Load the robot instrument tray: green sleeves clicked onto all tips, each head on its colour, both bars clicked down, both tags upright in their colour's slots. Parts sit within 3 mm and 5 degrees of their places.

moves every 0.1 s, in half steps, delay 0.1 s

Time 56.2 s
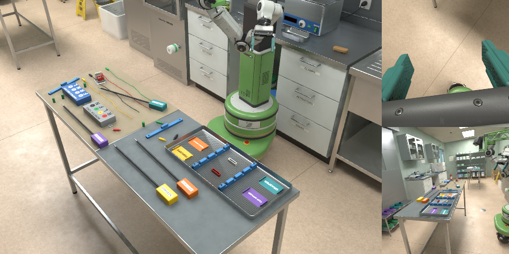C538 R584730710490579440401495510094e568753787

hold
R500504500
R500512500e500512500
R500524500e502526500
R500538500e502538500
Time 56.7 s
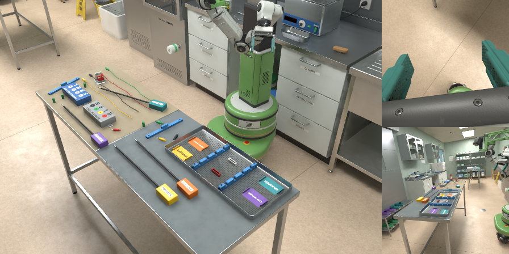C538 R584732710490579440401495510094e568754787

R500548500e496546500
R500554500e490552499
R500548500e494548500
R500542500e500544500
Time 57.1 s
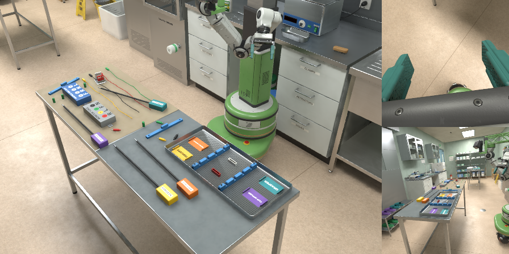C538 R584743710490579440401495510094e567763787

R500542502e502542500
R500546502e498546500
R500542500e500544500
R500540500e502542500
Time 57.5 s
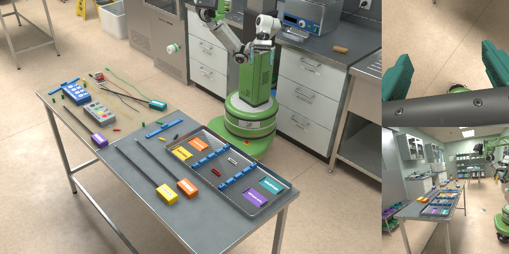C538 R584752711490579440401495510094e566772787

R500542500e502542500
R500544500e500544500
R500542500e502542500
R500542500e500542500
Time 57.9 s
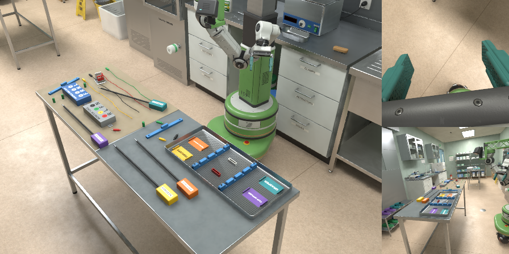C538 R584761710490579440401495510094e566781787

R500542500e500542500
R500542500e500542500
R500534500e508538501
R500524500e514528499
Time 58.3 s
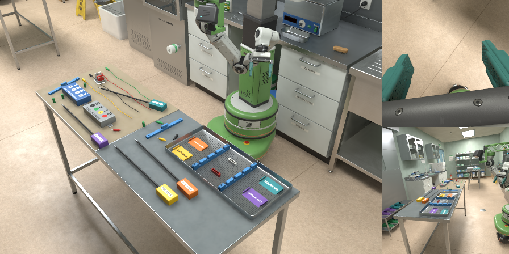C538 R584770710490579440401495510094e566790787

hold
hold
hold
hold
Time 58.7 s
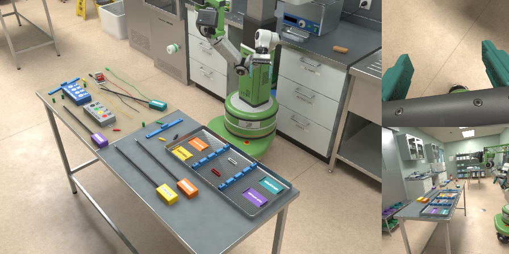C538 R584771710490579440401495510094e568794787

hold
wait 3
R502498498498502498500
R504496494
R505492492498502498500e505498490
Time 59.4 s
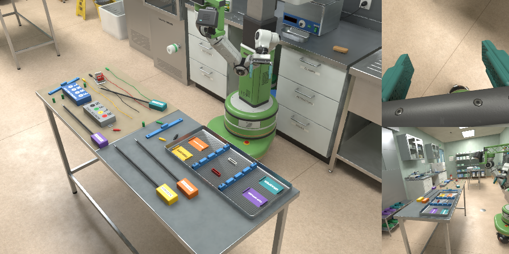C538 R584771710491579439401496510094e568794787

R505492490498502496500e503498486
R507490488496504494500e503498486
R507488487496504494500e505498484
R507486485496504494500e507496483
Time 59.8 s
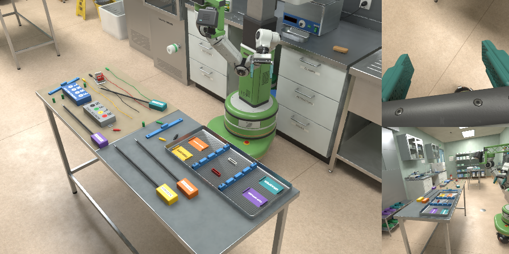C538 R585769708492578438401499513094e569793785

R507484483494506494500e508496481
R510482481494506494500e506496478
R510480479495506492500e508494477
R510478477493506491500e506494474
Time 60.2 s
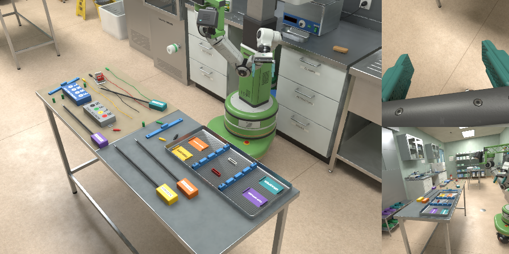C538 R587766704493576435402505517094e571792779

R510478475493508491500e506496472
R510476473491508491500e504494468
R510472471491508489500e505494466
R508470469491508489500e505492462
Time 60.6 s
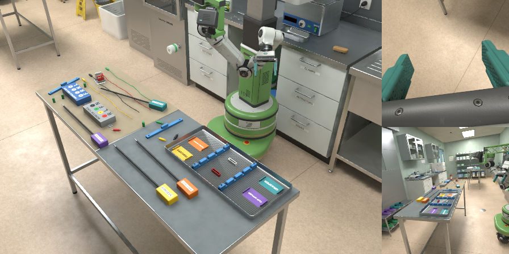C538 R589761699494573432403512521094e572791775

R507470466491510489500e503492460
R507468464489510489500e501492458
R507466462489510489500e499492456
R505466462487510489500e498492454
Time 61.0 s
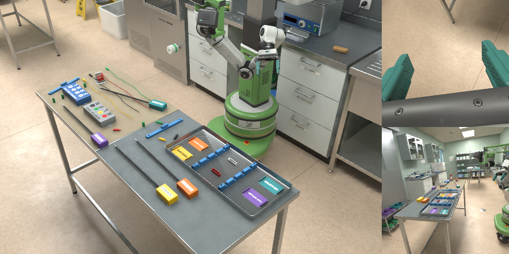C538 R591755692495568427406521527094e573789766

R501464460487510489500e496492452
R499464458487512491500e492490447
R497464456487512491500e488488445
R497464456485512491500e486490445
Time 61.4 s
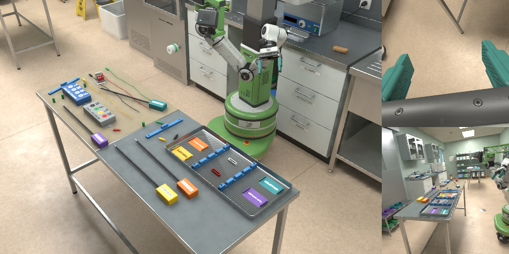C538 R591747683493562422410530532094e573787756

R493464455485512491500e482490442
R492464453485512491500e478490442
R488466451485512493500e474488442
R486468451485514493500e471490440
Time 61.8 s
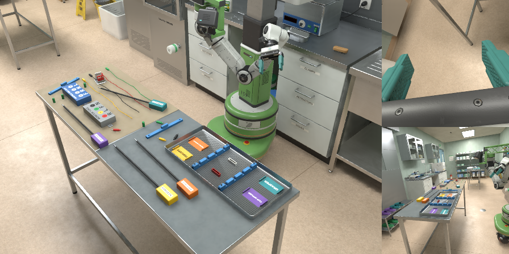C538 R590740674489554416416540536094e570784744

R482472450484514495500e465490439
R478476450484514495500e458490441
R474478448484514497500e454488442
R472480448484514497500e450488442
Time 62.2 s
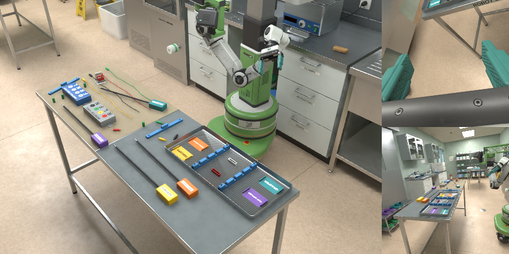C538 R586734663482545412421547540094e563782732

R468486447484516499500e446488444
R464492445486516499500e440488445
R466502441488514495500e436486447
R471516438495510490500e430486448
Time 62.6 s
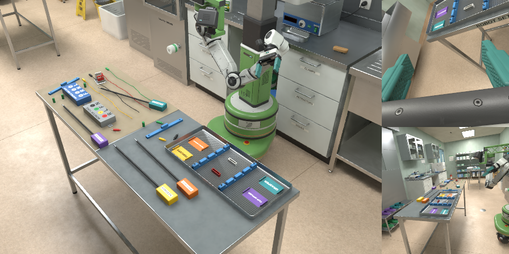C538 R579732652473536411427552544094e552779720

R473530436499508488500e426484450
R467542435503508486500e421482454
R457554436505510486500e415482457
R443560437505514488500e411482463
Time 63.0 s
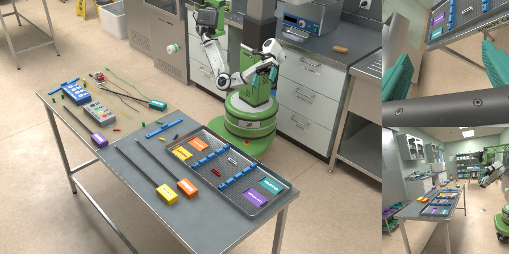C538 R573739638470538413435559548094e537776709

R438538441495510492500e406482469
R448482450472496500500e404482476
R465432465451482508500e399484484
R483414483444472518500e396484492
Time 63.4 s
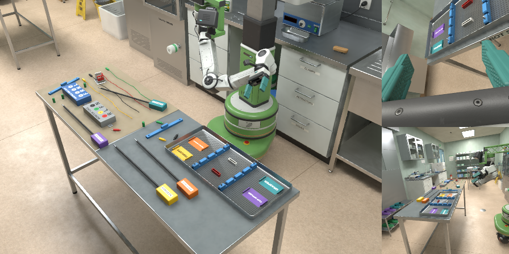C538 R562742626468529410438566543094e518772702

R494422500446468522500e394484500
R501438514452464526500e391484508
R508456529457462533500e390486518
R513466539464460547500e390484526
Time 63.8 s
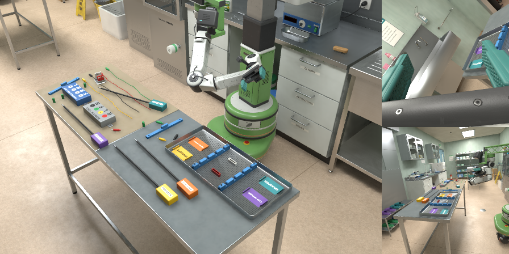C538 R561727627490490401422563502094e496769702

R514470547466464572500e391482532
R514472555465468588500e395480538
R517482567463472595500e398480544
R516496579459476595500e404478551
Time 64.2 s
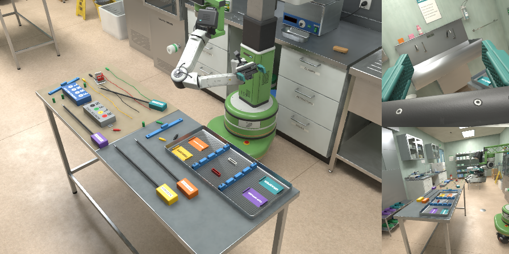C538 R564722639530469410406504467094e469764710

R515512589455476593500e407480557
R513524597453476591500e411480563
R510536607451476588500e416480570
R505546615450474582500e422476574
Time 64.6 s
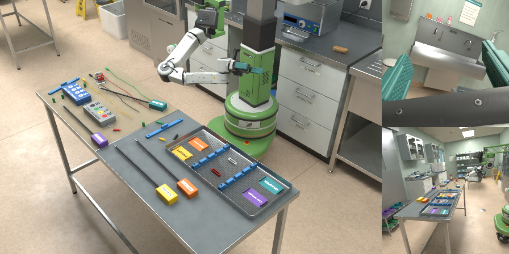C538 R566726656560471425426444462094e454761719

R501554620448472578500e428480581
R496560626448470574500e435482583
R494562628449468568500e441480584
R490566606464466555500e452476573
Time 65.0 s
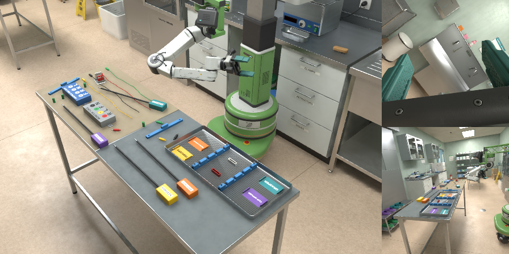C538 R565738681584488447474405481094e439757735

R486566551495470536500e471474540
R487558493527482518500e488476503
R485546459541492509500e497476482
R484538449544498505500e502478478
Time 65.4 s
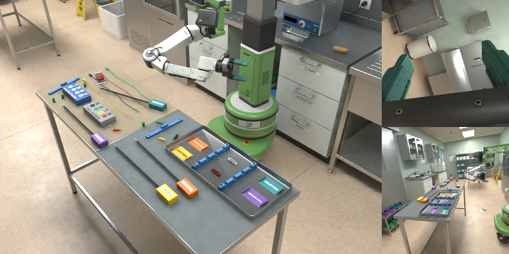C538 R562751689593508463498403477094e432752744

R480534448544502503500e502478478
R478532448544506503500e502480480
R474530450544508505500e502478480
R472526450542510505500e504478480
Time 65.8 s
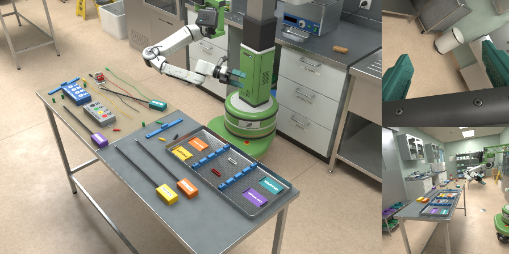C538 R558758678591522466500415447094e432748740

R470524450540512505500e501478482
R470520452540514505500e501478482
R469518456538516505500e503480482
R467514455536518505500e503482484
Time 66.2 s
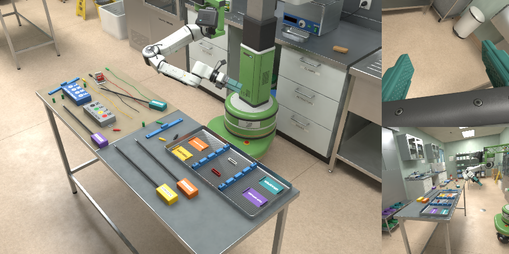C538 R552763668587535466498434425094e433744737

R467514457536518503500e503484486
R467510459534518503500e503478484
R467508461532520502500e501480488
R467506463530520502500e503484488
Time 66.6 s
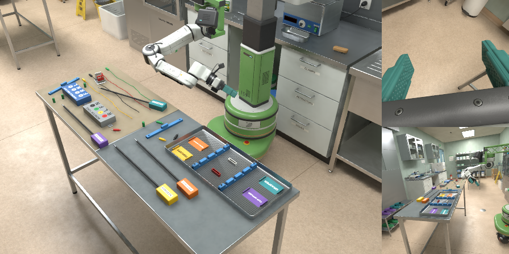C538 R545766659582546466489454412094e434741734

R468506467528520502500e503488490
R468504469526520502500e503486490
R470502472524518502500e503486490
R472500472522518502500e503488490
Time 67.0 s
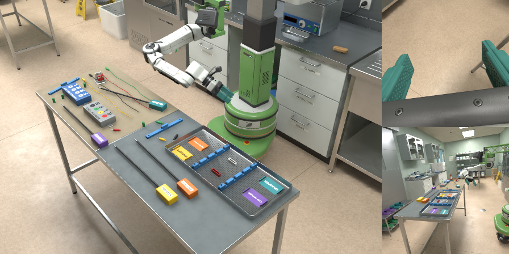C538 R538767652576554464476473407094e434738731

R474500474522518502500e505490488
R476498478520516500500e503490492
R477496480518516499500e503488492
R479498482516514501500e503488492
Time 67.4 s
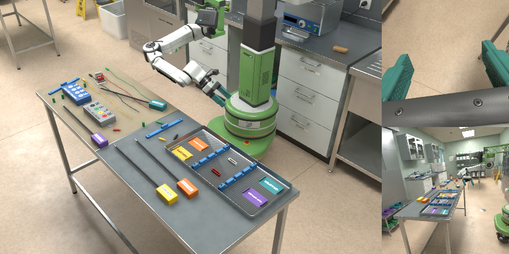C538 R533767647572560464465487407094e435736730

R481498484514514501500e502492494
R483498487512512501500e502492494
R485498487510510501500e500496498
R489498489508508501500e500496498
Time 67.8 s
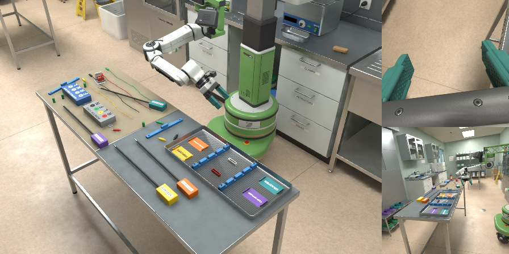C538 R529767644568564464456495410094e436734728

R491498491506508498500e502498496
R492498495504506498500e500500500
R494498498504504500500e500500500
Re500494498
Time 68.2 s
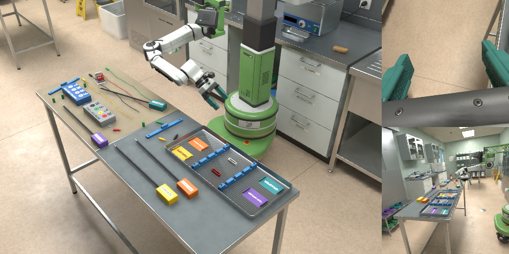C538 R527766642567565463452499412094e436734728

hold
hold
hold
B501498500
B505492500
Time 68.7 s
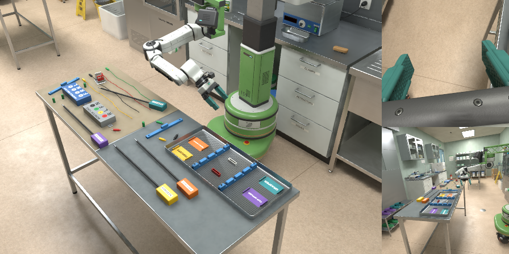C538 R527766642566566463451500413094e436733728

B511483500
B516475500
B521468500
B525461499
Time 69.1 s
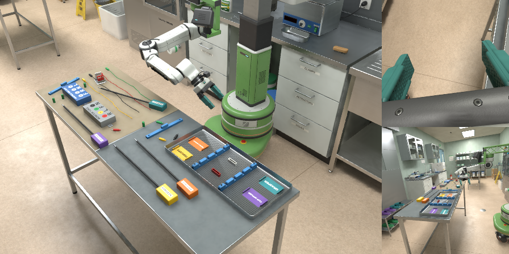C538 R520766645566566463451500413094e429733731

B529455499
B532451500
B534447500
B536444499
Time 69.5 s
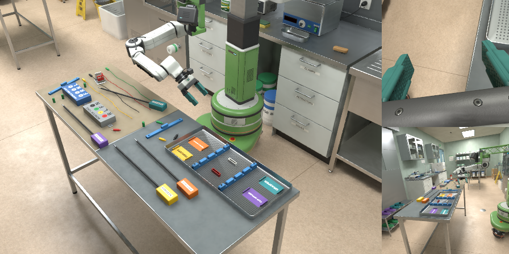C538 R499766654566566463451500413094e408733740

B537443499
B537443500
B536444500
B534446499
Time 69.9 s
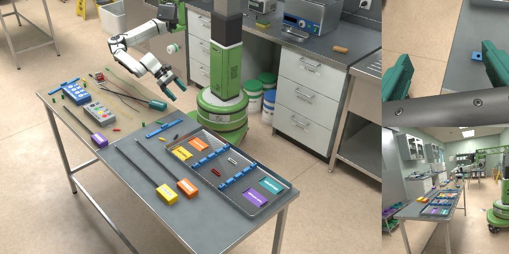C538 R471766666566566463451500413094e380733751

B532450499
B529455499
B526460500
B521467500
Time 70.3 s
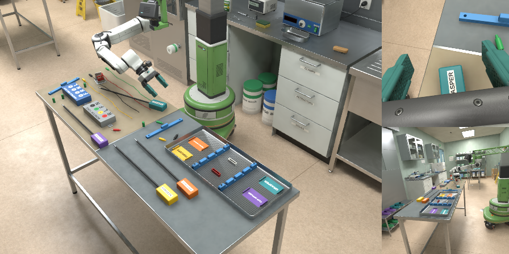C538 R447766676566565463451500413094e356733762

B516474500
B511482499
B506491500
hold
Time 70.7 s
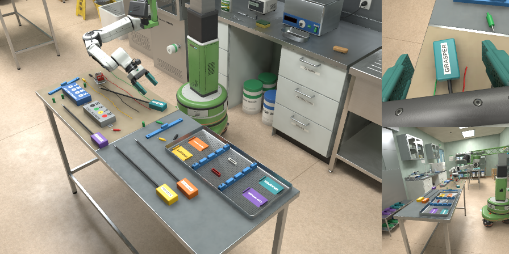C538 R434766682566565463451500413094e343733768

hold
hold
hold
hold
R514522499500500500474
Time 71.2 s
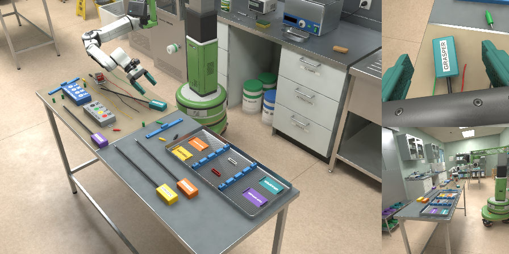C538 R433766682566566463451500413094e343733768

R526546498
R532572496
R526580496
R516574497
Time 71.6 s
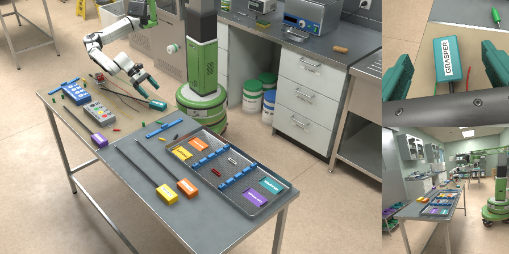C538 R438775682566566463451500413089e345737766

R506554500
R500538502
R500528500
R500516500
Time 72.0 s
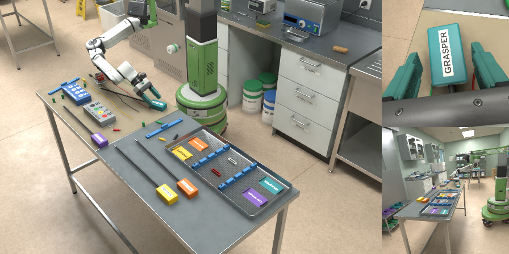C538 R440787682566565463451500413068e347745766

hold
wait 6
R500498500500500500460
R500498500500500500460
R500498500500500500460
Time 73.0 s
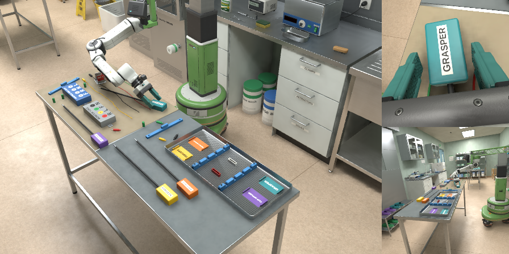C538 R440789682566566463451500413068e347746766

hold
R500500502500500500460
R500500502500500500460
R500500500500500500490
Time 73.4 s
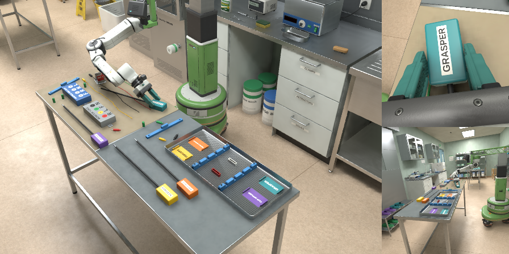C538 R440789682566565463451500413050e347746766

R500500500500500500490
R500488500500500500490
R500464500
R500436504500502500500
R495416510500506500500
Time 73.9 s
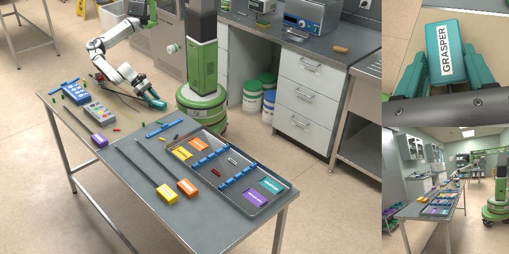C538 R439786682566565463451500413049e347744766

R486418523500514500500
R477440538500524500500
R470468550500530500500
R468486556500532500500
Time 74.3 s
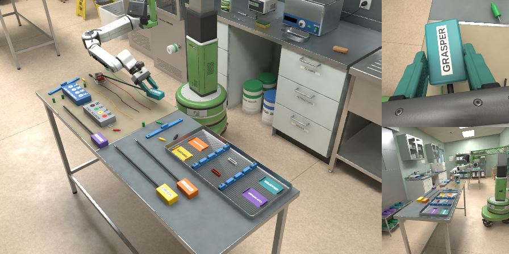C538 R437771686562566456442500418049e341730769

R470496552500530500500
R475498542500526500500
R482500527500518500500
hold
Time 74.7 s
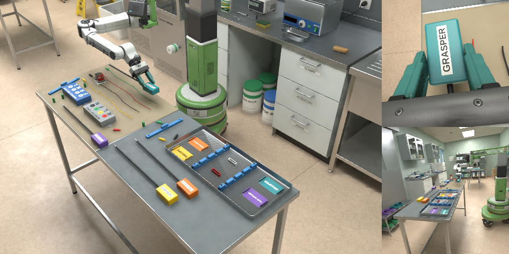C538 R430770696551565444426499432049e336718778

hold
R502498500
hold
hold
B500502500
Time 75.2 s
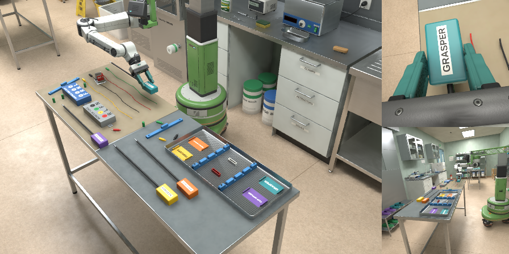C538 R429770698549565442424499435049e335717780

B499505500
R500500500 B499509500
B499513500
B498517500
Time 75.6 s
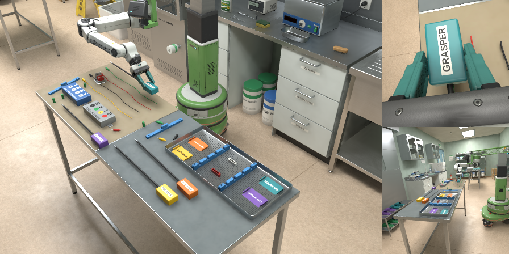C538 R431770696549565442424499435049e336717778

B497520500
B497523500
B497527500
B497531500
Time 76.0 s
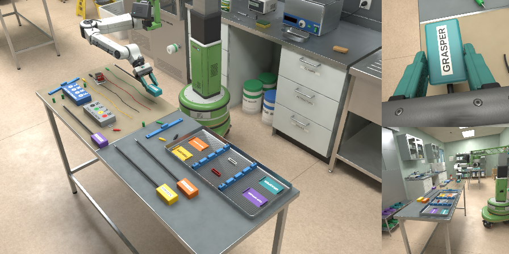C538 R436770690549565442424499435049e342718772

B496534500
B496537500
B496540500
B495542500
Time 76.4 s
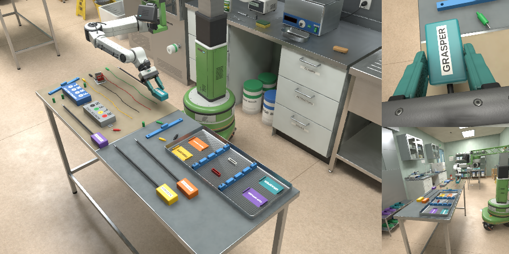C538 R446770678549565442424499435049e351718760

B494545500
B494548500
B495550500
B495552500
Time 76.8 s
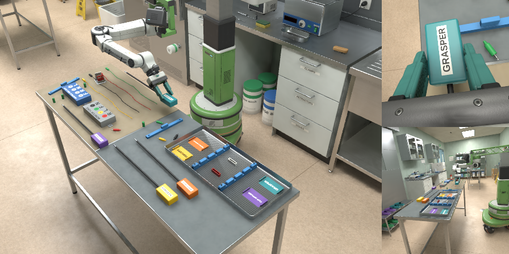C538 R461770661549565442424499435049e368718741

B494554500
B493555500
B493557500
B493558499
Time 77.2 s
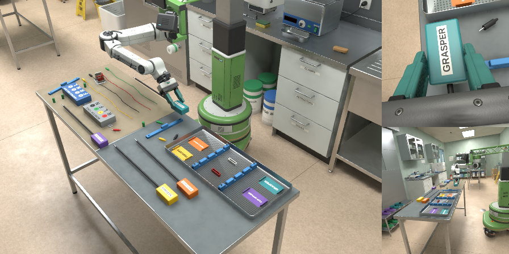C538 R474770645549565442424499435049e380718727

B493559499
B493560500
B493560500
B493560500
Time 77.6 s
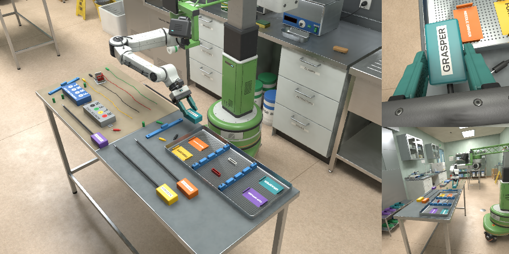C538 R491770626549565442424499435049e396718708

B493560500
B493560500
B493560500
B494559500
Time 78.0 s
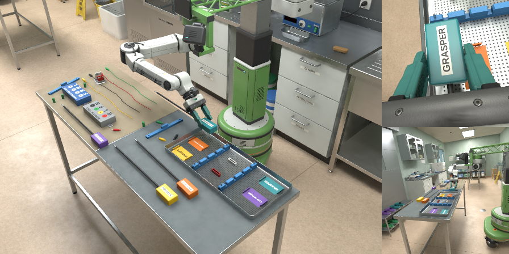C538 R508770605549565442424499435049e414718688

B494558500
B493557500
B493556500
B494554500
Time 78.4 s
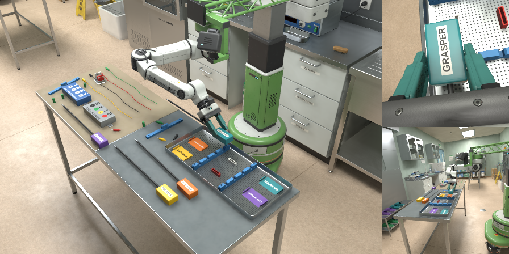C538 R525770586549565442424499435049e430718668

B494552500
B494550500
B494548500
B495546500
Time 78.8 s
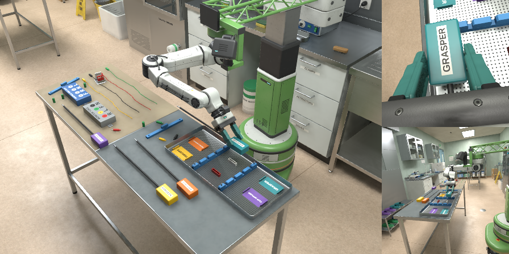C538 R540770568549565442424499435049e445718650

B495543500
B496540500
B496537500
B496534500
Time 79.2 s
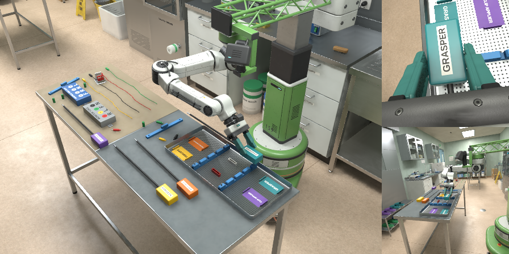C538 R552770553549565442424499435049e458718636

B496531500
B497528500
B497524500
B498520500
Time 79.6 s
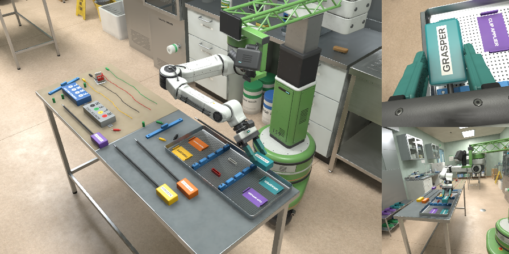C538 R561770543549565442424499435049e467718625

B498517500
B498514500
B499510500
B500505500
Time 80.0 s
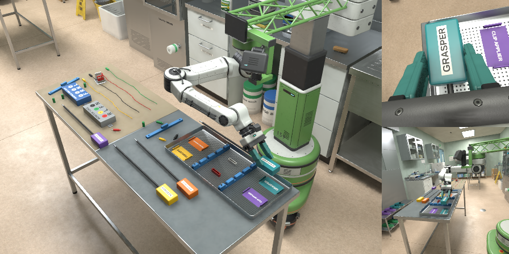C538 R566770537549565442424499435049e472718619

hold
hold
R509520485
R516544471
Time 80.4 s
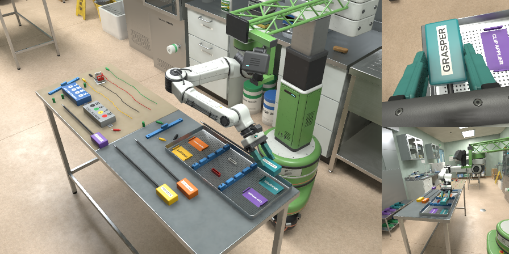C538 R567770536549565442424499435049e473718618

R516560471502502500500
R509560483
R505550492
R502536498
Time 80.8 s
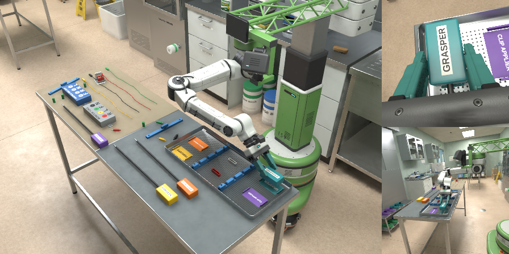C538 R570781531548566442423500436049e476726612

R500526500
R500522500
R500512500
hold
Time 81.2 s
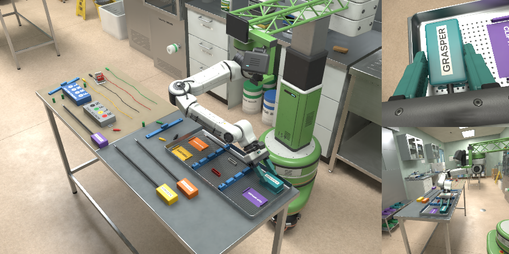C538 R570787530548566442423500436049e477730612

hold
R500498502500500500510
R500498502500500500507
hold
hold
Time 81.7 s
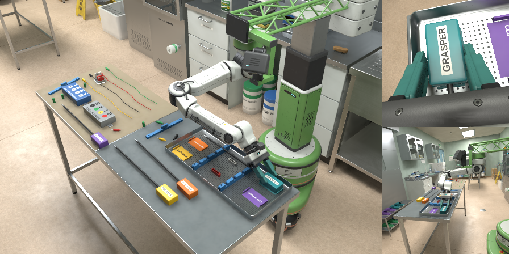C538 R570788530548566442424500436050e476731612

R500500500
hold
hold
hold
hold
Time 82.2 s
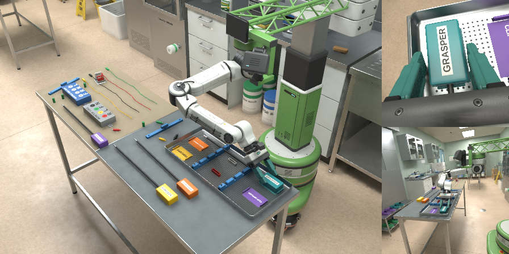C538 R570788530548566442423500436056e476731612

R500472500e498474498
R498444500500500500512
R484420499
R464418499
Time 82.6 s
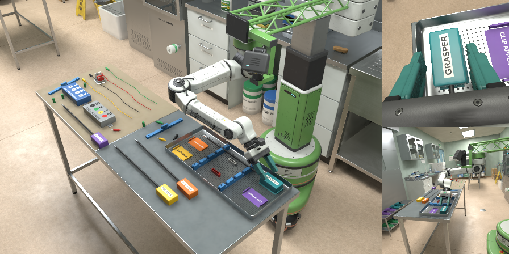C538 R570780530548566442424500436056e476726612

R434438499
R410468499500502498500
R394490498
R392496498
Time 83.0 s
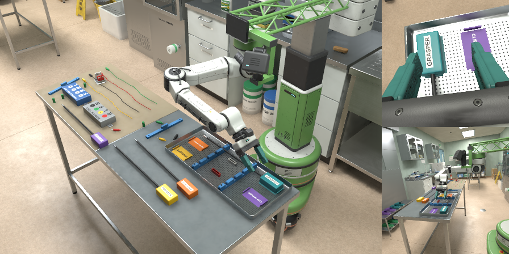C538 R552770530548566442423500436068e469720625

R392500498
R392500498
R392502498500502502500
R392500498
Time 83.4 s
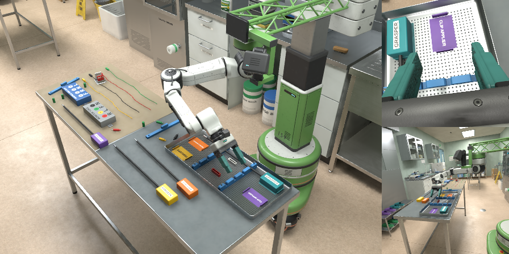C538 R532770529548566442423501437068e467727636

R392500498500502500500
R392500498
R392500498
R394500498
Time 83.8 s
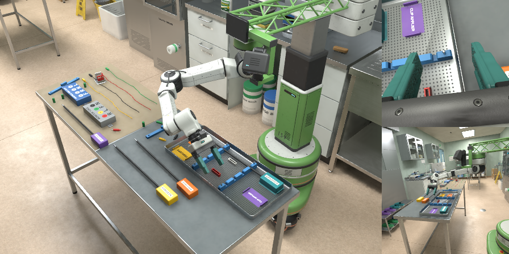C538 R510770529548566441422500437068e466734644

R394502498500502500500
R396506498
R414516499
R438522499500502502500
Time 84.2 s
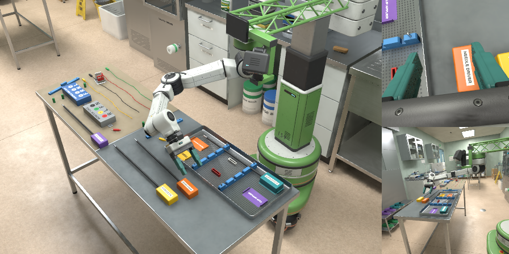C538 R488771528547565441422501438068e466738645

R468516500
R488506499
hold
hold
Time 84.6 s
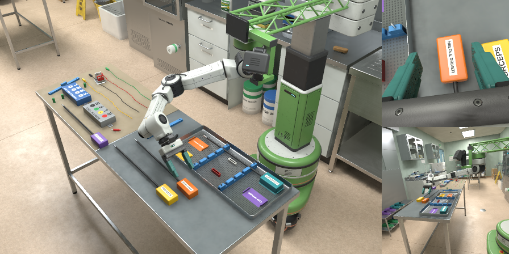C538 R482773528546566441421500438068e467740645

hold
hold
hold
R502500500
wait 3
R501524492
R501550488
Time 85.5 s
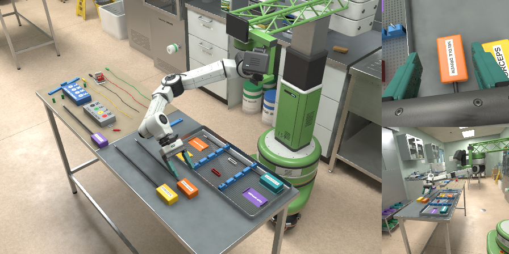C538 R482774528546566440421500439068e467740645

R501562490
R500554496
R500542498498502500500
R500530500
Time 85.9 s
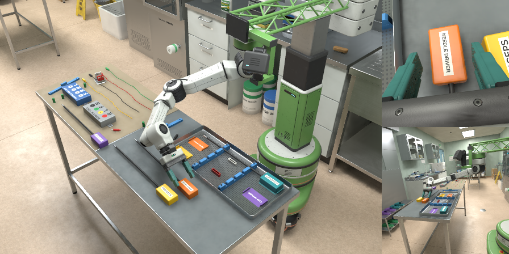C538 R482786526546566440421500439068e469746642

R500514500
R500504500
hold
hold
R500500500502500500460
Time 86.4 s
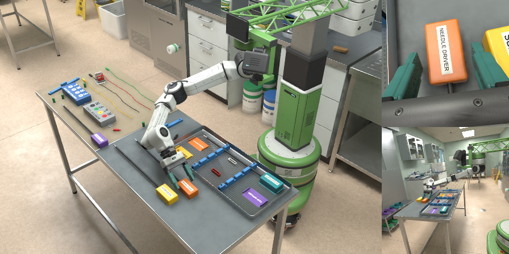C538 R482788526546565440421500439068e470749643

R500500500502500500460
R502500500500500500460
hold
R500498502500500500460
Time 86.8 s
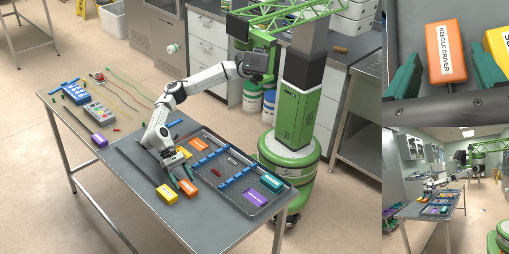C538 R482789526546565440421500439062e470748642

R500498500500500500460
R500498500500500500460
R500498500500500500490
R500482500500500500490
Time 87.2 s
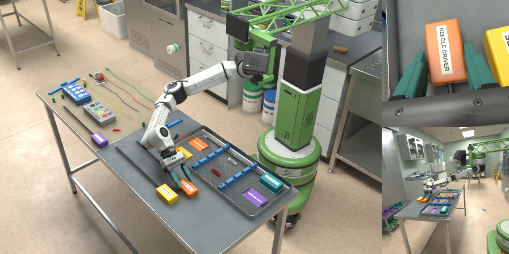C538 R482789526546565440421500439049e470749643

R500452500500500500490
R500420506500504500500
R495398516500510500500
R492410529500520500500
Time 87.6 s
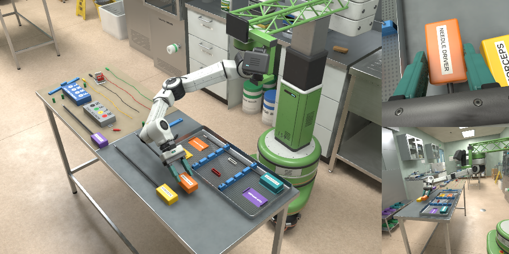C538 R482777527545566439419500441049e468744643

R489446543500530500500
R486478555498538498500
R483492559498540498500
R483496559500540500500
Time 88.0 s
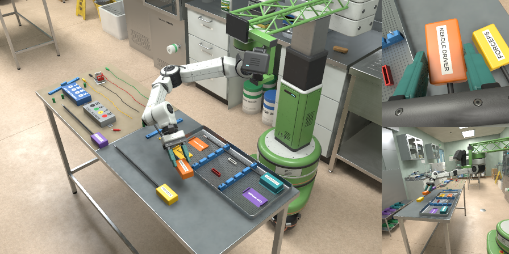C538 R479768536530565430408500461049e465734657

R483498559502538500500
R483498559500540500500
R483500559500540500500e508416557
R485500561500540500500e512406547
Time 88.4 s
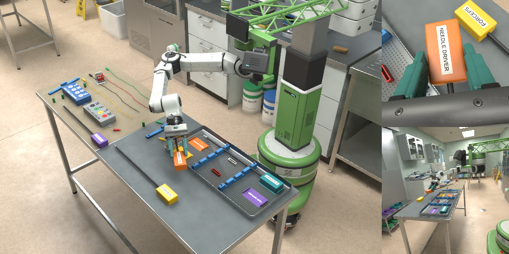C538 R475767548508565424401500489049e465723673

R483498563502540498500e515416537
R483500563502540498500
R483496561500542498500
R483500563500542500500
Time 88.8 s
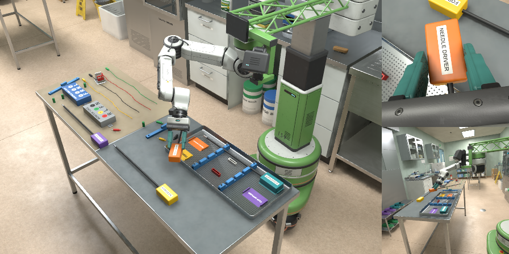C538 R472767561487565425401500517049e468707682

R483500563500542500500
R483498563500542500500
R483498563500542500500e513522537
R483498565500542500500e512514527
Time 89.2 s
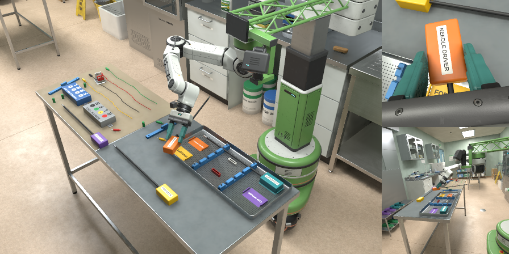C538 R468767574466565432411500545049e471711692

R485500565500542500500
R485498565500540500500
R485502567502540498500
R485500567502542498500e505506510
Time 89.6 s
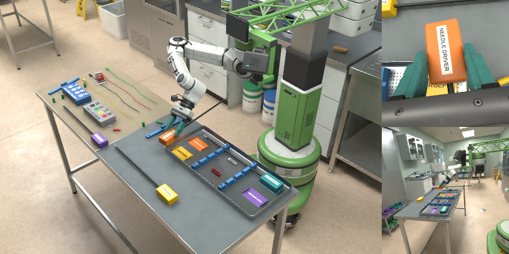C538 R465767587447565445428500569049e473715698

R487500567500542500500e505506510
R487500567500540500500e505504508
R489500567502540500500e504506506
R489500567502542500500e502506504
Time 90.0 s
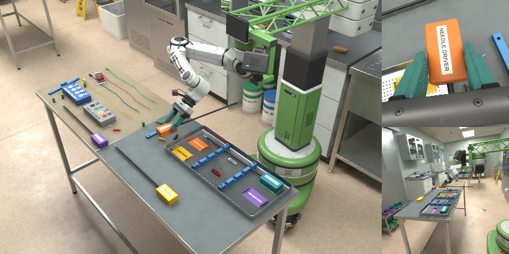C538 R462767601434565462451500587049e475716701

R489500569500542500500e502506504
R489498569500542500500e502504504
R491500567502540498500e502494502
R491504567502540498500e500472496
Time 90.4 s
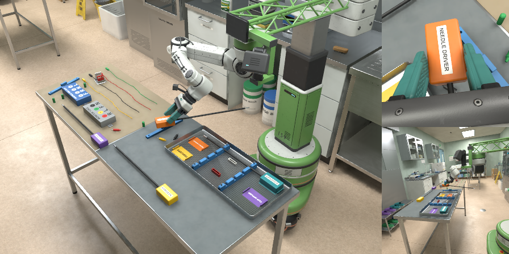C538 R459767615426565484479501598049e475717703

R491500569500540500500e503444492
R491498569500542500500e503430492
R493500568500542498500e505432490
R493498568500540498500e509432487
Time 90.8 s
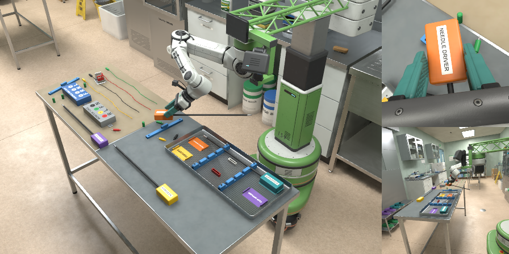C538 R457767630424565506508501600049e476708702

R493498568502540500500e509436489
R493498570502540500500e510452495
R495498568500542500500e510480507
R495498568500542500500e511486513
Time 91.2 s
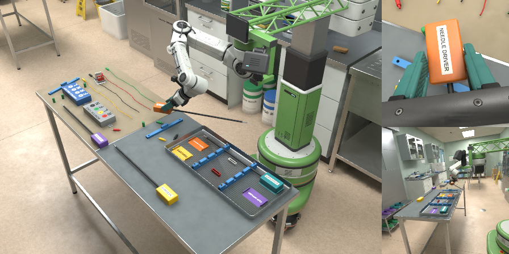C538 R455767644429565528536500593049e478696701

R495500568500540500500e515476511
R495498568500540500500e515482511
R497500568500540500500e514496521
R497504560500538500500e510508521
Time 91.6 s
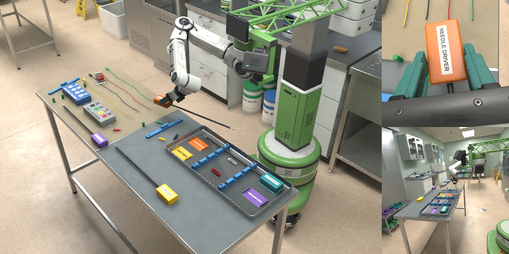C538 R454767658440565547562500578049e481692704

R498508552500532500500
R499508534500522500500
R501504516
hold
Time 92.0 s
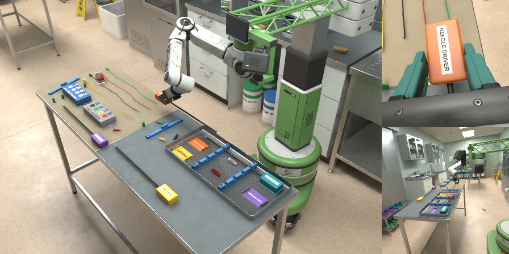C538 R453769667451565558577500564049e483695708

hold
B500501500
B500505500
B500513500
B500523500
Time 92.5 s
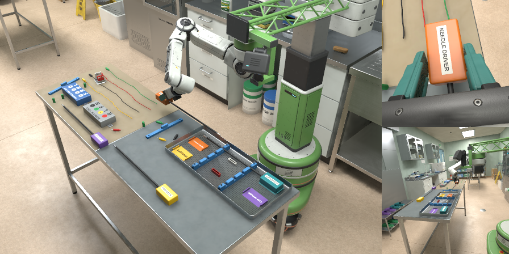C538 R454769666451565558576500564049e483695707

B501532500
B501540499
B501547499
B501553500
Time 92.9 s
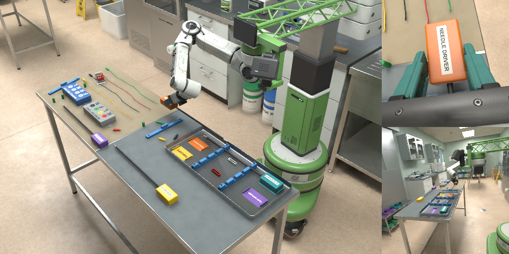C538 R462769653451565558577500564049e490695696

B501558500
B501562499
B501563499
B501563499
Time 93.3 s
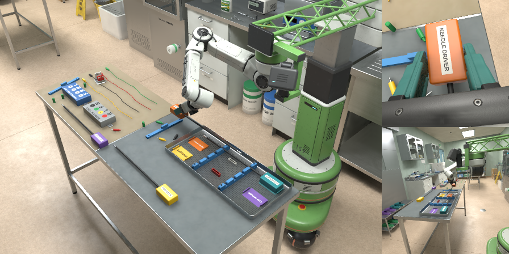C538 R476769632451565558577500564049e504695675

B501563500
B500560500
B500556499
B501551499
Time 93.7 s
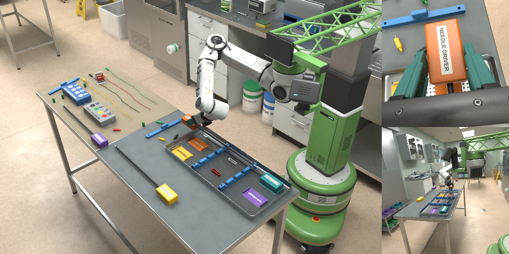C538 R491769610451565558577500564049e518695653

B501544500
B501536500
B500528500
B500519500
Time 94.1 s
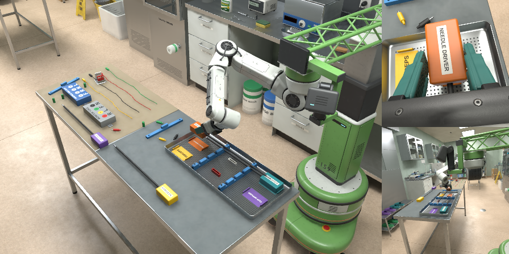C538 R501769595451565558577500564049e529695636

B500509500
hold
hold
hold
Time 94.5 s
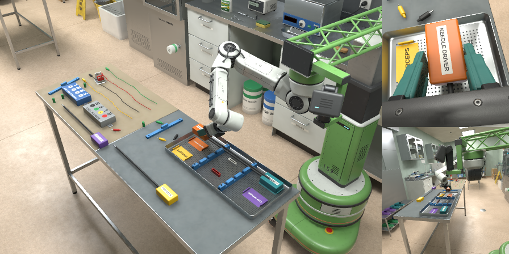C538 R503769592451565558577500564049e532695632

R489520513
R476544526
R476560528
R483562519
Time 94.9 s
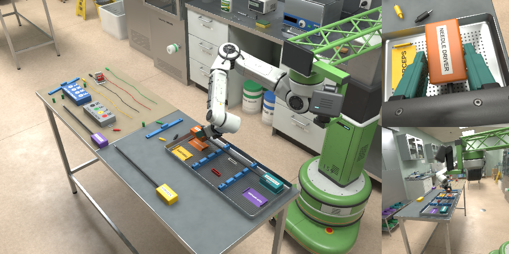C538 R499775595451565558577500564049e532697634

R491550509
R498536502
R502526498
R502522500
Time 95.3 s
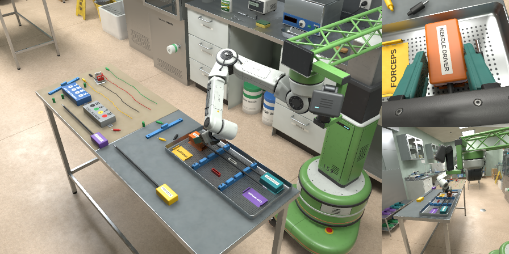C538 R498785597451565558577500564049e531704634

R500514500
hold
hold
R500498500500500500510
R500498500500500500507
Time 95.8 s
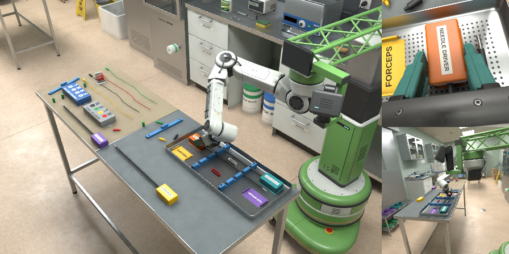C538 R498787597451565558577500564049e530707634

hold
hold
hold
R502500500
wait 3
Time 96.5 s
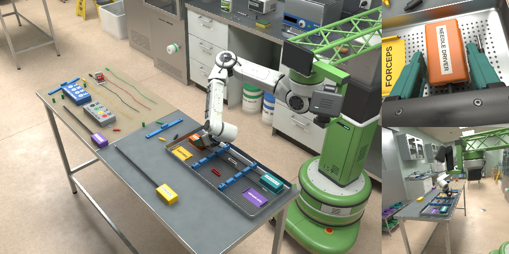C538 R498787597451565558577500564056e530707634

R500472500
R498444498500500500512
R493422485
R485420467
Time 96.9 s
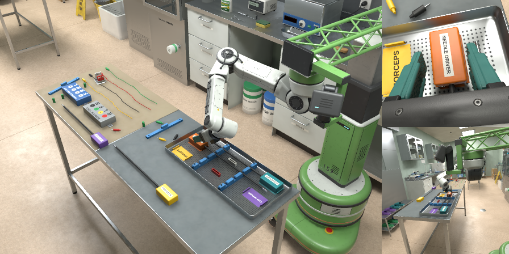C538 R498780596451565558577500564056e531703635

R473440440e476466446
R462470417502500500500e457468412
R457490404502500502500e450484398
R455496402
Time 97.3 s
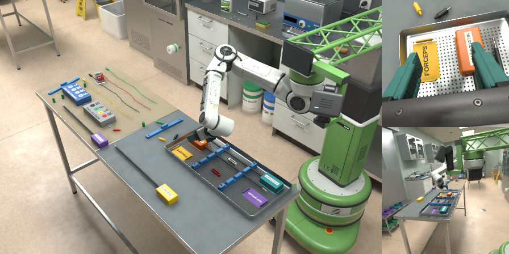C538 R491770583451565559577500564068e527695625

R457500402
R458500400e468498397
R457500402e474494396
R455498402
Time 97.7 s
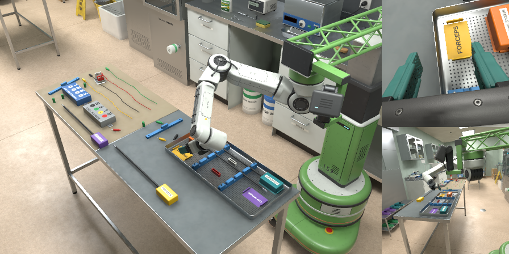C538 R483770562451564559577500564068e519696604

R455500404
R455498402502498502500
R457500402e496506395
R457500402e502506394
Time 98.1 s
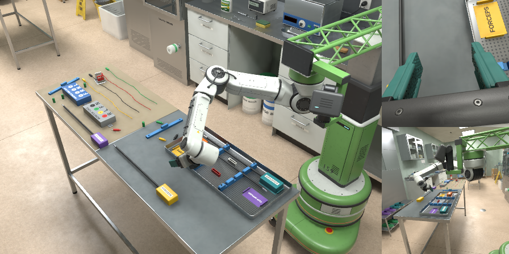C538 R474770542451564559577500564068e515698584

R455500402e506518398
R457506406
R466514423
R474522444
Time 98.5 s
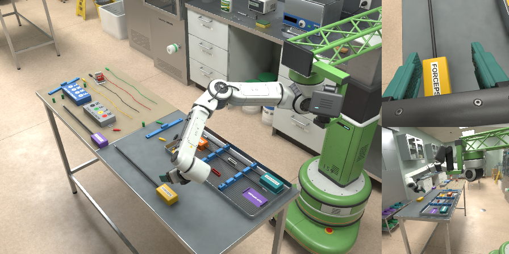C538 R465771522451563559577500564068e517702563

R486518471
hold
R500500502500500502500
hold
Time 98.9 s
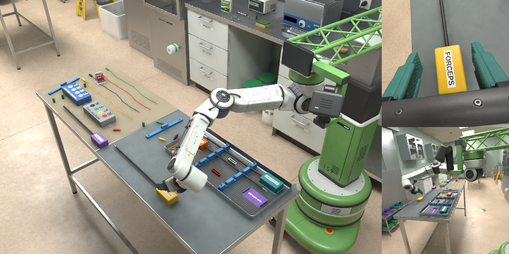C538 R463773517450563559577500564068e518707555

hold
R491512511
R480528523
R474544530
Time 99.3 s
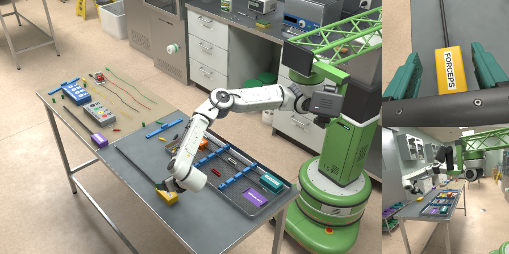C538 R461775518450563559577500564068e518707555

R476550526
R487546517
R495536508
R500526500
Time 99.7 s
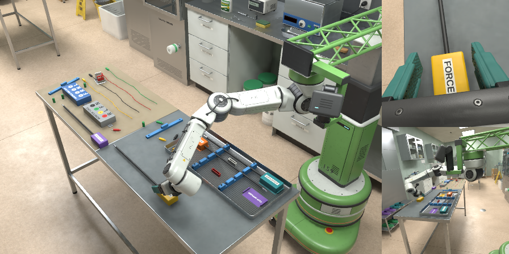C538 R457785522450563560577500564068e516713557

R500522500
hold
R500504500
hold
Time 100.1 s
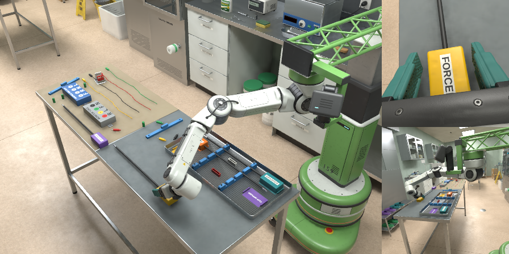C538 R457788522450563559577501564068e516716556

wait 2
R502498500502500500460
R502500500502500500460
R500500500500500500460
hold
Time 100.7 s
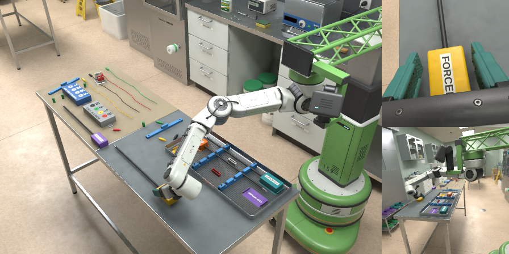C538 R458789522450563560577500564063e517716556

R500498502500500500460
R500498500500500500460
R500498500500500500490
R500498500500500500490
R502482500500500500490
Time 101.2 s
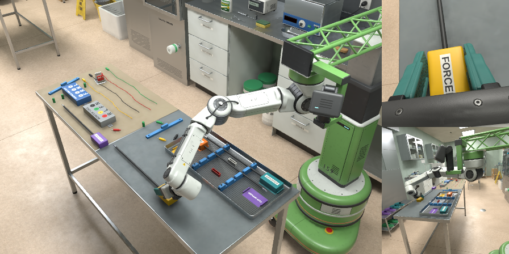C538 R457789522450563560577500564049e516716556

R502454500
R504424496500498500500
R513402491500492500500
R530410480500482500500
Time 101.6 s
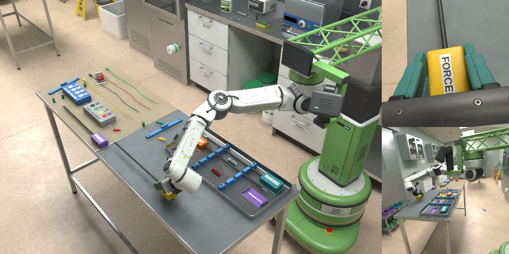C538 R458778522449563559576500565049e516711557

R551440468500472500500
R563472459500464500500
R568490455502462500500
R568496455500462500500
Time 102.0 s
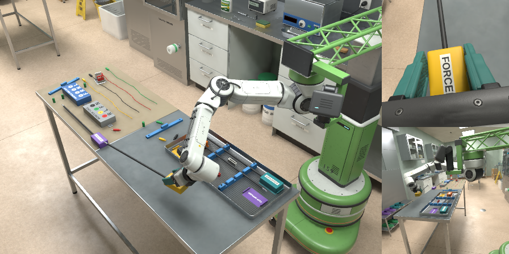C538 R469767515438563546560500580049e518698562

R568500453500460500500
R568498453500460500500
R570500453500462498500
R570498453500462500500
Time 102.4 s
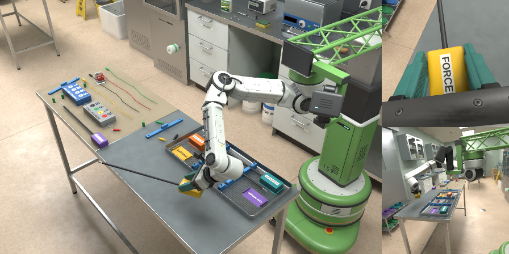C538 R483767506427563527535500594049e519693563

R570498453500460500500
R570500453500460500500
R572500453500460500500
R572500453500460500500e496512496
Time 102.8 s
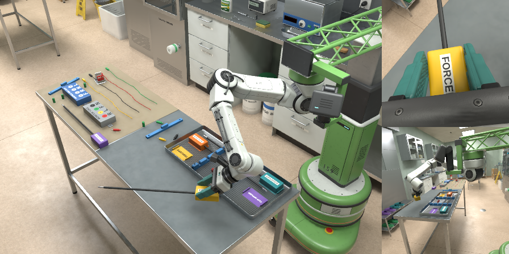C538 R497767496422563506507500600049e520689561

R574498454500460500500e494518496
R572498453500462500500
R574498452500462500500
R574498454500460500500
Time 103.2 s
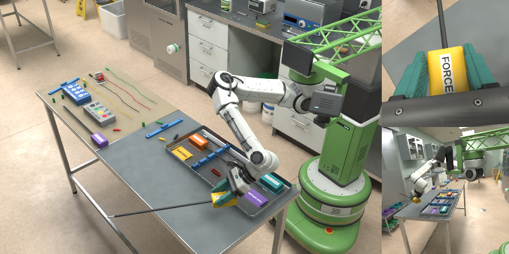C538 R513767486424563483479500598049e520691559

R574500456500460500500
R576500454500460500500
R576500454500460500500e501514482
R576498454500460500500e497524486
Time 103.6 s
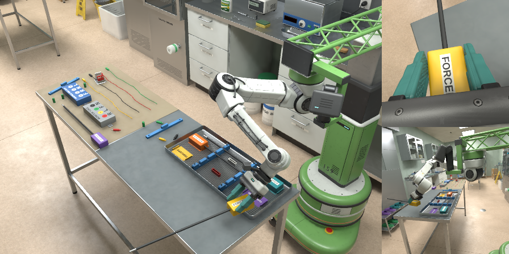C538 R528767477431563463452500588049e522690555

R576498456500462500500
R578498456500460500500
R578498456500460500500
R578498456500460498500
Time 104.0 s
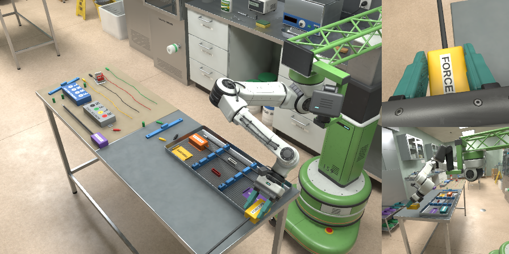C538 R544767467445563445429499571049e522694551

R578498456500460500500e510496477
R580498456500460500500e512496473
R579498458500460500500e512500473
R579498458500460500500e512502473
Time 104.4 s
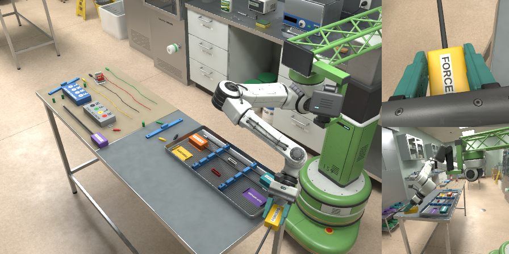C538 R561767458463563432412499548049e524694546

R579500458500462500500e512504471
R579498458498462500500e514502471
R579498460498460498500e514500473
R579498462500460500500e516498471
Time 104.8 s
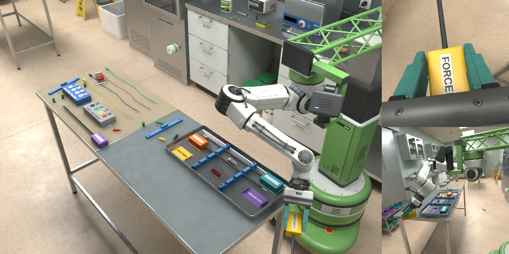C538 R577767450483563424402500521049e527694540

R579498460500460500500e518498469
R579498460500460500500e521496467
R579498462500460500500e523496466
R579498464500460500500e529490462
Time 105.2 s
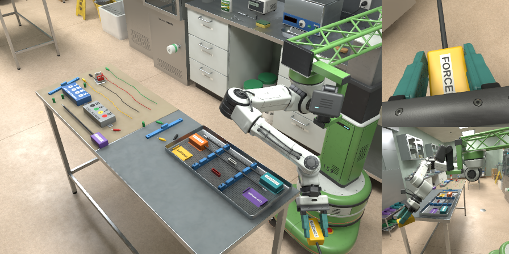C538 R594767441505563423400499493049e531694533

R579498464500460500500
R579498464500460500500e529502462
R581500464500460498500e529508460
R577500466500462498500e531514458
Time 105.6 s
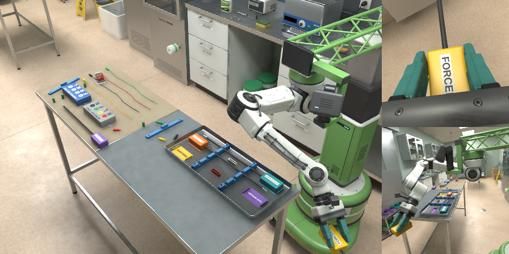C538 R611767434527563428407499464049e537692525

R575498468500462500500e531514460
R569502469498466500500e525528464
R558504472498470500500e510556471
R542508481498478498500
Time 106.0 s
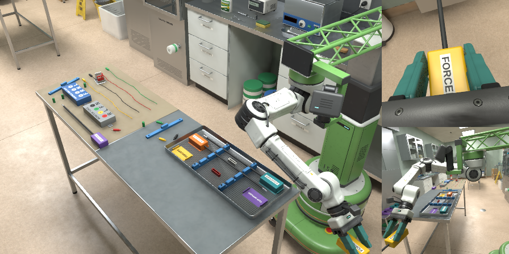C538 R626768427545563437419500442049e544696517

R521506492498488498500
hold
hold
hold
hold
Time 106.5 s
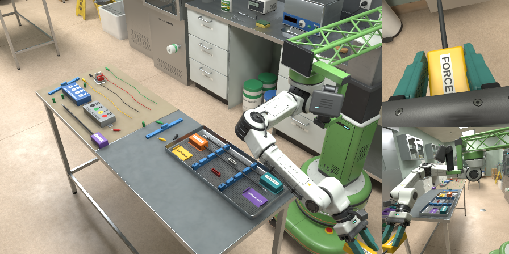C538 R630769426550562440423500436049e543705514

R500498500 B500498500
B501494500
B502488500
B504483500
B505477500
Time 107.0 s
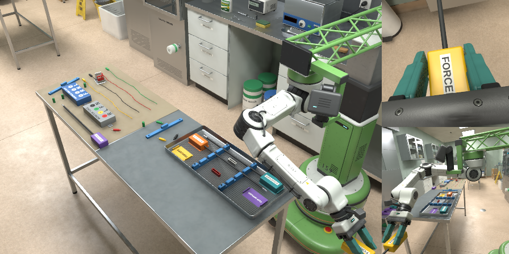C538 R628769427550563440423500436049e542705516

B505472500
B506467500
B507463500
B508458500
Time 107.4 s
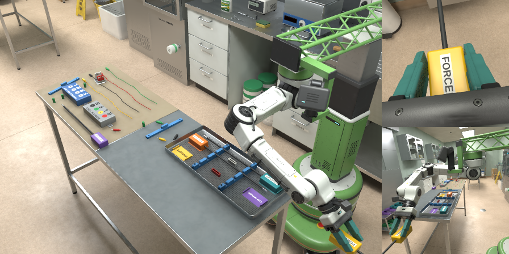C538 R620769436550563440423500436049e533705525

B508454500
B509450500
B510446500
B511442501
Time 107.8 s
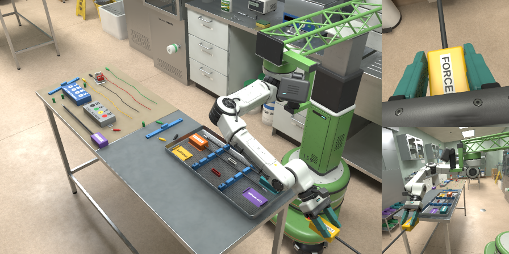C538 R606769451550563440423500436049e519705539

B512439501
B512437500
B512434500
B513432500
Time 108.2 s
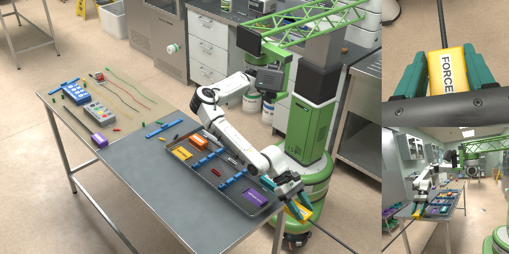C538 R587769470550563440423500436049e501705558

B514430500
B514429500
B513428500
B513427500
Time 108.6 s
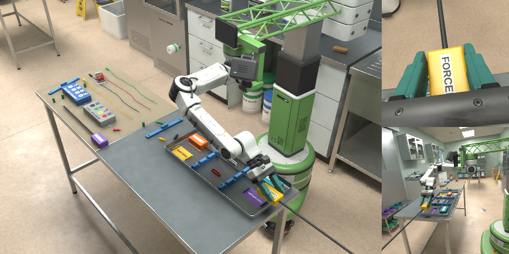C538 R565769492550562440423500436049e479705580

B514427500
B514428500
B513429500
B513430500
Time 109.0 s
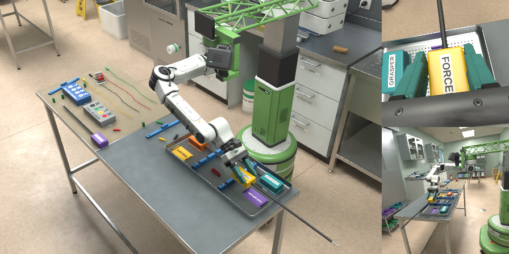C538 R543769515550562440423500436049e456705604

B513431500
B513433501
B512435501
B512438500
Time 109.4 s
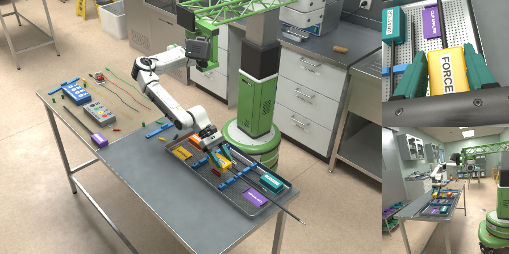C538 R521769537550562440423500436049e435705626

B511441500
B510444500
B510448500
B509452500
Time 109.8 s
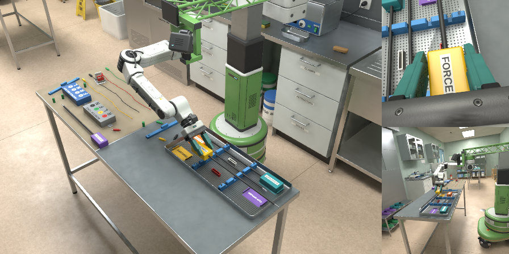C538 R503769556550562440424500436049e416705645

B508456500
B507461500
B507466500
B506470500
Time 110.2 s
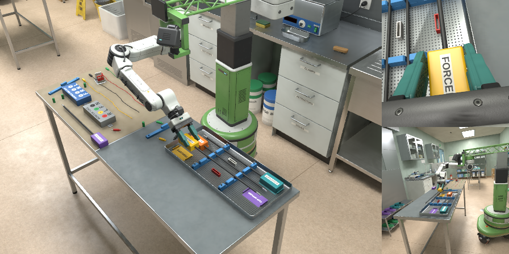C538 R489769571550562440423500436049e403705659

B505475500
B503481500
B502486500
B502491500
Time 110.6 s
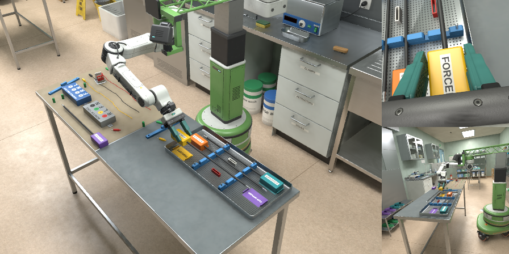C538 R481769579550562440424500436049e395705667

hold
hold
hold
hold
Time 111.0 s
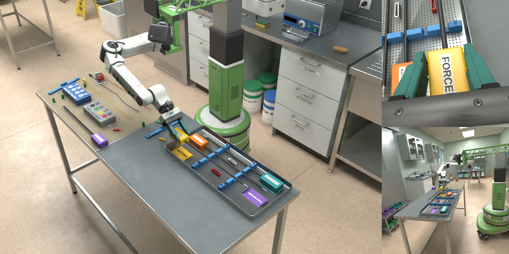C538 R480769580550562440424500436049e393705669

hold
R507522490
R514548479
R516566479
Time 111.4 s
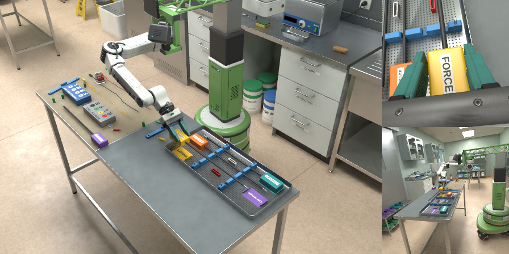C538 R480772579550563440424500435049e393706668

R509562487
R504548496
R500534498
R500524500502500500500
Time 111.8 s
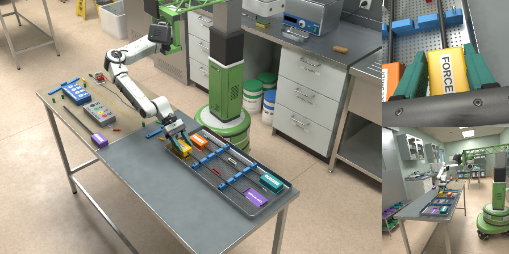C538 R482784576550562440423500436049e397715664

R500522502
R500512502
hold
R500500500
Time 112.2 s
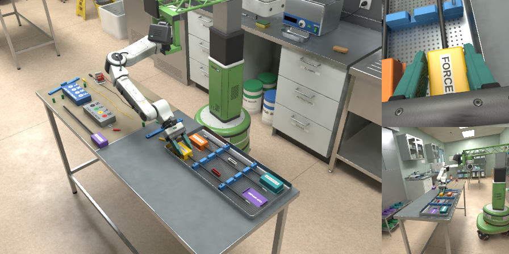C538 R482787577550563441423500436049e398718663

hold
hold
hold
R500500500500500502510
R500500500500500502507
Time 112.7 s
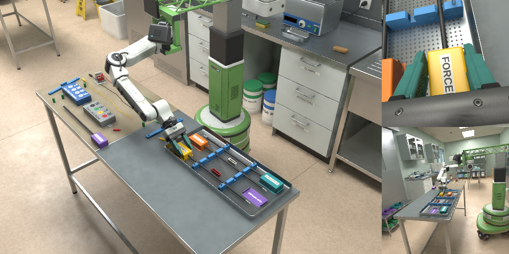C538 R482788576550563441424500436049e397718663

hold
hold
hold
hold
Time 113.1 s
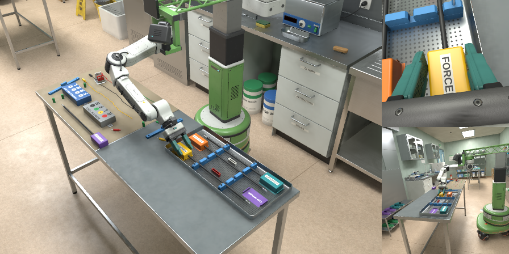C538 R482788576550563441424500436056e398717663

hold
hold
R500470500
R498440502500500500512
R481416507
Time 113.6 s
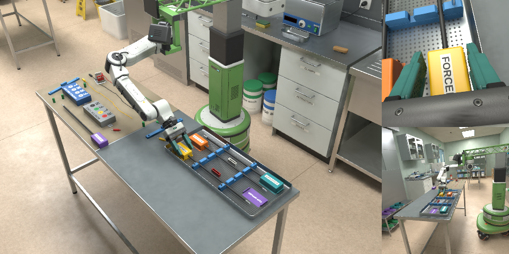C538 R482786576550563441424500436056e398716663

R463416513
R430440523
R409472531
R395492534
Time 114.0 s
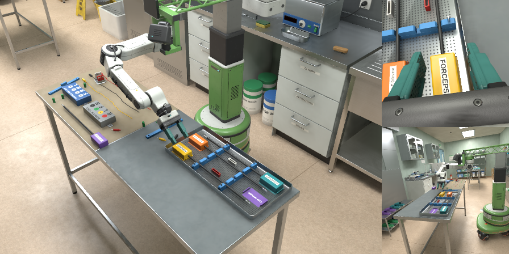C538 R475770579550563441423499436062e390710671

R395498534
R395500534502500500500
R393500534
R393500534
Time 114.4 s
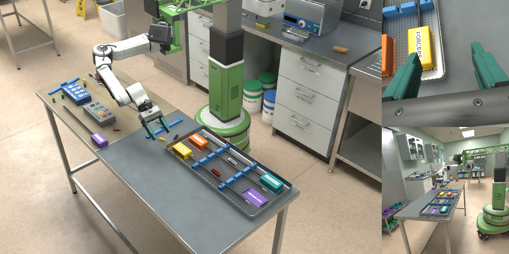C538 R453770586550564441423500436068e376718687

R395500534
R395500534
R393500534
R393500536502500502500
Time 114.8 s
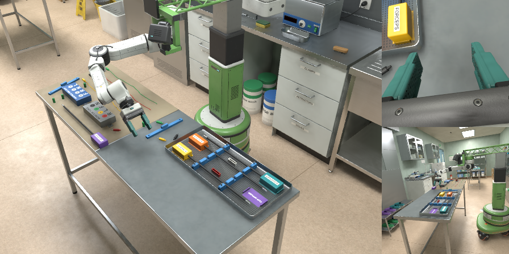C538 R431769593550564441423500436068e369726703

R395500536
R395500534
R395502534
R395500534
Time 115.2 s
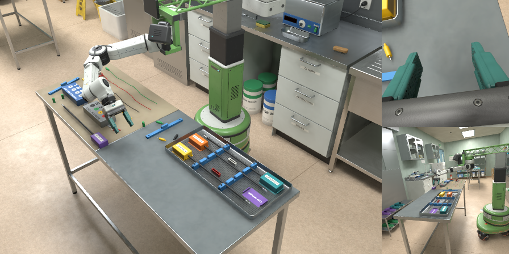C538 R408770600549565442423500436068e365732716

R395500534
R395502534
R397506532502500500500
R416516528
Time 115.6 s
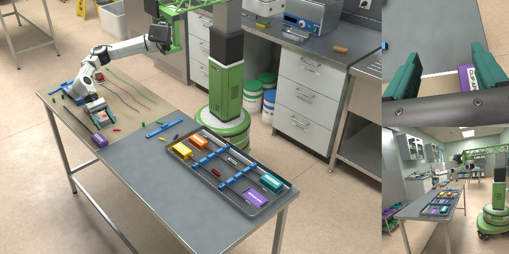C538 R386770607549565442424500436068e364736724

R438522521
R467516511500500502500
R488506503
hold
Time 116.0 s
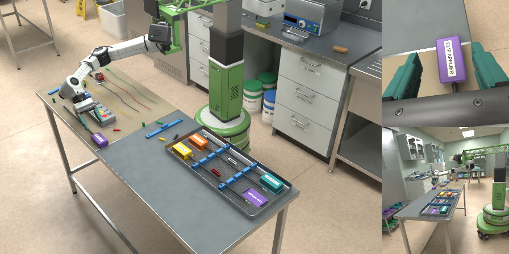C538 R372773611549565442424500435068e365738725

hold
hold
R506526494
R511552491
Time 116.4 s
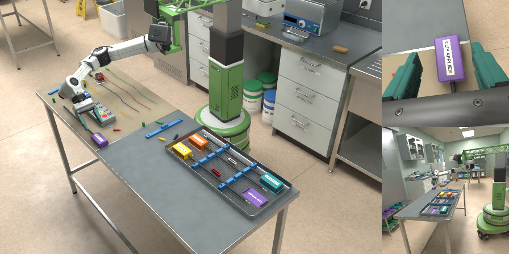C538 R372774611549565442424500435068e365738725

R509562491
R504554496500502500500
R500542500
R500530500
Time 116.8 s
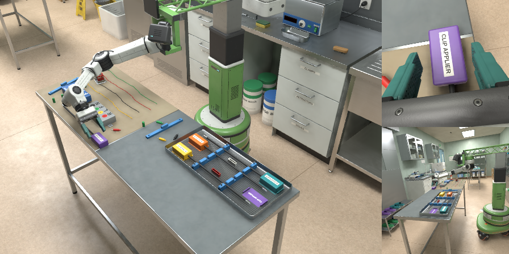C538 R374786609549565442423500436068e366744724

R500514500
R502506500
hold
hold
hold
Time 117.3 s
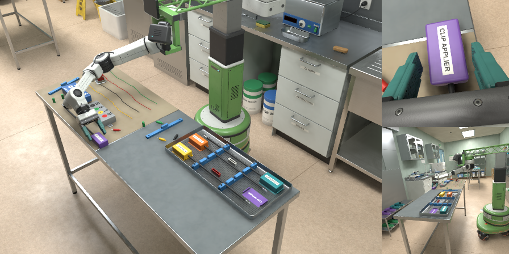C538 R374789609548565442423500436068e367747724

R500498500500500500460
R500498500500500500460
R500500500500500500460
hold
R500500500500500500460
R500498500500500500460
R500498502500500500460
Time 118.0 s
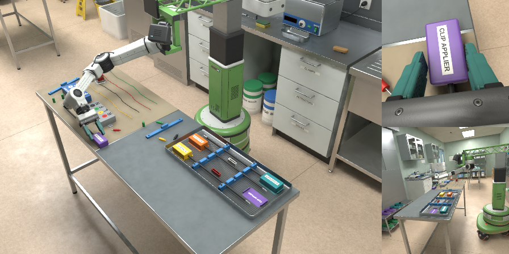C538 R374789609548565442423500436050e367747724

R500498502500500500490
R500482500500500500490
R500454500500500500490e490466501
R510426505
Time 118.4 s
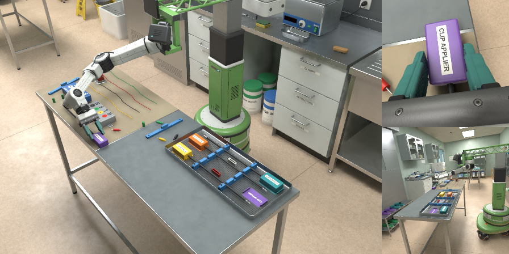C538 R374788610548565442423500436049e367746724

R525408512
R550418522
R580448532
R599478540
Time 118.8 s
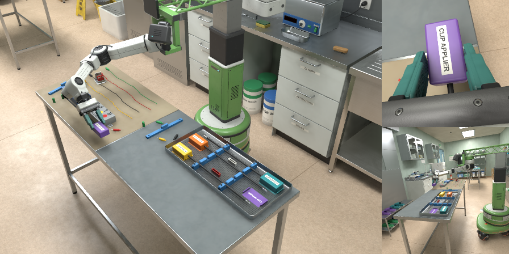C538 R379772612548566442423500436049e364736728

R607492544
R607498546
R607498544
R597498540
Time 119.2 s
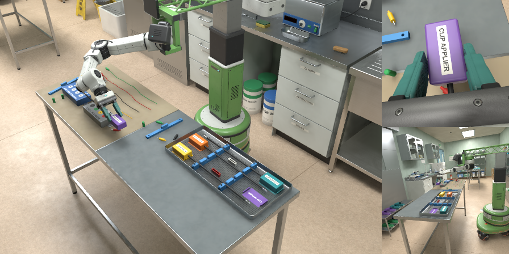C538 R400769621548565442423500436049e363733737

R582498534
R556500524
R527500512
hold
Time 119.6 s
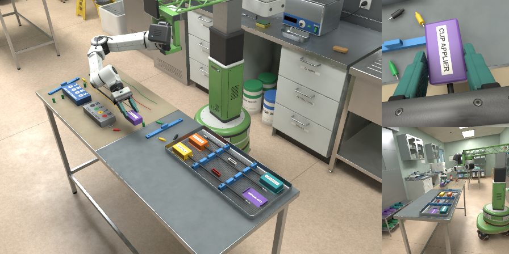C538 R417769628548565442423500436049e363729741

hold
R500498500
hold
B499502500
B498506500
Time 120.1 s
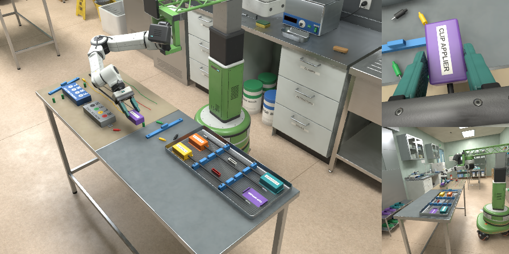C538 R418769628548565442423500436049e363728741

B497511500
B496515500
B495519500
B493523500
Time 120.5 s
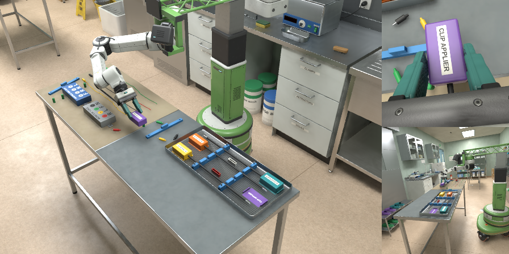C538 R422769625548565442423500436049e366728738

B492528500
B491531500
B490535499
B489538499
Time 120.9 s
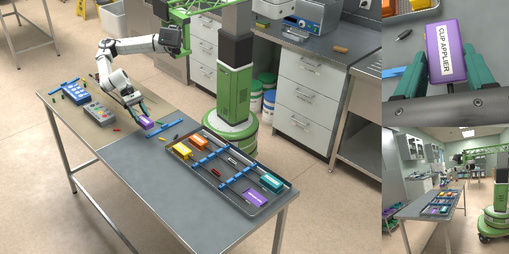C538 R432769616548565442423500436049e375728730

B488542500
B487545500
B486547500
B485549500
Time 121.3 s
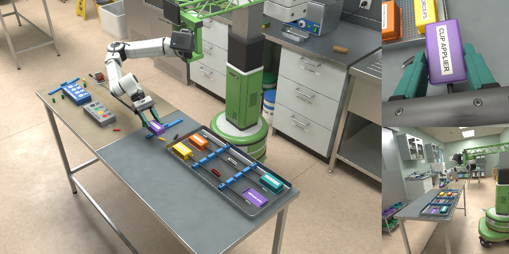C538 R447769604548565442423500436049e390728718

B485551500
B485554499
B484555499
B483556500
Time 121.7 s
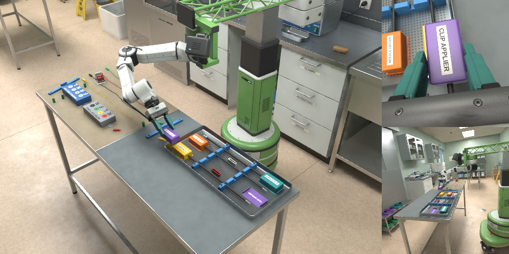C538 R464769589548565442423500436049e407728703

B483557500
B484557500
B484557500
B483557499
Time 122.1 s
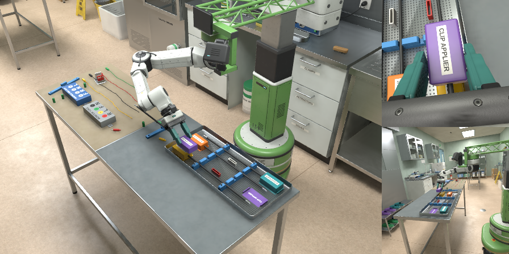C538 R484769572548565442423500436049e427728687

B483557499
B484556500
B485554500
B485552500
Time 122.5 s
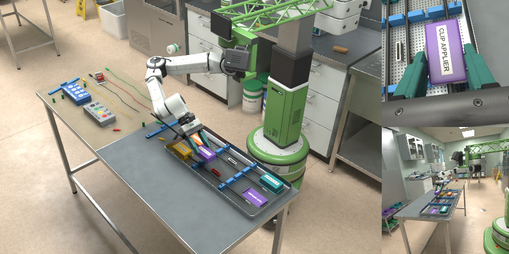C538 R504769555548565442423500436049e447728670

B485550500
B485549500
B486546499
B488543499
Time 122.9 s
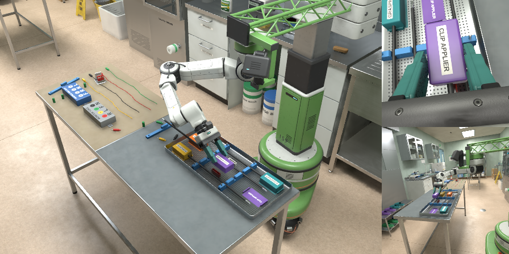C538 R521769541548565442423500436049e465728655

B489540500
B489537500
B490533500
B492529500
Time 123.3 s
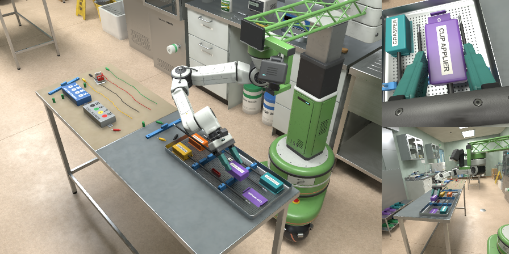C538 R534769529548565442423500436049e479728643

B493525500
B494522500
B495517500
B496513500
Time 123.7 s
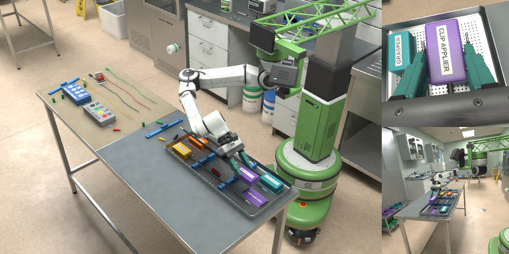C538 R543769522548565442423500436049e488728636

B497508500
B499504500
hold
hold
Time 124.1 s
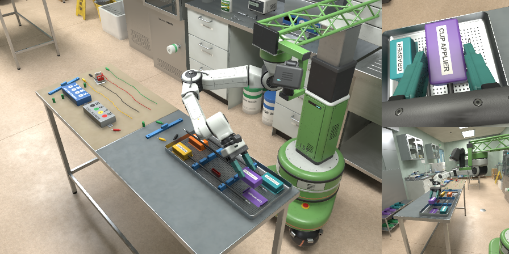C538 R545769520548565442423500436049e491728633

hold
R515520485
R528542472
R530560470500498500500
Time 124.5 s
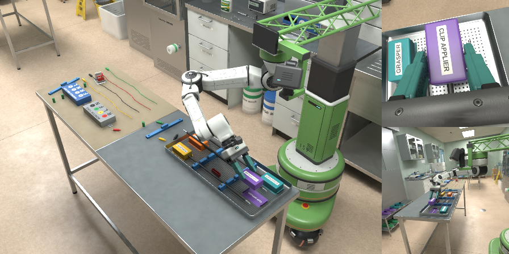C538 R547772518548565442423500436049e491729632

R522564480
R511554489
R504536496
R500526500
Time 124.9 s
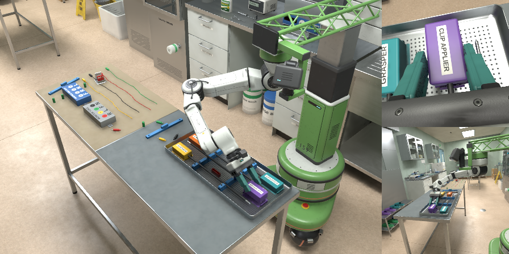C538 R551784514549565442423500436049e492736625

R500522500
R500514502
R500504502
hold
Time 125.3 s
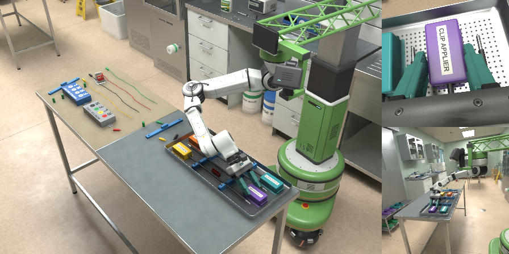C538 R551788514549565442423500436049e492739625

hold
R500498500500500500510
R500498500500500500507
hold
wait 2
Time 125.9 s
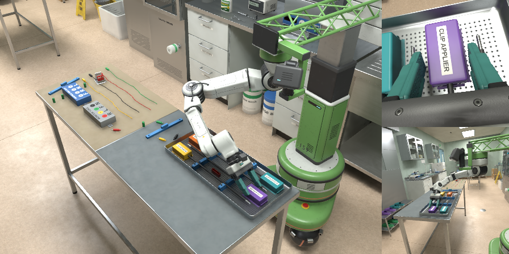C538 R551788514549565442423500436056e492739625

hold
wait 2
R500468500
R498438504500502500476
R481420519500508500500
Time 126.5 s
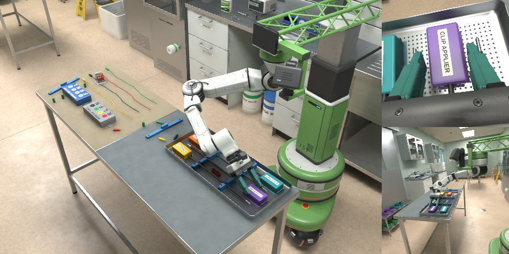C538 R551783514548565442423500436056e492738625

R459424539500514500500
R435450559500520500500
R420480574500526500500
R413498582500528500500
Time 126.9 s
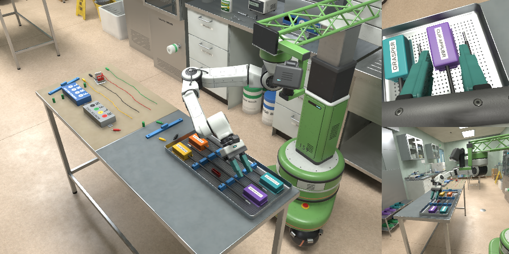C538 R541771523541566437416500445033e491727636

R413500584500530500500
R413500584500530500500
R413500586500530500500
R415500586500530500500
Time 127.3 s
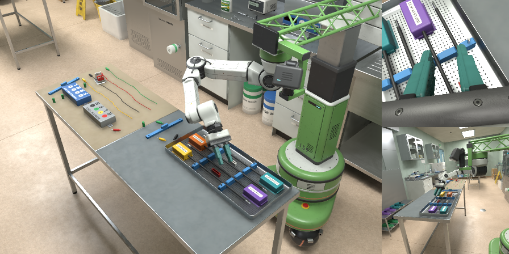C538 R522771541527565429406500465032e497726661

R417500586500530500500
R419500588500528500500
R417500590500530500500
R417500590500530500500
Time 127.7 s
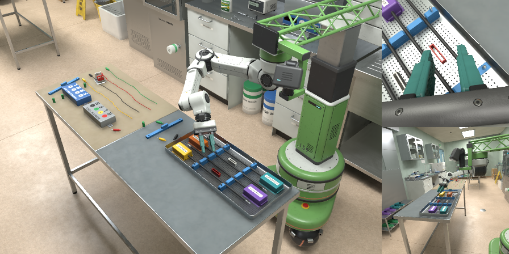C538 R505771559511565425401500485032e508726682

R419500590500530500500
R421500592500530500500e560494557
R422500594500530500500e558492551
R422500596502530500500e557494547
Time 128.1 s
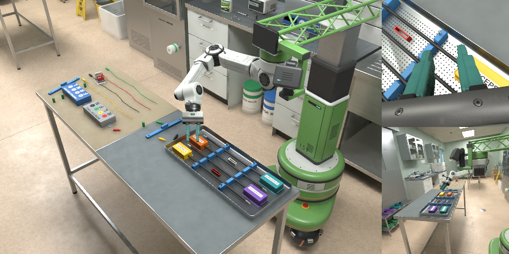C538 R488771577495565424400500507032e521727697

R424500596500532500500e555500540
R424498596500532500500e552504534
R426498599500532500500e548502530
R426500599500530500500
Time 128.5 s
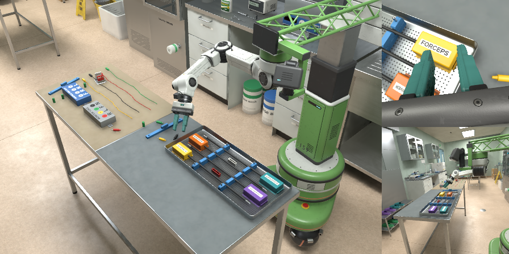C538 R472771597478565427404500529032e533727706

R428500601500530500500
R430498601500532500500
R432500603502532500500
R432500603502532500500
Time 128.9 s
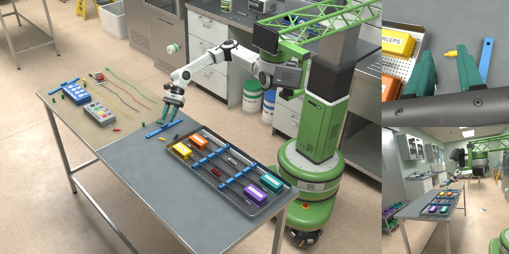C538 R457771618463565434413500549032e541728710

R434500605500532500500
R436504605500532502500
R438510602500530502500
R450524582500524500500
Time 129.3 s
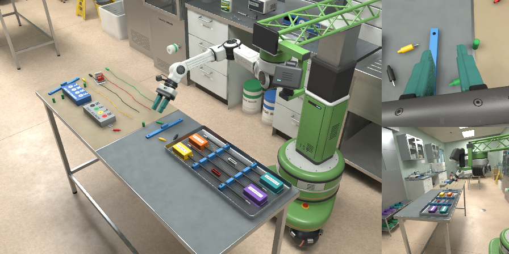C538 R443772640449565444426500568032e545727712

R465534558500518500500
R484526531
hold
R500500500
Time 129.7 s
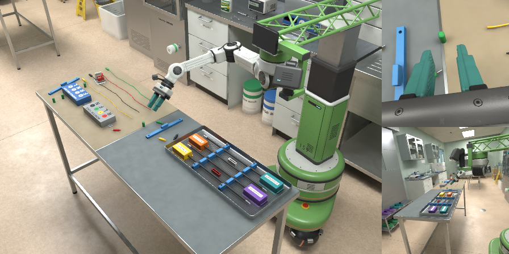C538 R436777651443565449434500575032e546731712

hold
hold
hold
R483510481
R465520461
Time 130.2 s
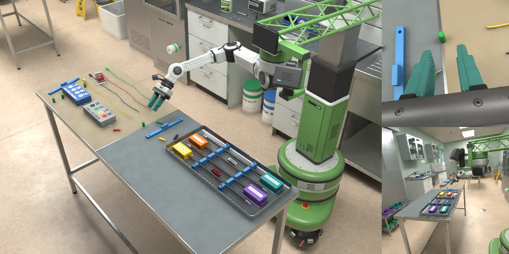C538 R436777650443565450434500575032e546731712

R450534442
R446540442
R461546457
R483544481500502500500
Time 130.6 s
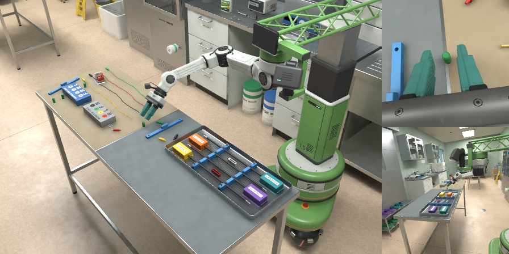C538 R426784639443565449433500575032e534734706

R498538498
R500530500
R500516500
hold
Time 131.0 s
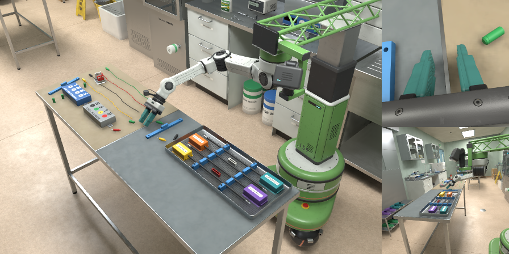C538 R425792638443565450434500575032e532738703

hold
hold
R500468502
R500438500502498498496
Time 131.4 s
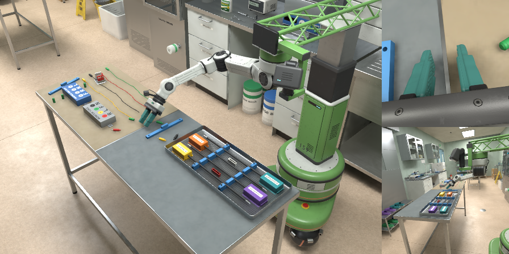C538 R425792638443565450434500575032e532739703

R500414502504492496500
R500416500507484492500
R500442502511476489500
R498476500513468487500
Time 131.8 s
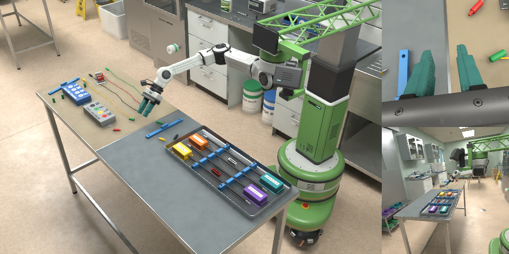C538 R425775638451570448427500568032e529727703

R498498502515466487500
R498502504517466487500
R500504504519466489500
R498504504519466489500
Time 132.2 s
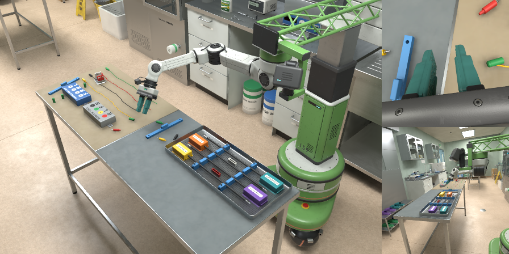C538 R425775639469579447414500551028e522726698

R498502506521466492500
R497502508521466492500
R497502508521466494500
R497502508521466494500
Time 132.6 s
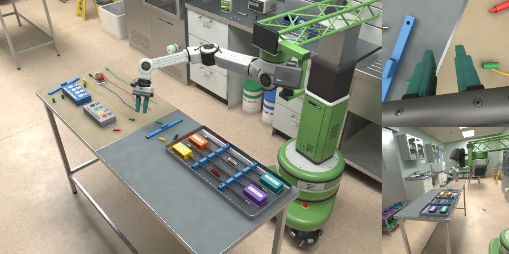C538 R424775640487587453404500528028e514722690

R497502508522466496500
R495502508522466498500
R495502508522466500500
R495502510522466500500
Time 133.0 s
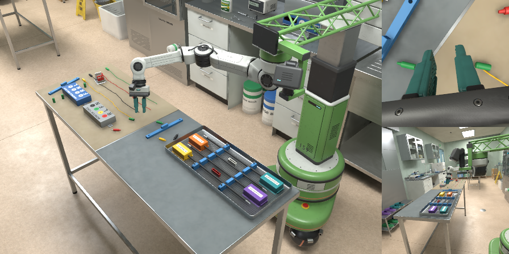C538 R424776641499594465400500503028e506718680

R493500510522468502500
R493500510520468502500
R493502510522466504500
R491500509522466506500
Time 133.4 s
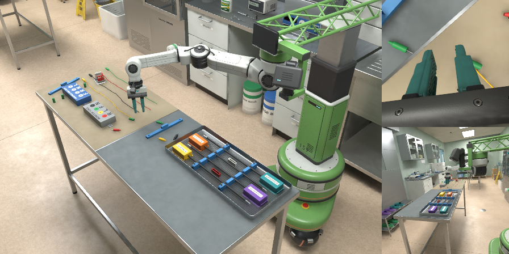C538 R422776644504598480402500480028e501716672

R491498509521466508500
R491500509519466508500
R489500509519466508500
R489498509519466510500
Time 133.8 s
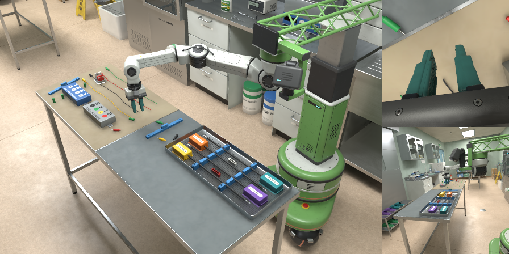C538 R420776645502600495410500456028e499712668

R489498509517466511500
R489500509517466513500
R487500509517466513500
R487498507517466513500
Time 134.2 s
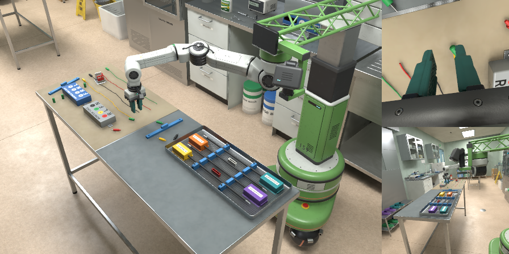C538 R418776647493599508424500435028e500709668

R488498505515466515500
R486496505513468517500
R486498505513468517500e517478519
R488504505511468517500
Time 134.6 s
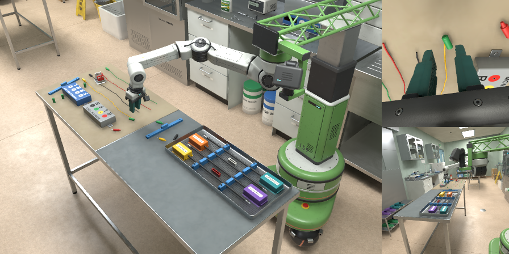C538 R415776649479597515441500419028e502706671

R490512503509470515500
R492520503507478513500
R494516500504488506500
hold
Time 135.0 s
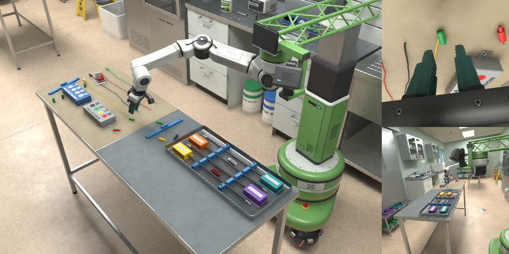C538 R413779649467593516457500410028e504704674

hold
hold
R487522515
R474546526
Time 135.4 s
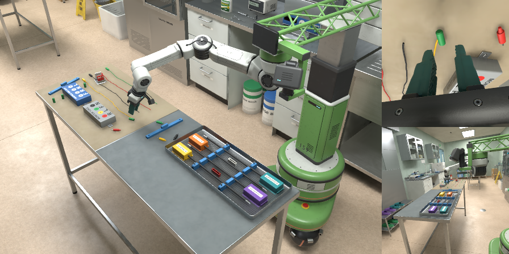C538 R412779649467593515458500409028e504705675

R476560524
R487556511
R496546506
R498534502
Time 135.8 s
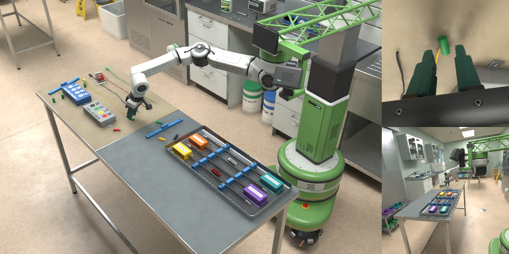C538 R408791653467593515458500409028e502713673

R500516500
hold
hold
hold
R500498500500502500472
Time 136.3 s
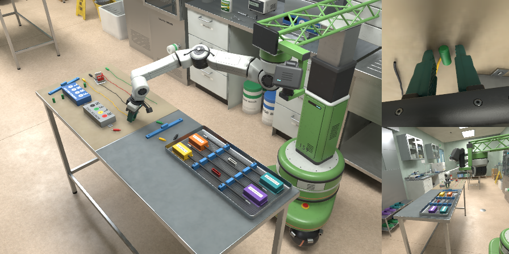C538 R408794653467593516458500409028e502716672

hold
hold
hold
hold
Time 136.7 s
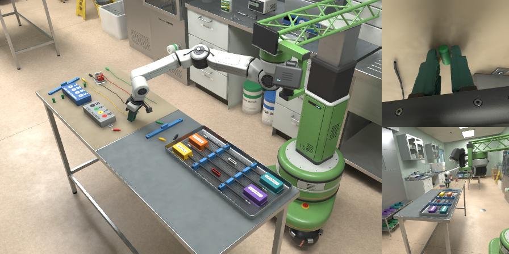C538 R408794653467593516457500410014e501716672

hold
R500484500
R500456500
R502426500
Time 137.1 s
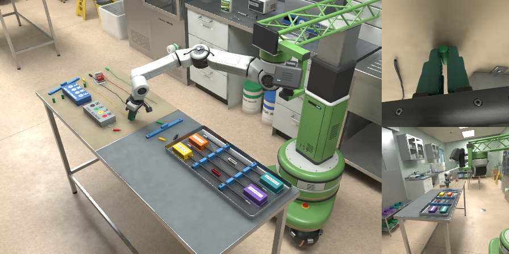C538 R408792653467593516457500410012e501715672

R506404496
R521404482
R545420459500504500500
R567450439500506500500
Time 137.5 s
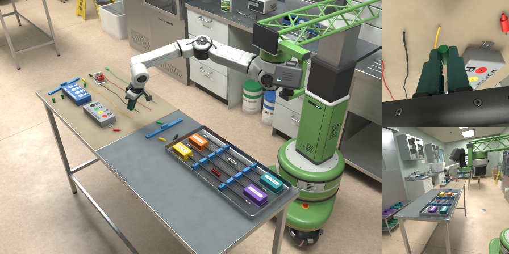C538 R411774651467593516457500410012e504705674

R580476430500506500500
R584494426500506498500
R586502426500508498500
R586502424500508498500e506482498
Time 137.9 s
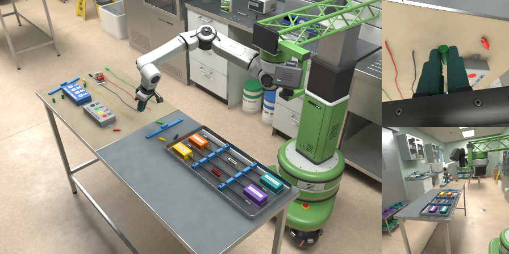C538 R427769637467593518453500412012e508693676

R586502424500508500500e502494500
R586500424498506500500e496506498
R586500424500506500500e491500487
R584500424500508498500e485508483
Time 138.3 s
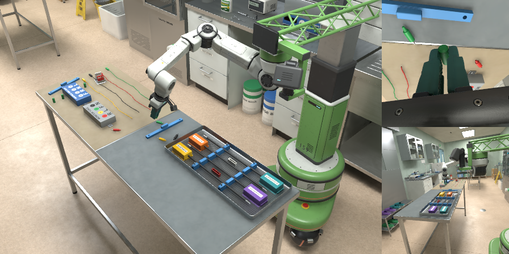C538 R445769621468593519448500414012e509690675

R584500424500508498500e480514476
R584500426500508498500e478508468
R586500426500506500500
R586498424500506500500
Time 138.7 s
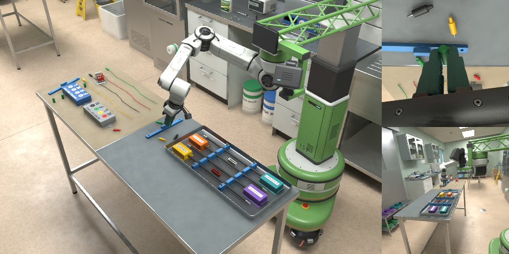C538 R463769606469593521444500417012e505692670

R584500424500506500500
R584500424500508498500
R586500424500508498500
R586500424500508500500
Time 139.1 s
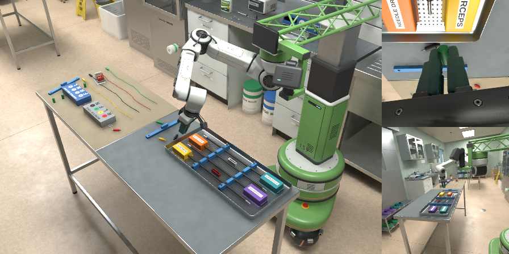C538 R481769590471593523440500420012e500689658

R584500426500506500500
R584500426498506500500
R584498424498506500500
R586500424500508498500
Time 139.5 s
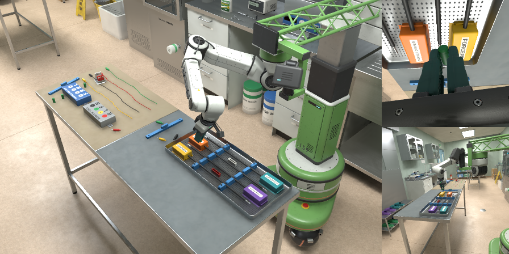C538 R498769575471593523436499423012e496689640

R586500424500508498500
R586500426500506500500
R586498426500506500500
R584500424500508500500
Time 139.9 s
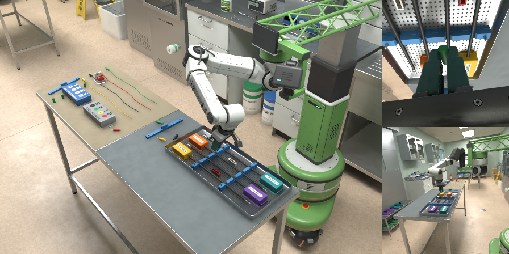C538 R516769560473593525432500426012e495691618

R584500424500508500500
R584500424498506500500
R584500426498506500500
R586500426500506500500e546506399
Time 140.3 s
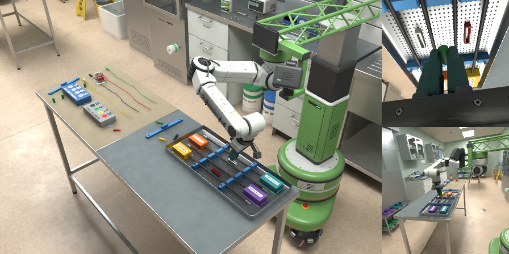C538 R534769544474593526428500430012e500693595

R586500424500506500500e554504402
R586498424500506500500e557506408
R584502426498508498500
R575506434498506498500
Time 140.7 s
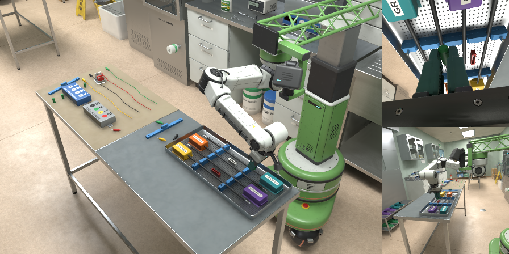C538 R552769529475593528425500434012e511695574

R558512448500504500500
R539514467
R519508483500502500500
R506502494498502500500
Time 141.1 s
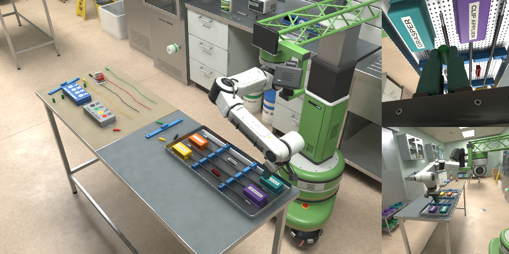C538 R563772519476593529423500436012e521698562

R502500498
hold
hold
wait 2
R506520494502500500500
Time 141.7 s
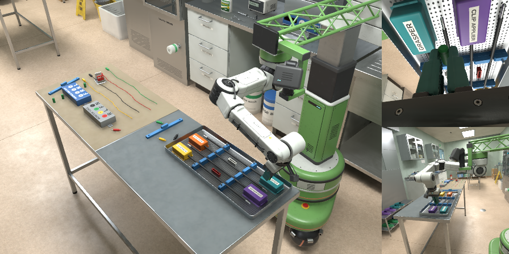C538 R563772519477593528423500436012e522699561

R513542485502498502500
R518562479504498502500
R516568477
R511562483502500502500
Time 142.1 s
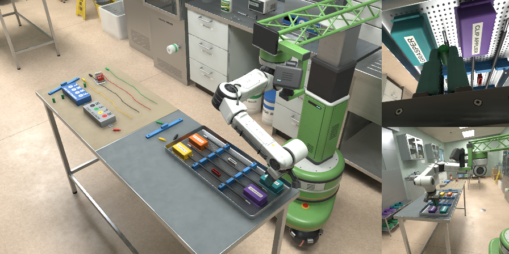C538 R566779516475592530423500436012e525704557

R507546492
R502528498
R500518500
R500508502
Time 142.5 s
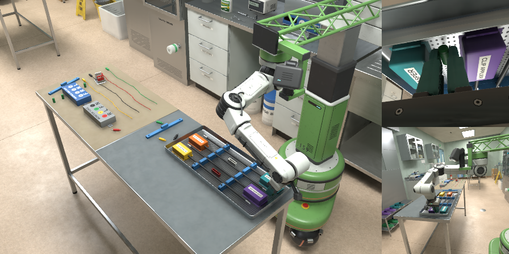C538 R567790514474592531423500436012e528710553

R498502504
R493500508
R491498509
R491498513
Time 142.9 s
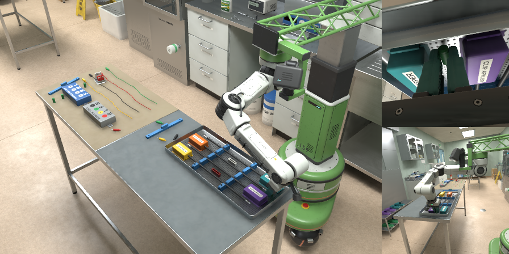C538 R567791515474592531423500436012e528711554

R489498515
R487500517
R485500517
R489498515
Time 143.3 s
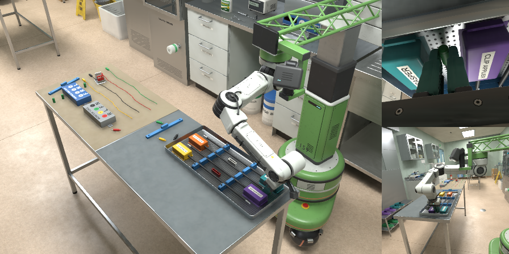C538 R564791518474592530423500436012e525710556

R491500511
R493500508
R493500508
hold
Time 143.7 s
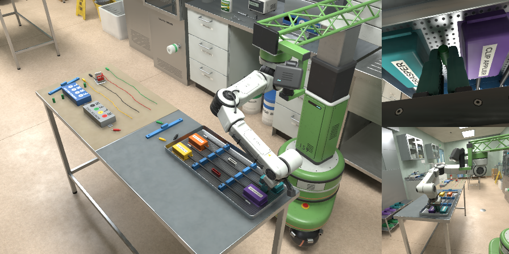C538 R563791519475592530423500436012e523710558

hold
R498500504
R502500500
R502500498
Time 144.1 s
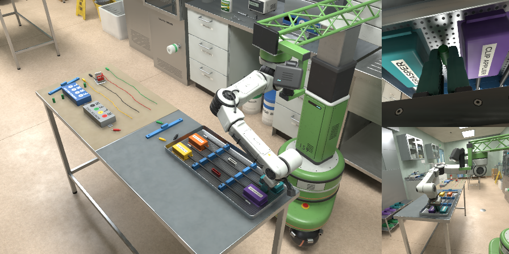C538 R563791519475592530423500436012e523710558

R504500496
hold
hold
hold
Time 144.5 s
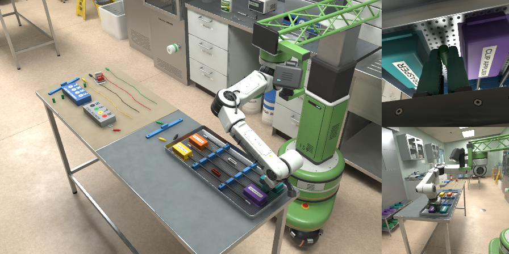C538 R563791519475592530423500436012e524710557

R498500502500500500510
R496500504500500500504
hold
R498496502
R500480502
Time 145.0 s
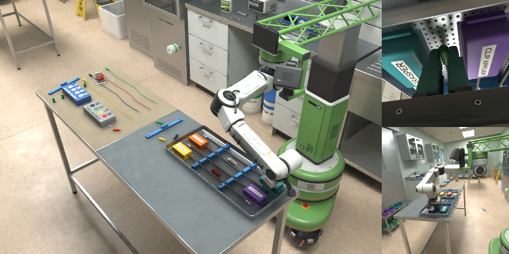C538 R563791519475592530423500436016e523710557

R502460502
R502442500
R500432500
R500434500
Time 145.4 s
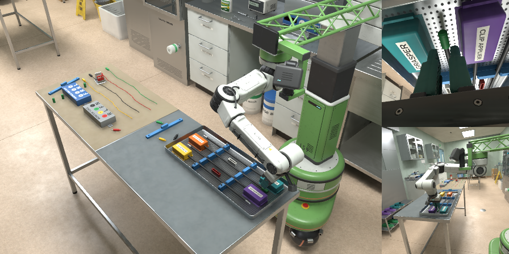C538 R563782519475592530423500436016e523706558

R500448500
R500472500
hold
hold
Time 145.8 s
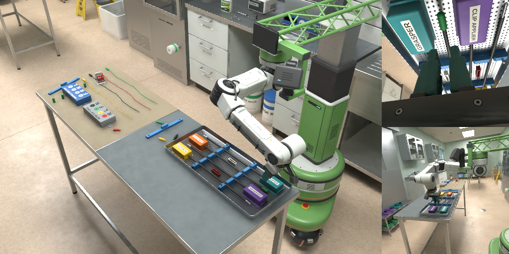C538 R563773519475592530423500436016e523699560

hold
B501499500
B502494500
R500498502 B504487500
B506479500
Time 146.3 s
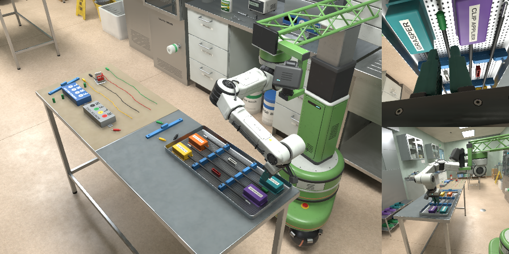C538 R562773520475592530423500436016e522699561

B509472501
B511466501
B513461500
R500500500 B514455500
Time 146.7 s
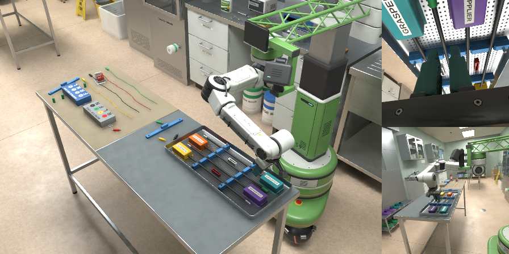C538 R553773527475592530424500436016e513699568

B516449501
B517445501
B519441501
B520438501
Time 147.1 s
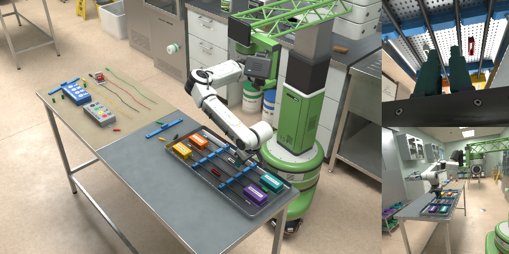C538 R535773542475592530424500435016e495699582

B521435501
B521433500
B521432500
B521432501
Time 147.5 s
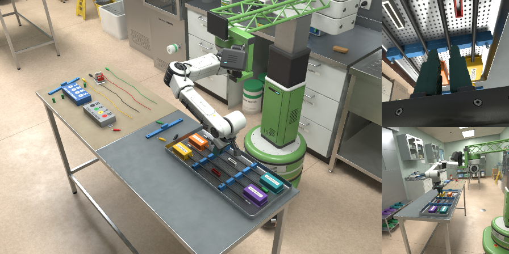C538 R513773560474592530424500435016e472699600

B522432501
B522433501
B521435501
B519438501
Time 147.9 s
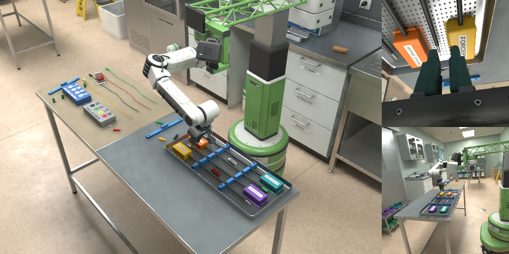C538 R489773579474592530424500435016e448699620

B518441500
B517445500
B516449501
B515454501
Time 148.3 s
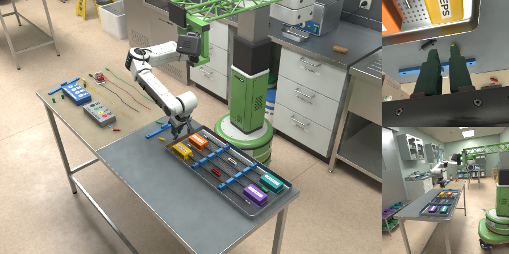C538 R468773596474592530424500435016e427699637

B513460500
B511467500
B509473500
B506479500
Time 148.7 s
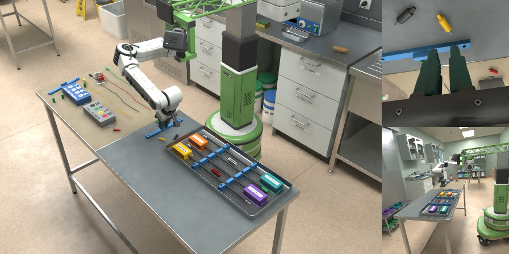C538 R453773608474592530424500435016e413699648

B504486500
B502494501
hold
hold
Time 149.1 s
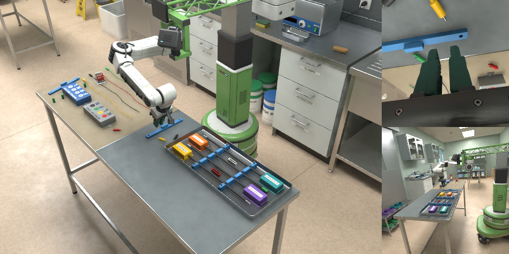C538 R448773612474592530424500435016e408699652

hold
hold
R487500509496510498516
R473500516494520496500
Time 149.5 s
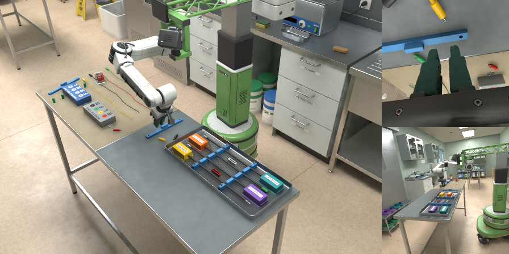C538 R448773612475592530424500435016e408699652

R458500523490530493500
R452500526488534493500
R446500530487538493500
R446500528487538493500
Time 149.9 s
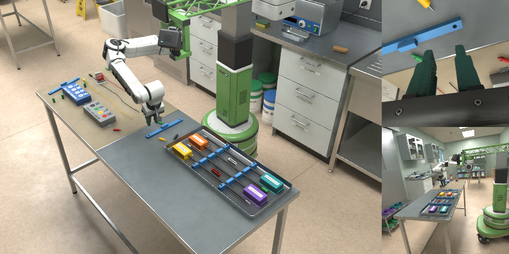C538 R439774617485595528412500453032e399699661

R446500526486538495500
R448500526486538495500
R446500528486538497500
R444500528486538497500
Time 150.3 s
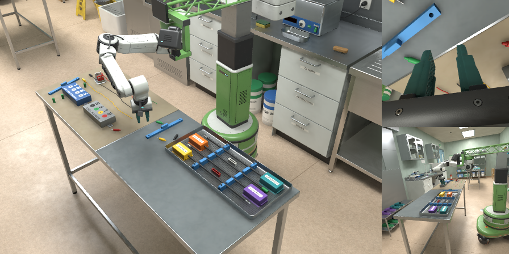C538 R428774622496598520402500479032e388699676

R444500526486538499500
R444500526486538501500
R444500526486536501500
R444500526484538503500
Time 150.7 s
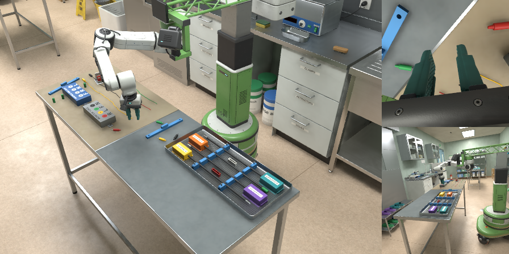C538 R416774627501599511400500506032e381698692

R444500526486538503500
R442498526486538503500
R440498525486538505500
R442498528485538507500
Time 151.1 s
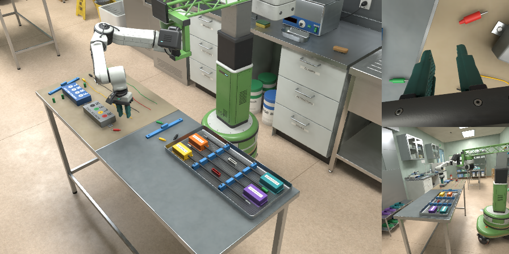C538 R404774632500600500406500533032e378697707

R442500528487536507500
R440500527487536507500
R440500527489538509500
R440498527489538509500
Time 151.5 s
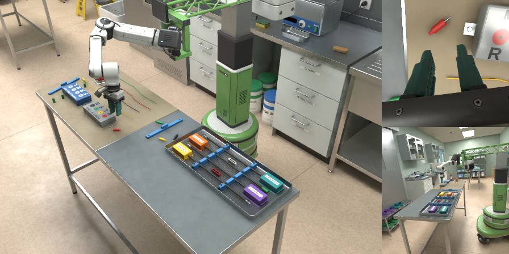C538 R392774638494599491418500557032e377696720

R440498527489538509500
R438498529489538511500
R438498527491538513500
R440498529491538513500
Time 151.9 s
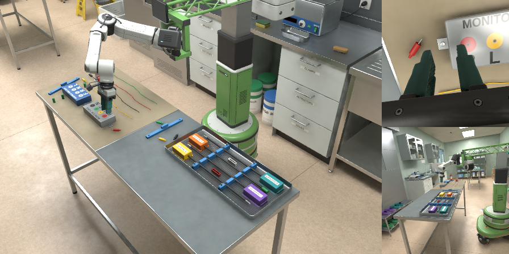C538 R379774644483598486437500577032e379694730

R440498529493538513500
R439498531493536513500
R438498529493536513500
R437498531495538514500e501508516
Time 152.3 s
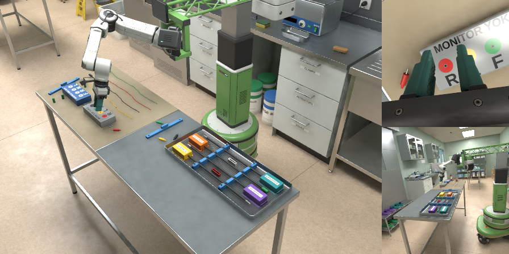C538 R366773650471595487459500591032e380691735

R437498531497538514500e497520516
R439498533497538514500e497514510
R439496533499538516500
R439498533499538516500
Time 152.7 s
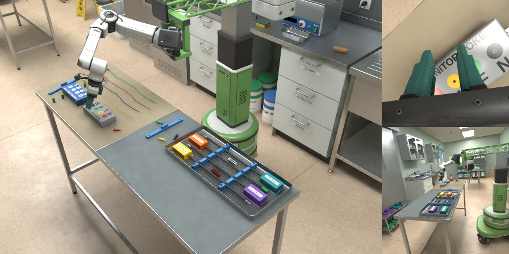C538 R353773656459591494486500599032e380693738

R441498534501538516500
R441496536501538514500
R441496534503538514500
R439498535503538514500
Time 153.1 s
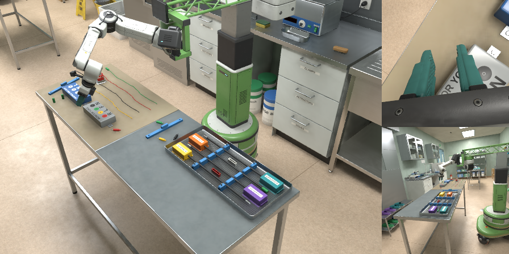C538 R340773663450586507513500599032e380692736

R441498536505538516500
R443496536505538514500
R443496536507538515500
R443496536507536513500
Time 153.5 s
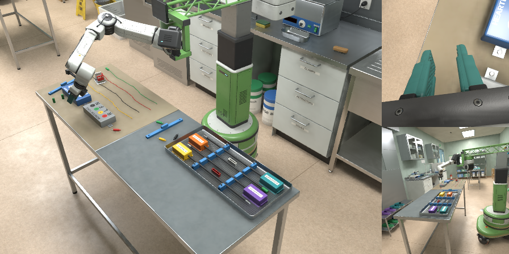C538 R326772671445579526543500590032e378694730

R445498536507536513500
R445496538509538513500
R445496536511538513500
R445496536511538513500
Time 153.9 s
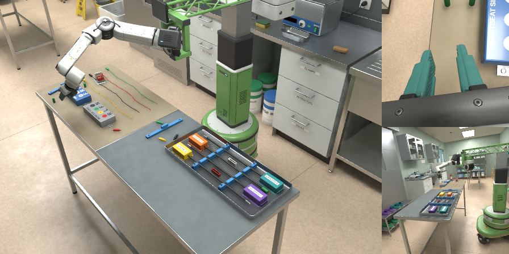C538 R316772678448573543563500578032e377697724

R447500536511538511500
R449506536511536509500
R458522529510530507500
R468534522508522507500
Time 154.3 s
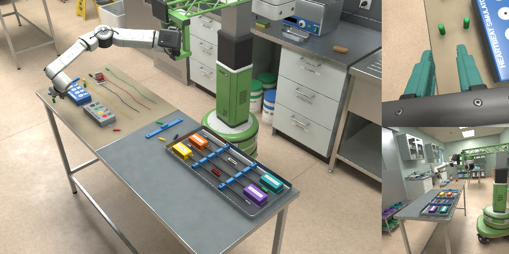C538 R305773685457566561581499558032e376704713

R483526511
hold
hold
R500498498500500500500
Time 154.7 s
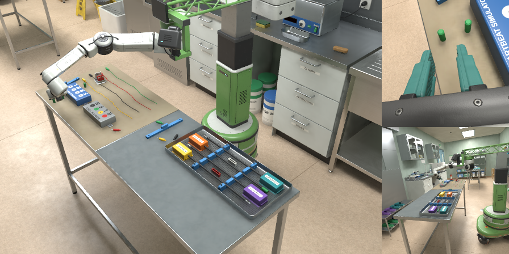C538 R302777687460564566585500552032e376710708

hold
hold
R484510523
R468520546
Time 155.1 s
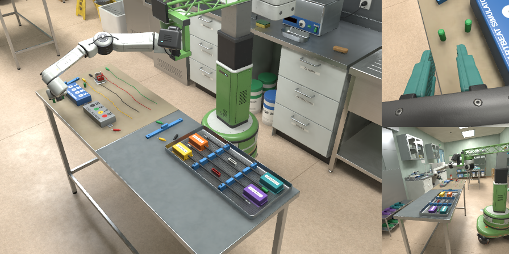C538 R302777687460564566585500552032e376710707

R453532569
R448536570
R462544551
R482546525
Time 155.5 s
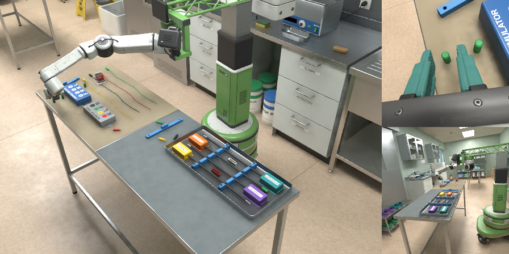C538 R292784700460564566585500552032e375716711

R496542506
R500532502
R500516498
hold
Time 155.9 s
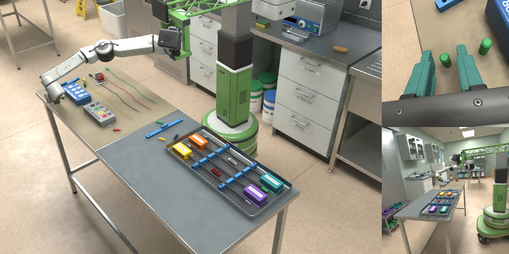C538 R291792702460564566585500552032e375722710

hold
hold
R500498500500500500468
hold
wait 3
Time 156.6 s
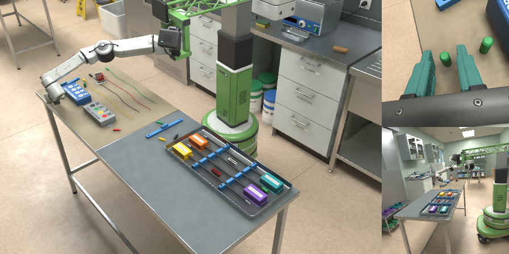C538 R291792702460564566585500552027e375722709

hold
hold
hold
R502482500
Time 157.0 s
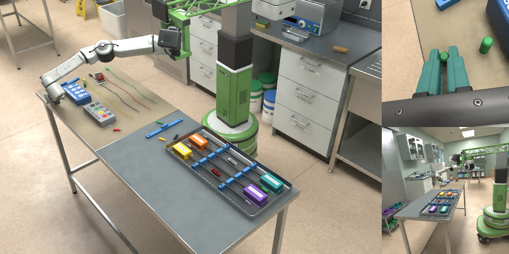C538 R291792702460564566585500552012e375722709

R502454500
R502422498498500500500
R507400492496500500500
R524404476492500495500
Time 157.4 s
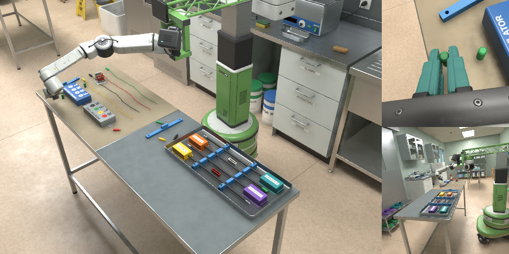C538 R291781701460564565585500552012e375716712

R550428450487500491500
R570460429481498486500
R581484416475498484500
R585500412473498484500
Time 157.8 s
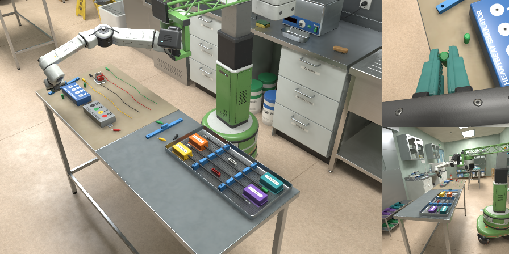C538 R302768690463573557584500554012e376704716

R587506410475498484500
R587506410475498484500
R587506408473498482500
R585506408473498482500
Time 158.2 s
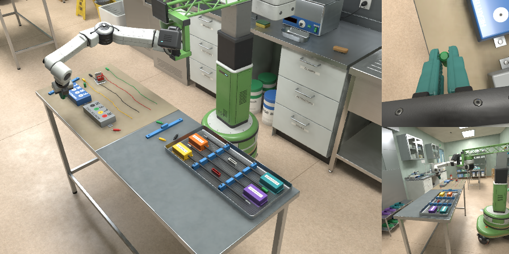C538 R320769672471586543584501555012e376701718

R585504408473498482500
R587504406475496482500
R587504408475496482500
R587504408475498484500
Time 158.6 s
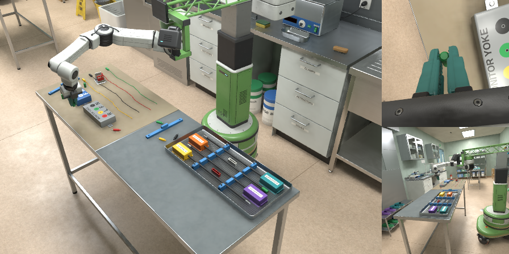C538 R338769653482595526582500557012e376703716

R587502410473498484500
R587500410475498482500
R585500410475498482500
R587502408475496482500
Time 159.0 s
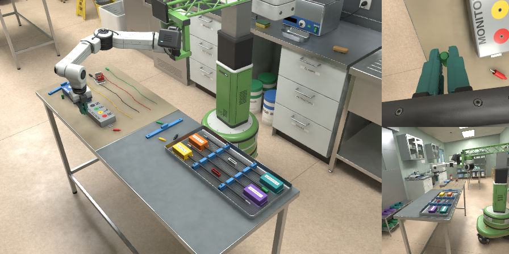C538 R356770635494599508582500558012e376707712

R587500410475496482500
R587500410475496482500
R587498410475498482500
R587498410475498482500
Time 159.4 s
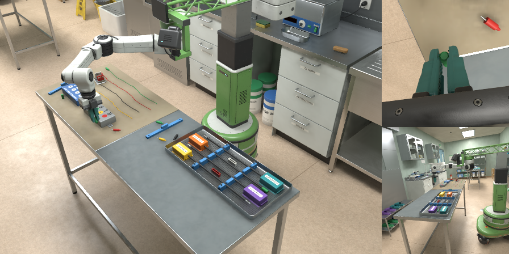C538 R374770616506599491580500560012e376712705

R587496410475498482500
R587498410475498482500
R587498410475496482500e512544453
R587496410475496482500e516550453
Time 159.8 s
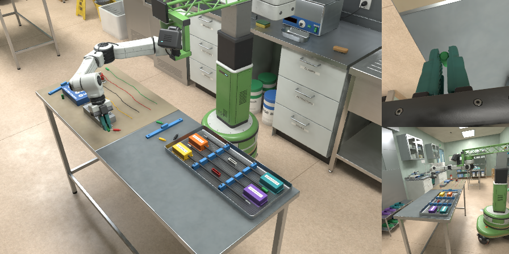C538 R393769598519595475579500561012e378719696

R587496412475498480500e518546453
R587494412475498480500e522540450
R587500412475498482500
R579500418477498484500
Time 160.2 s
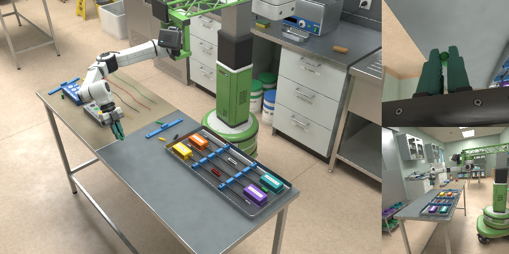C538 R411769579533586460578499563012e381728686

R565506433481498486500
R544508455487498489500
R522504480
hold
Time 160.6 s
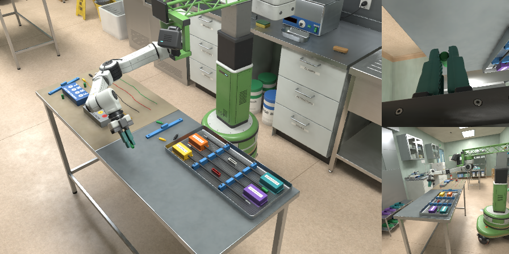C538 R423770567541577451577500564012e387735677

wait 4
R498500502
hold
hold
hold
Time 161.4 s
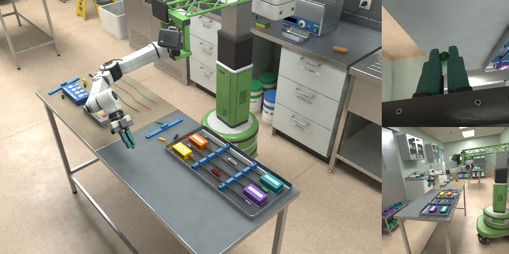C538 R423770567541577451577500564012e387736677

hold
B494501500
B482503500
B470505500
B459507500
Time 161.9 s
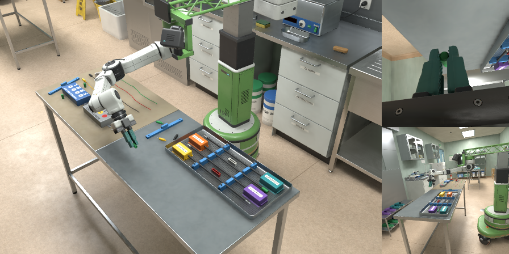C538 R428770569541577451577500564012e390736678

B451509500
B444511500
B439511500
B437511500
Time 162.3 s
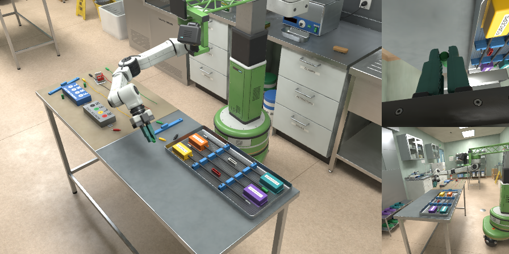C538 R448770578541577451577500564012e409736687

B439511500
B442511500
B448510500
B456508500
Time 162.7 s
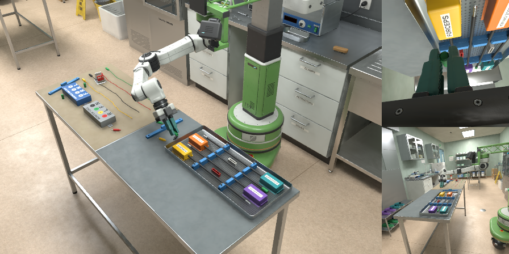C538 R473770589541577451577500564012e434736698

B467506501
B478504501
B490502500
hold
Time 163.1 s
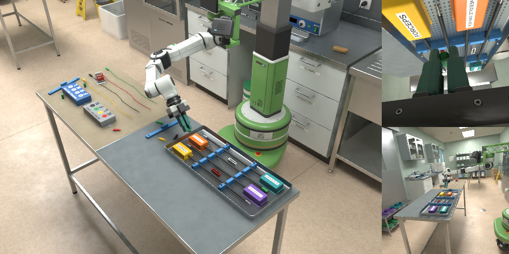C538 R485770594541577451577500564012e448736704

hold
hold
hold
hold
R494522506
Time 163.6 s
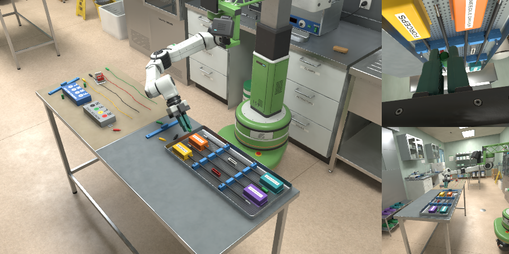C538 R485770594541577451577500564012e449736704

R487548513
R481572519
R478578520
R485572515
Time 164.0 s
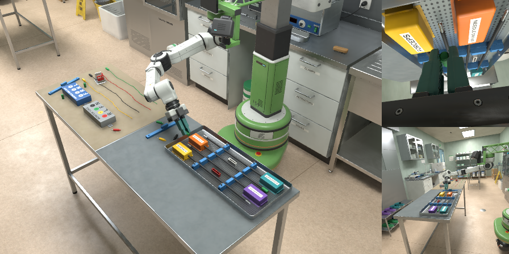C538 R482779596541577451577500564012e448741707

R491554507
R498534502
R500520500
R502510500
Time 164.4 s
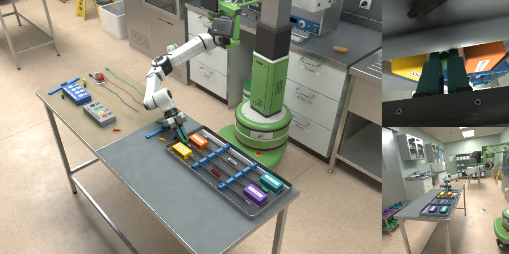C538 R480791598541577451577500564012e449748709

R504502496
R504498494
R509498491
R511498487
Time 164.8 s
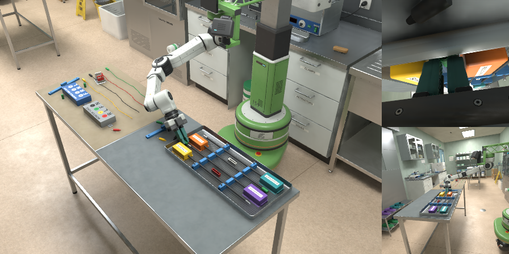C538 R481792598541577451577500564012e450748709

R513498485
R513498483
R513500483
R511500487
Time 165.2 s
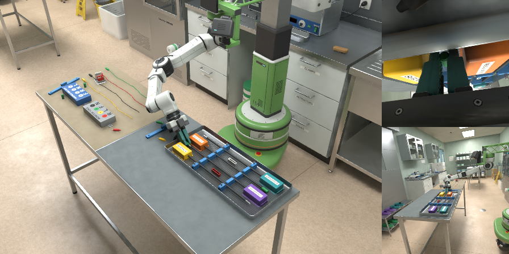C538 R483792595541577451577500564012e451748706

R509500491
R507498492
R506498494
R504498496498500500500
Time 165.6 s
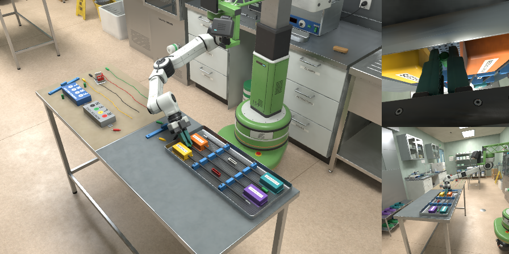C538 R485792593541577451577500564012e452747703

hold
R500500500
R498500504
R497500508
R495500508
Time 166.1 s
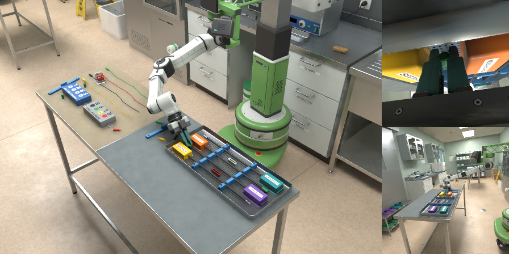C538 R485792593541577451577500564012e452748704

hold
hold
R500498500500500500510
R502498498500500500504
hold
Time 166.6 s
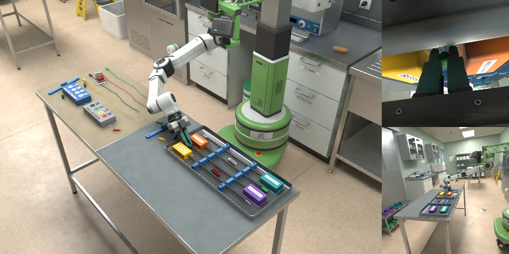C538 R485792593541577451577500564012e452748704

hold
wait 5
R502500498
hold
hold
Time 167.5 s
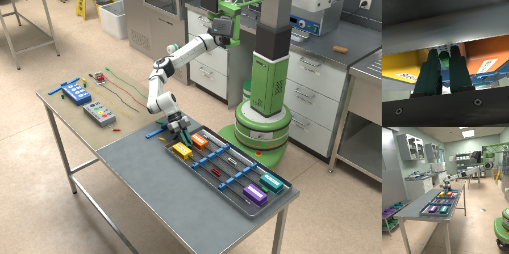C538 R485792593541577451577500564016e452748704

hold
R500468500
R498436504502500500516
R485412517504500504500
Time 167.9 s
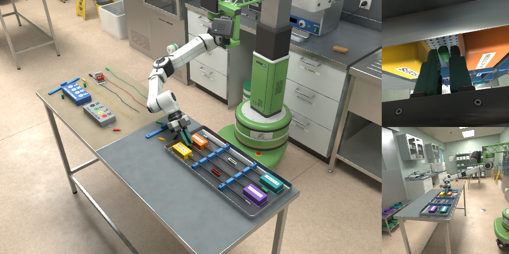C538 R485788593541577451577500564016e452747704

R471412534508496507500
R448434556513494511500
R430468577519492516500
R419492590521490518500
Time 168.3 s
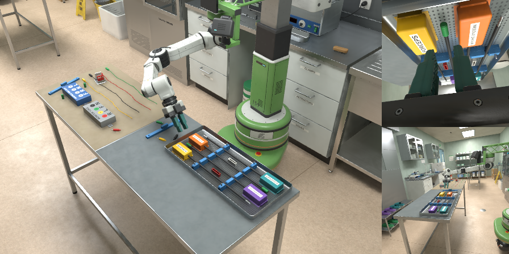C538 R477773601537583457575500566028e447735707

R419500592521490518500e476470550
R417504592521490520500e480476549
R415504590521490520500e482470549
R415502592521490520500e482464545
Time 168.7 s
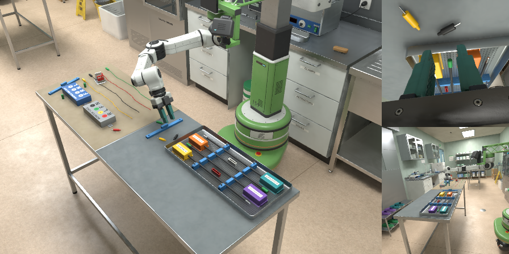C538 R460773620528592472570501571032e442728717

R417504592521490520500
R417502592520490522500
R415500590518490521500
R415502590518490521500
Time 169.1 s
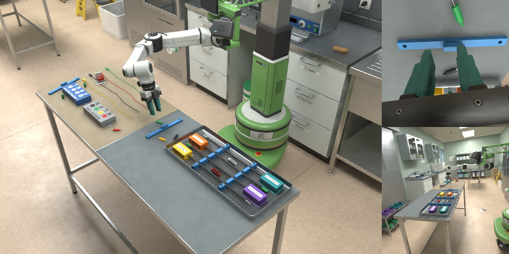C538 R442774639515598487565500576032e438721728

R415500590518490521500
R415500590518490521500
R413498590518490523500
R415498592516490523500
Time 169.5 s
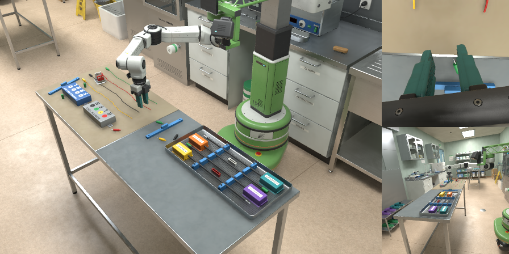C538 R424774657500600500559500581032e437714738

R415498590516490523500
R415498590516492523500
R415498588516492523500
R415498590514490523500
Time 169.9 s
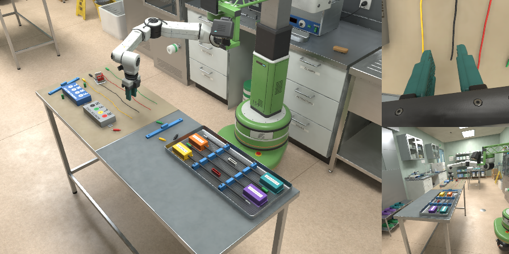C538 R406774676483598510554500584032e437708748

R415498588514490525500
R415496588514490525500
R415496588514490525500
R413494588514490525500
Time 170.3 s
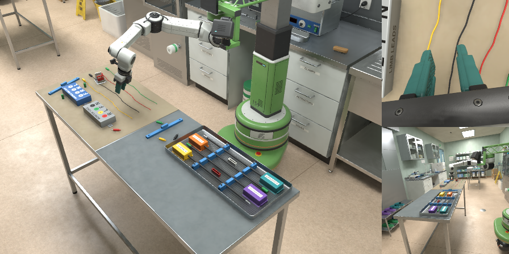C538 R388773694466592518547500588032e438704757

R413494588514492525500
R413496588512492525500
R415496588512490525500
R415494586510490527500
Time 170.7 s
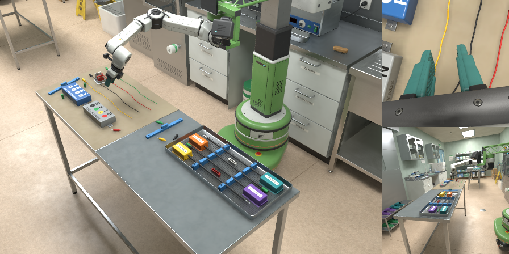C538 R369773712449583523541500591032e440702766

R415494586510490527500
R415498586510490527500
R419504582510490525500
R435520565508492521500
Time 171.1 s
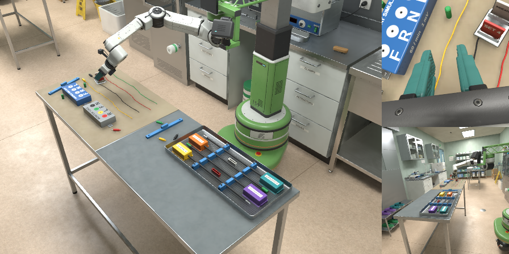C538 R351772730433570525535500594032e442703774

R456532547505496514500
R478526522501498508500
hold
hold
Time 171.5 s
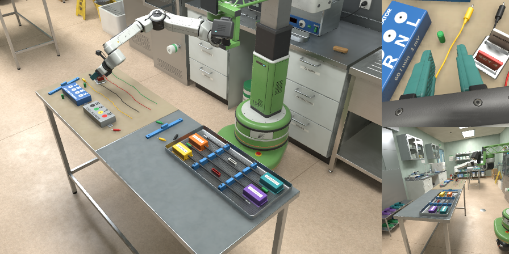C538 R343777738426563525532500595032e442708777

R500500498
hold
R486504503
R463514509
R437526513500500502500
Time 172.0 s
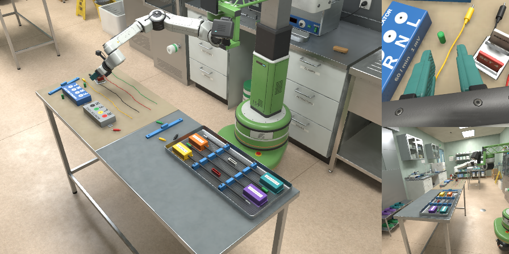C538 R342777738426563525532500595032e441709776

R417536516
R427542514
R459546509
R486542503
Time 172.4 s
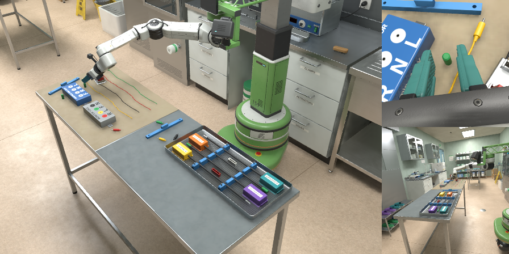C538 R328784741426562525532500595032e438720767

R496536500
R500524500
hold
hold
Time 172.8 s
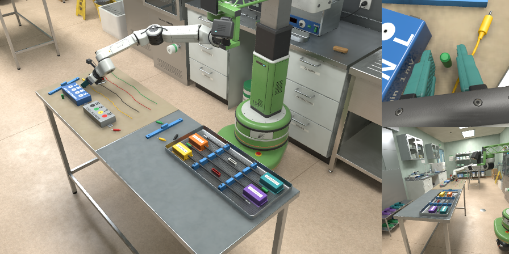C538 R326792741426562525532500595032e438725764

R500498500
hold
R500498500500500500468
hold
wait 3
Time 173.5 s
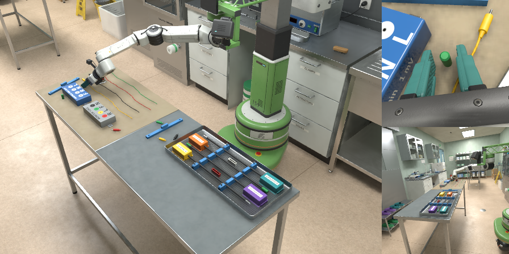C538 R326792741426562525532500595027e438726764

hold
hold
hold
R500494500
R500470500
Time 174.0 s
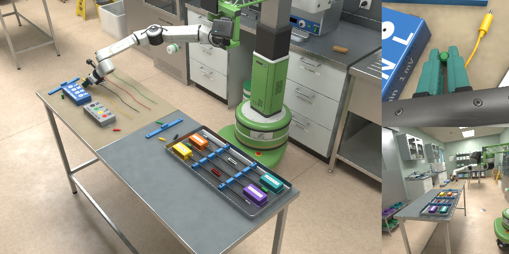C538 R326792741426562525532500595012e438726764

R502440500
R506412496500500498500
R517400489498502496500
R543416467497504490500
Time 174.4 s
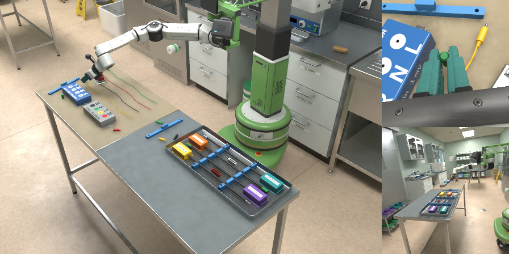C538 R327778741426563525532500595012e438716767

R570446449493506483500
R589478435492508477500
R596494431492508475500
R598504429492508475500
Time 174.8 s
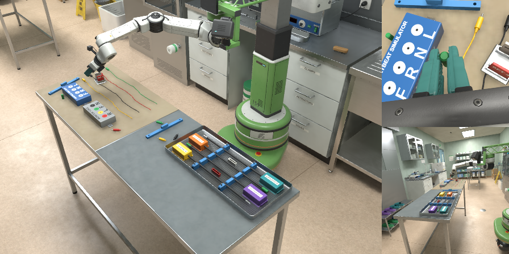C538 R339768732433570525535501594012e440708769

R598506427490510477500
R600506427490510477500
R600506427490508475500
R600506427488508475500
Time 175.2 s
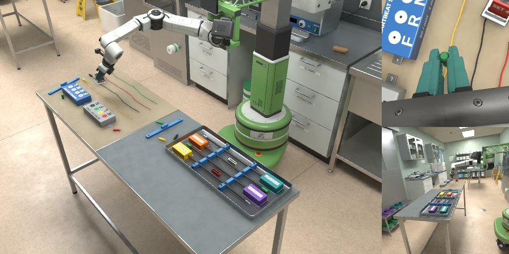C538 R359769718447581523541501591012e440704768

R598506425488510475500
R598504425488510477500
R600504425488510477500
R600504427488508477500
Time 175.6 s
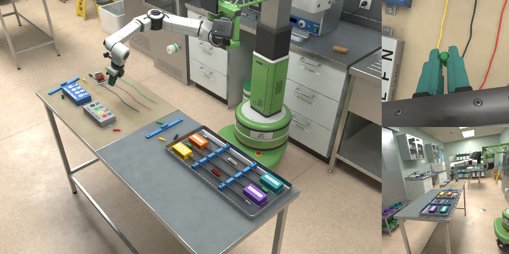C538 R379770703463591519547500588012e439703764

R598504425488508477500
R598502425486508477500
R600502425486510479500
R598502427486510479500
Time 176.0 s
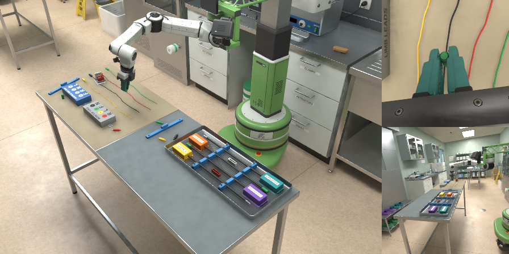C538 R400770688478597513552500585012e438705758

R598502427486508479500
R598500425486508479500
R598500425486508479500
R598500425486508479500
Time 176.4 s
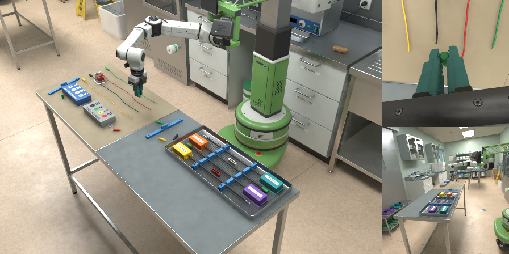C538 R420771673494600504557501582012e437709752

R596500427484508479500
R596500427483510481500
R596498425483510481500
R598498425483508481500
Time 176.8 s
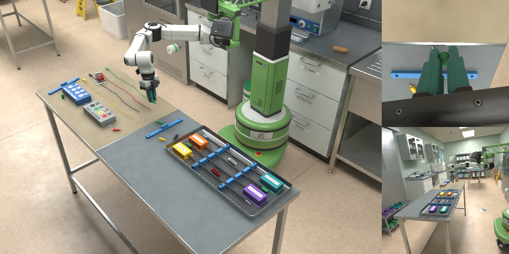C538 R441771658508599493563501578012e436714744

R596498425483508481500
R596498425483508481500
R596496425483508483500
R596496425481508483500
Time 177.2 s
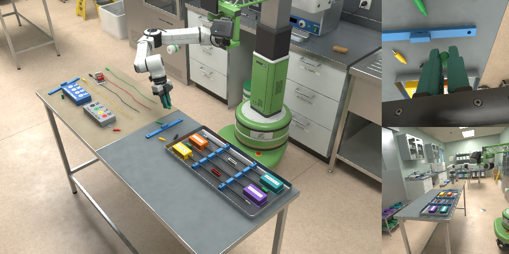C538 R461770642521596481567500574012e437719735

R596496425481508483500
R596498425481510483500
R596496427481510483500
R594498427479508482500
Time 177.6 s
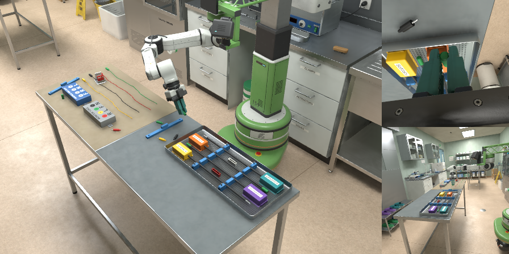C538 R481770627531590468572500570012e439725724

R590502429481508483500e520540447
R575510442485506487500e519538455
R553518458489506491500
R528514476492504495500
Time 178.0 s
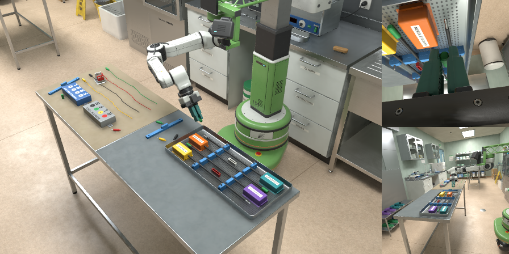C538 R500771613539581456576500565012e443732714

R513508489
hold
hold
R500500502
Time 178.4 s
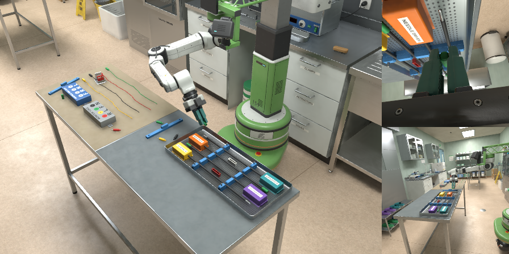C538 R503773609539579452577500564012e444734711

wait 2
R500500500
hold
R498510504
R491530511
R484552521
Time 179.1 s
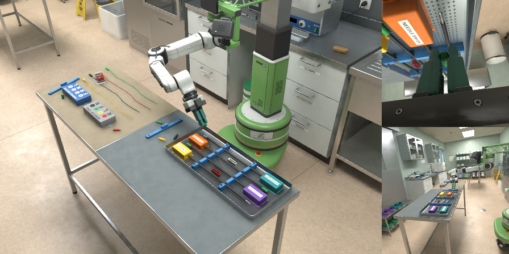C538 R503774610539579453577500564012e444735712

R480568525498500498500
R484566521
R491552513
R498536506
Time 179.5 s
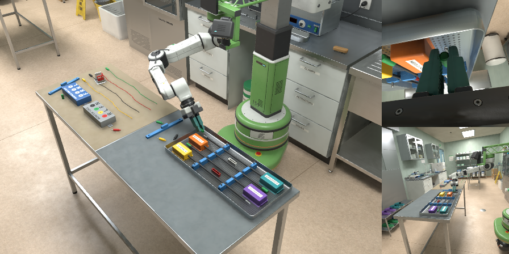C538 R500787614540578452577500564012e444743718

R500524502
R502514500
R502506498
R504500494
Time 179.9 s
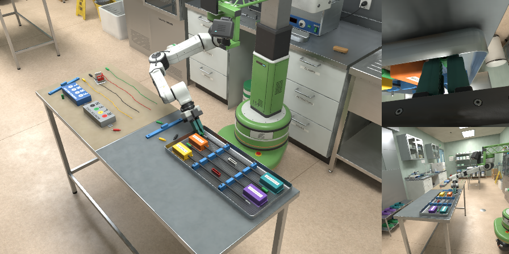C538 R500792615540578452577500564012e444746719

R505498492
R509498489
R511498485
R513498483
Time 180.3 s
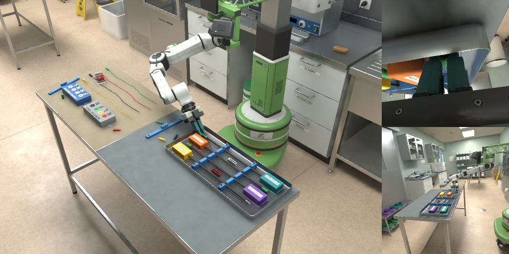C538 R501792613540578452577500564012e445746717

R513500483
R513500485
R511500489
R509498493
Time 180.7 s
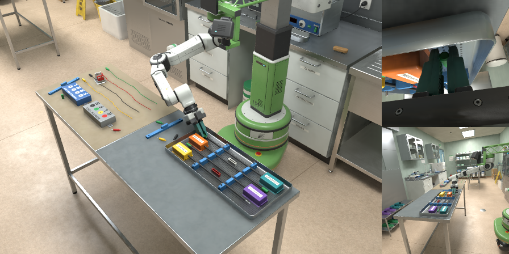C538 R504792609540578452577500564012e446746713

R506498494
R504498494
hold
R504500498
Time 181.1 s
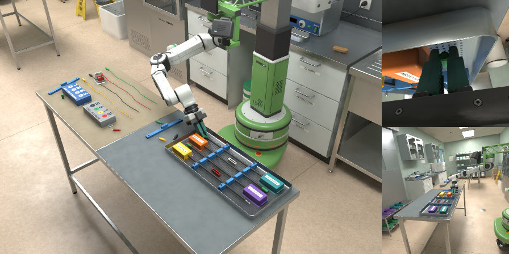C538 R504792609540578452577500564012e447745712

R502500502
R498500506
R496500506
R496500506
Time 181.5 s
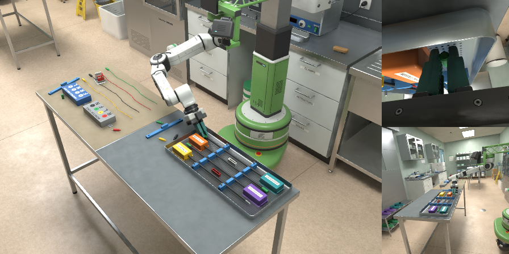C538 R504792609540578452577500564012e447746713

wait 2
R500498500500500500510
R502498498500500500504
hold
R502496498
R502478498
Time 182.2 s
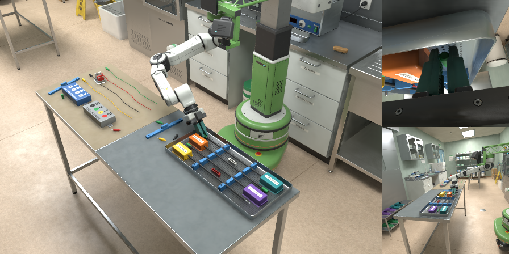C538 R504792609540578452577500564012e446746713

R500458500
R500434500
R500422500
R502426500
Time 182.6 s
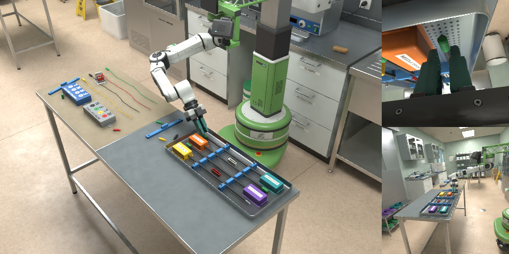C538 R504784609540578452577500564016e445741712

R502442502
R500468500
R500488500
hold
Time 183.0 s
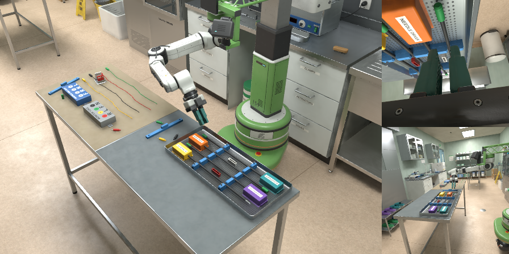C538 R504772609540578452577500564016e444734711

hold
B501500500
B504498500
B509496500
B514494500
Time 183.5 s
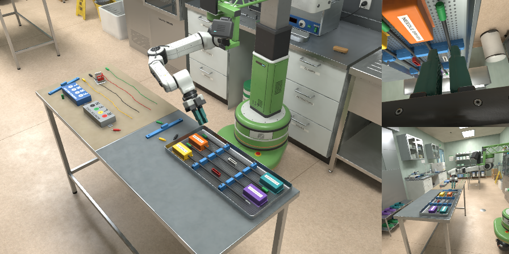C538 R503772609540578452577500564016e444734711

B518492500
B522490500
B526488500
B530486500
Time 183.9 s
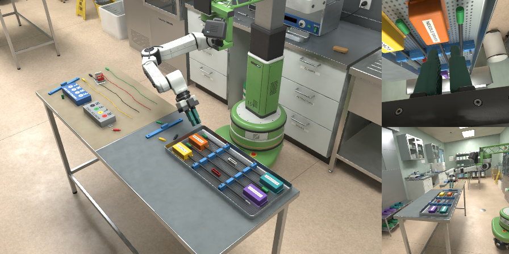C538 R493772607540578452577500564016e435734710

B533485500
B535485500
B536484500
B538483500
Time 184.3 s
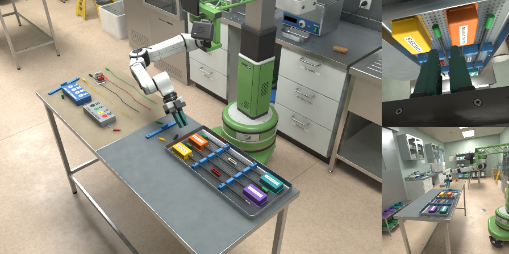C538 R478772604540578452577500564016e420734707

B539482500
B539483500
B538483500
B536483500
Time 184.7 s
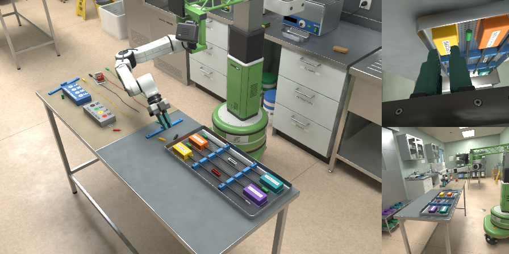C538 R459772601540578452577500564016e402734704

B535484500
B533486500
B530487500
B526488500
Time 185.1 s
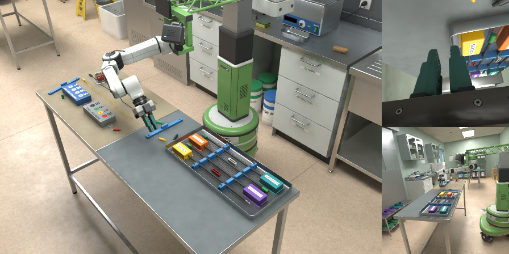C538 R443772598540578452577500564016e386734701

B523489500
B519491500
B514494500
B509496500
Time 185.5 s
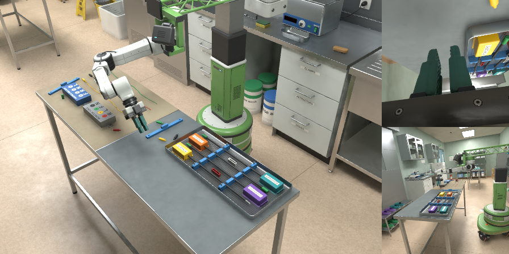C538 R433772597540578452577500564016e374734699

B505498500
hold
hold
hold
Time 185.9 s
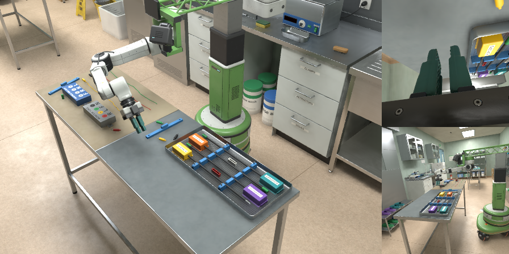C538 R431772596540578452577500564016e372734699

hold
R477500518506502504505
R451502538513506511500
R425502556521508516500
R415504566525510518500
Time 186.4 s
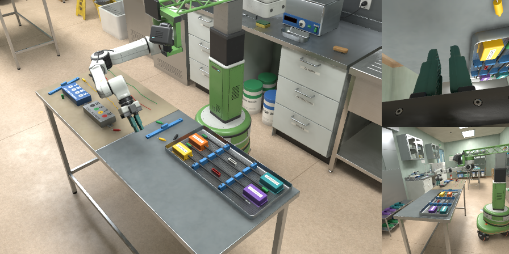C538 R426772600536581454578500563016e370731702

R406504573527510520500
R406504575527510520500
R406502573529510518500
R406502573529512516500
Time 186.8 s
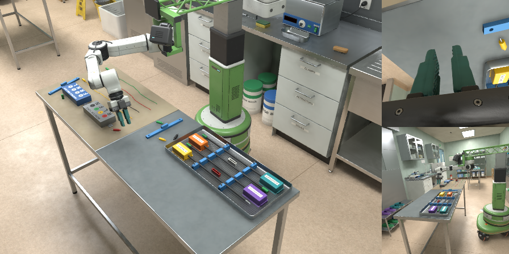C538 R408773614522592468582501557021e367721711

R406500573529510516500
R406500575529510518500
R408500575529510518500
R408500573529510516500e500470520
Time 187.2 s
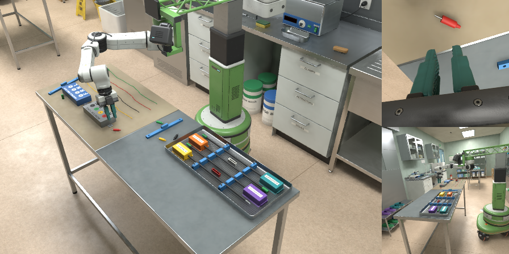C538 R388774629508599486586500551021e365712718

R408500575531512514500e501476518
R408500575531512514500
R408498575531510514500
R408498575531510514500
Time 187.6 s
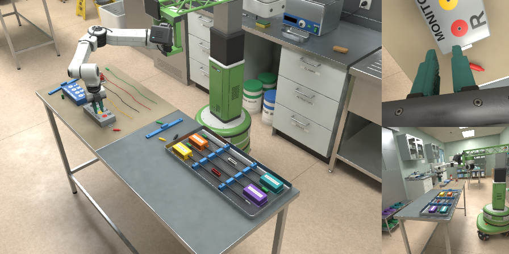C538 R369774645497600507590500543021e365706723

R410498573531510514500
R410496573531510512500
R410496573531510512500
R410496575531510512500
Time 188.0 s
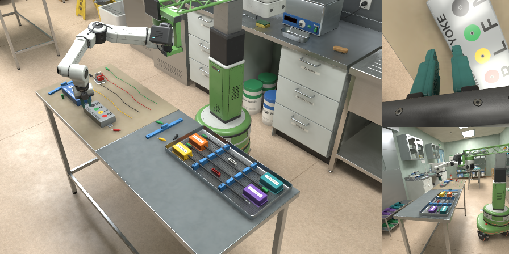C538 R349773660489595529593499537021e366702724

R412496575531510510500
R410496575531510510500
R410494573531510510500
R412494573531510510500
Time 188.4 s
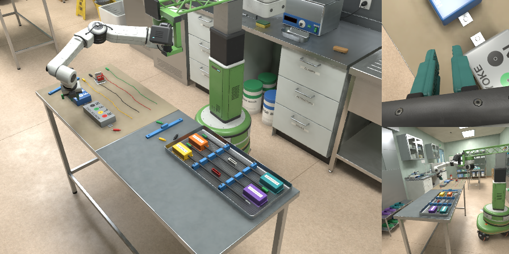C538 R330773676485585550596499529021e367701721

R414500574531510508500
R416508570531510508500
R432520555526508506500
R453530536518504505500
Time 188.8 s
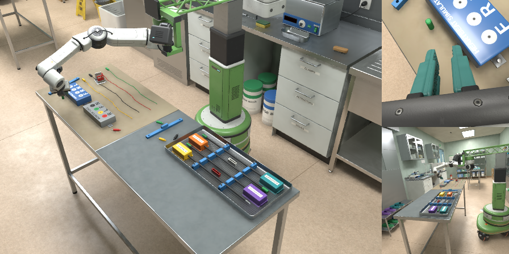C538 R312773691485571569598499522021e367706714

R477524518
hold
R500502500
R500500500500500500500
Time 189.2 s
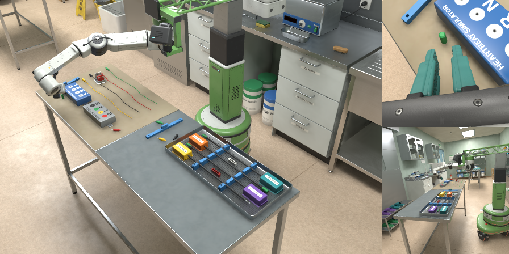C538 R306777696485565574598500520021e367712710

hold
hold
R494510524
R488522549
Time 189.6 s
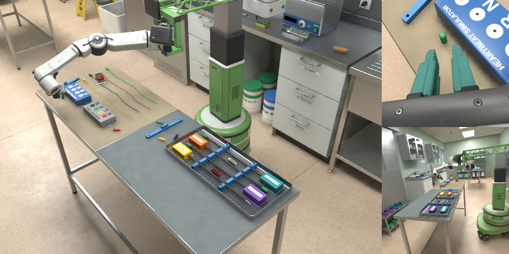C538 R306777696485565574598500520021e367713710

R480534573
R480540575
R486546553
R494546524
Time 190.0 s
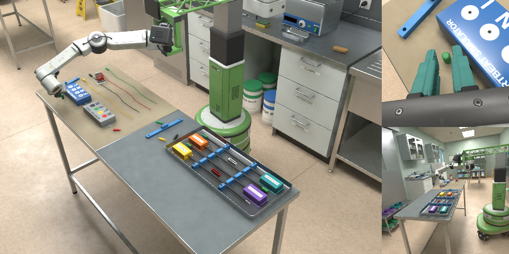C538 R302784710485565575598500520021e365714719

R500538504
R500526502
R500516500
hold
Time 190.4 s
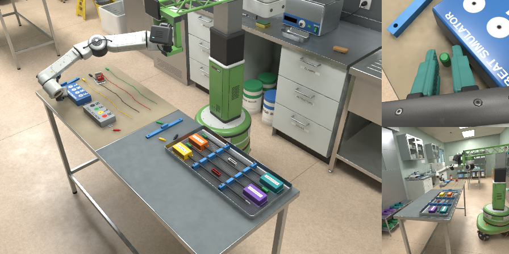C538 R301792711485565574598500520021e365719720

hold
hold
hold
R500498500500500500479
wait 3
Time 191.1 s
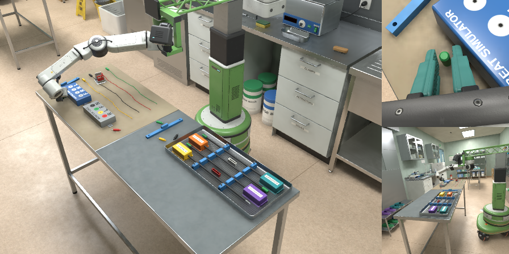C538 R301792711485565574598500520017e365720719

hold
hold
R500494500
R500468500
R502436500
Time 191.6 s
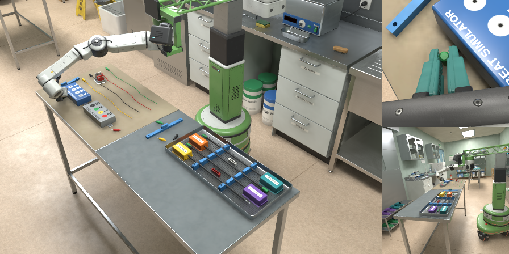C538 R301792711485565574598500520012e365720719

R502406498500498500500
R505396492498494500500
R512414481492482499500
R520444469488470497500
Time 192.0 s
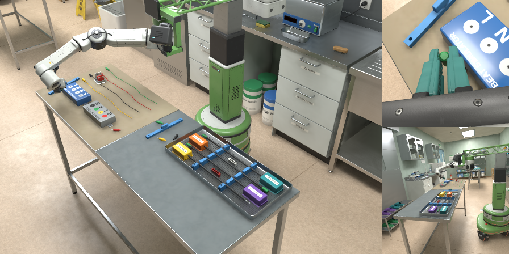C538 R302773710482566573597500523012e366704725

R525476462486464495500
R525494458485464493500
R525502458485464491500
R525502458485462491500
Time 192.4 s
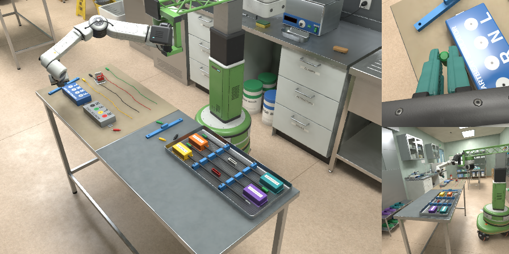C538 R306768703469573562590500544012e367696731

R527502458487462491500
R527502458487462489500
R527502456487462489500
R527502458487464489500
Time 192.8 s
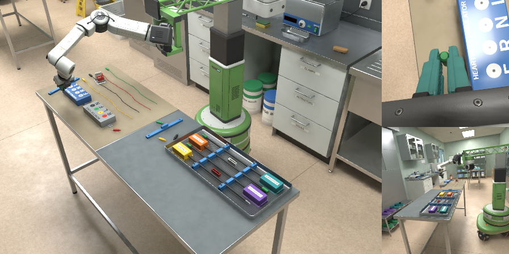C538 R312769694460580544574500567012e368692738

R529502458489464487500
R531502458491462485500
R531502458491462485500
R531502460491462485500
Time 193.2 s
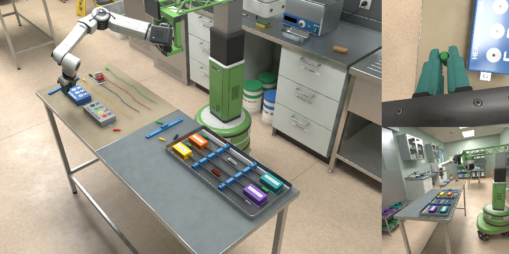C538 R318769685458587527554500584012e369690743

R531500458493462485500
R531500460493462485500
R533500458495462486500
R533502460495464484500
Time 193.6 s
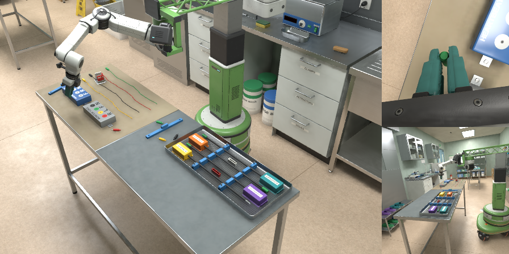C538 R325769677463592511529500596012e369692746

R533502460497464484500
R533502462499462484500
R535500461499462484500
R535500461499462482500
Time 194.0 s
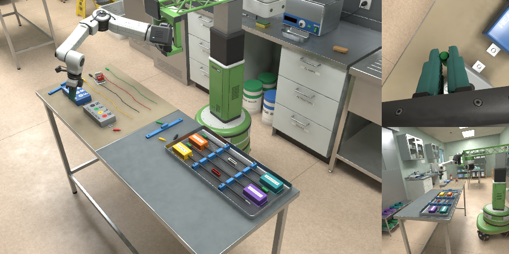C538 R332770669472596501503500600012e368695746

R533500462501462484500
R533500462503462484500
R535502465503464484500
R535500465505464484500
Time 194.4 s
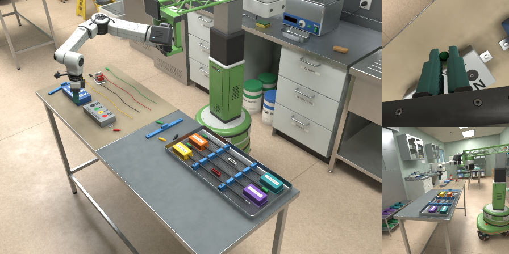C538 R339770661484599496475500597012e366699743

R535500465505462484500
R535498465507462487500
R535500467509464487500
R533500466509464487500
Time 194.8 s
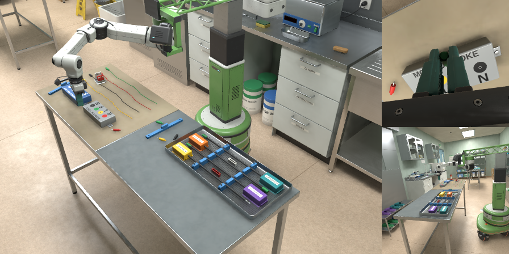C538 R346770654496600497450500587012e365702736

R533500466509462487500
R533498468511462489500
R535498467511462489500
R533500468513462489500
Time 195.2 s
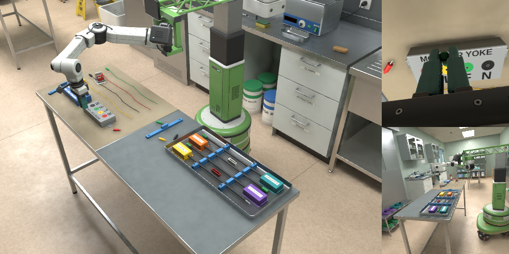C538 R353770647505600505429500570012e365704725

R531500468513464491500
R531498468515464491500
R531498468515462493500
R531500468515462493500
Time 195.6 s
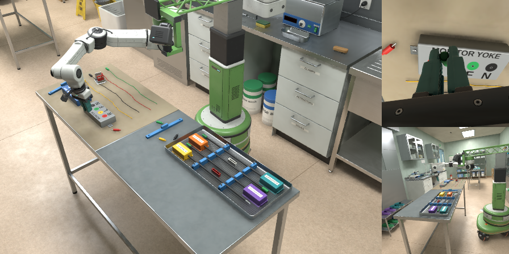C538 R359770640509598516413500549012e368706712

R530498470514462495500
R528498470516464495500
R528498470516464497500
R529498468516462497500
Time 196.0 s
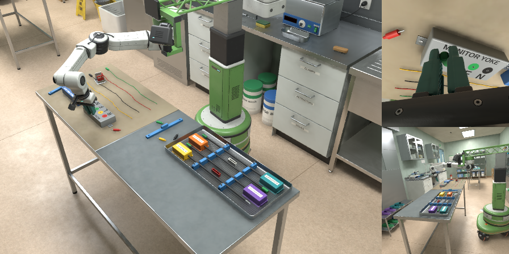C538 R366770634507595529403500524012e372706698

R527496468516462499500
R527498468516462499500e541488435
R527498468516462501500e543486439
R525496468516462503500
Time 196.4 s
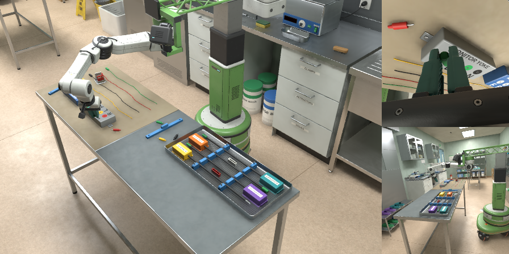C538 R371769627499591541400500497012e380706685

R525496468516462503500
R525498466516464503500
R525498466516464505500
R523498466513462507500
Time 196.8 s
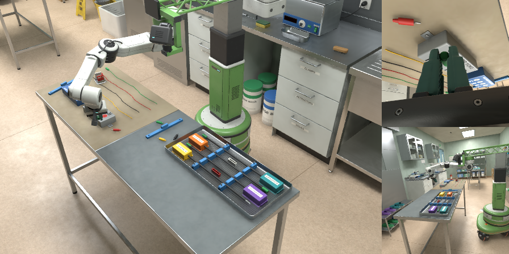C538 R377769620485586549405500470012e389705673

R523496466513462507500
R523498466513464507500
R520504469512468507500
R516508475510474507500
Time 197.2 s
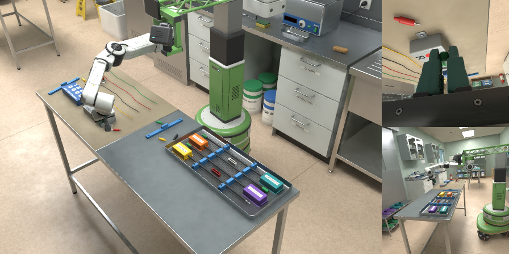C538 R381769613467579551416500446012e398705664

R509506485504484504500
hold
R500500502500500500500
R500500502
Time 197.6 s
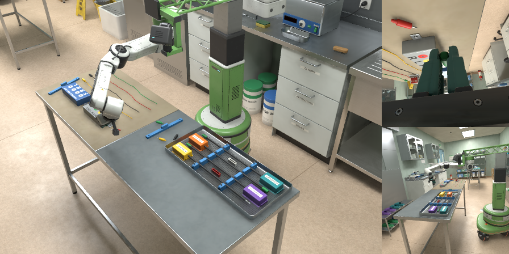C538 R383770610458576550423500436012e402706661

hold
hold
B499503500
B498506500
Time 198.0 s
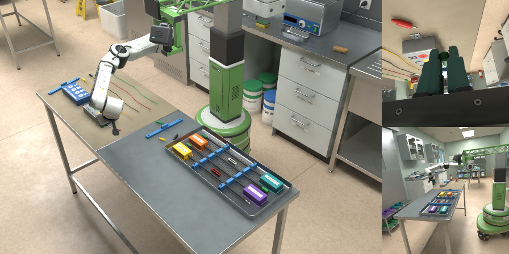C538 R384770610459576550423500436012e402706661

B496510500
B495513500
B494515500
B492518500
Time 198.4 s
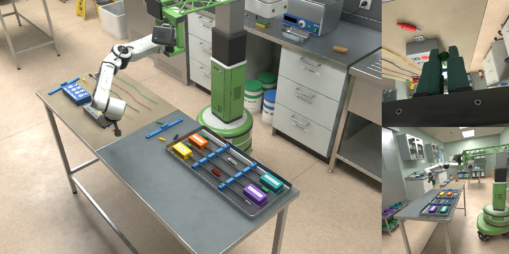C538 R387770607459576550423500436012e406706658

B491522500
B490525500
B489527501
B488529501
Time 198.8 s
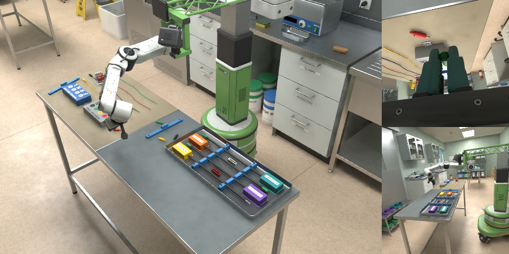C538 R395770602459576550423500436012e414706653

B487532500
B486535500
B485538500
B484540500
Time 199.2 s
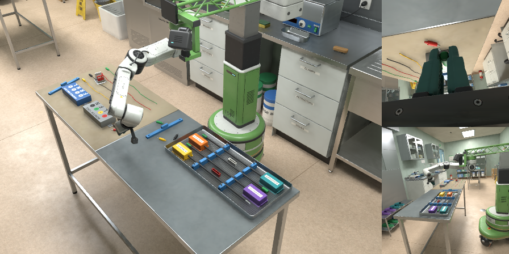C538 R410770592459576550423500436012e431706641

B483541500
B482543501
B482545501
B481546501
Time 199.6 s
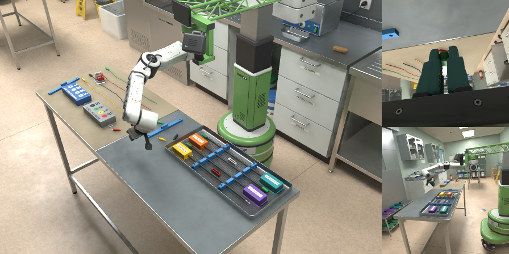C538 R424770582459576550423500436012e443706633

B481547500
B480548500
B480550501
B480551501
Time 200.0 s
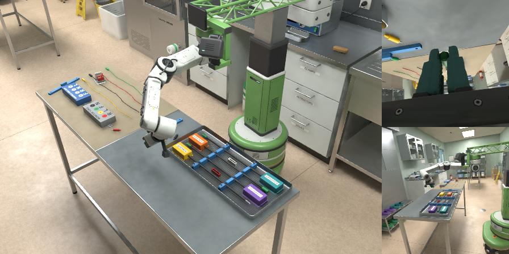C538 R443770570459576550423500436012e462706621

B479551500
B479551500
B479551501
B480551501
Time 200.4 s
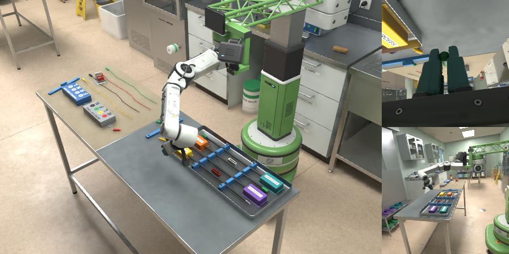C538 R464770556458576550423500436012e482706607

B480550500
B480550500
B480550501
B480549501
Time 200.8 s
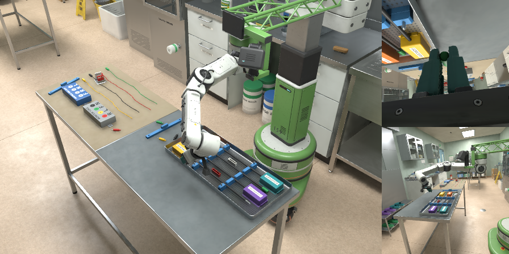C538 R484770543458576550424500436012e502706594

B480547500
B481546500
B482545501
B483543501
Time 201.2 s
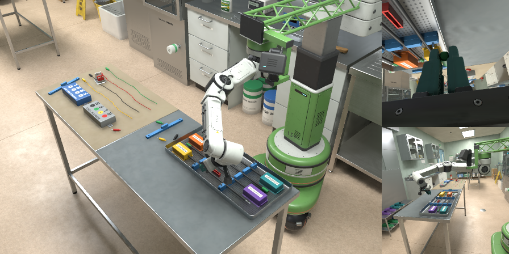C538 R503770530458576550424500435012e521706581

B483541500
B484539500
B485537500
B486535501
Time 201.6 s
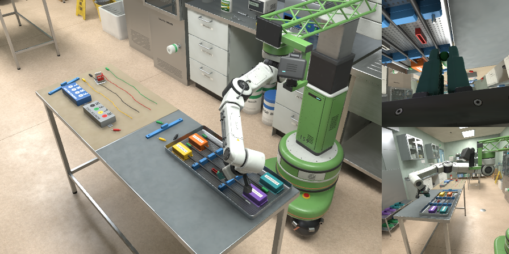C538 R520770519458576550424500435012e538706570

B487533501
B488530500
B489527500
B490524500
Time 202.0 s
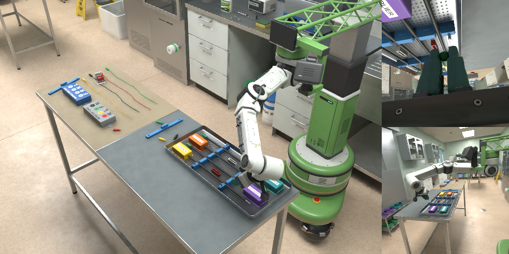C538 R533770510458576550424500435012e551706561

B491522500
B492519500
B493516500
B495512500
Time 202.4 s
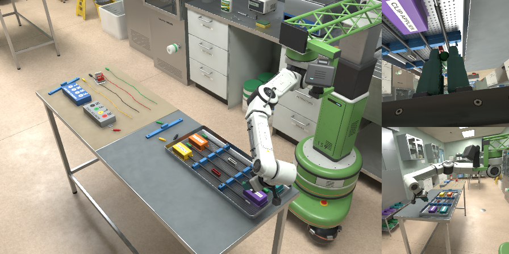C538 R542770505458576550424500435012e560706556

B497509500
B498506500
hold
hold
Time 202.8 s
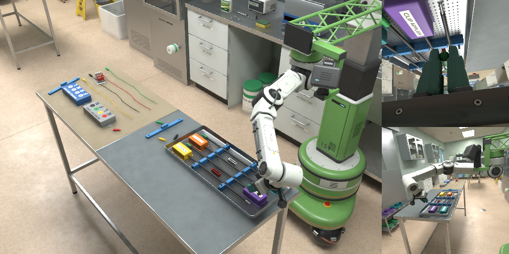C538 R546770502458576550424500435012e564706553

hold
hold
R505522492
R509548485
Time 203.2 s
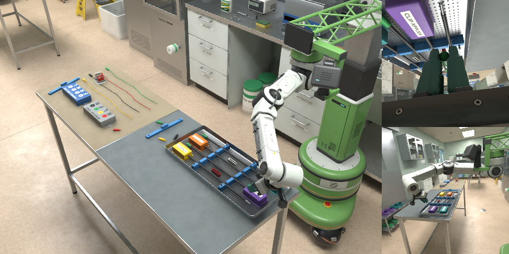C538 R546770502458576550424500435012e564706553

R514574479
R516580477500502502500
R511572483
R505552490
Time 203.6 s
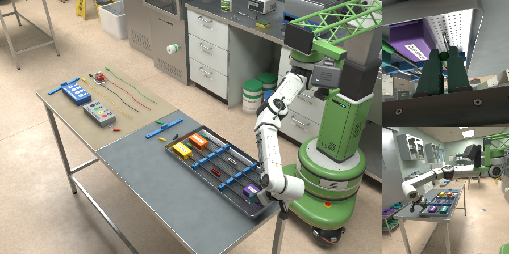C538 R548783498458576550423500436012e569716548

R500534498
R502522500
R500510500
R498502502
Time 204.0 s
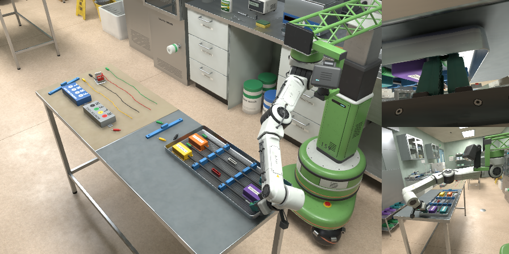C538 R549792497458576550423500436012e572722546

R495498508
R493498512
R489498513
R487500515
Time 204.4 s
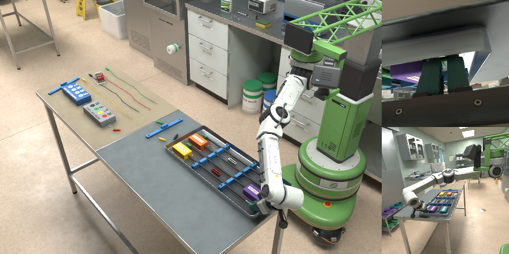C538 R548792498458576550423500436012e571722547

R487498517
R487498517
R489498515
R491500511
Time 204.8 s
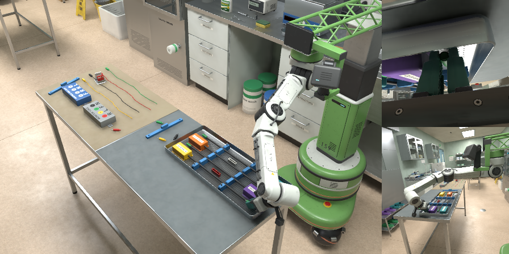C538 R545792501458576550423500436012e566720550

R493500508
R496500506
R496500506
hold
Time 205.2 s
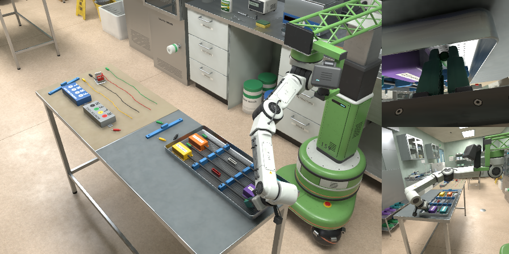C538 R544792503458576550423500436012e565719551

R498500502
R502500498
R504500496
R504500494
hold
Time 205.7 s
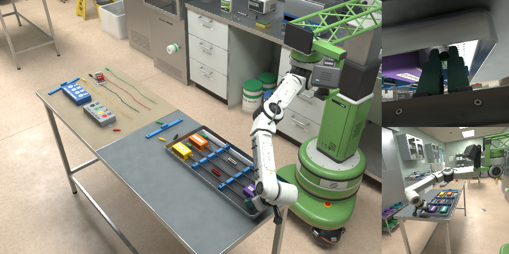C538 R544792502458576550423500436012e565720551

hold
hold
R500498502500500500510
R500498504500500500504
hold
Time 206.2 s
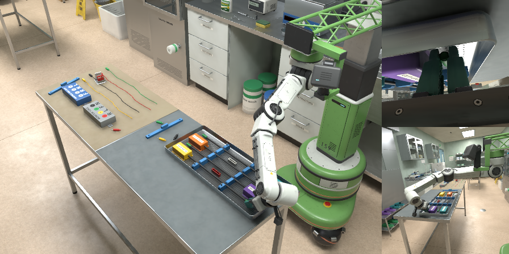C538 R545792502458576550423500436012e566720550

R498500502
hold
hold
hold
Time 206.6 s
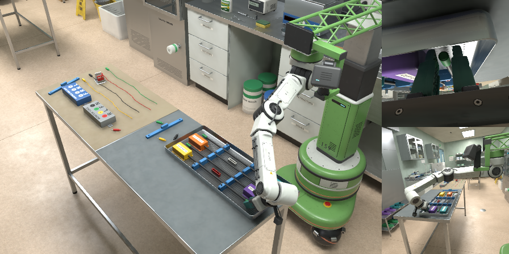C538 R544792502458576550423500436017e565720551

hold
hold
R500470500
R500438502500500500516
R495410510498502498500
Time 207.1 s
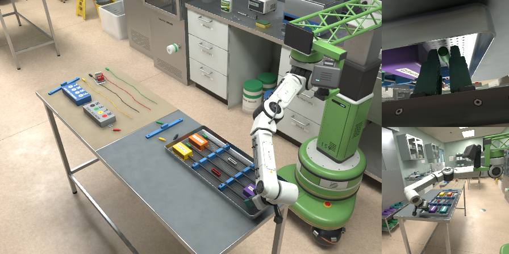C538 R544788502458576550423500436016e565719551

R488406521494506496500
R472426546489516491500
R461458569481524486500
R452484581477528484500
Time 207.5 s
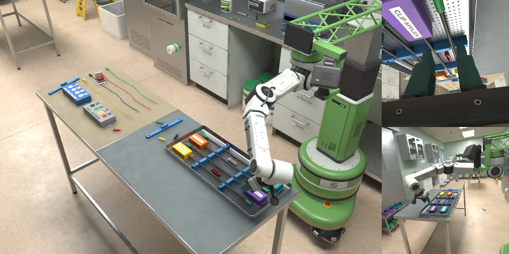C538 R541772509465580548419500442032e558706558

R451496583477528486500
R452502581477528486500
R450504580475528488500
R450502580473528488500
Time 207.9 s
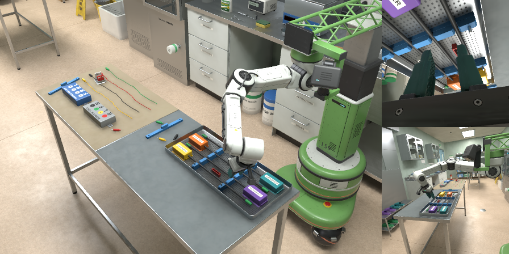C538 R530771525482590539409500459032e540701580

R450502580475528490500
R450502580475528492500
R450502578474528494500
R448500578472528494500
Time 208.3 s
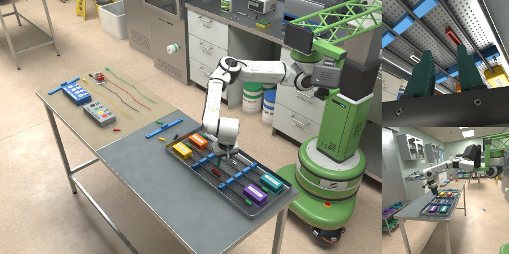C538 R520772542494597523402500478032e529700606

R448500578472526496500
R446500578472526498500
R446500578472528500500
R444500578472528500500
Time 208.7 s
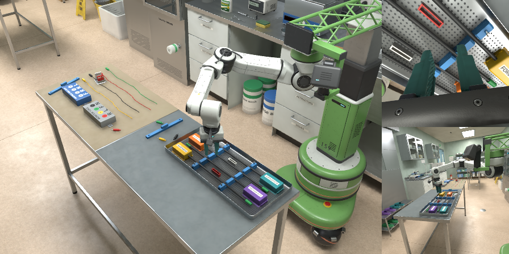C538 R508772558500600504400500497032e526701632

R444500578474528502500
R444500578474528504500
R444498578474528504500
R444498580471526506500
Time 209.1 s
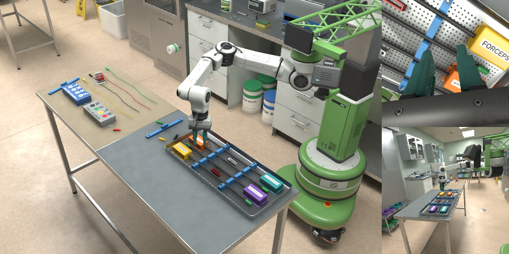C538 R496772574497599484402500518032e530705656

R442498578473526508500
R442496580473528508500
R440496580475528510500
R440496580475528512500
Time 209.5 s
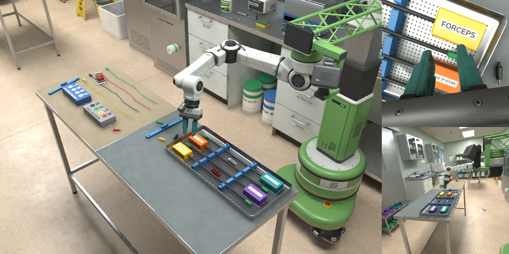C538 R484771590487594467407500537032e538712675

R440498580475526512500
R440498582475526514500
R438496581477528516500
R440494582479528516500
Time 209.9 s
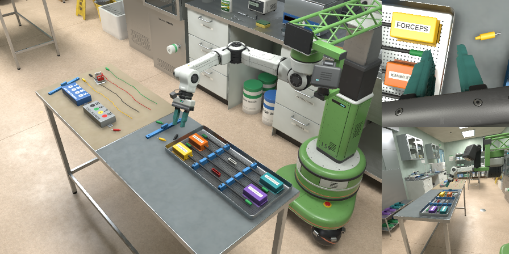C538 R471771607471584455416500554032e547720689

R440496582479528516500
R437496583479528518500
R440500582480526521500
R450512570485522517500
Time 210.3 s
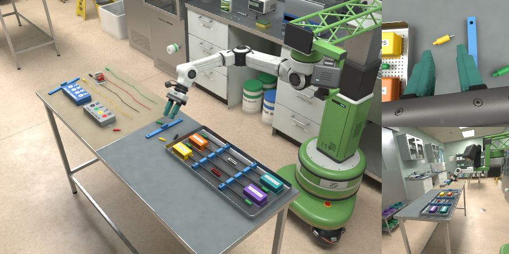C538 R458770624452572450428500569032e555729697

R462520553489518513500
R480516529493510508500
hold
hold
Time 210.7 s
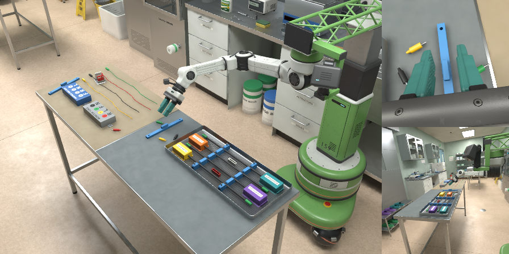C538 R452773633442565451436500576032e559738699

R500500498
hold
R501514492
R501540482
R502560478
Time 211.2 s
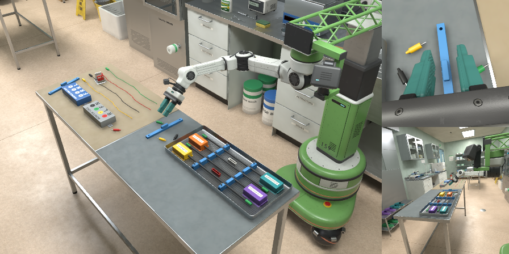C538 R451774633442565451436500576032e559738699

R499562488
R500552496
R500540498
R502524498
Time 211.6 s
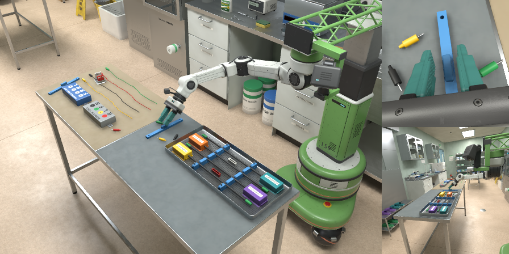C538 R451786630442565451435500576032e559745697

R500510500
hold
R500500500
hold
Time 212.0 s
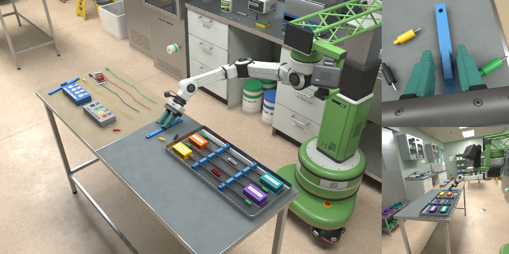C538 R452789630442565451435500576032e559747696

R500500500500502500468
hold
hold
hold
hold
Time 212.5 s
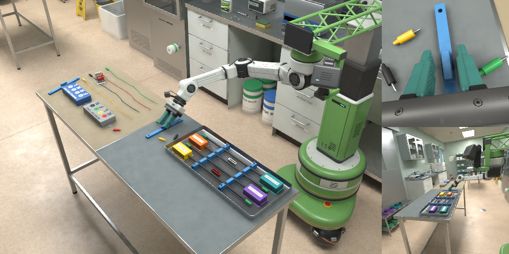C538 R451789630441565451436500577029e559747696

hold
hold
hold
R500494500
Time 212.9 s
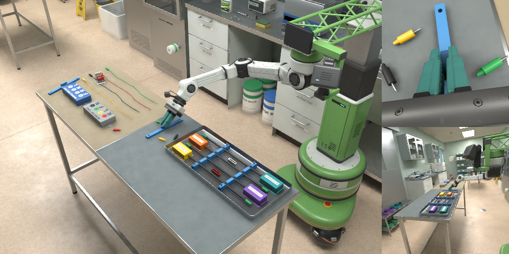C538 R452789630441565451436500577011e559747696

R500470500
R502442498
R509416491
R520408479
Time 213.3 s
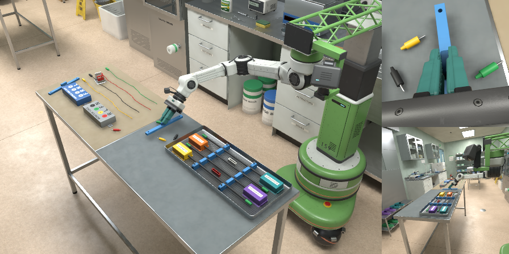C538 R452782629441565451436500577011e559743697

R542424455
R561454435
R572482419
R575494418
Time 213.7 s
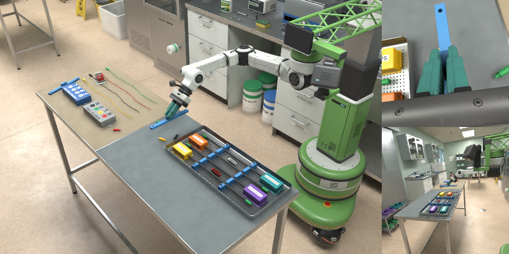C538 R461768619441565452436500577011e559730700

R575500416
R575498416
R575498416
R575498416
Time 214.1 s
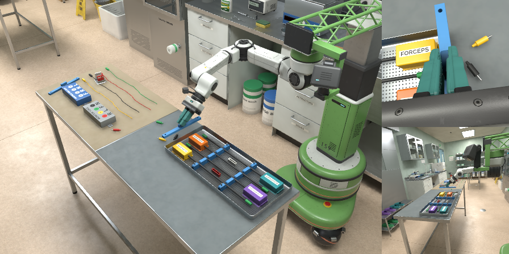C538 R477768602441565451436500577011e558722700

R575500416
R575500418
R575500418
R575500416e452510448
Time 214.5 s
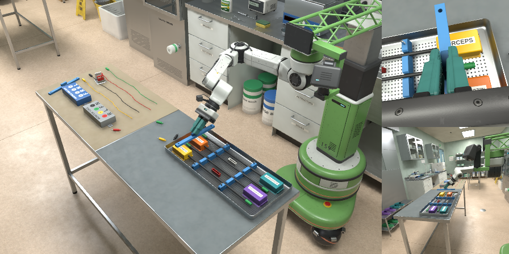C538 R493768585441565451436500577011e551723694

R575498416e447504434
R575498418502500500500
R577500418
R575498416
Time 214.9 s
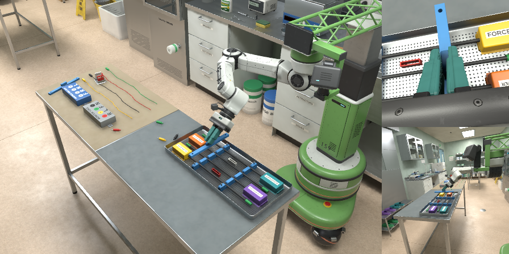C538 R508768568441565452436500577011e541725681

R575500416
R575500416e451510386
R577502418e457506378
R572506419e465510377
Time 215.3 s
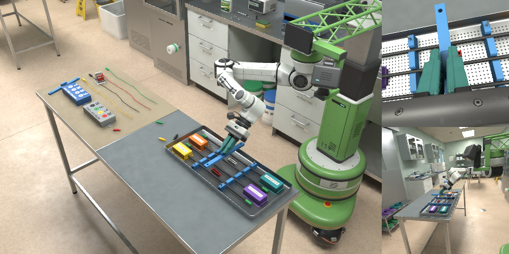C538 R524768550441565452436500577011e530728660

R559514434e478518398
R542520455e490518427
R524516476e495512461
R511508489
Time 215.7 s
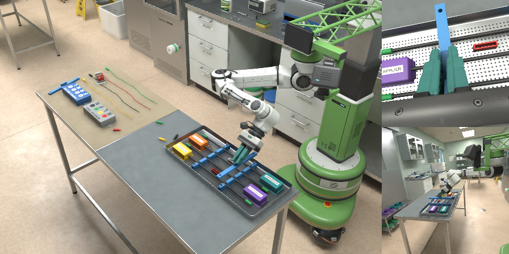C538 R535772538441565452436499577011e525731638

hold
hold
hold
R500518500
R500534500498500500500
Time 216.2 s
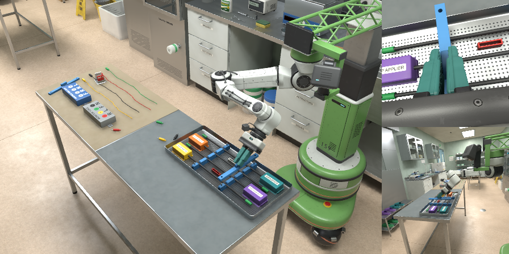C538 R536772537441565452436499577011e525731636

R500534500
R500522500
R500518500
R500518500
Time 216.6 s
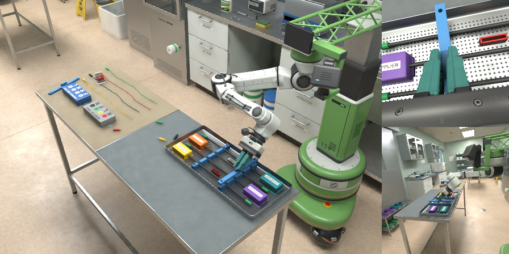C538 R536778537441565451436500577011e526736636

R500518500
R500516500
R502518500
R500522500
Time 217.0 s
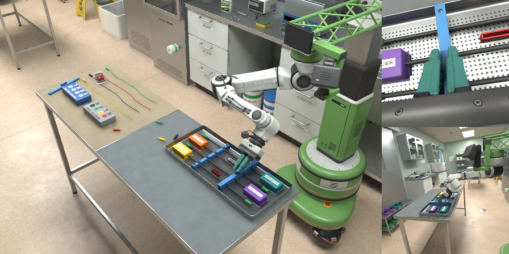C538 R536782537441564451436500577011e526738637

R500524500
hold
hold
R500514500
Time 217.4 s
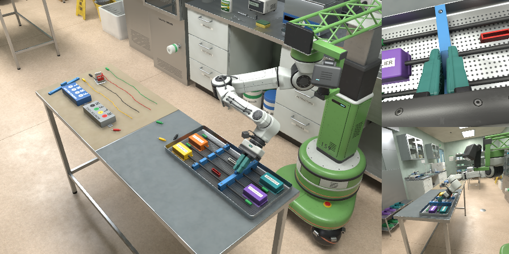C538 R536782538440563450436500577011e526739637

R500506500
R500500500
R500496498
hold
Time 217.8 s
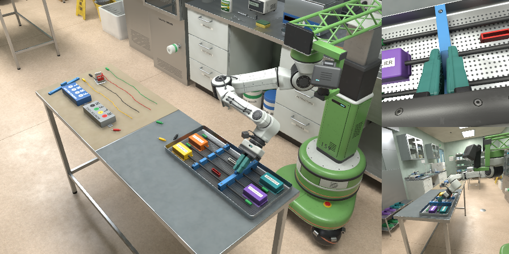C538 R536782538441564451436500577011e526739637

hold
R500498500500500498511
hold
R500500500
R500496500e498490498
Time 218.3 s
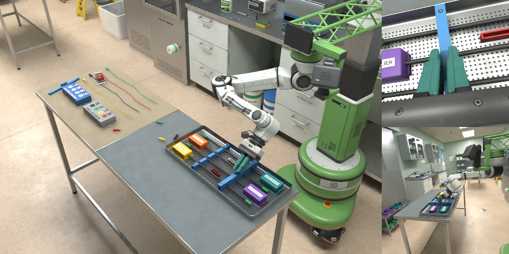C538 R536782537441564451436500577016e526739637

R502480500
R502462500
R500452500
R500454500
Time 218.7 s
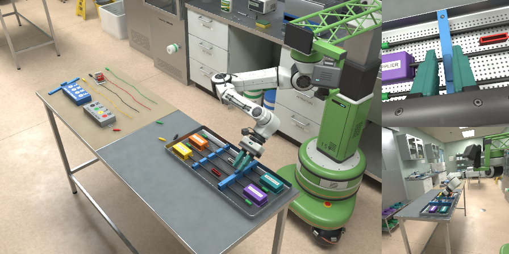C538 R536777537442565451436501577022e526735637

R500470500
hold
R500498500
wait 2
B500499500
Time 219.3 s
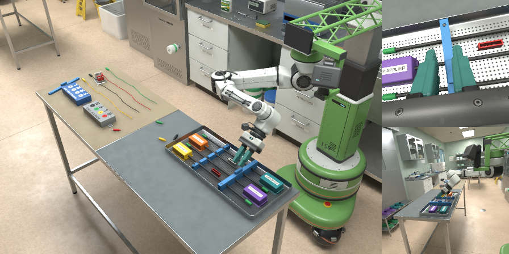C538 R536772537442565451436501577022e525732636

B502495500
B504488500
B506482500
B508476500
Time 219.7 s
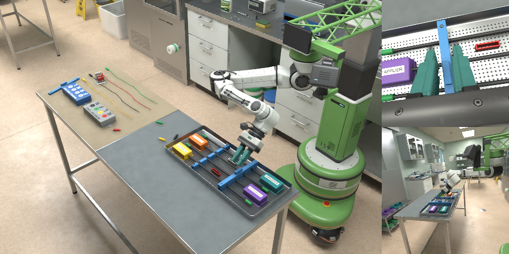C538 R534772539442565451436500577022e523732638

B510471500
B512465500
B514459500
B515455500
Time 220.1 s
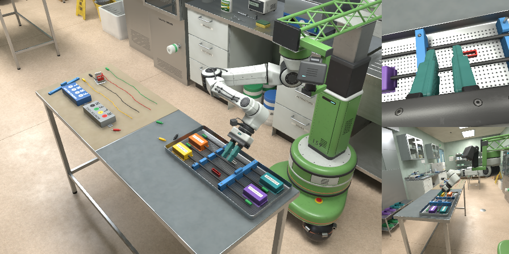C538 R521772548442565451436500577022e508732649

B517450500
B518446500
B519442501
B520440501
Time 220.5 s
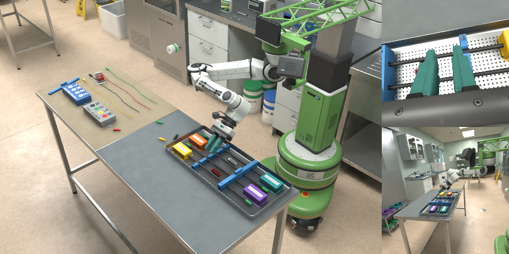C538 R505772560442565451436501577022e494732659

B522437500
B522434500
B523432500
B523432500
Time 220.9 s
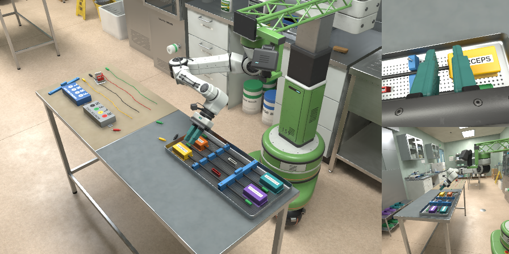C538 R482772577442565451436501577022e471732676

B523431500
B523431500
B523432500
B523433500
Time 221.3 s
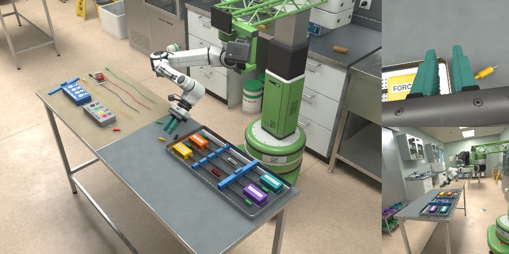C538 R456772597442565451436501577022e445732695

B522434500
B521437500
B520440500
B520443500
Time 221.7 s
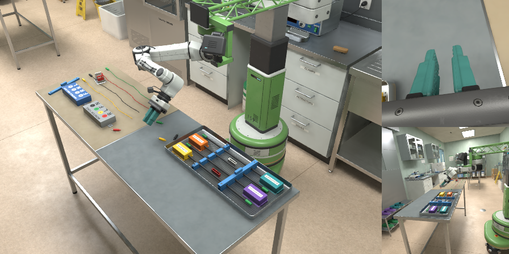C538 R432772615442565451436501577022e421732714

B519446500
B517450501
B515455501
B513460500
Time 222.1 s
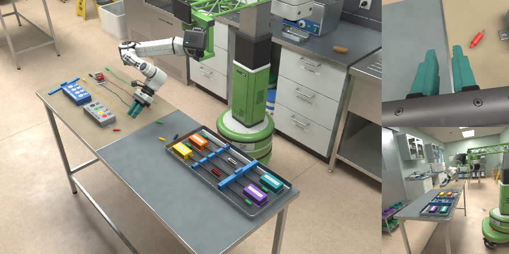C538 R409772631442565451436501577022e397732731

B511466500
B510471500
B508477500
B506483500
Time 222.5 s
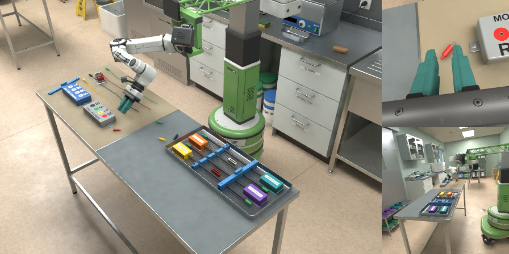C538 R399772639442565451436501577022e388732738

B504489500
B502495500
hold
hold
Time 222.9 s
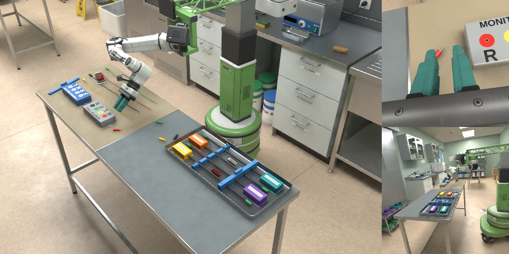C538 R394772642442565451436501577022e383732741

R483492517500498500510
R465484537
R441486562500496500500
R428494575500494502500
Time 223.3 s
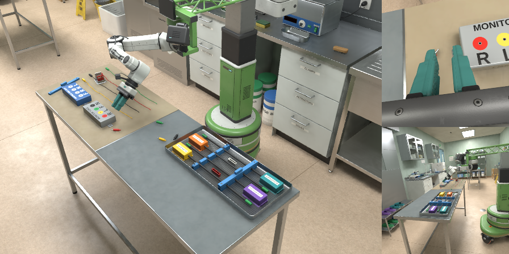C538 R390770646442565450435500576022e384731747

R419498584498494502500e546484634
R419498584e551480624
R419500584500494500500e555478613
R419500582500494500500e557478599
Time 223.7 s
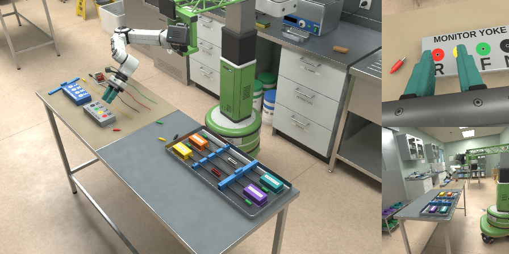C538 R375769662443564448433500574032e392728774

R419498582498494500500
R419498582498494502500
R419500584500494502500
R421500584500494500500e542468547
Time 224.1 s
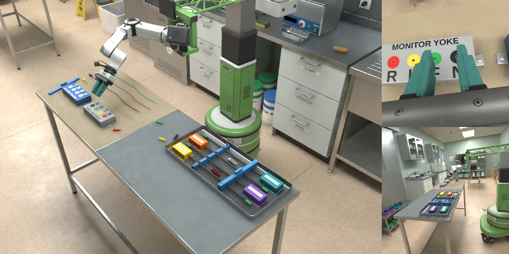C538 R358769678446563445429501571032e403723792

R421498582500494500500
R419498582500494502500
R419500582498494502500
R419500584498494502500
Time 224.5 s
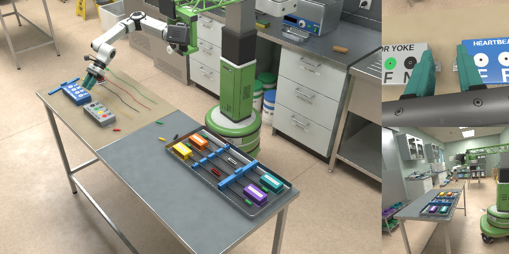C538 R341769695448563443427500568032e411718800

R419500584500494502500
R419498582500494502500
R421498582500494502500
R421500582500494502500
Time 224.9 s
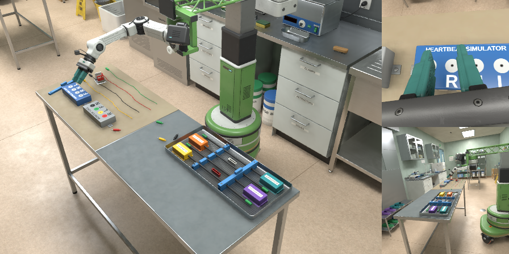C538 R322769715450562440424500565032e415732803

R420500580500494502500
R419500582500494502500
R419502582500494502500
R422506580500496502500
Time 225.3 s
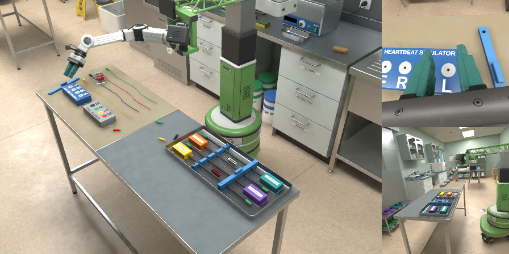C538 R307769730452562438421500561032e411738798

R435516567500496502500
R452522550
R474516526
hold
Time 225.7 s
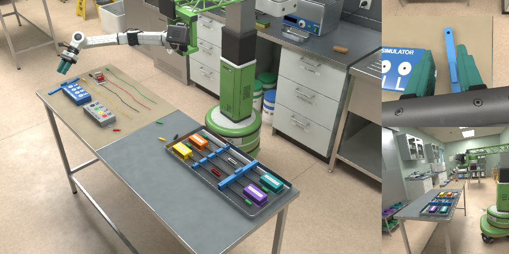C538 R293772744454561436419500559032e403740788

hold
R500500502
R500500500500500500500
R500500500
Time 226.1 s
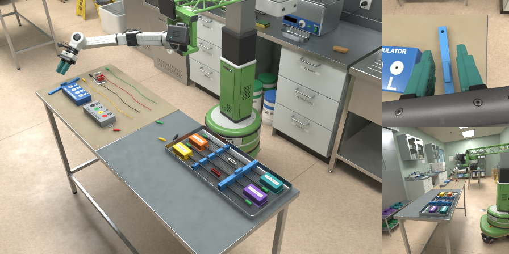C538 R292773745453561436419500559032e402741787

hold
R500514496
R503540486
R505560482
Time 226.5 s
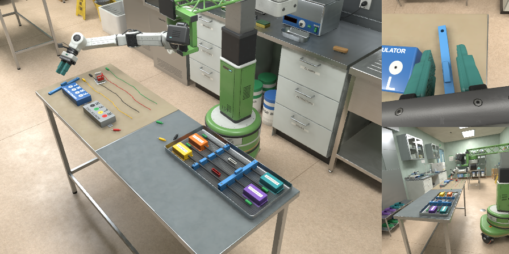C538 R292775744453561436419500559032e402741787

R503562486
R500552494
R502540498
R502524500
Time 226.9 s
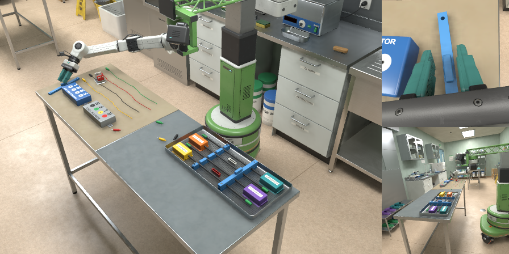C538 R293787742453561436419500559032e403748785

R500512500
hold
hold
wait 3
R498498502
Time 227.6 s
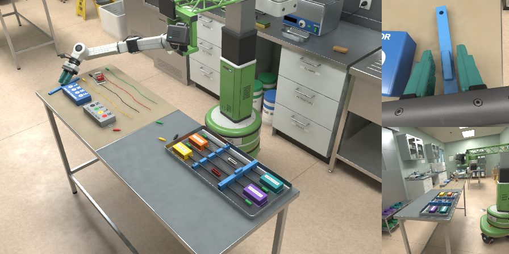C538 R293789742453561436419500559032e403750784

hold
R500498500
hold
hold
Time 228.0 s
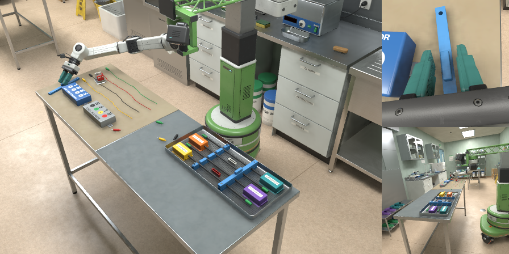C538 R293789742453561436419500559032e403749784

hold
R500498500500500500468
hold
hold
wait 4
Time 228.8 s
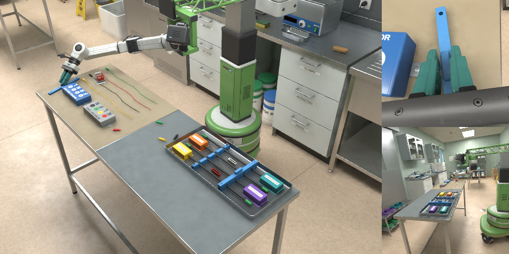C538 R293789742453561436419500559013e403749784

hold
R500484500
R500454500
R506422494
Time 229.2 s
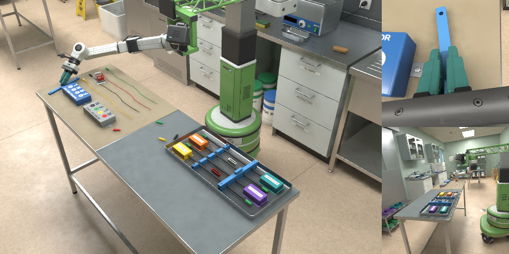C538 R292787742453561436419500559011e403747785

R517404485
R539414467500502500500
R562442445
R580472428500502500500
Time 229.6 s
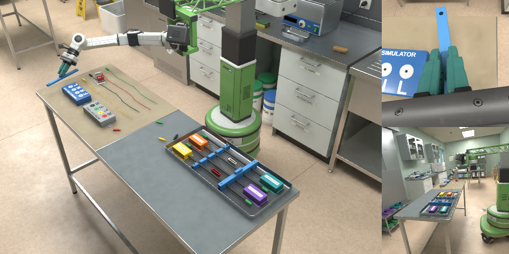C538 R296771739453561437420500560011e405740791

R584490422
R586498420498502498500
R586500420498502498500
R588500421500502500500
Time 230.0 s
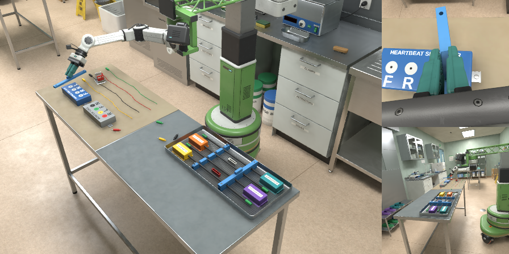C538 R313768724452561438421500561011e413737801

R588498421500502500500
R588498421e499432508
R586498422500502498500e490424499
R586500422500504500500e487428491
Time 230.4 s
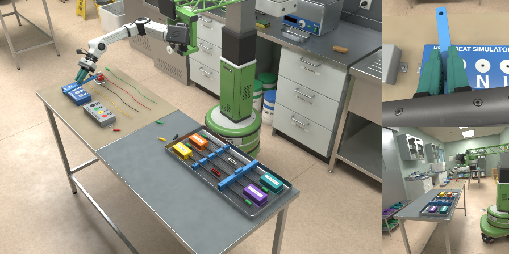C538 R331768707450561438422500563011e416727805

R586498420
R588502421500502498500
R588500423500502498500
R586498422500504498500
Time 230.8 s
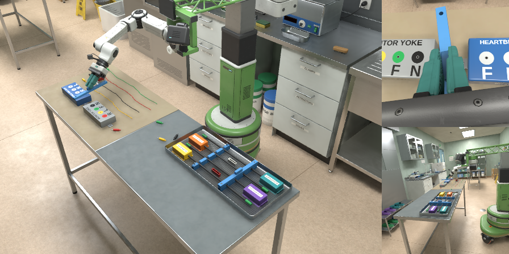C538 R350768691449561439423500564011e412716801

R586498422498504500500
R586498424500504500500
R588498425500504500500e445532436
R588498425500504500500e440524417
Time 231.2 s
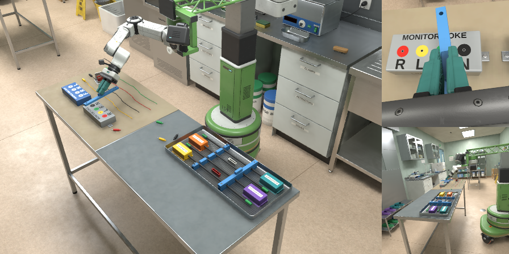C538 R368768675448561440425500566011e404724793

R590500425e439526405
R590500425500504500500e439528385
R590502425e442526371
R590500425e451522358
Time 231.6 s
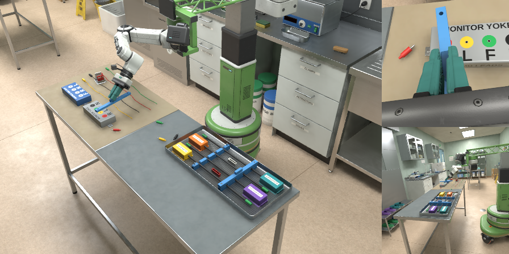C538 R386768660447561441426500567011e392729773

R590500427500502500500e462520347
R592498427500504500500e471512335
R592500427500504500500e485506328
R592500429500504500500e500472323
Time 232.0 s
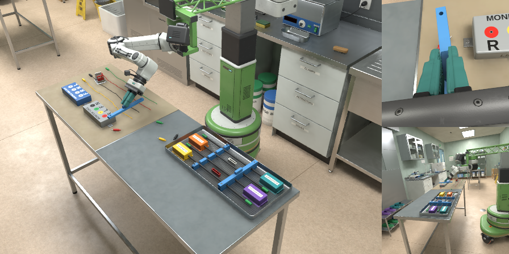C538 R405768645445561442428500569011e383733742

R592500429e514436325
R592498429500502500500e531440332
R592498427e548478345
R594500429502502500500e559506356
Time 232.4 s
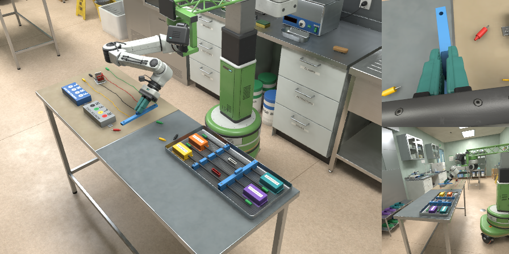C538 R424768630444561444429500571011e386724706

R596500429500504500500e569512365
R594498429
R594498431500502500500
R594498431500502500500
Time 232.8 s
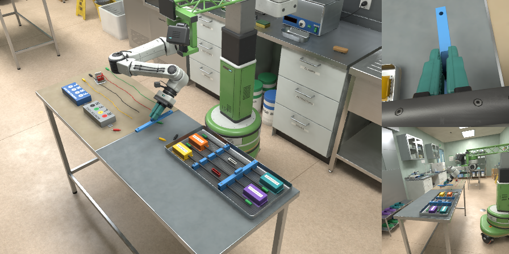C538 R444768615443561445431500572011e400726678

R596500431
R596500431500502500500e595492417
R593498433500502500500e594486427
R593498433498502500500
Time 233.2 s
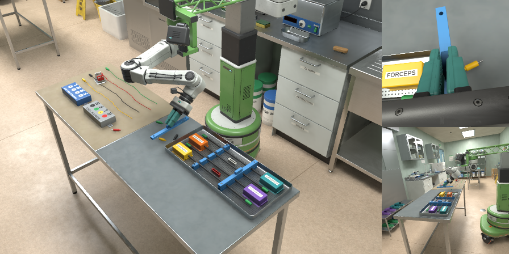C538 R464768601442561447432500574011e419727659

R594500431498502500500
R596500431500502500500
R596498431500502498500
R593498433498502498500
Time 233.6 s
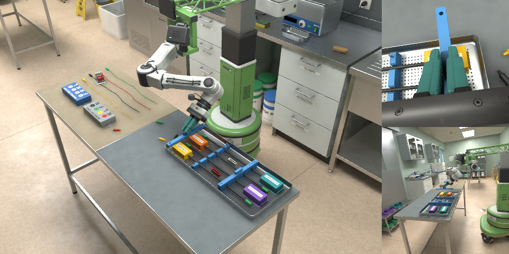C538 R483768587440561448434499575011e441726647

R594502431498502500500e610514472
R583508438e604534482
R564520453500500500500e583534490
R538520471e552520496
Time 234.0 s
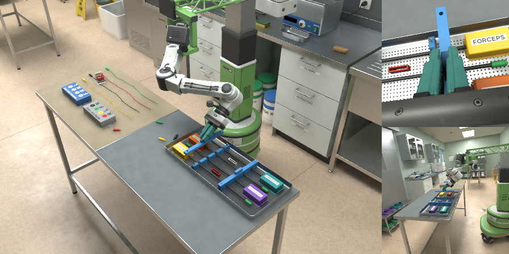C538 R503769574439561449436500577011e464729641

R519510483
R507504492
R502502498
hold
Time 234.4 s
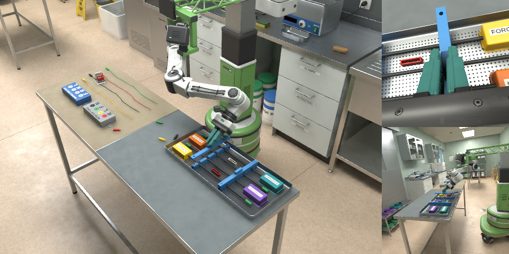C538 R508771569440561449436500576011e471731641

hold
R500498500500502500500
hold
hold
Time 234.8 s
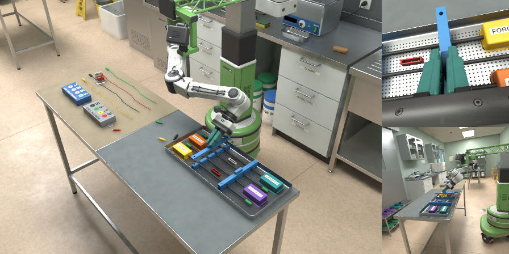C538 R508771569439561449436500577011e471731640

R500518504e500502500
R500536506e500502500
R500536504e502502500
R500524502e500496500
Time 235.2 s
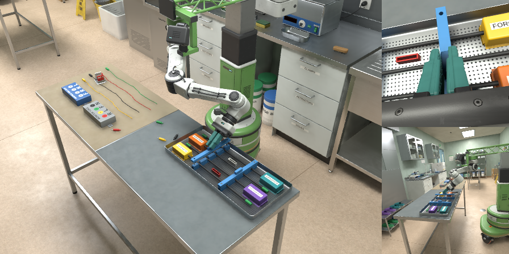C538 R508776570439561449436500577011e471731640

R502518500
R500518500
R500518500
R500518500e504502500
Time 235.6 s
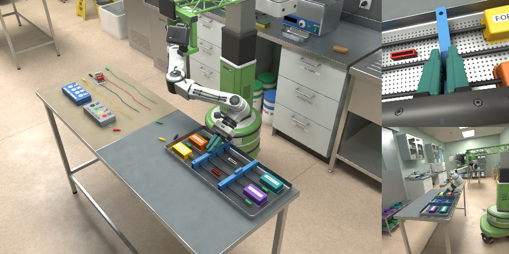C538 R508780570439561449436500577011e472732640

R500518500e502494500
R498524500e502500500
R498526500e502506500
hold
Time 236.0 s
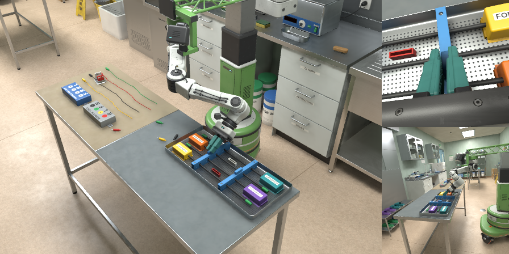C538 R508781570439560449436501577011e473731640

hold
hold
R498514500
R498506500e494512502
R498500500
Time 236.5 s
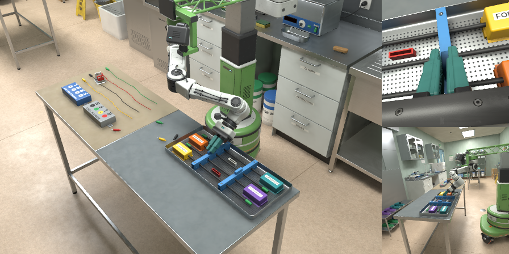C538 R508781570439560449436500577011e473730640

R498496500
hold
R500494500
hold
hold
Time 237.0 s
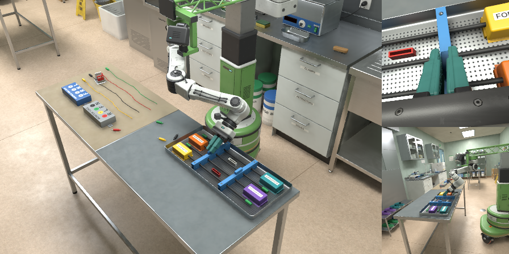C538 R508781570439561449436500577011e473731640

R500496500500500500511
R500498500
hold
hold
R500502500
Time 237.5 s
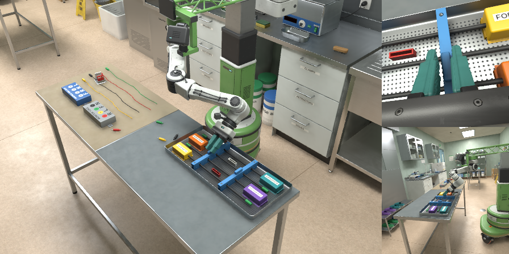C538 R508781570439561449436500577022e473731640

hold
hold
hold
R500500502
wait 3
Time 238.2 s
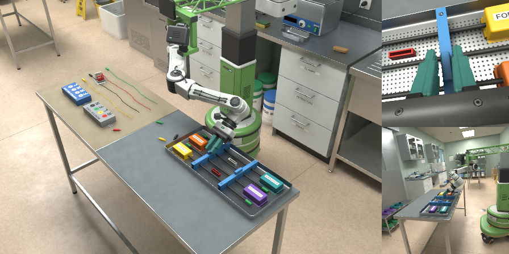C538 R508781570439561449436500577022e472731640

R500470500e492500501
R496440502e486500501
R469430512
R440442525
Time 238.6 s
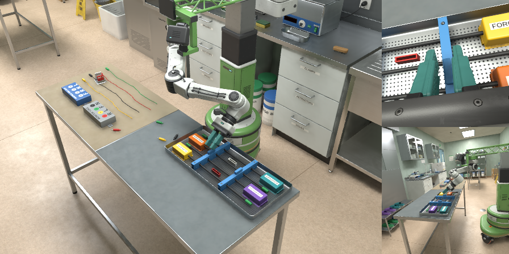C538 R507774570439561449436500577022e471731640

R411464535500502500500e407460511
R399486540500504500500
R390498542e400436524
R390500544502504498500e407416531
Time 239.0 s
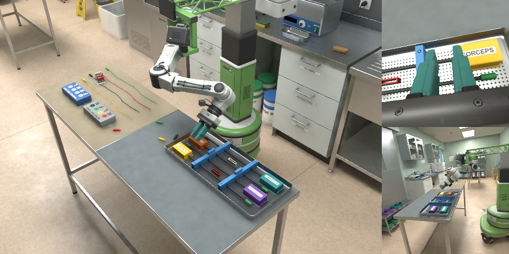C538 R489768577439561450437500577022e453725643

R388500546e413408539
R390504546502504498500e420416546
R390500546502504500500e424430550
R392498548502504500500e419458556
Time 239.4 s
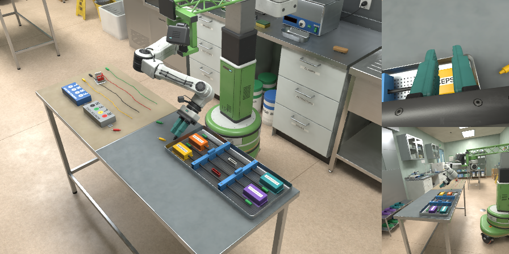C538 R466768586438562451438500579022e434708650

R394500552502504498500e417476562
R398500554500504498500
R399500558500504500500
R401498563502504500500
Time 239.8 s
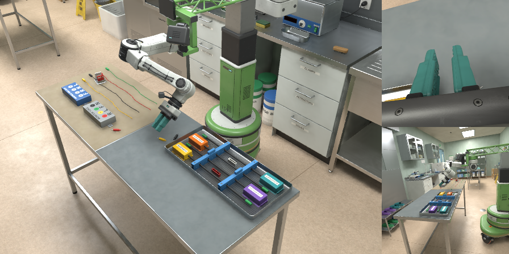C538 R444768597437562453440501580022e417701663

R405500567
R406500569500504498500e431494591
R410500573e434496597
R414498578500504500500e444488600
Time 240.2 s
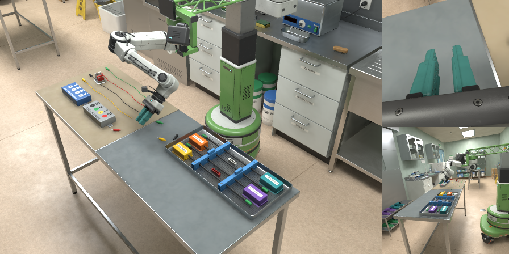C538 R424768611437563455442501582022e402698680

R417498582e454480603
R421500586502504500500e459478609
R425500590e467478614
R429498593502504500500e475478618
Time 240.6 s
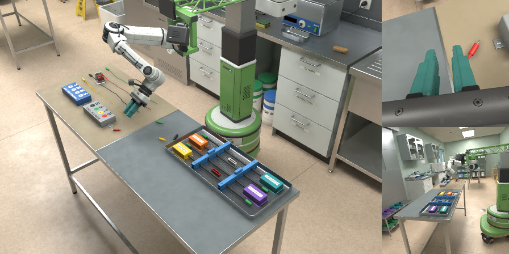C538 R407768628436563457444500583022e392695702

R434498597500504498500
R438500600e483508637
R442500602500502500500e491512644
R446500604502502500500e510496635
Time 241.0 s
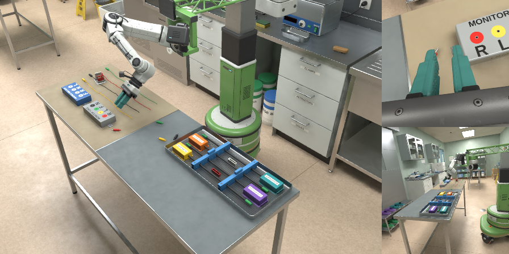C538 R392768651435564458446500584022e386693736

R452500605502504500500e517500644
R456500607e528512651
R461500611e547510650
R465500612500502500500e561516651
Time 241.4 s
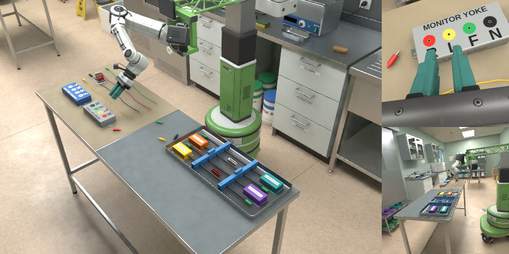C538 R383768670435564460447500585022e390694758

R467500612e577510644
R469500614500504498500e592512639
R473498614e604508628
R473500614e614498613
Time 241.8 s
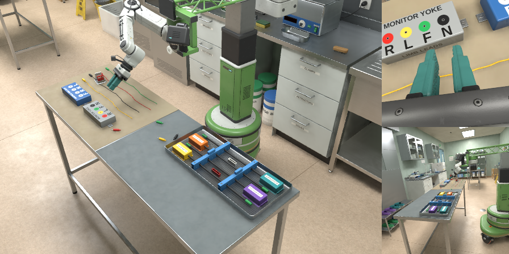C538 R376768693435565461449500586022e405696788

R471500614500502500500e617494595
R471500614e620502583
R473500614500504498500e615494565
R473500614e609488549
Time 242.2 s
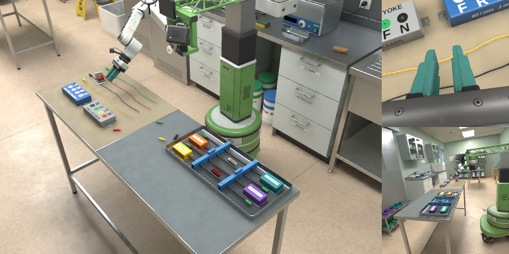C538 R370768717434565462450500586022e429696810

R471498614e598480534
R471500614500502500500e586482525
R473500610e571482516
R476502606e554472504
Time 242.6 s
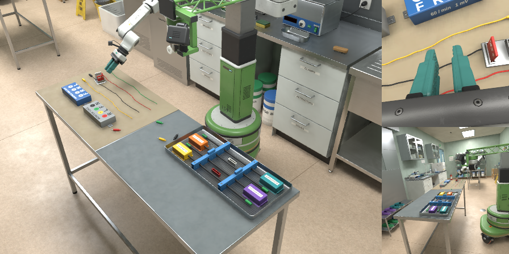C538 R365768740434566463451501587022e449693818

R476500598502502500500e547498510
R477500587e550548524
R480504577
R483514569500500500500
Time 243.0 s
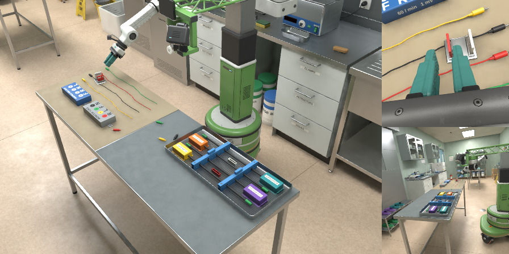C538 R360768760434566465453500588022e460694821

R485522559
R491518537
hold
hold
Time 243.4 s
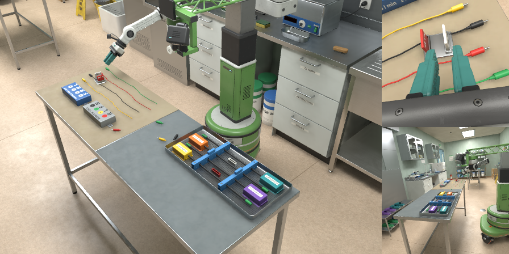C538 R357772770434566464453500588022e467709825

hold
R485510491
R467522481
R452534472
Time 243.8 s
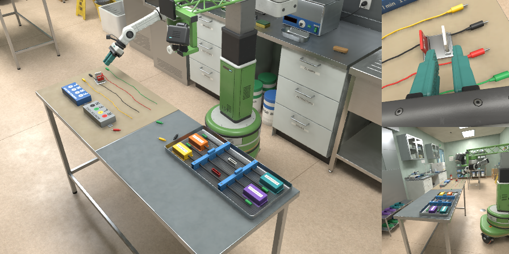C538 R355773769434566465453500588022e466710825

R450540470
R456536475
R469530484
R479522488
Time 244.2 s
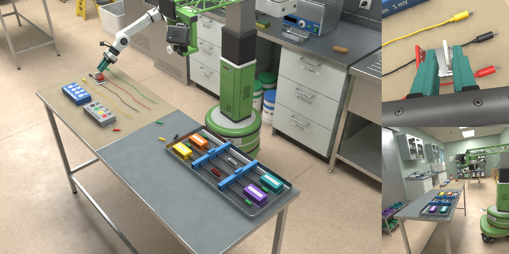C538 R345781763434566464453500588022e452711823

R485518491
hold
R498502500
hold
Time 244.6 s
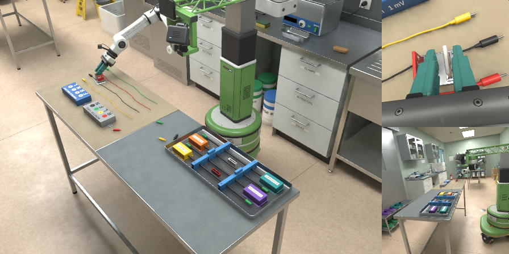C538 R343784762434566465453500588022e447713821

hold
R500500500500500500478
hold
hold
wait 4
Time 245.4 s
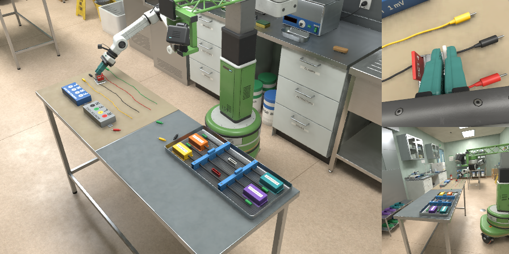C538 R343784762434566465453500588005e447713821

hold
R500484500
R500454500
R509434487500496500500
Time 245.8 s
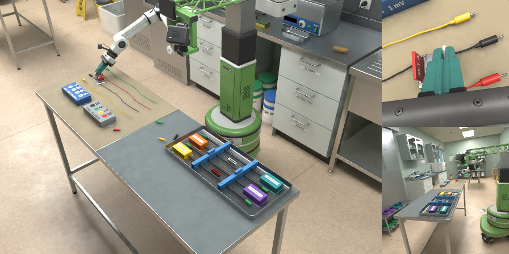C538 R343783762434566465453500588004e447712821

R523430460500492500500
R538446429500488500500
R549472408500484500500
R554494396500480498500
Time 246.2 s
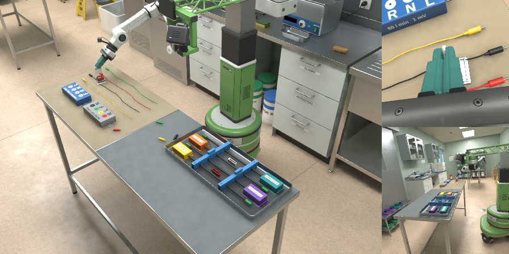C538 R347770754435566462449500586004e449702820

R556500394500480498500e467474481
R556500394500480498500e465488483
R558500394500480498500e461498483
R558502394500480498500e455506482
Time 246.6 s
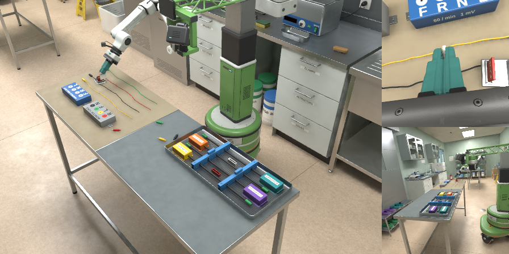C538 R359769733442567453437500578004e442694816

R556500394500480498500
R556500394502480498500
R558500394502480500500
R558498396500482500500e432536471
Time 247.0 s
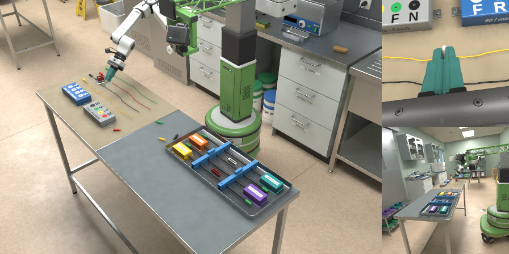C538 R371770711450568446427500568004e432698812

R558498396500482498500e423530458
R558500396502480498500e416528443
R560500396502480500500e413528431
R562500398500480500500e416526421
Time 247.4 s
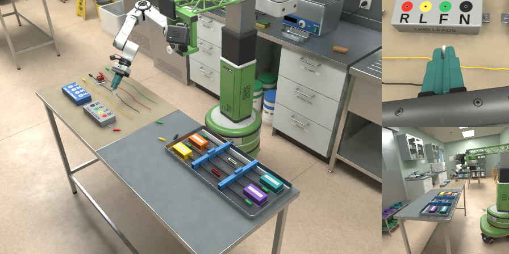C538 R383770690458568440418500558004e416705803

R564498399500480498500e418524415
R566500401500480498500e421524404
R568500403502480500500e426520398
R570500403502478500500e432516388
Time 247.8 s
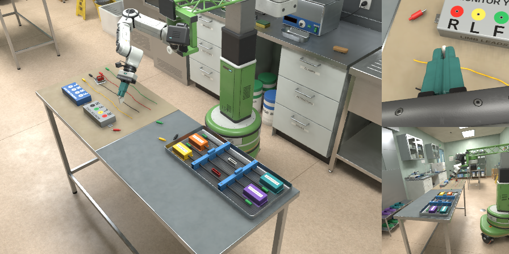C538 R396770669467569435411500545004e399710786

R572500405502478500500e441514383
R573498407500480500500e451512376
R577500410500480498500e459512378
R581498412500478498500e469510377
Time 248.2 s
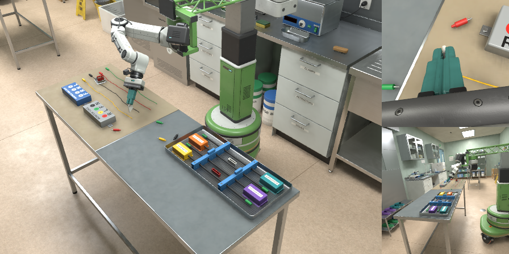C538 R411770649477570432405500532004e387713761

R581498414502478500500e478506376
R583502414502478500500e488508373
R585498416502478500500e498506373
R586500420500478500500e507506378
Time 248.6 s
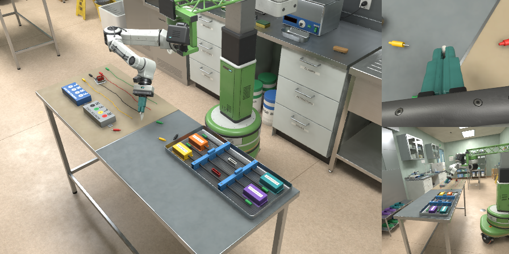C538 R428770631488571430401500516004e382715735

R588500423500478500500e515502383
R590500423502476498500
R592498425502476498500
R594498429500478500500
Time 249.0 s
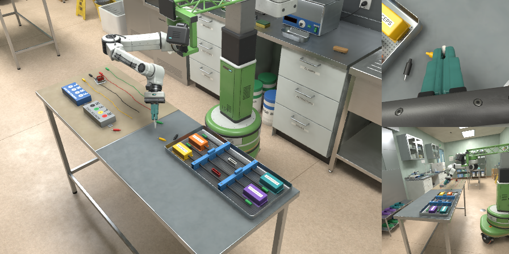C538 R446770615500572430400500500004e385715710

R596498431500478500500
R598498431500476500500e548500399
R597498433502476500500e551496406
R601500438502476500500e555498412
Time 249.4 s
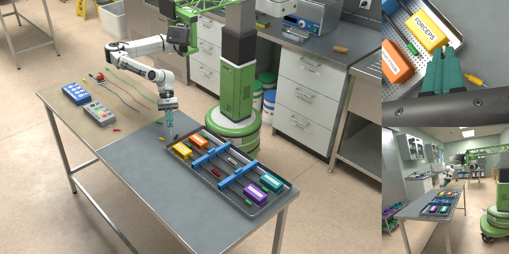C538 R469770598513572432402500482004e396716684

R601500440500478500500
R603498442500478500500
R603498444500476500500
R603500444502476500500
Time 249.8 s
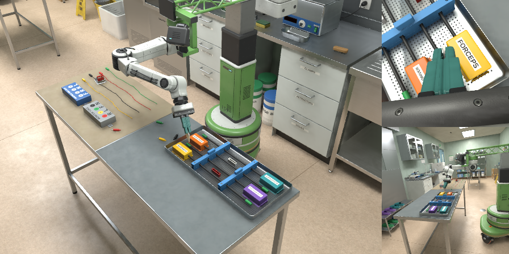C538 R488770587522573436405500468004e406717671

R603500444500476500500
R603498444500478500500
R603498444500478500500
R603500444500476500500
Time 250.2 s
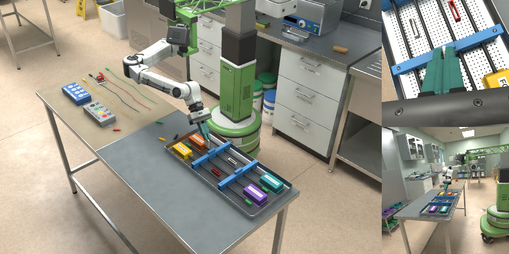C538 R509770576532574441412500452004e422720657

R600508446500476502500
R586518452500480500500
R563530465500486500500
R536530479500492500500
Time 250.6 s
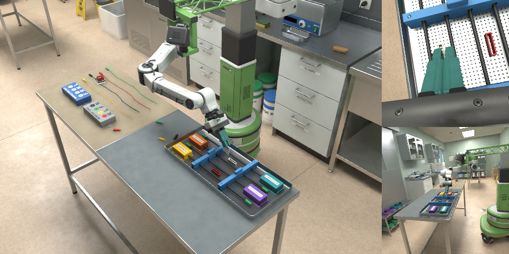C538 R530772565541575448421500439004e441725647

R517520491
R506508498
hold
hold
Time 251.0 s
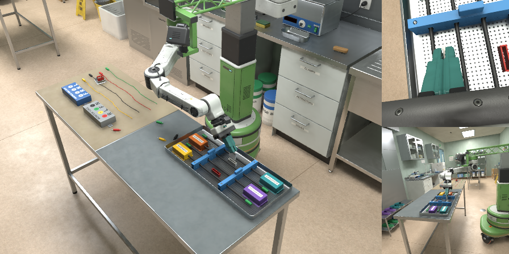C538 R535776562543575449423500436004e446728645

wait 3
R500510500
R502520500
R502520500
R502514500
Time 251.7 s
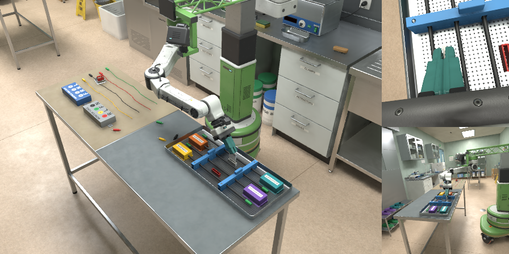C538 R535779562543575449423500436004e447730645

R502508498
R502506496
R500504498494500496500
R498506504487500489500
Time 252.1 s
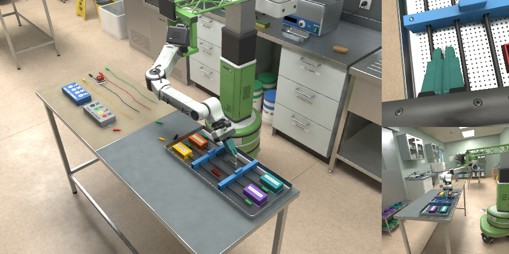C538 R535781562542575449423500436004e447731645

hold
R500502502494500496500
hold
hold
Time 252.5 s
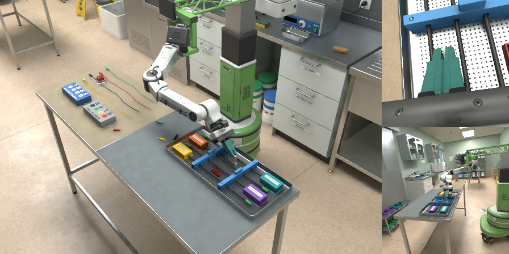C538 R535782562546570445423500436004e444733646

hold
R500504502496500498500
R498510504492500493500
R498514504
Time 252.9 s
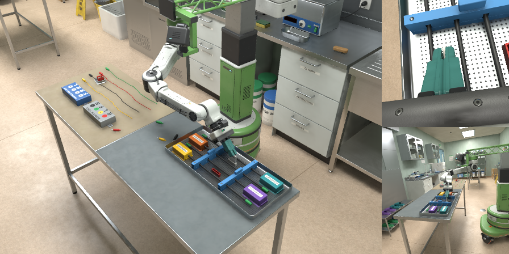C538 R535782562547568444423500436004e443734646

R498512502
hold
hold
hold
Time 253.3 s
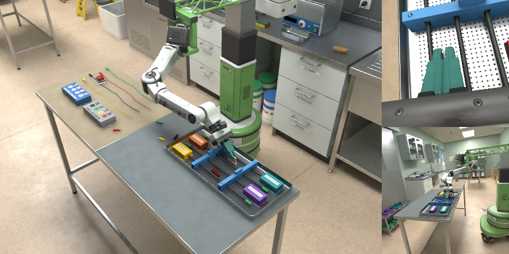C538 R535784563548566442423500436004e442736647

R500500500500500500510
hold
hold
hold
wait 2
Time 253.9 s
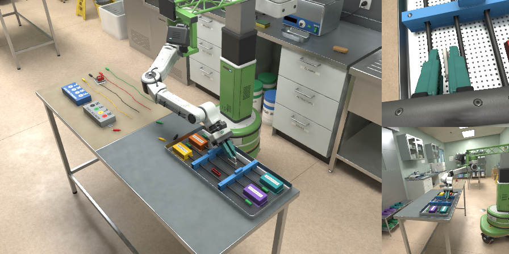C538 R534784563548566442423500436014e442736647

R500494500
R500474500
R500450500
R500436500
R500440500
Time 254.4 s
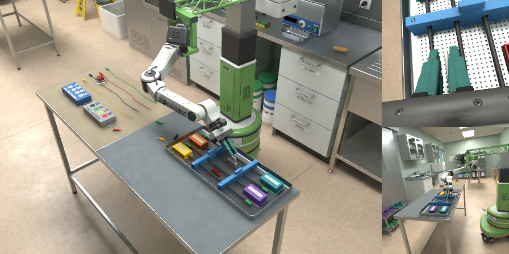C538 R535779563548566442423500436014e441733647

R500462500
hold
R500498500
hold
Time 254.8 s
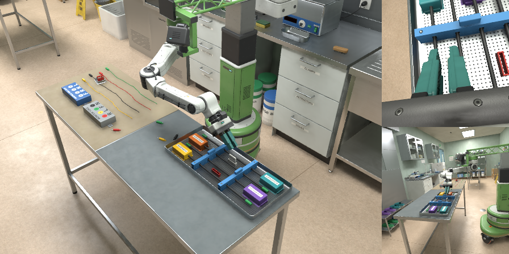C538 R534771563548566443423500436014e441729647

hold
B498502500
B491507500
B482515500
B476520500
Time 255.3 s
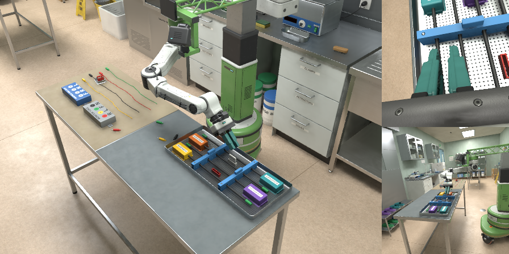C538 R538771562548566443423500436014e443729647

B475521500
B479518500
B487512500
hold
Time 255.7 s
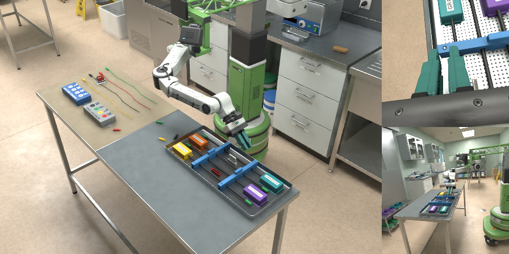C538 R551771561548566443423500436014e456729645

hold
hold
hold
hold
hold
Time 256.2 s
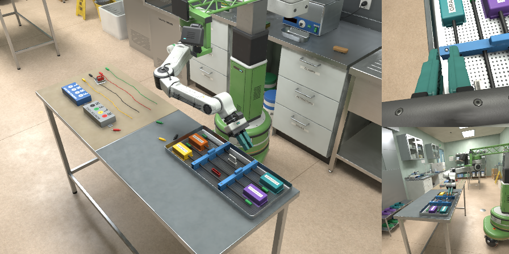C538 R551771561548566443423500436014e457729645

R481488511500504500508
R458478523500510500500
R429480537500516500500
R410494549500520500500
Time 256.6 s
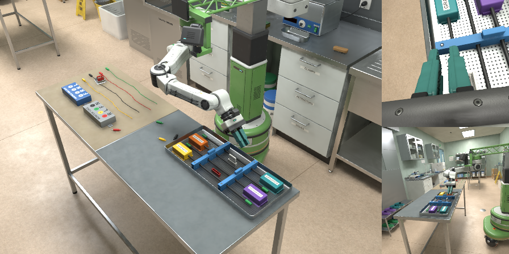C538 R546768564546566440420500440017e453727647

R398498554500522500500
R397500556500522500500
R397500556500522500500
R395500556502524500500
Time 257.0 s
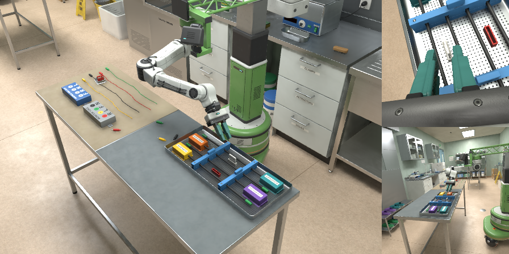C538 R525768575536565434412500453022e436723657

R395498556502524500500
R397498556500524500500e432492571
R397500558500522500500e436492575
R399500560500522502500e440494580
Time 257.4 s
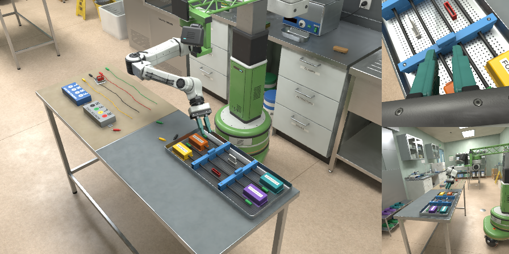C538 R503768586524565428405501468022e421723671

R399500562500524502500e445500584
R401500563500524500500e449500588
R403502565502522500500e455494591
R405500567502522500500e459494595
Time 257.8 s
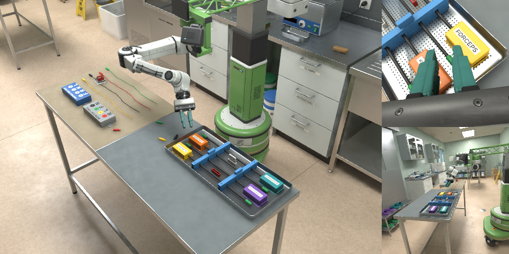C538 R482768599512565425401500484022e409722689

R406500571500522500500e464498604
R406500573500524500500e470500606
R408500575500524500500e476496608
R410498577500522500500
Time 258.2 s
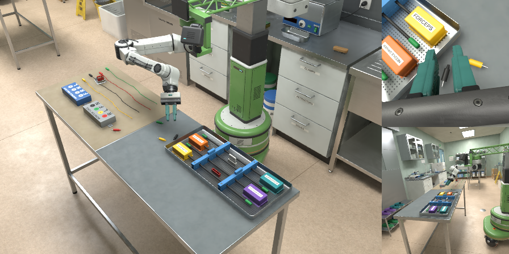C538 R462768614500565424400500501022e401722710

R414500580500522500500
R415500582502522500500e499494616
R417500584502522502500e507486621
R417498586500522502500e517486622
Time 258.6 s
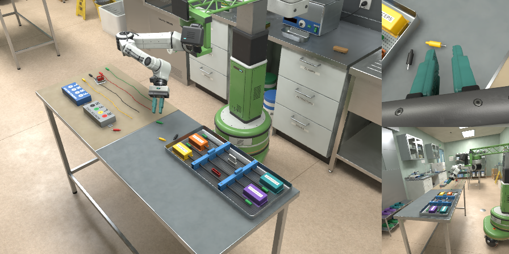C538 R444768630488565425401500516022e399721735

R421500588500522500500e526488626
R423502588500520500500e536490625
R425496590500520500500e546484626
R427500593500522500500e555486621
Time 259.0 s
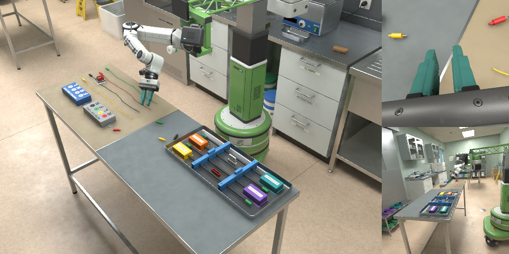C538 R427768648476565428405500531022e404718761

R430500595500522500500e563482615
R432500597500520500500e572476608
R434500599500520500500e578472600
R436500601500520500500
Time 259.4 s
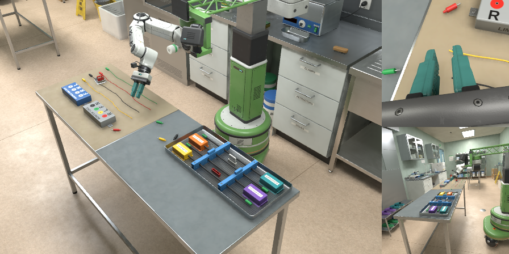C538 R413768668466565432411500545022e417715786

R440500602500520500500
R442498602502520500500e585466569
R442500602502518500500e584460559
R444500604500518500500e583456547
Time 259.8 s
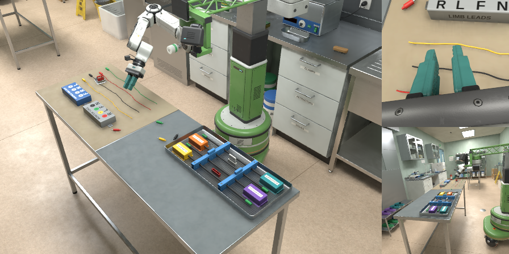C538 R400768689457565438418500557022e434709803

R444500606500520500500e579458540
R444498604500520500500e570456527
R444500604500518500500e563454519
R444500606500518500500
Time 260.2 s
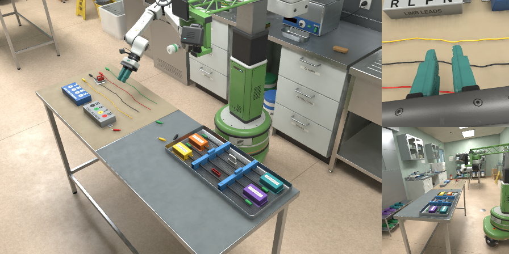C538 R388768711449565444427500568022e450700812

R444498606500520502500e556502524
R446498604500520502500e554532530
R446500604500518500500
R446502606500518500500
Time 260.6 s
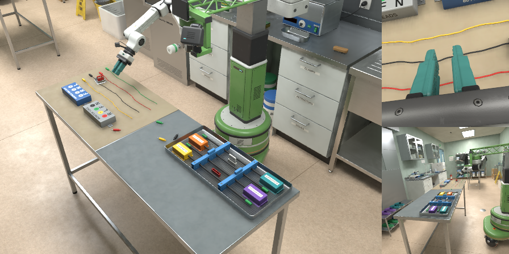C538 R376768733441565452437500577022e462698816

R446502606500520500500
R448504602500518502500
R455514585500516502500
R467524564500512500500
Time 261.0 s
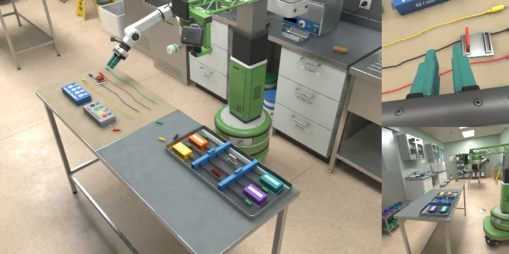C538 R365769754435565460447500585022e469708821

R481518533
R493506513
hold
hold
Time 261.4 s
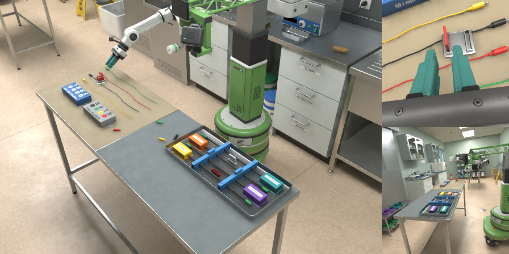C538 R362772760434565462450500587022e470713822

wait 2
R502500498
hold
R502500498
R500500498
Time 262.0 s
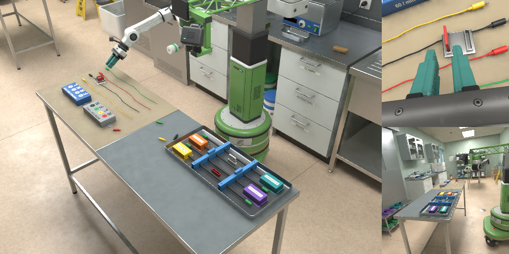C538 R362772760434565462450500587022e470713822

hold
hold
hold
R477516488500502500500
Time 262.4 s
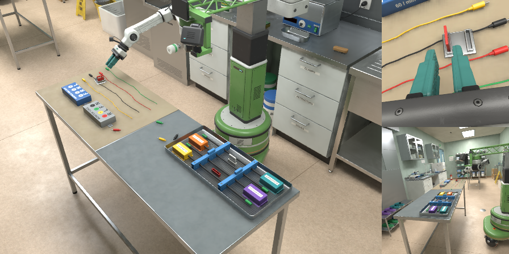C538 R362772760434565462450500587022e470713821

R454532476500504500500
R442546467
R446546472
R460540479
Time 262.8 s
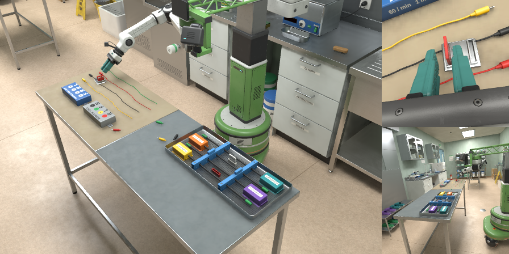C538 R353779755434565463452500588022e460713818

R475526486
R490514495
hold
hold
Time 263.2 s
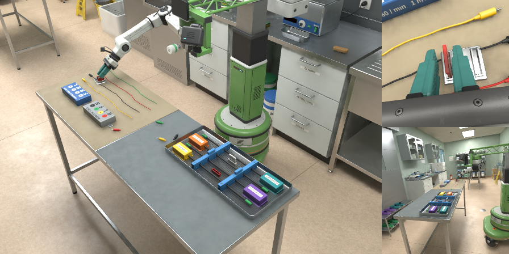C538 R348784752433565463452500588022e453717816

R500498500
hold
hold
R500498500500500500478
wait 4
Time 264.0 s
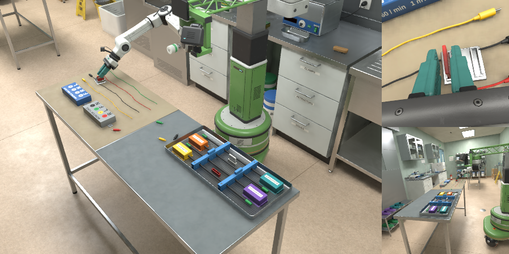C538 R348784752433565463452500588014e453717816

hold
R500496500
R500470500
R504440494
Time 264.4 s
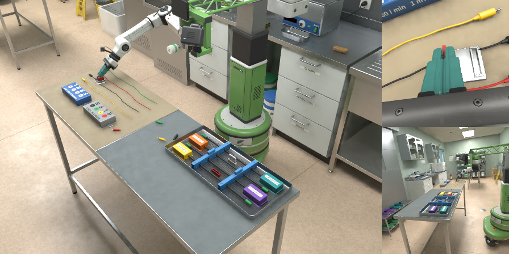C538 R348784752433565463452500588004e453717816

R520428471500494500500
R536434445500488500500
R552460418500482498500
R562484402502478498500
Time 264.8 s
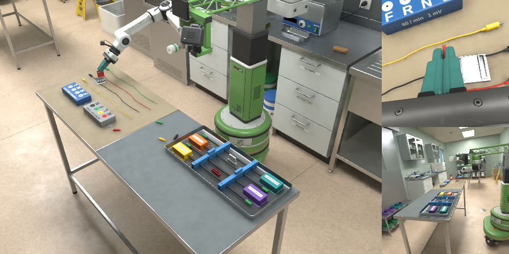C538 R352771747435565461449500586004e454708815

R566500395502478498500
R566502395500478498500
R566500395500476498500
R568500397500476498500
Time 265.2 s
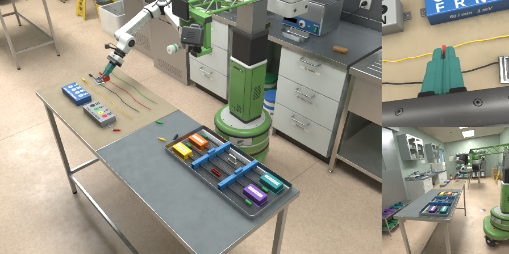C538 R365769726442566452436500577004e450699811

R568500397502476498500
R568500395502478498500
R568498395500478500500
R568500397500478500500e444516466
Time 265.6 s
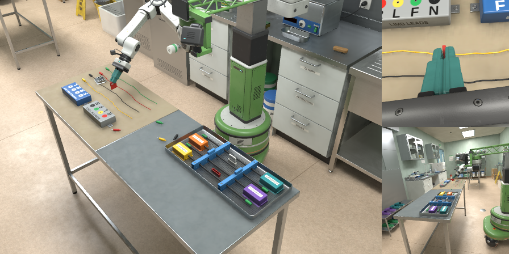C538 R379769705452567444424500565004e442696805

R568500399502476498500
R570500399502476498500
R570500399500476498500e434524443
R572500399500478498500e431522432
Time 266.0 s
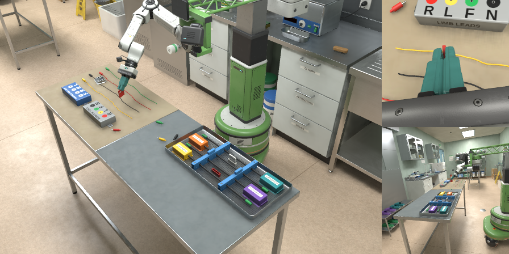C538 R394769684462568437414500552004e429700797

R572498401502478500500e432518425
R574498403502476500500e434518415
R574500403502476500500e437516409
R576500404502476498500e440516399
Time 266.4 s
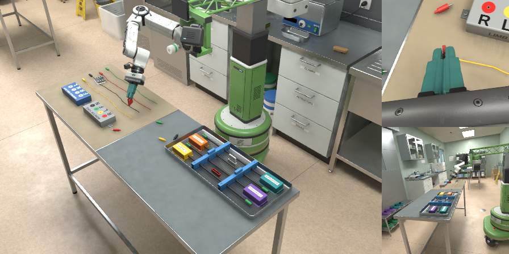C538 R409769663473569433407500537004e416704781

R576500404500478498500e446514392
R576498404500478500500e455510382
R576500404502476500500e461512383
R576498406502476500500e471508377
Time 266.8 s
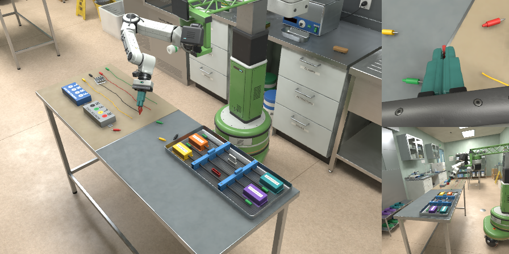C538 R425770643485570430402500521004e404707759

R577500408502476500500e479504378
R579500408500476500500e489506379
R579500408500476500500e497508379
R579498410500478500500e505506382
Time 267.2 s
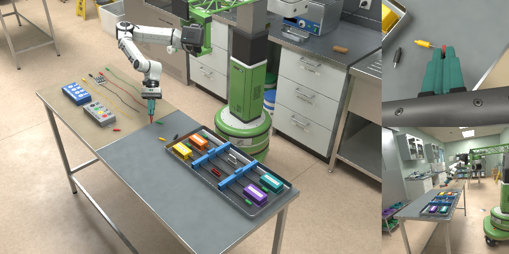C538 R441770624497571429400500504004e400708733

R581498410502478500500e513502383
R581500410502476500500e521504385
R581500412500476500500e526508392
R581498412500476500500e532508396
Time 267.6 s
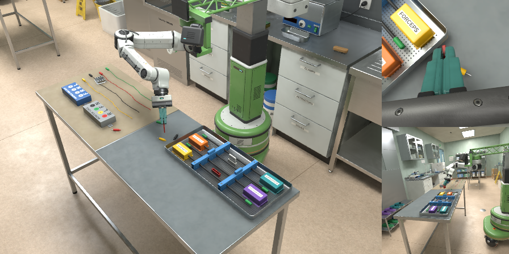C538 R458770605508572431401500488004e403709709

R583498414502476500500
R583498414502476500500
R583500414500476500500
R583500414500476500500
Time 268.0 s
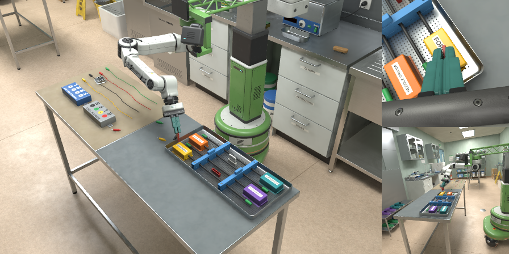C538 R475770587520573434404500471004e411711687

R585498414500478500500
R585498414500478500500
R583498416500476500500
R581500416500476500500
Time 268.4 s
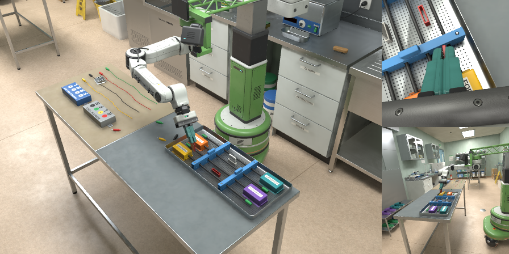C538 R493770569531573439411500455004e423717669

R581504416500478500500
R579512418500478502500
R561524437500482502500
R541534459500488500500
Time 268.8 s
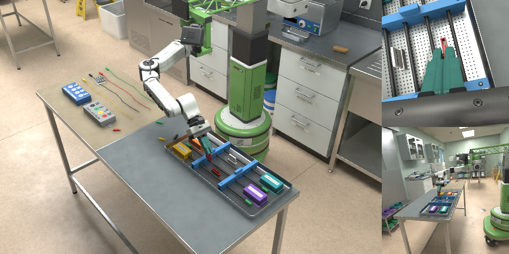C538 R510771552540574446420500440004e442726653

R520528477
R509514491
R500504498
R498500500
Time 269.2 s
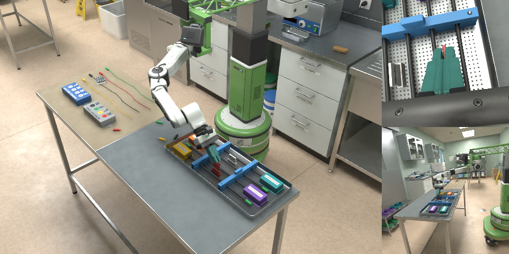C538 R516776546543574448423500436004e450731649

hold
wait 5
R500500502
hold
hold
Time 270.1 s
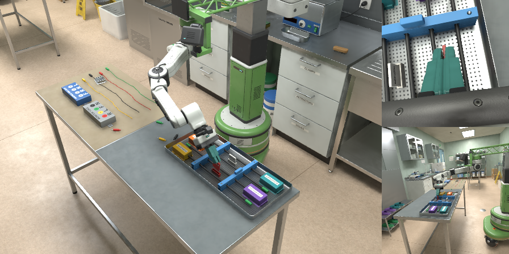C538 R516776546543574448423500436004e450731649

hold
R500510500500498502500
R500520500
R500522500
R500514500
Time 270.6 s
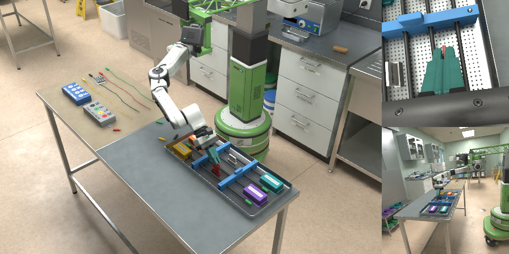C538 R516779546543574449424500436004e451732649

R502506498
R504502496
R502504500492500493500
R498506504487500489500
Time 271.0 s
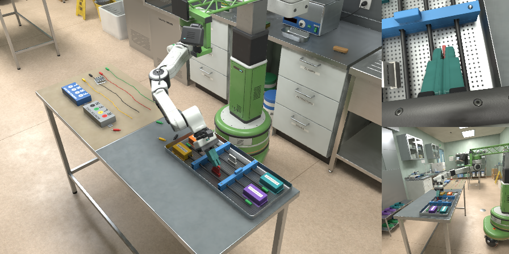C538 R516781546543574449424499436004e451733648

R498506504489500489500
hold
hold
hold
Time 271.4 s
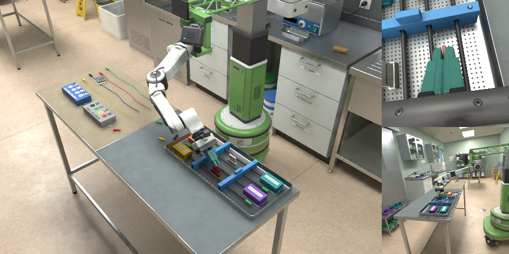C538 R516782546547568444423500436004e448738651

R500506502496500498500
R498510504492500495500
R498514504494500496500
R500510502
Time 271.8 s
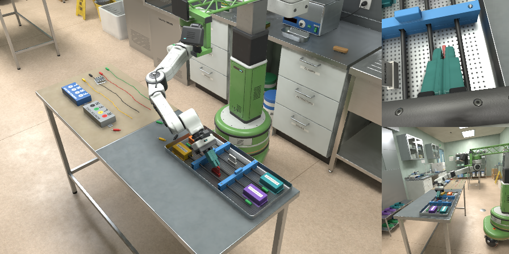C538 R515783547548566442423499436004e446739652

R500506500
hold
hold
R500500500500500500510
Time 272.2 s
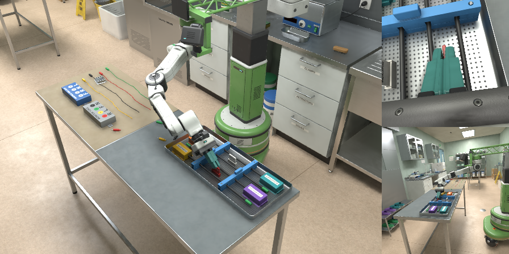C538 R515784547549565442423500436004e446741653

hold
hold
hold
hold
hold
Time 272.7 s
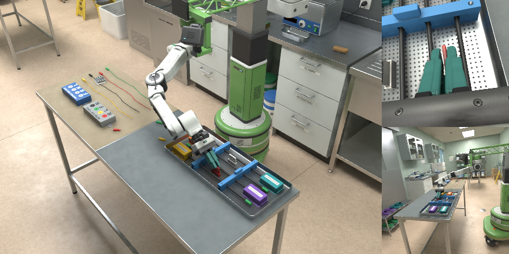C538 R515784547549565442423500436013e446741653

hold
hold
R500474502
R498446506500500500540
R484424519500500500540
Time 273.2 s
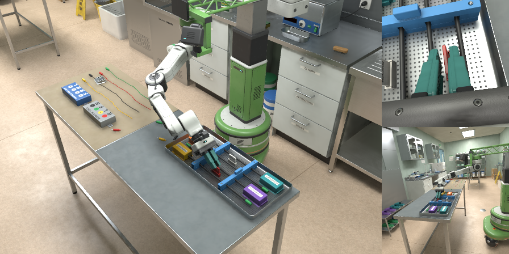C538 R515783547549565442423500436014e446740653

R469422538500500500540
R454426555500500500540
R449436562500500500540
R453450559500500500540
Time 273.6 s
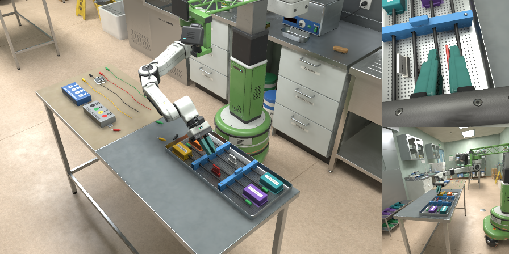C538 R510768554548565442423500436020e436731657

R464462547
R480480527
R493492510
hold
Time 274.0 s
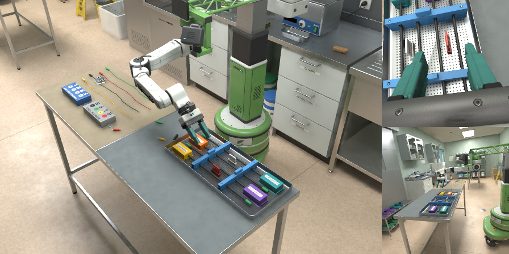C538 R502759563548565441423499436056e426726665

hold
hold
hold
hold
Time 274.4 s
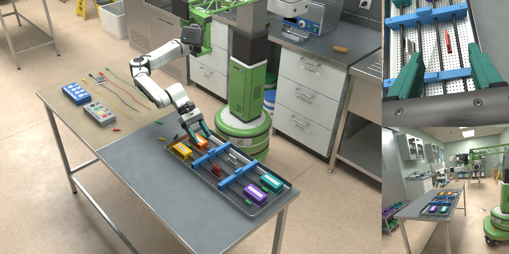C538 R502759563548565442423500436060e426726665

hold
hold
hold
hold
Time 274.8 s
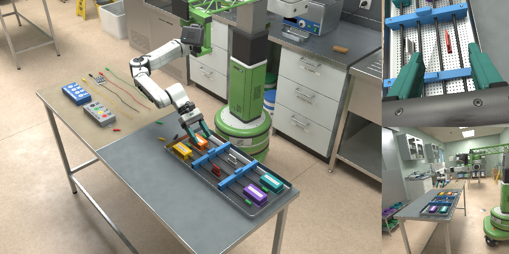C538 R502759563548565442423500436060e426726665

done
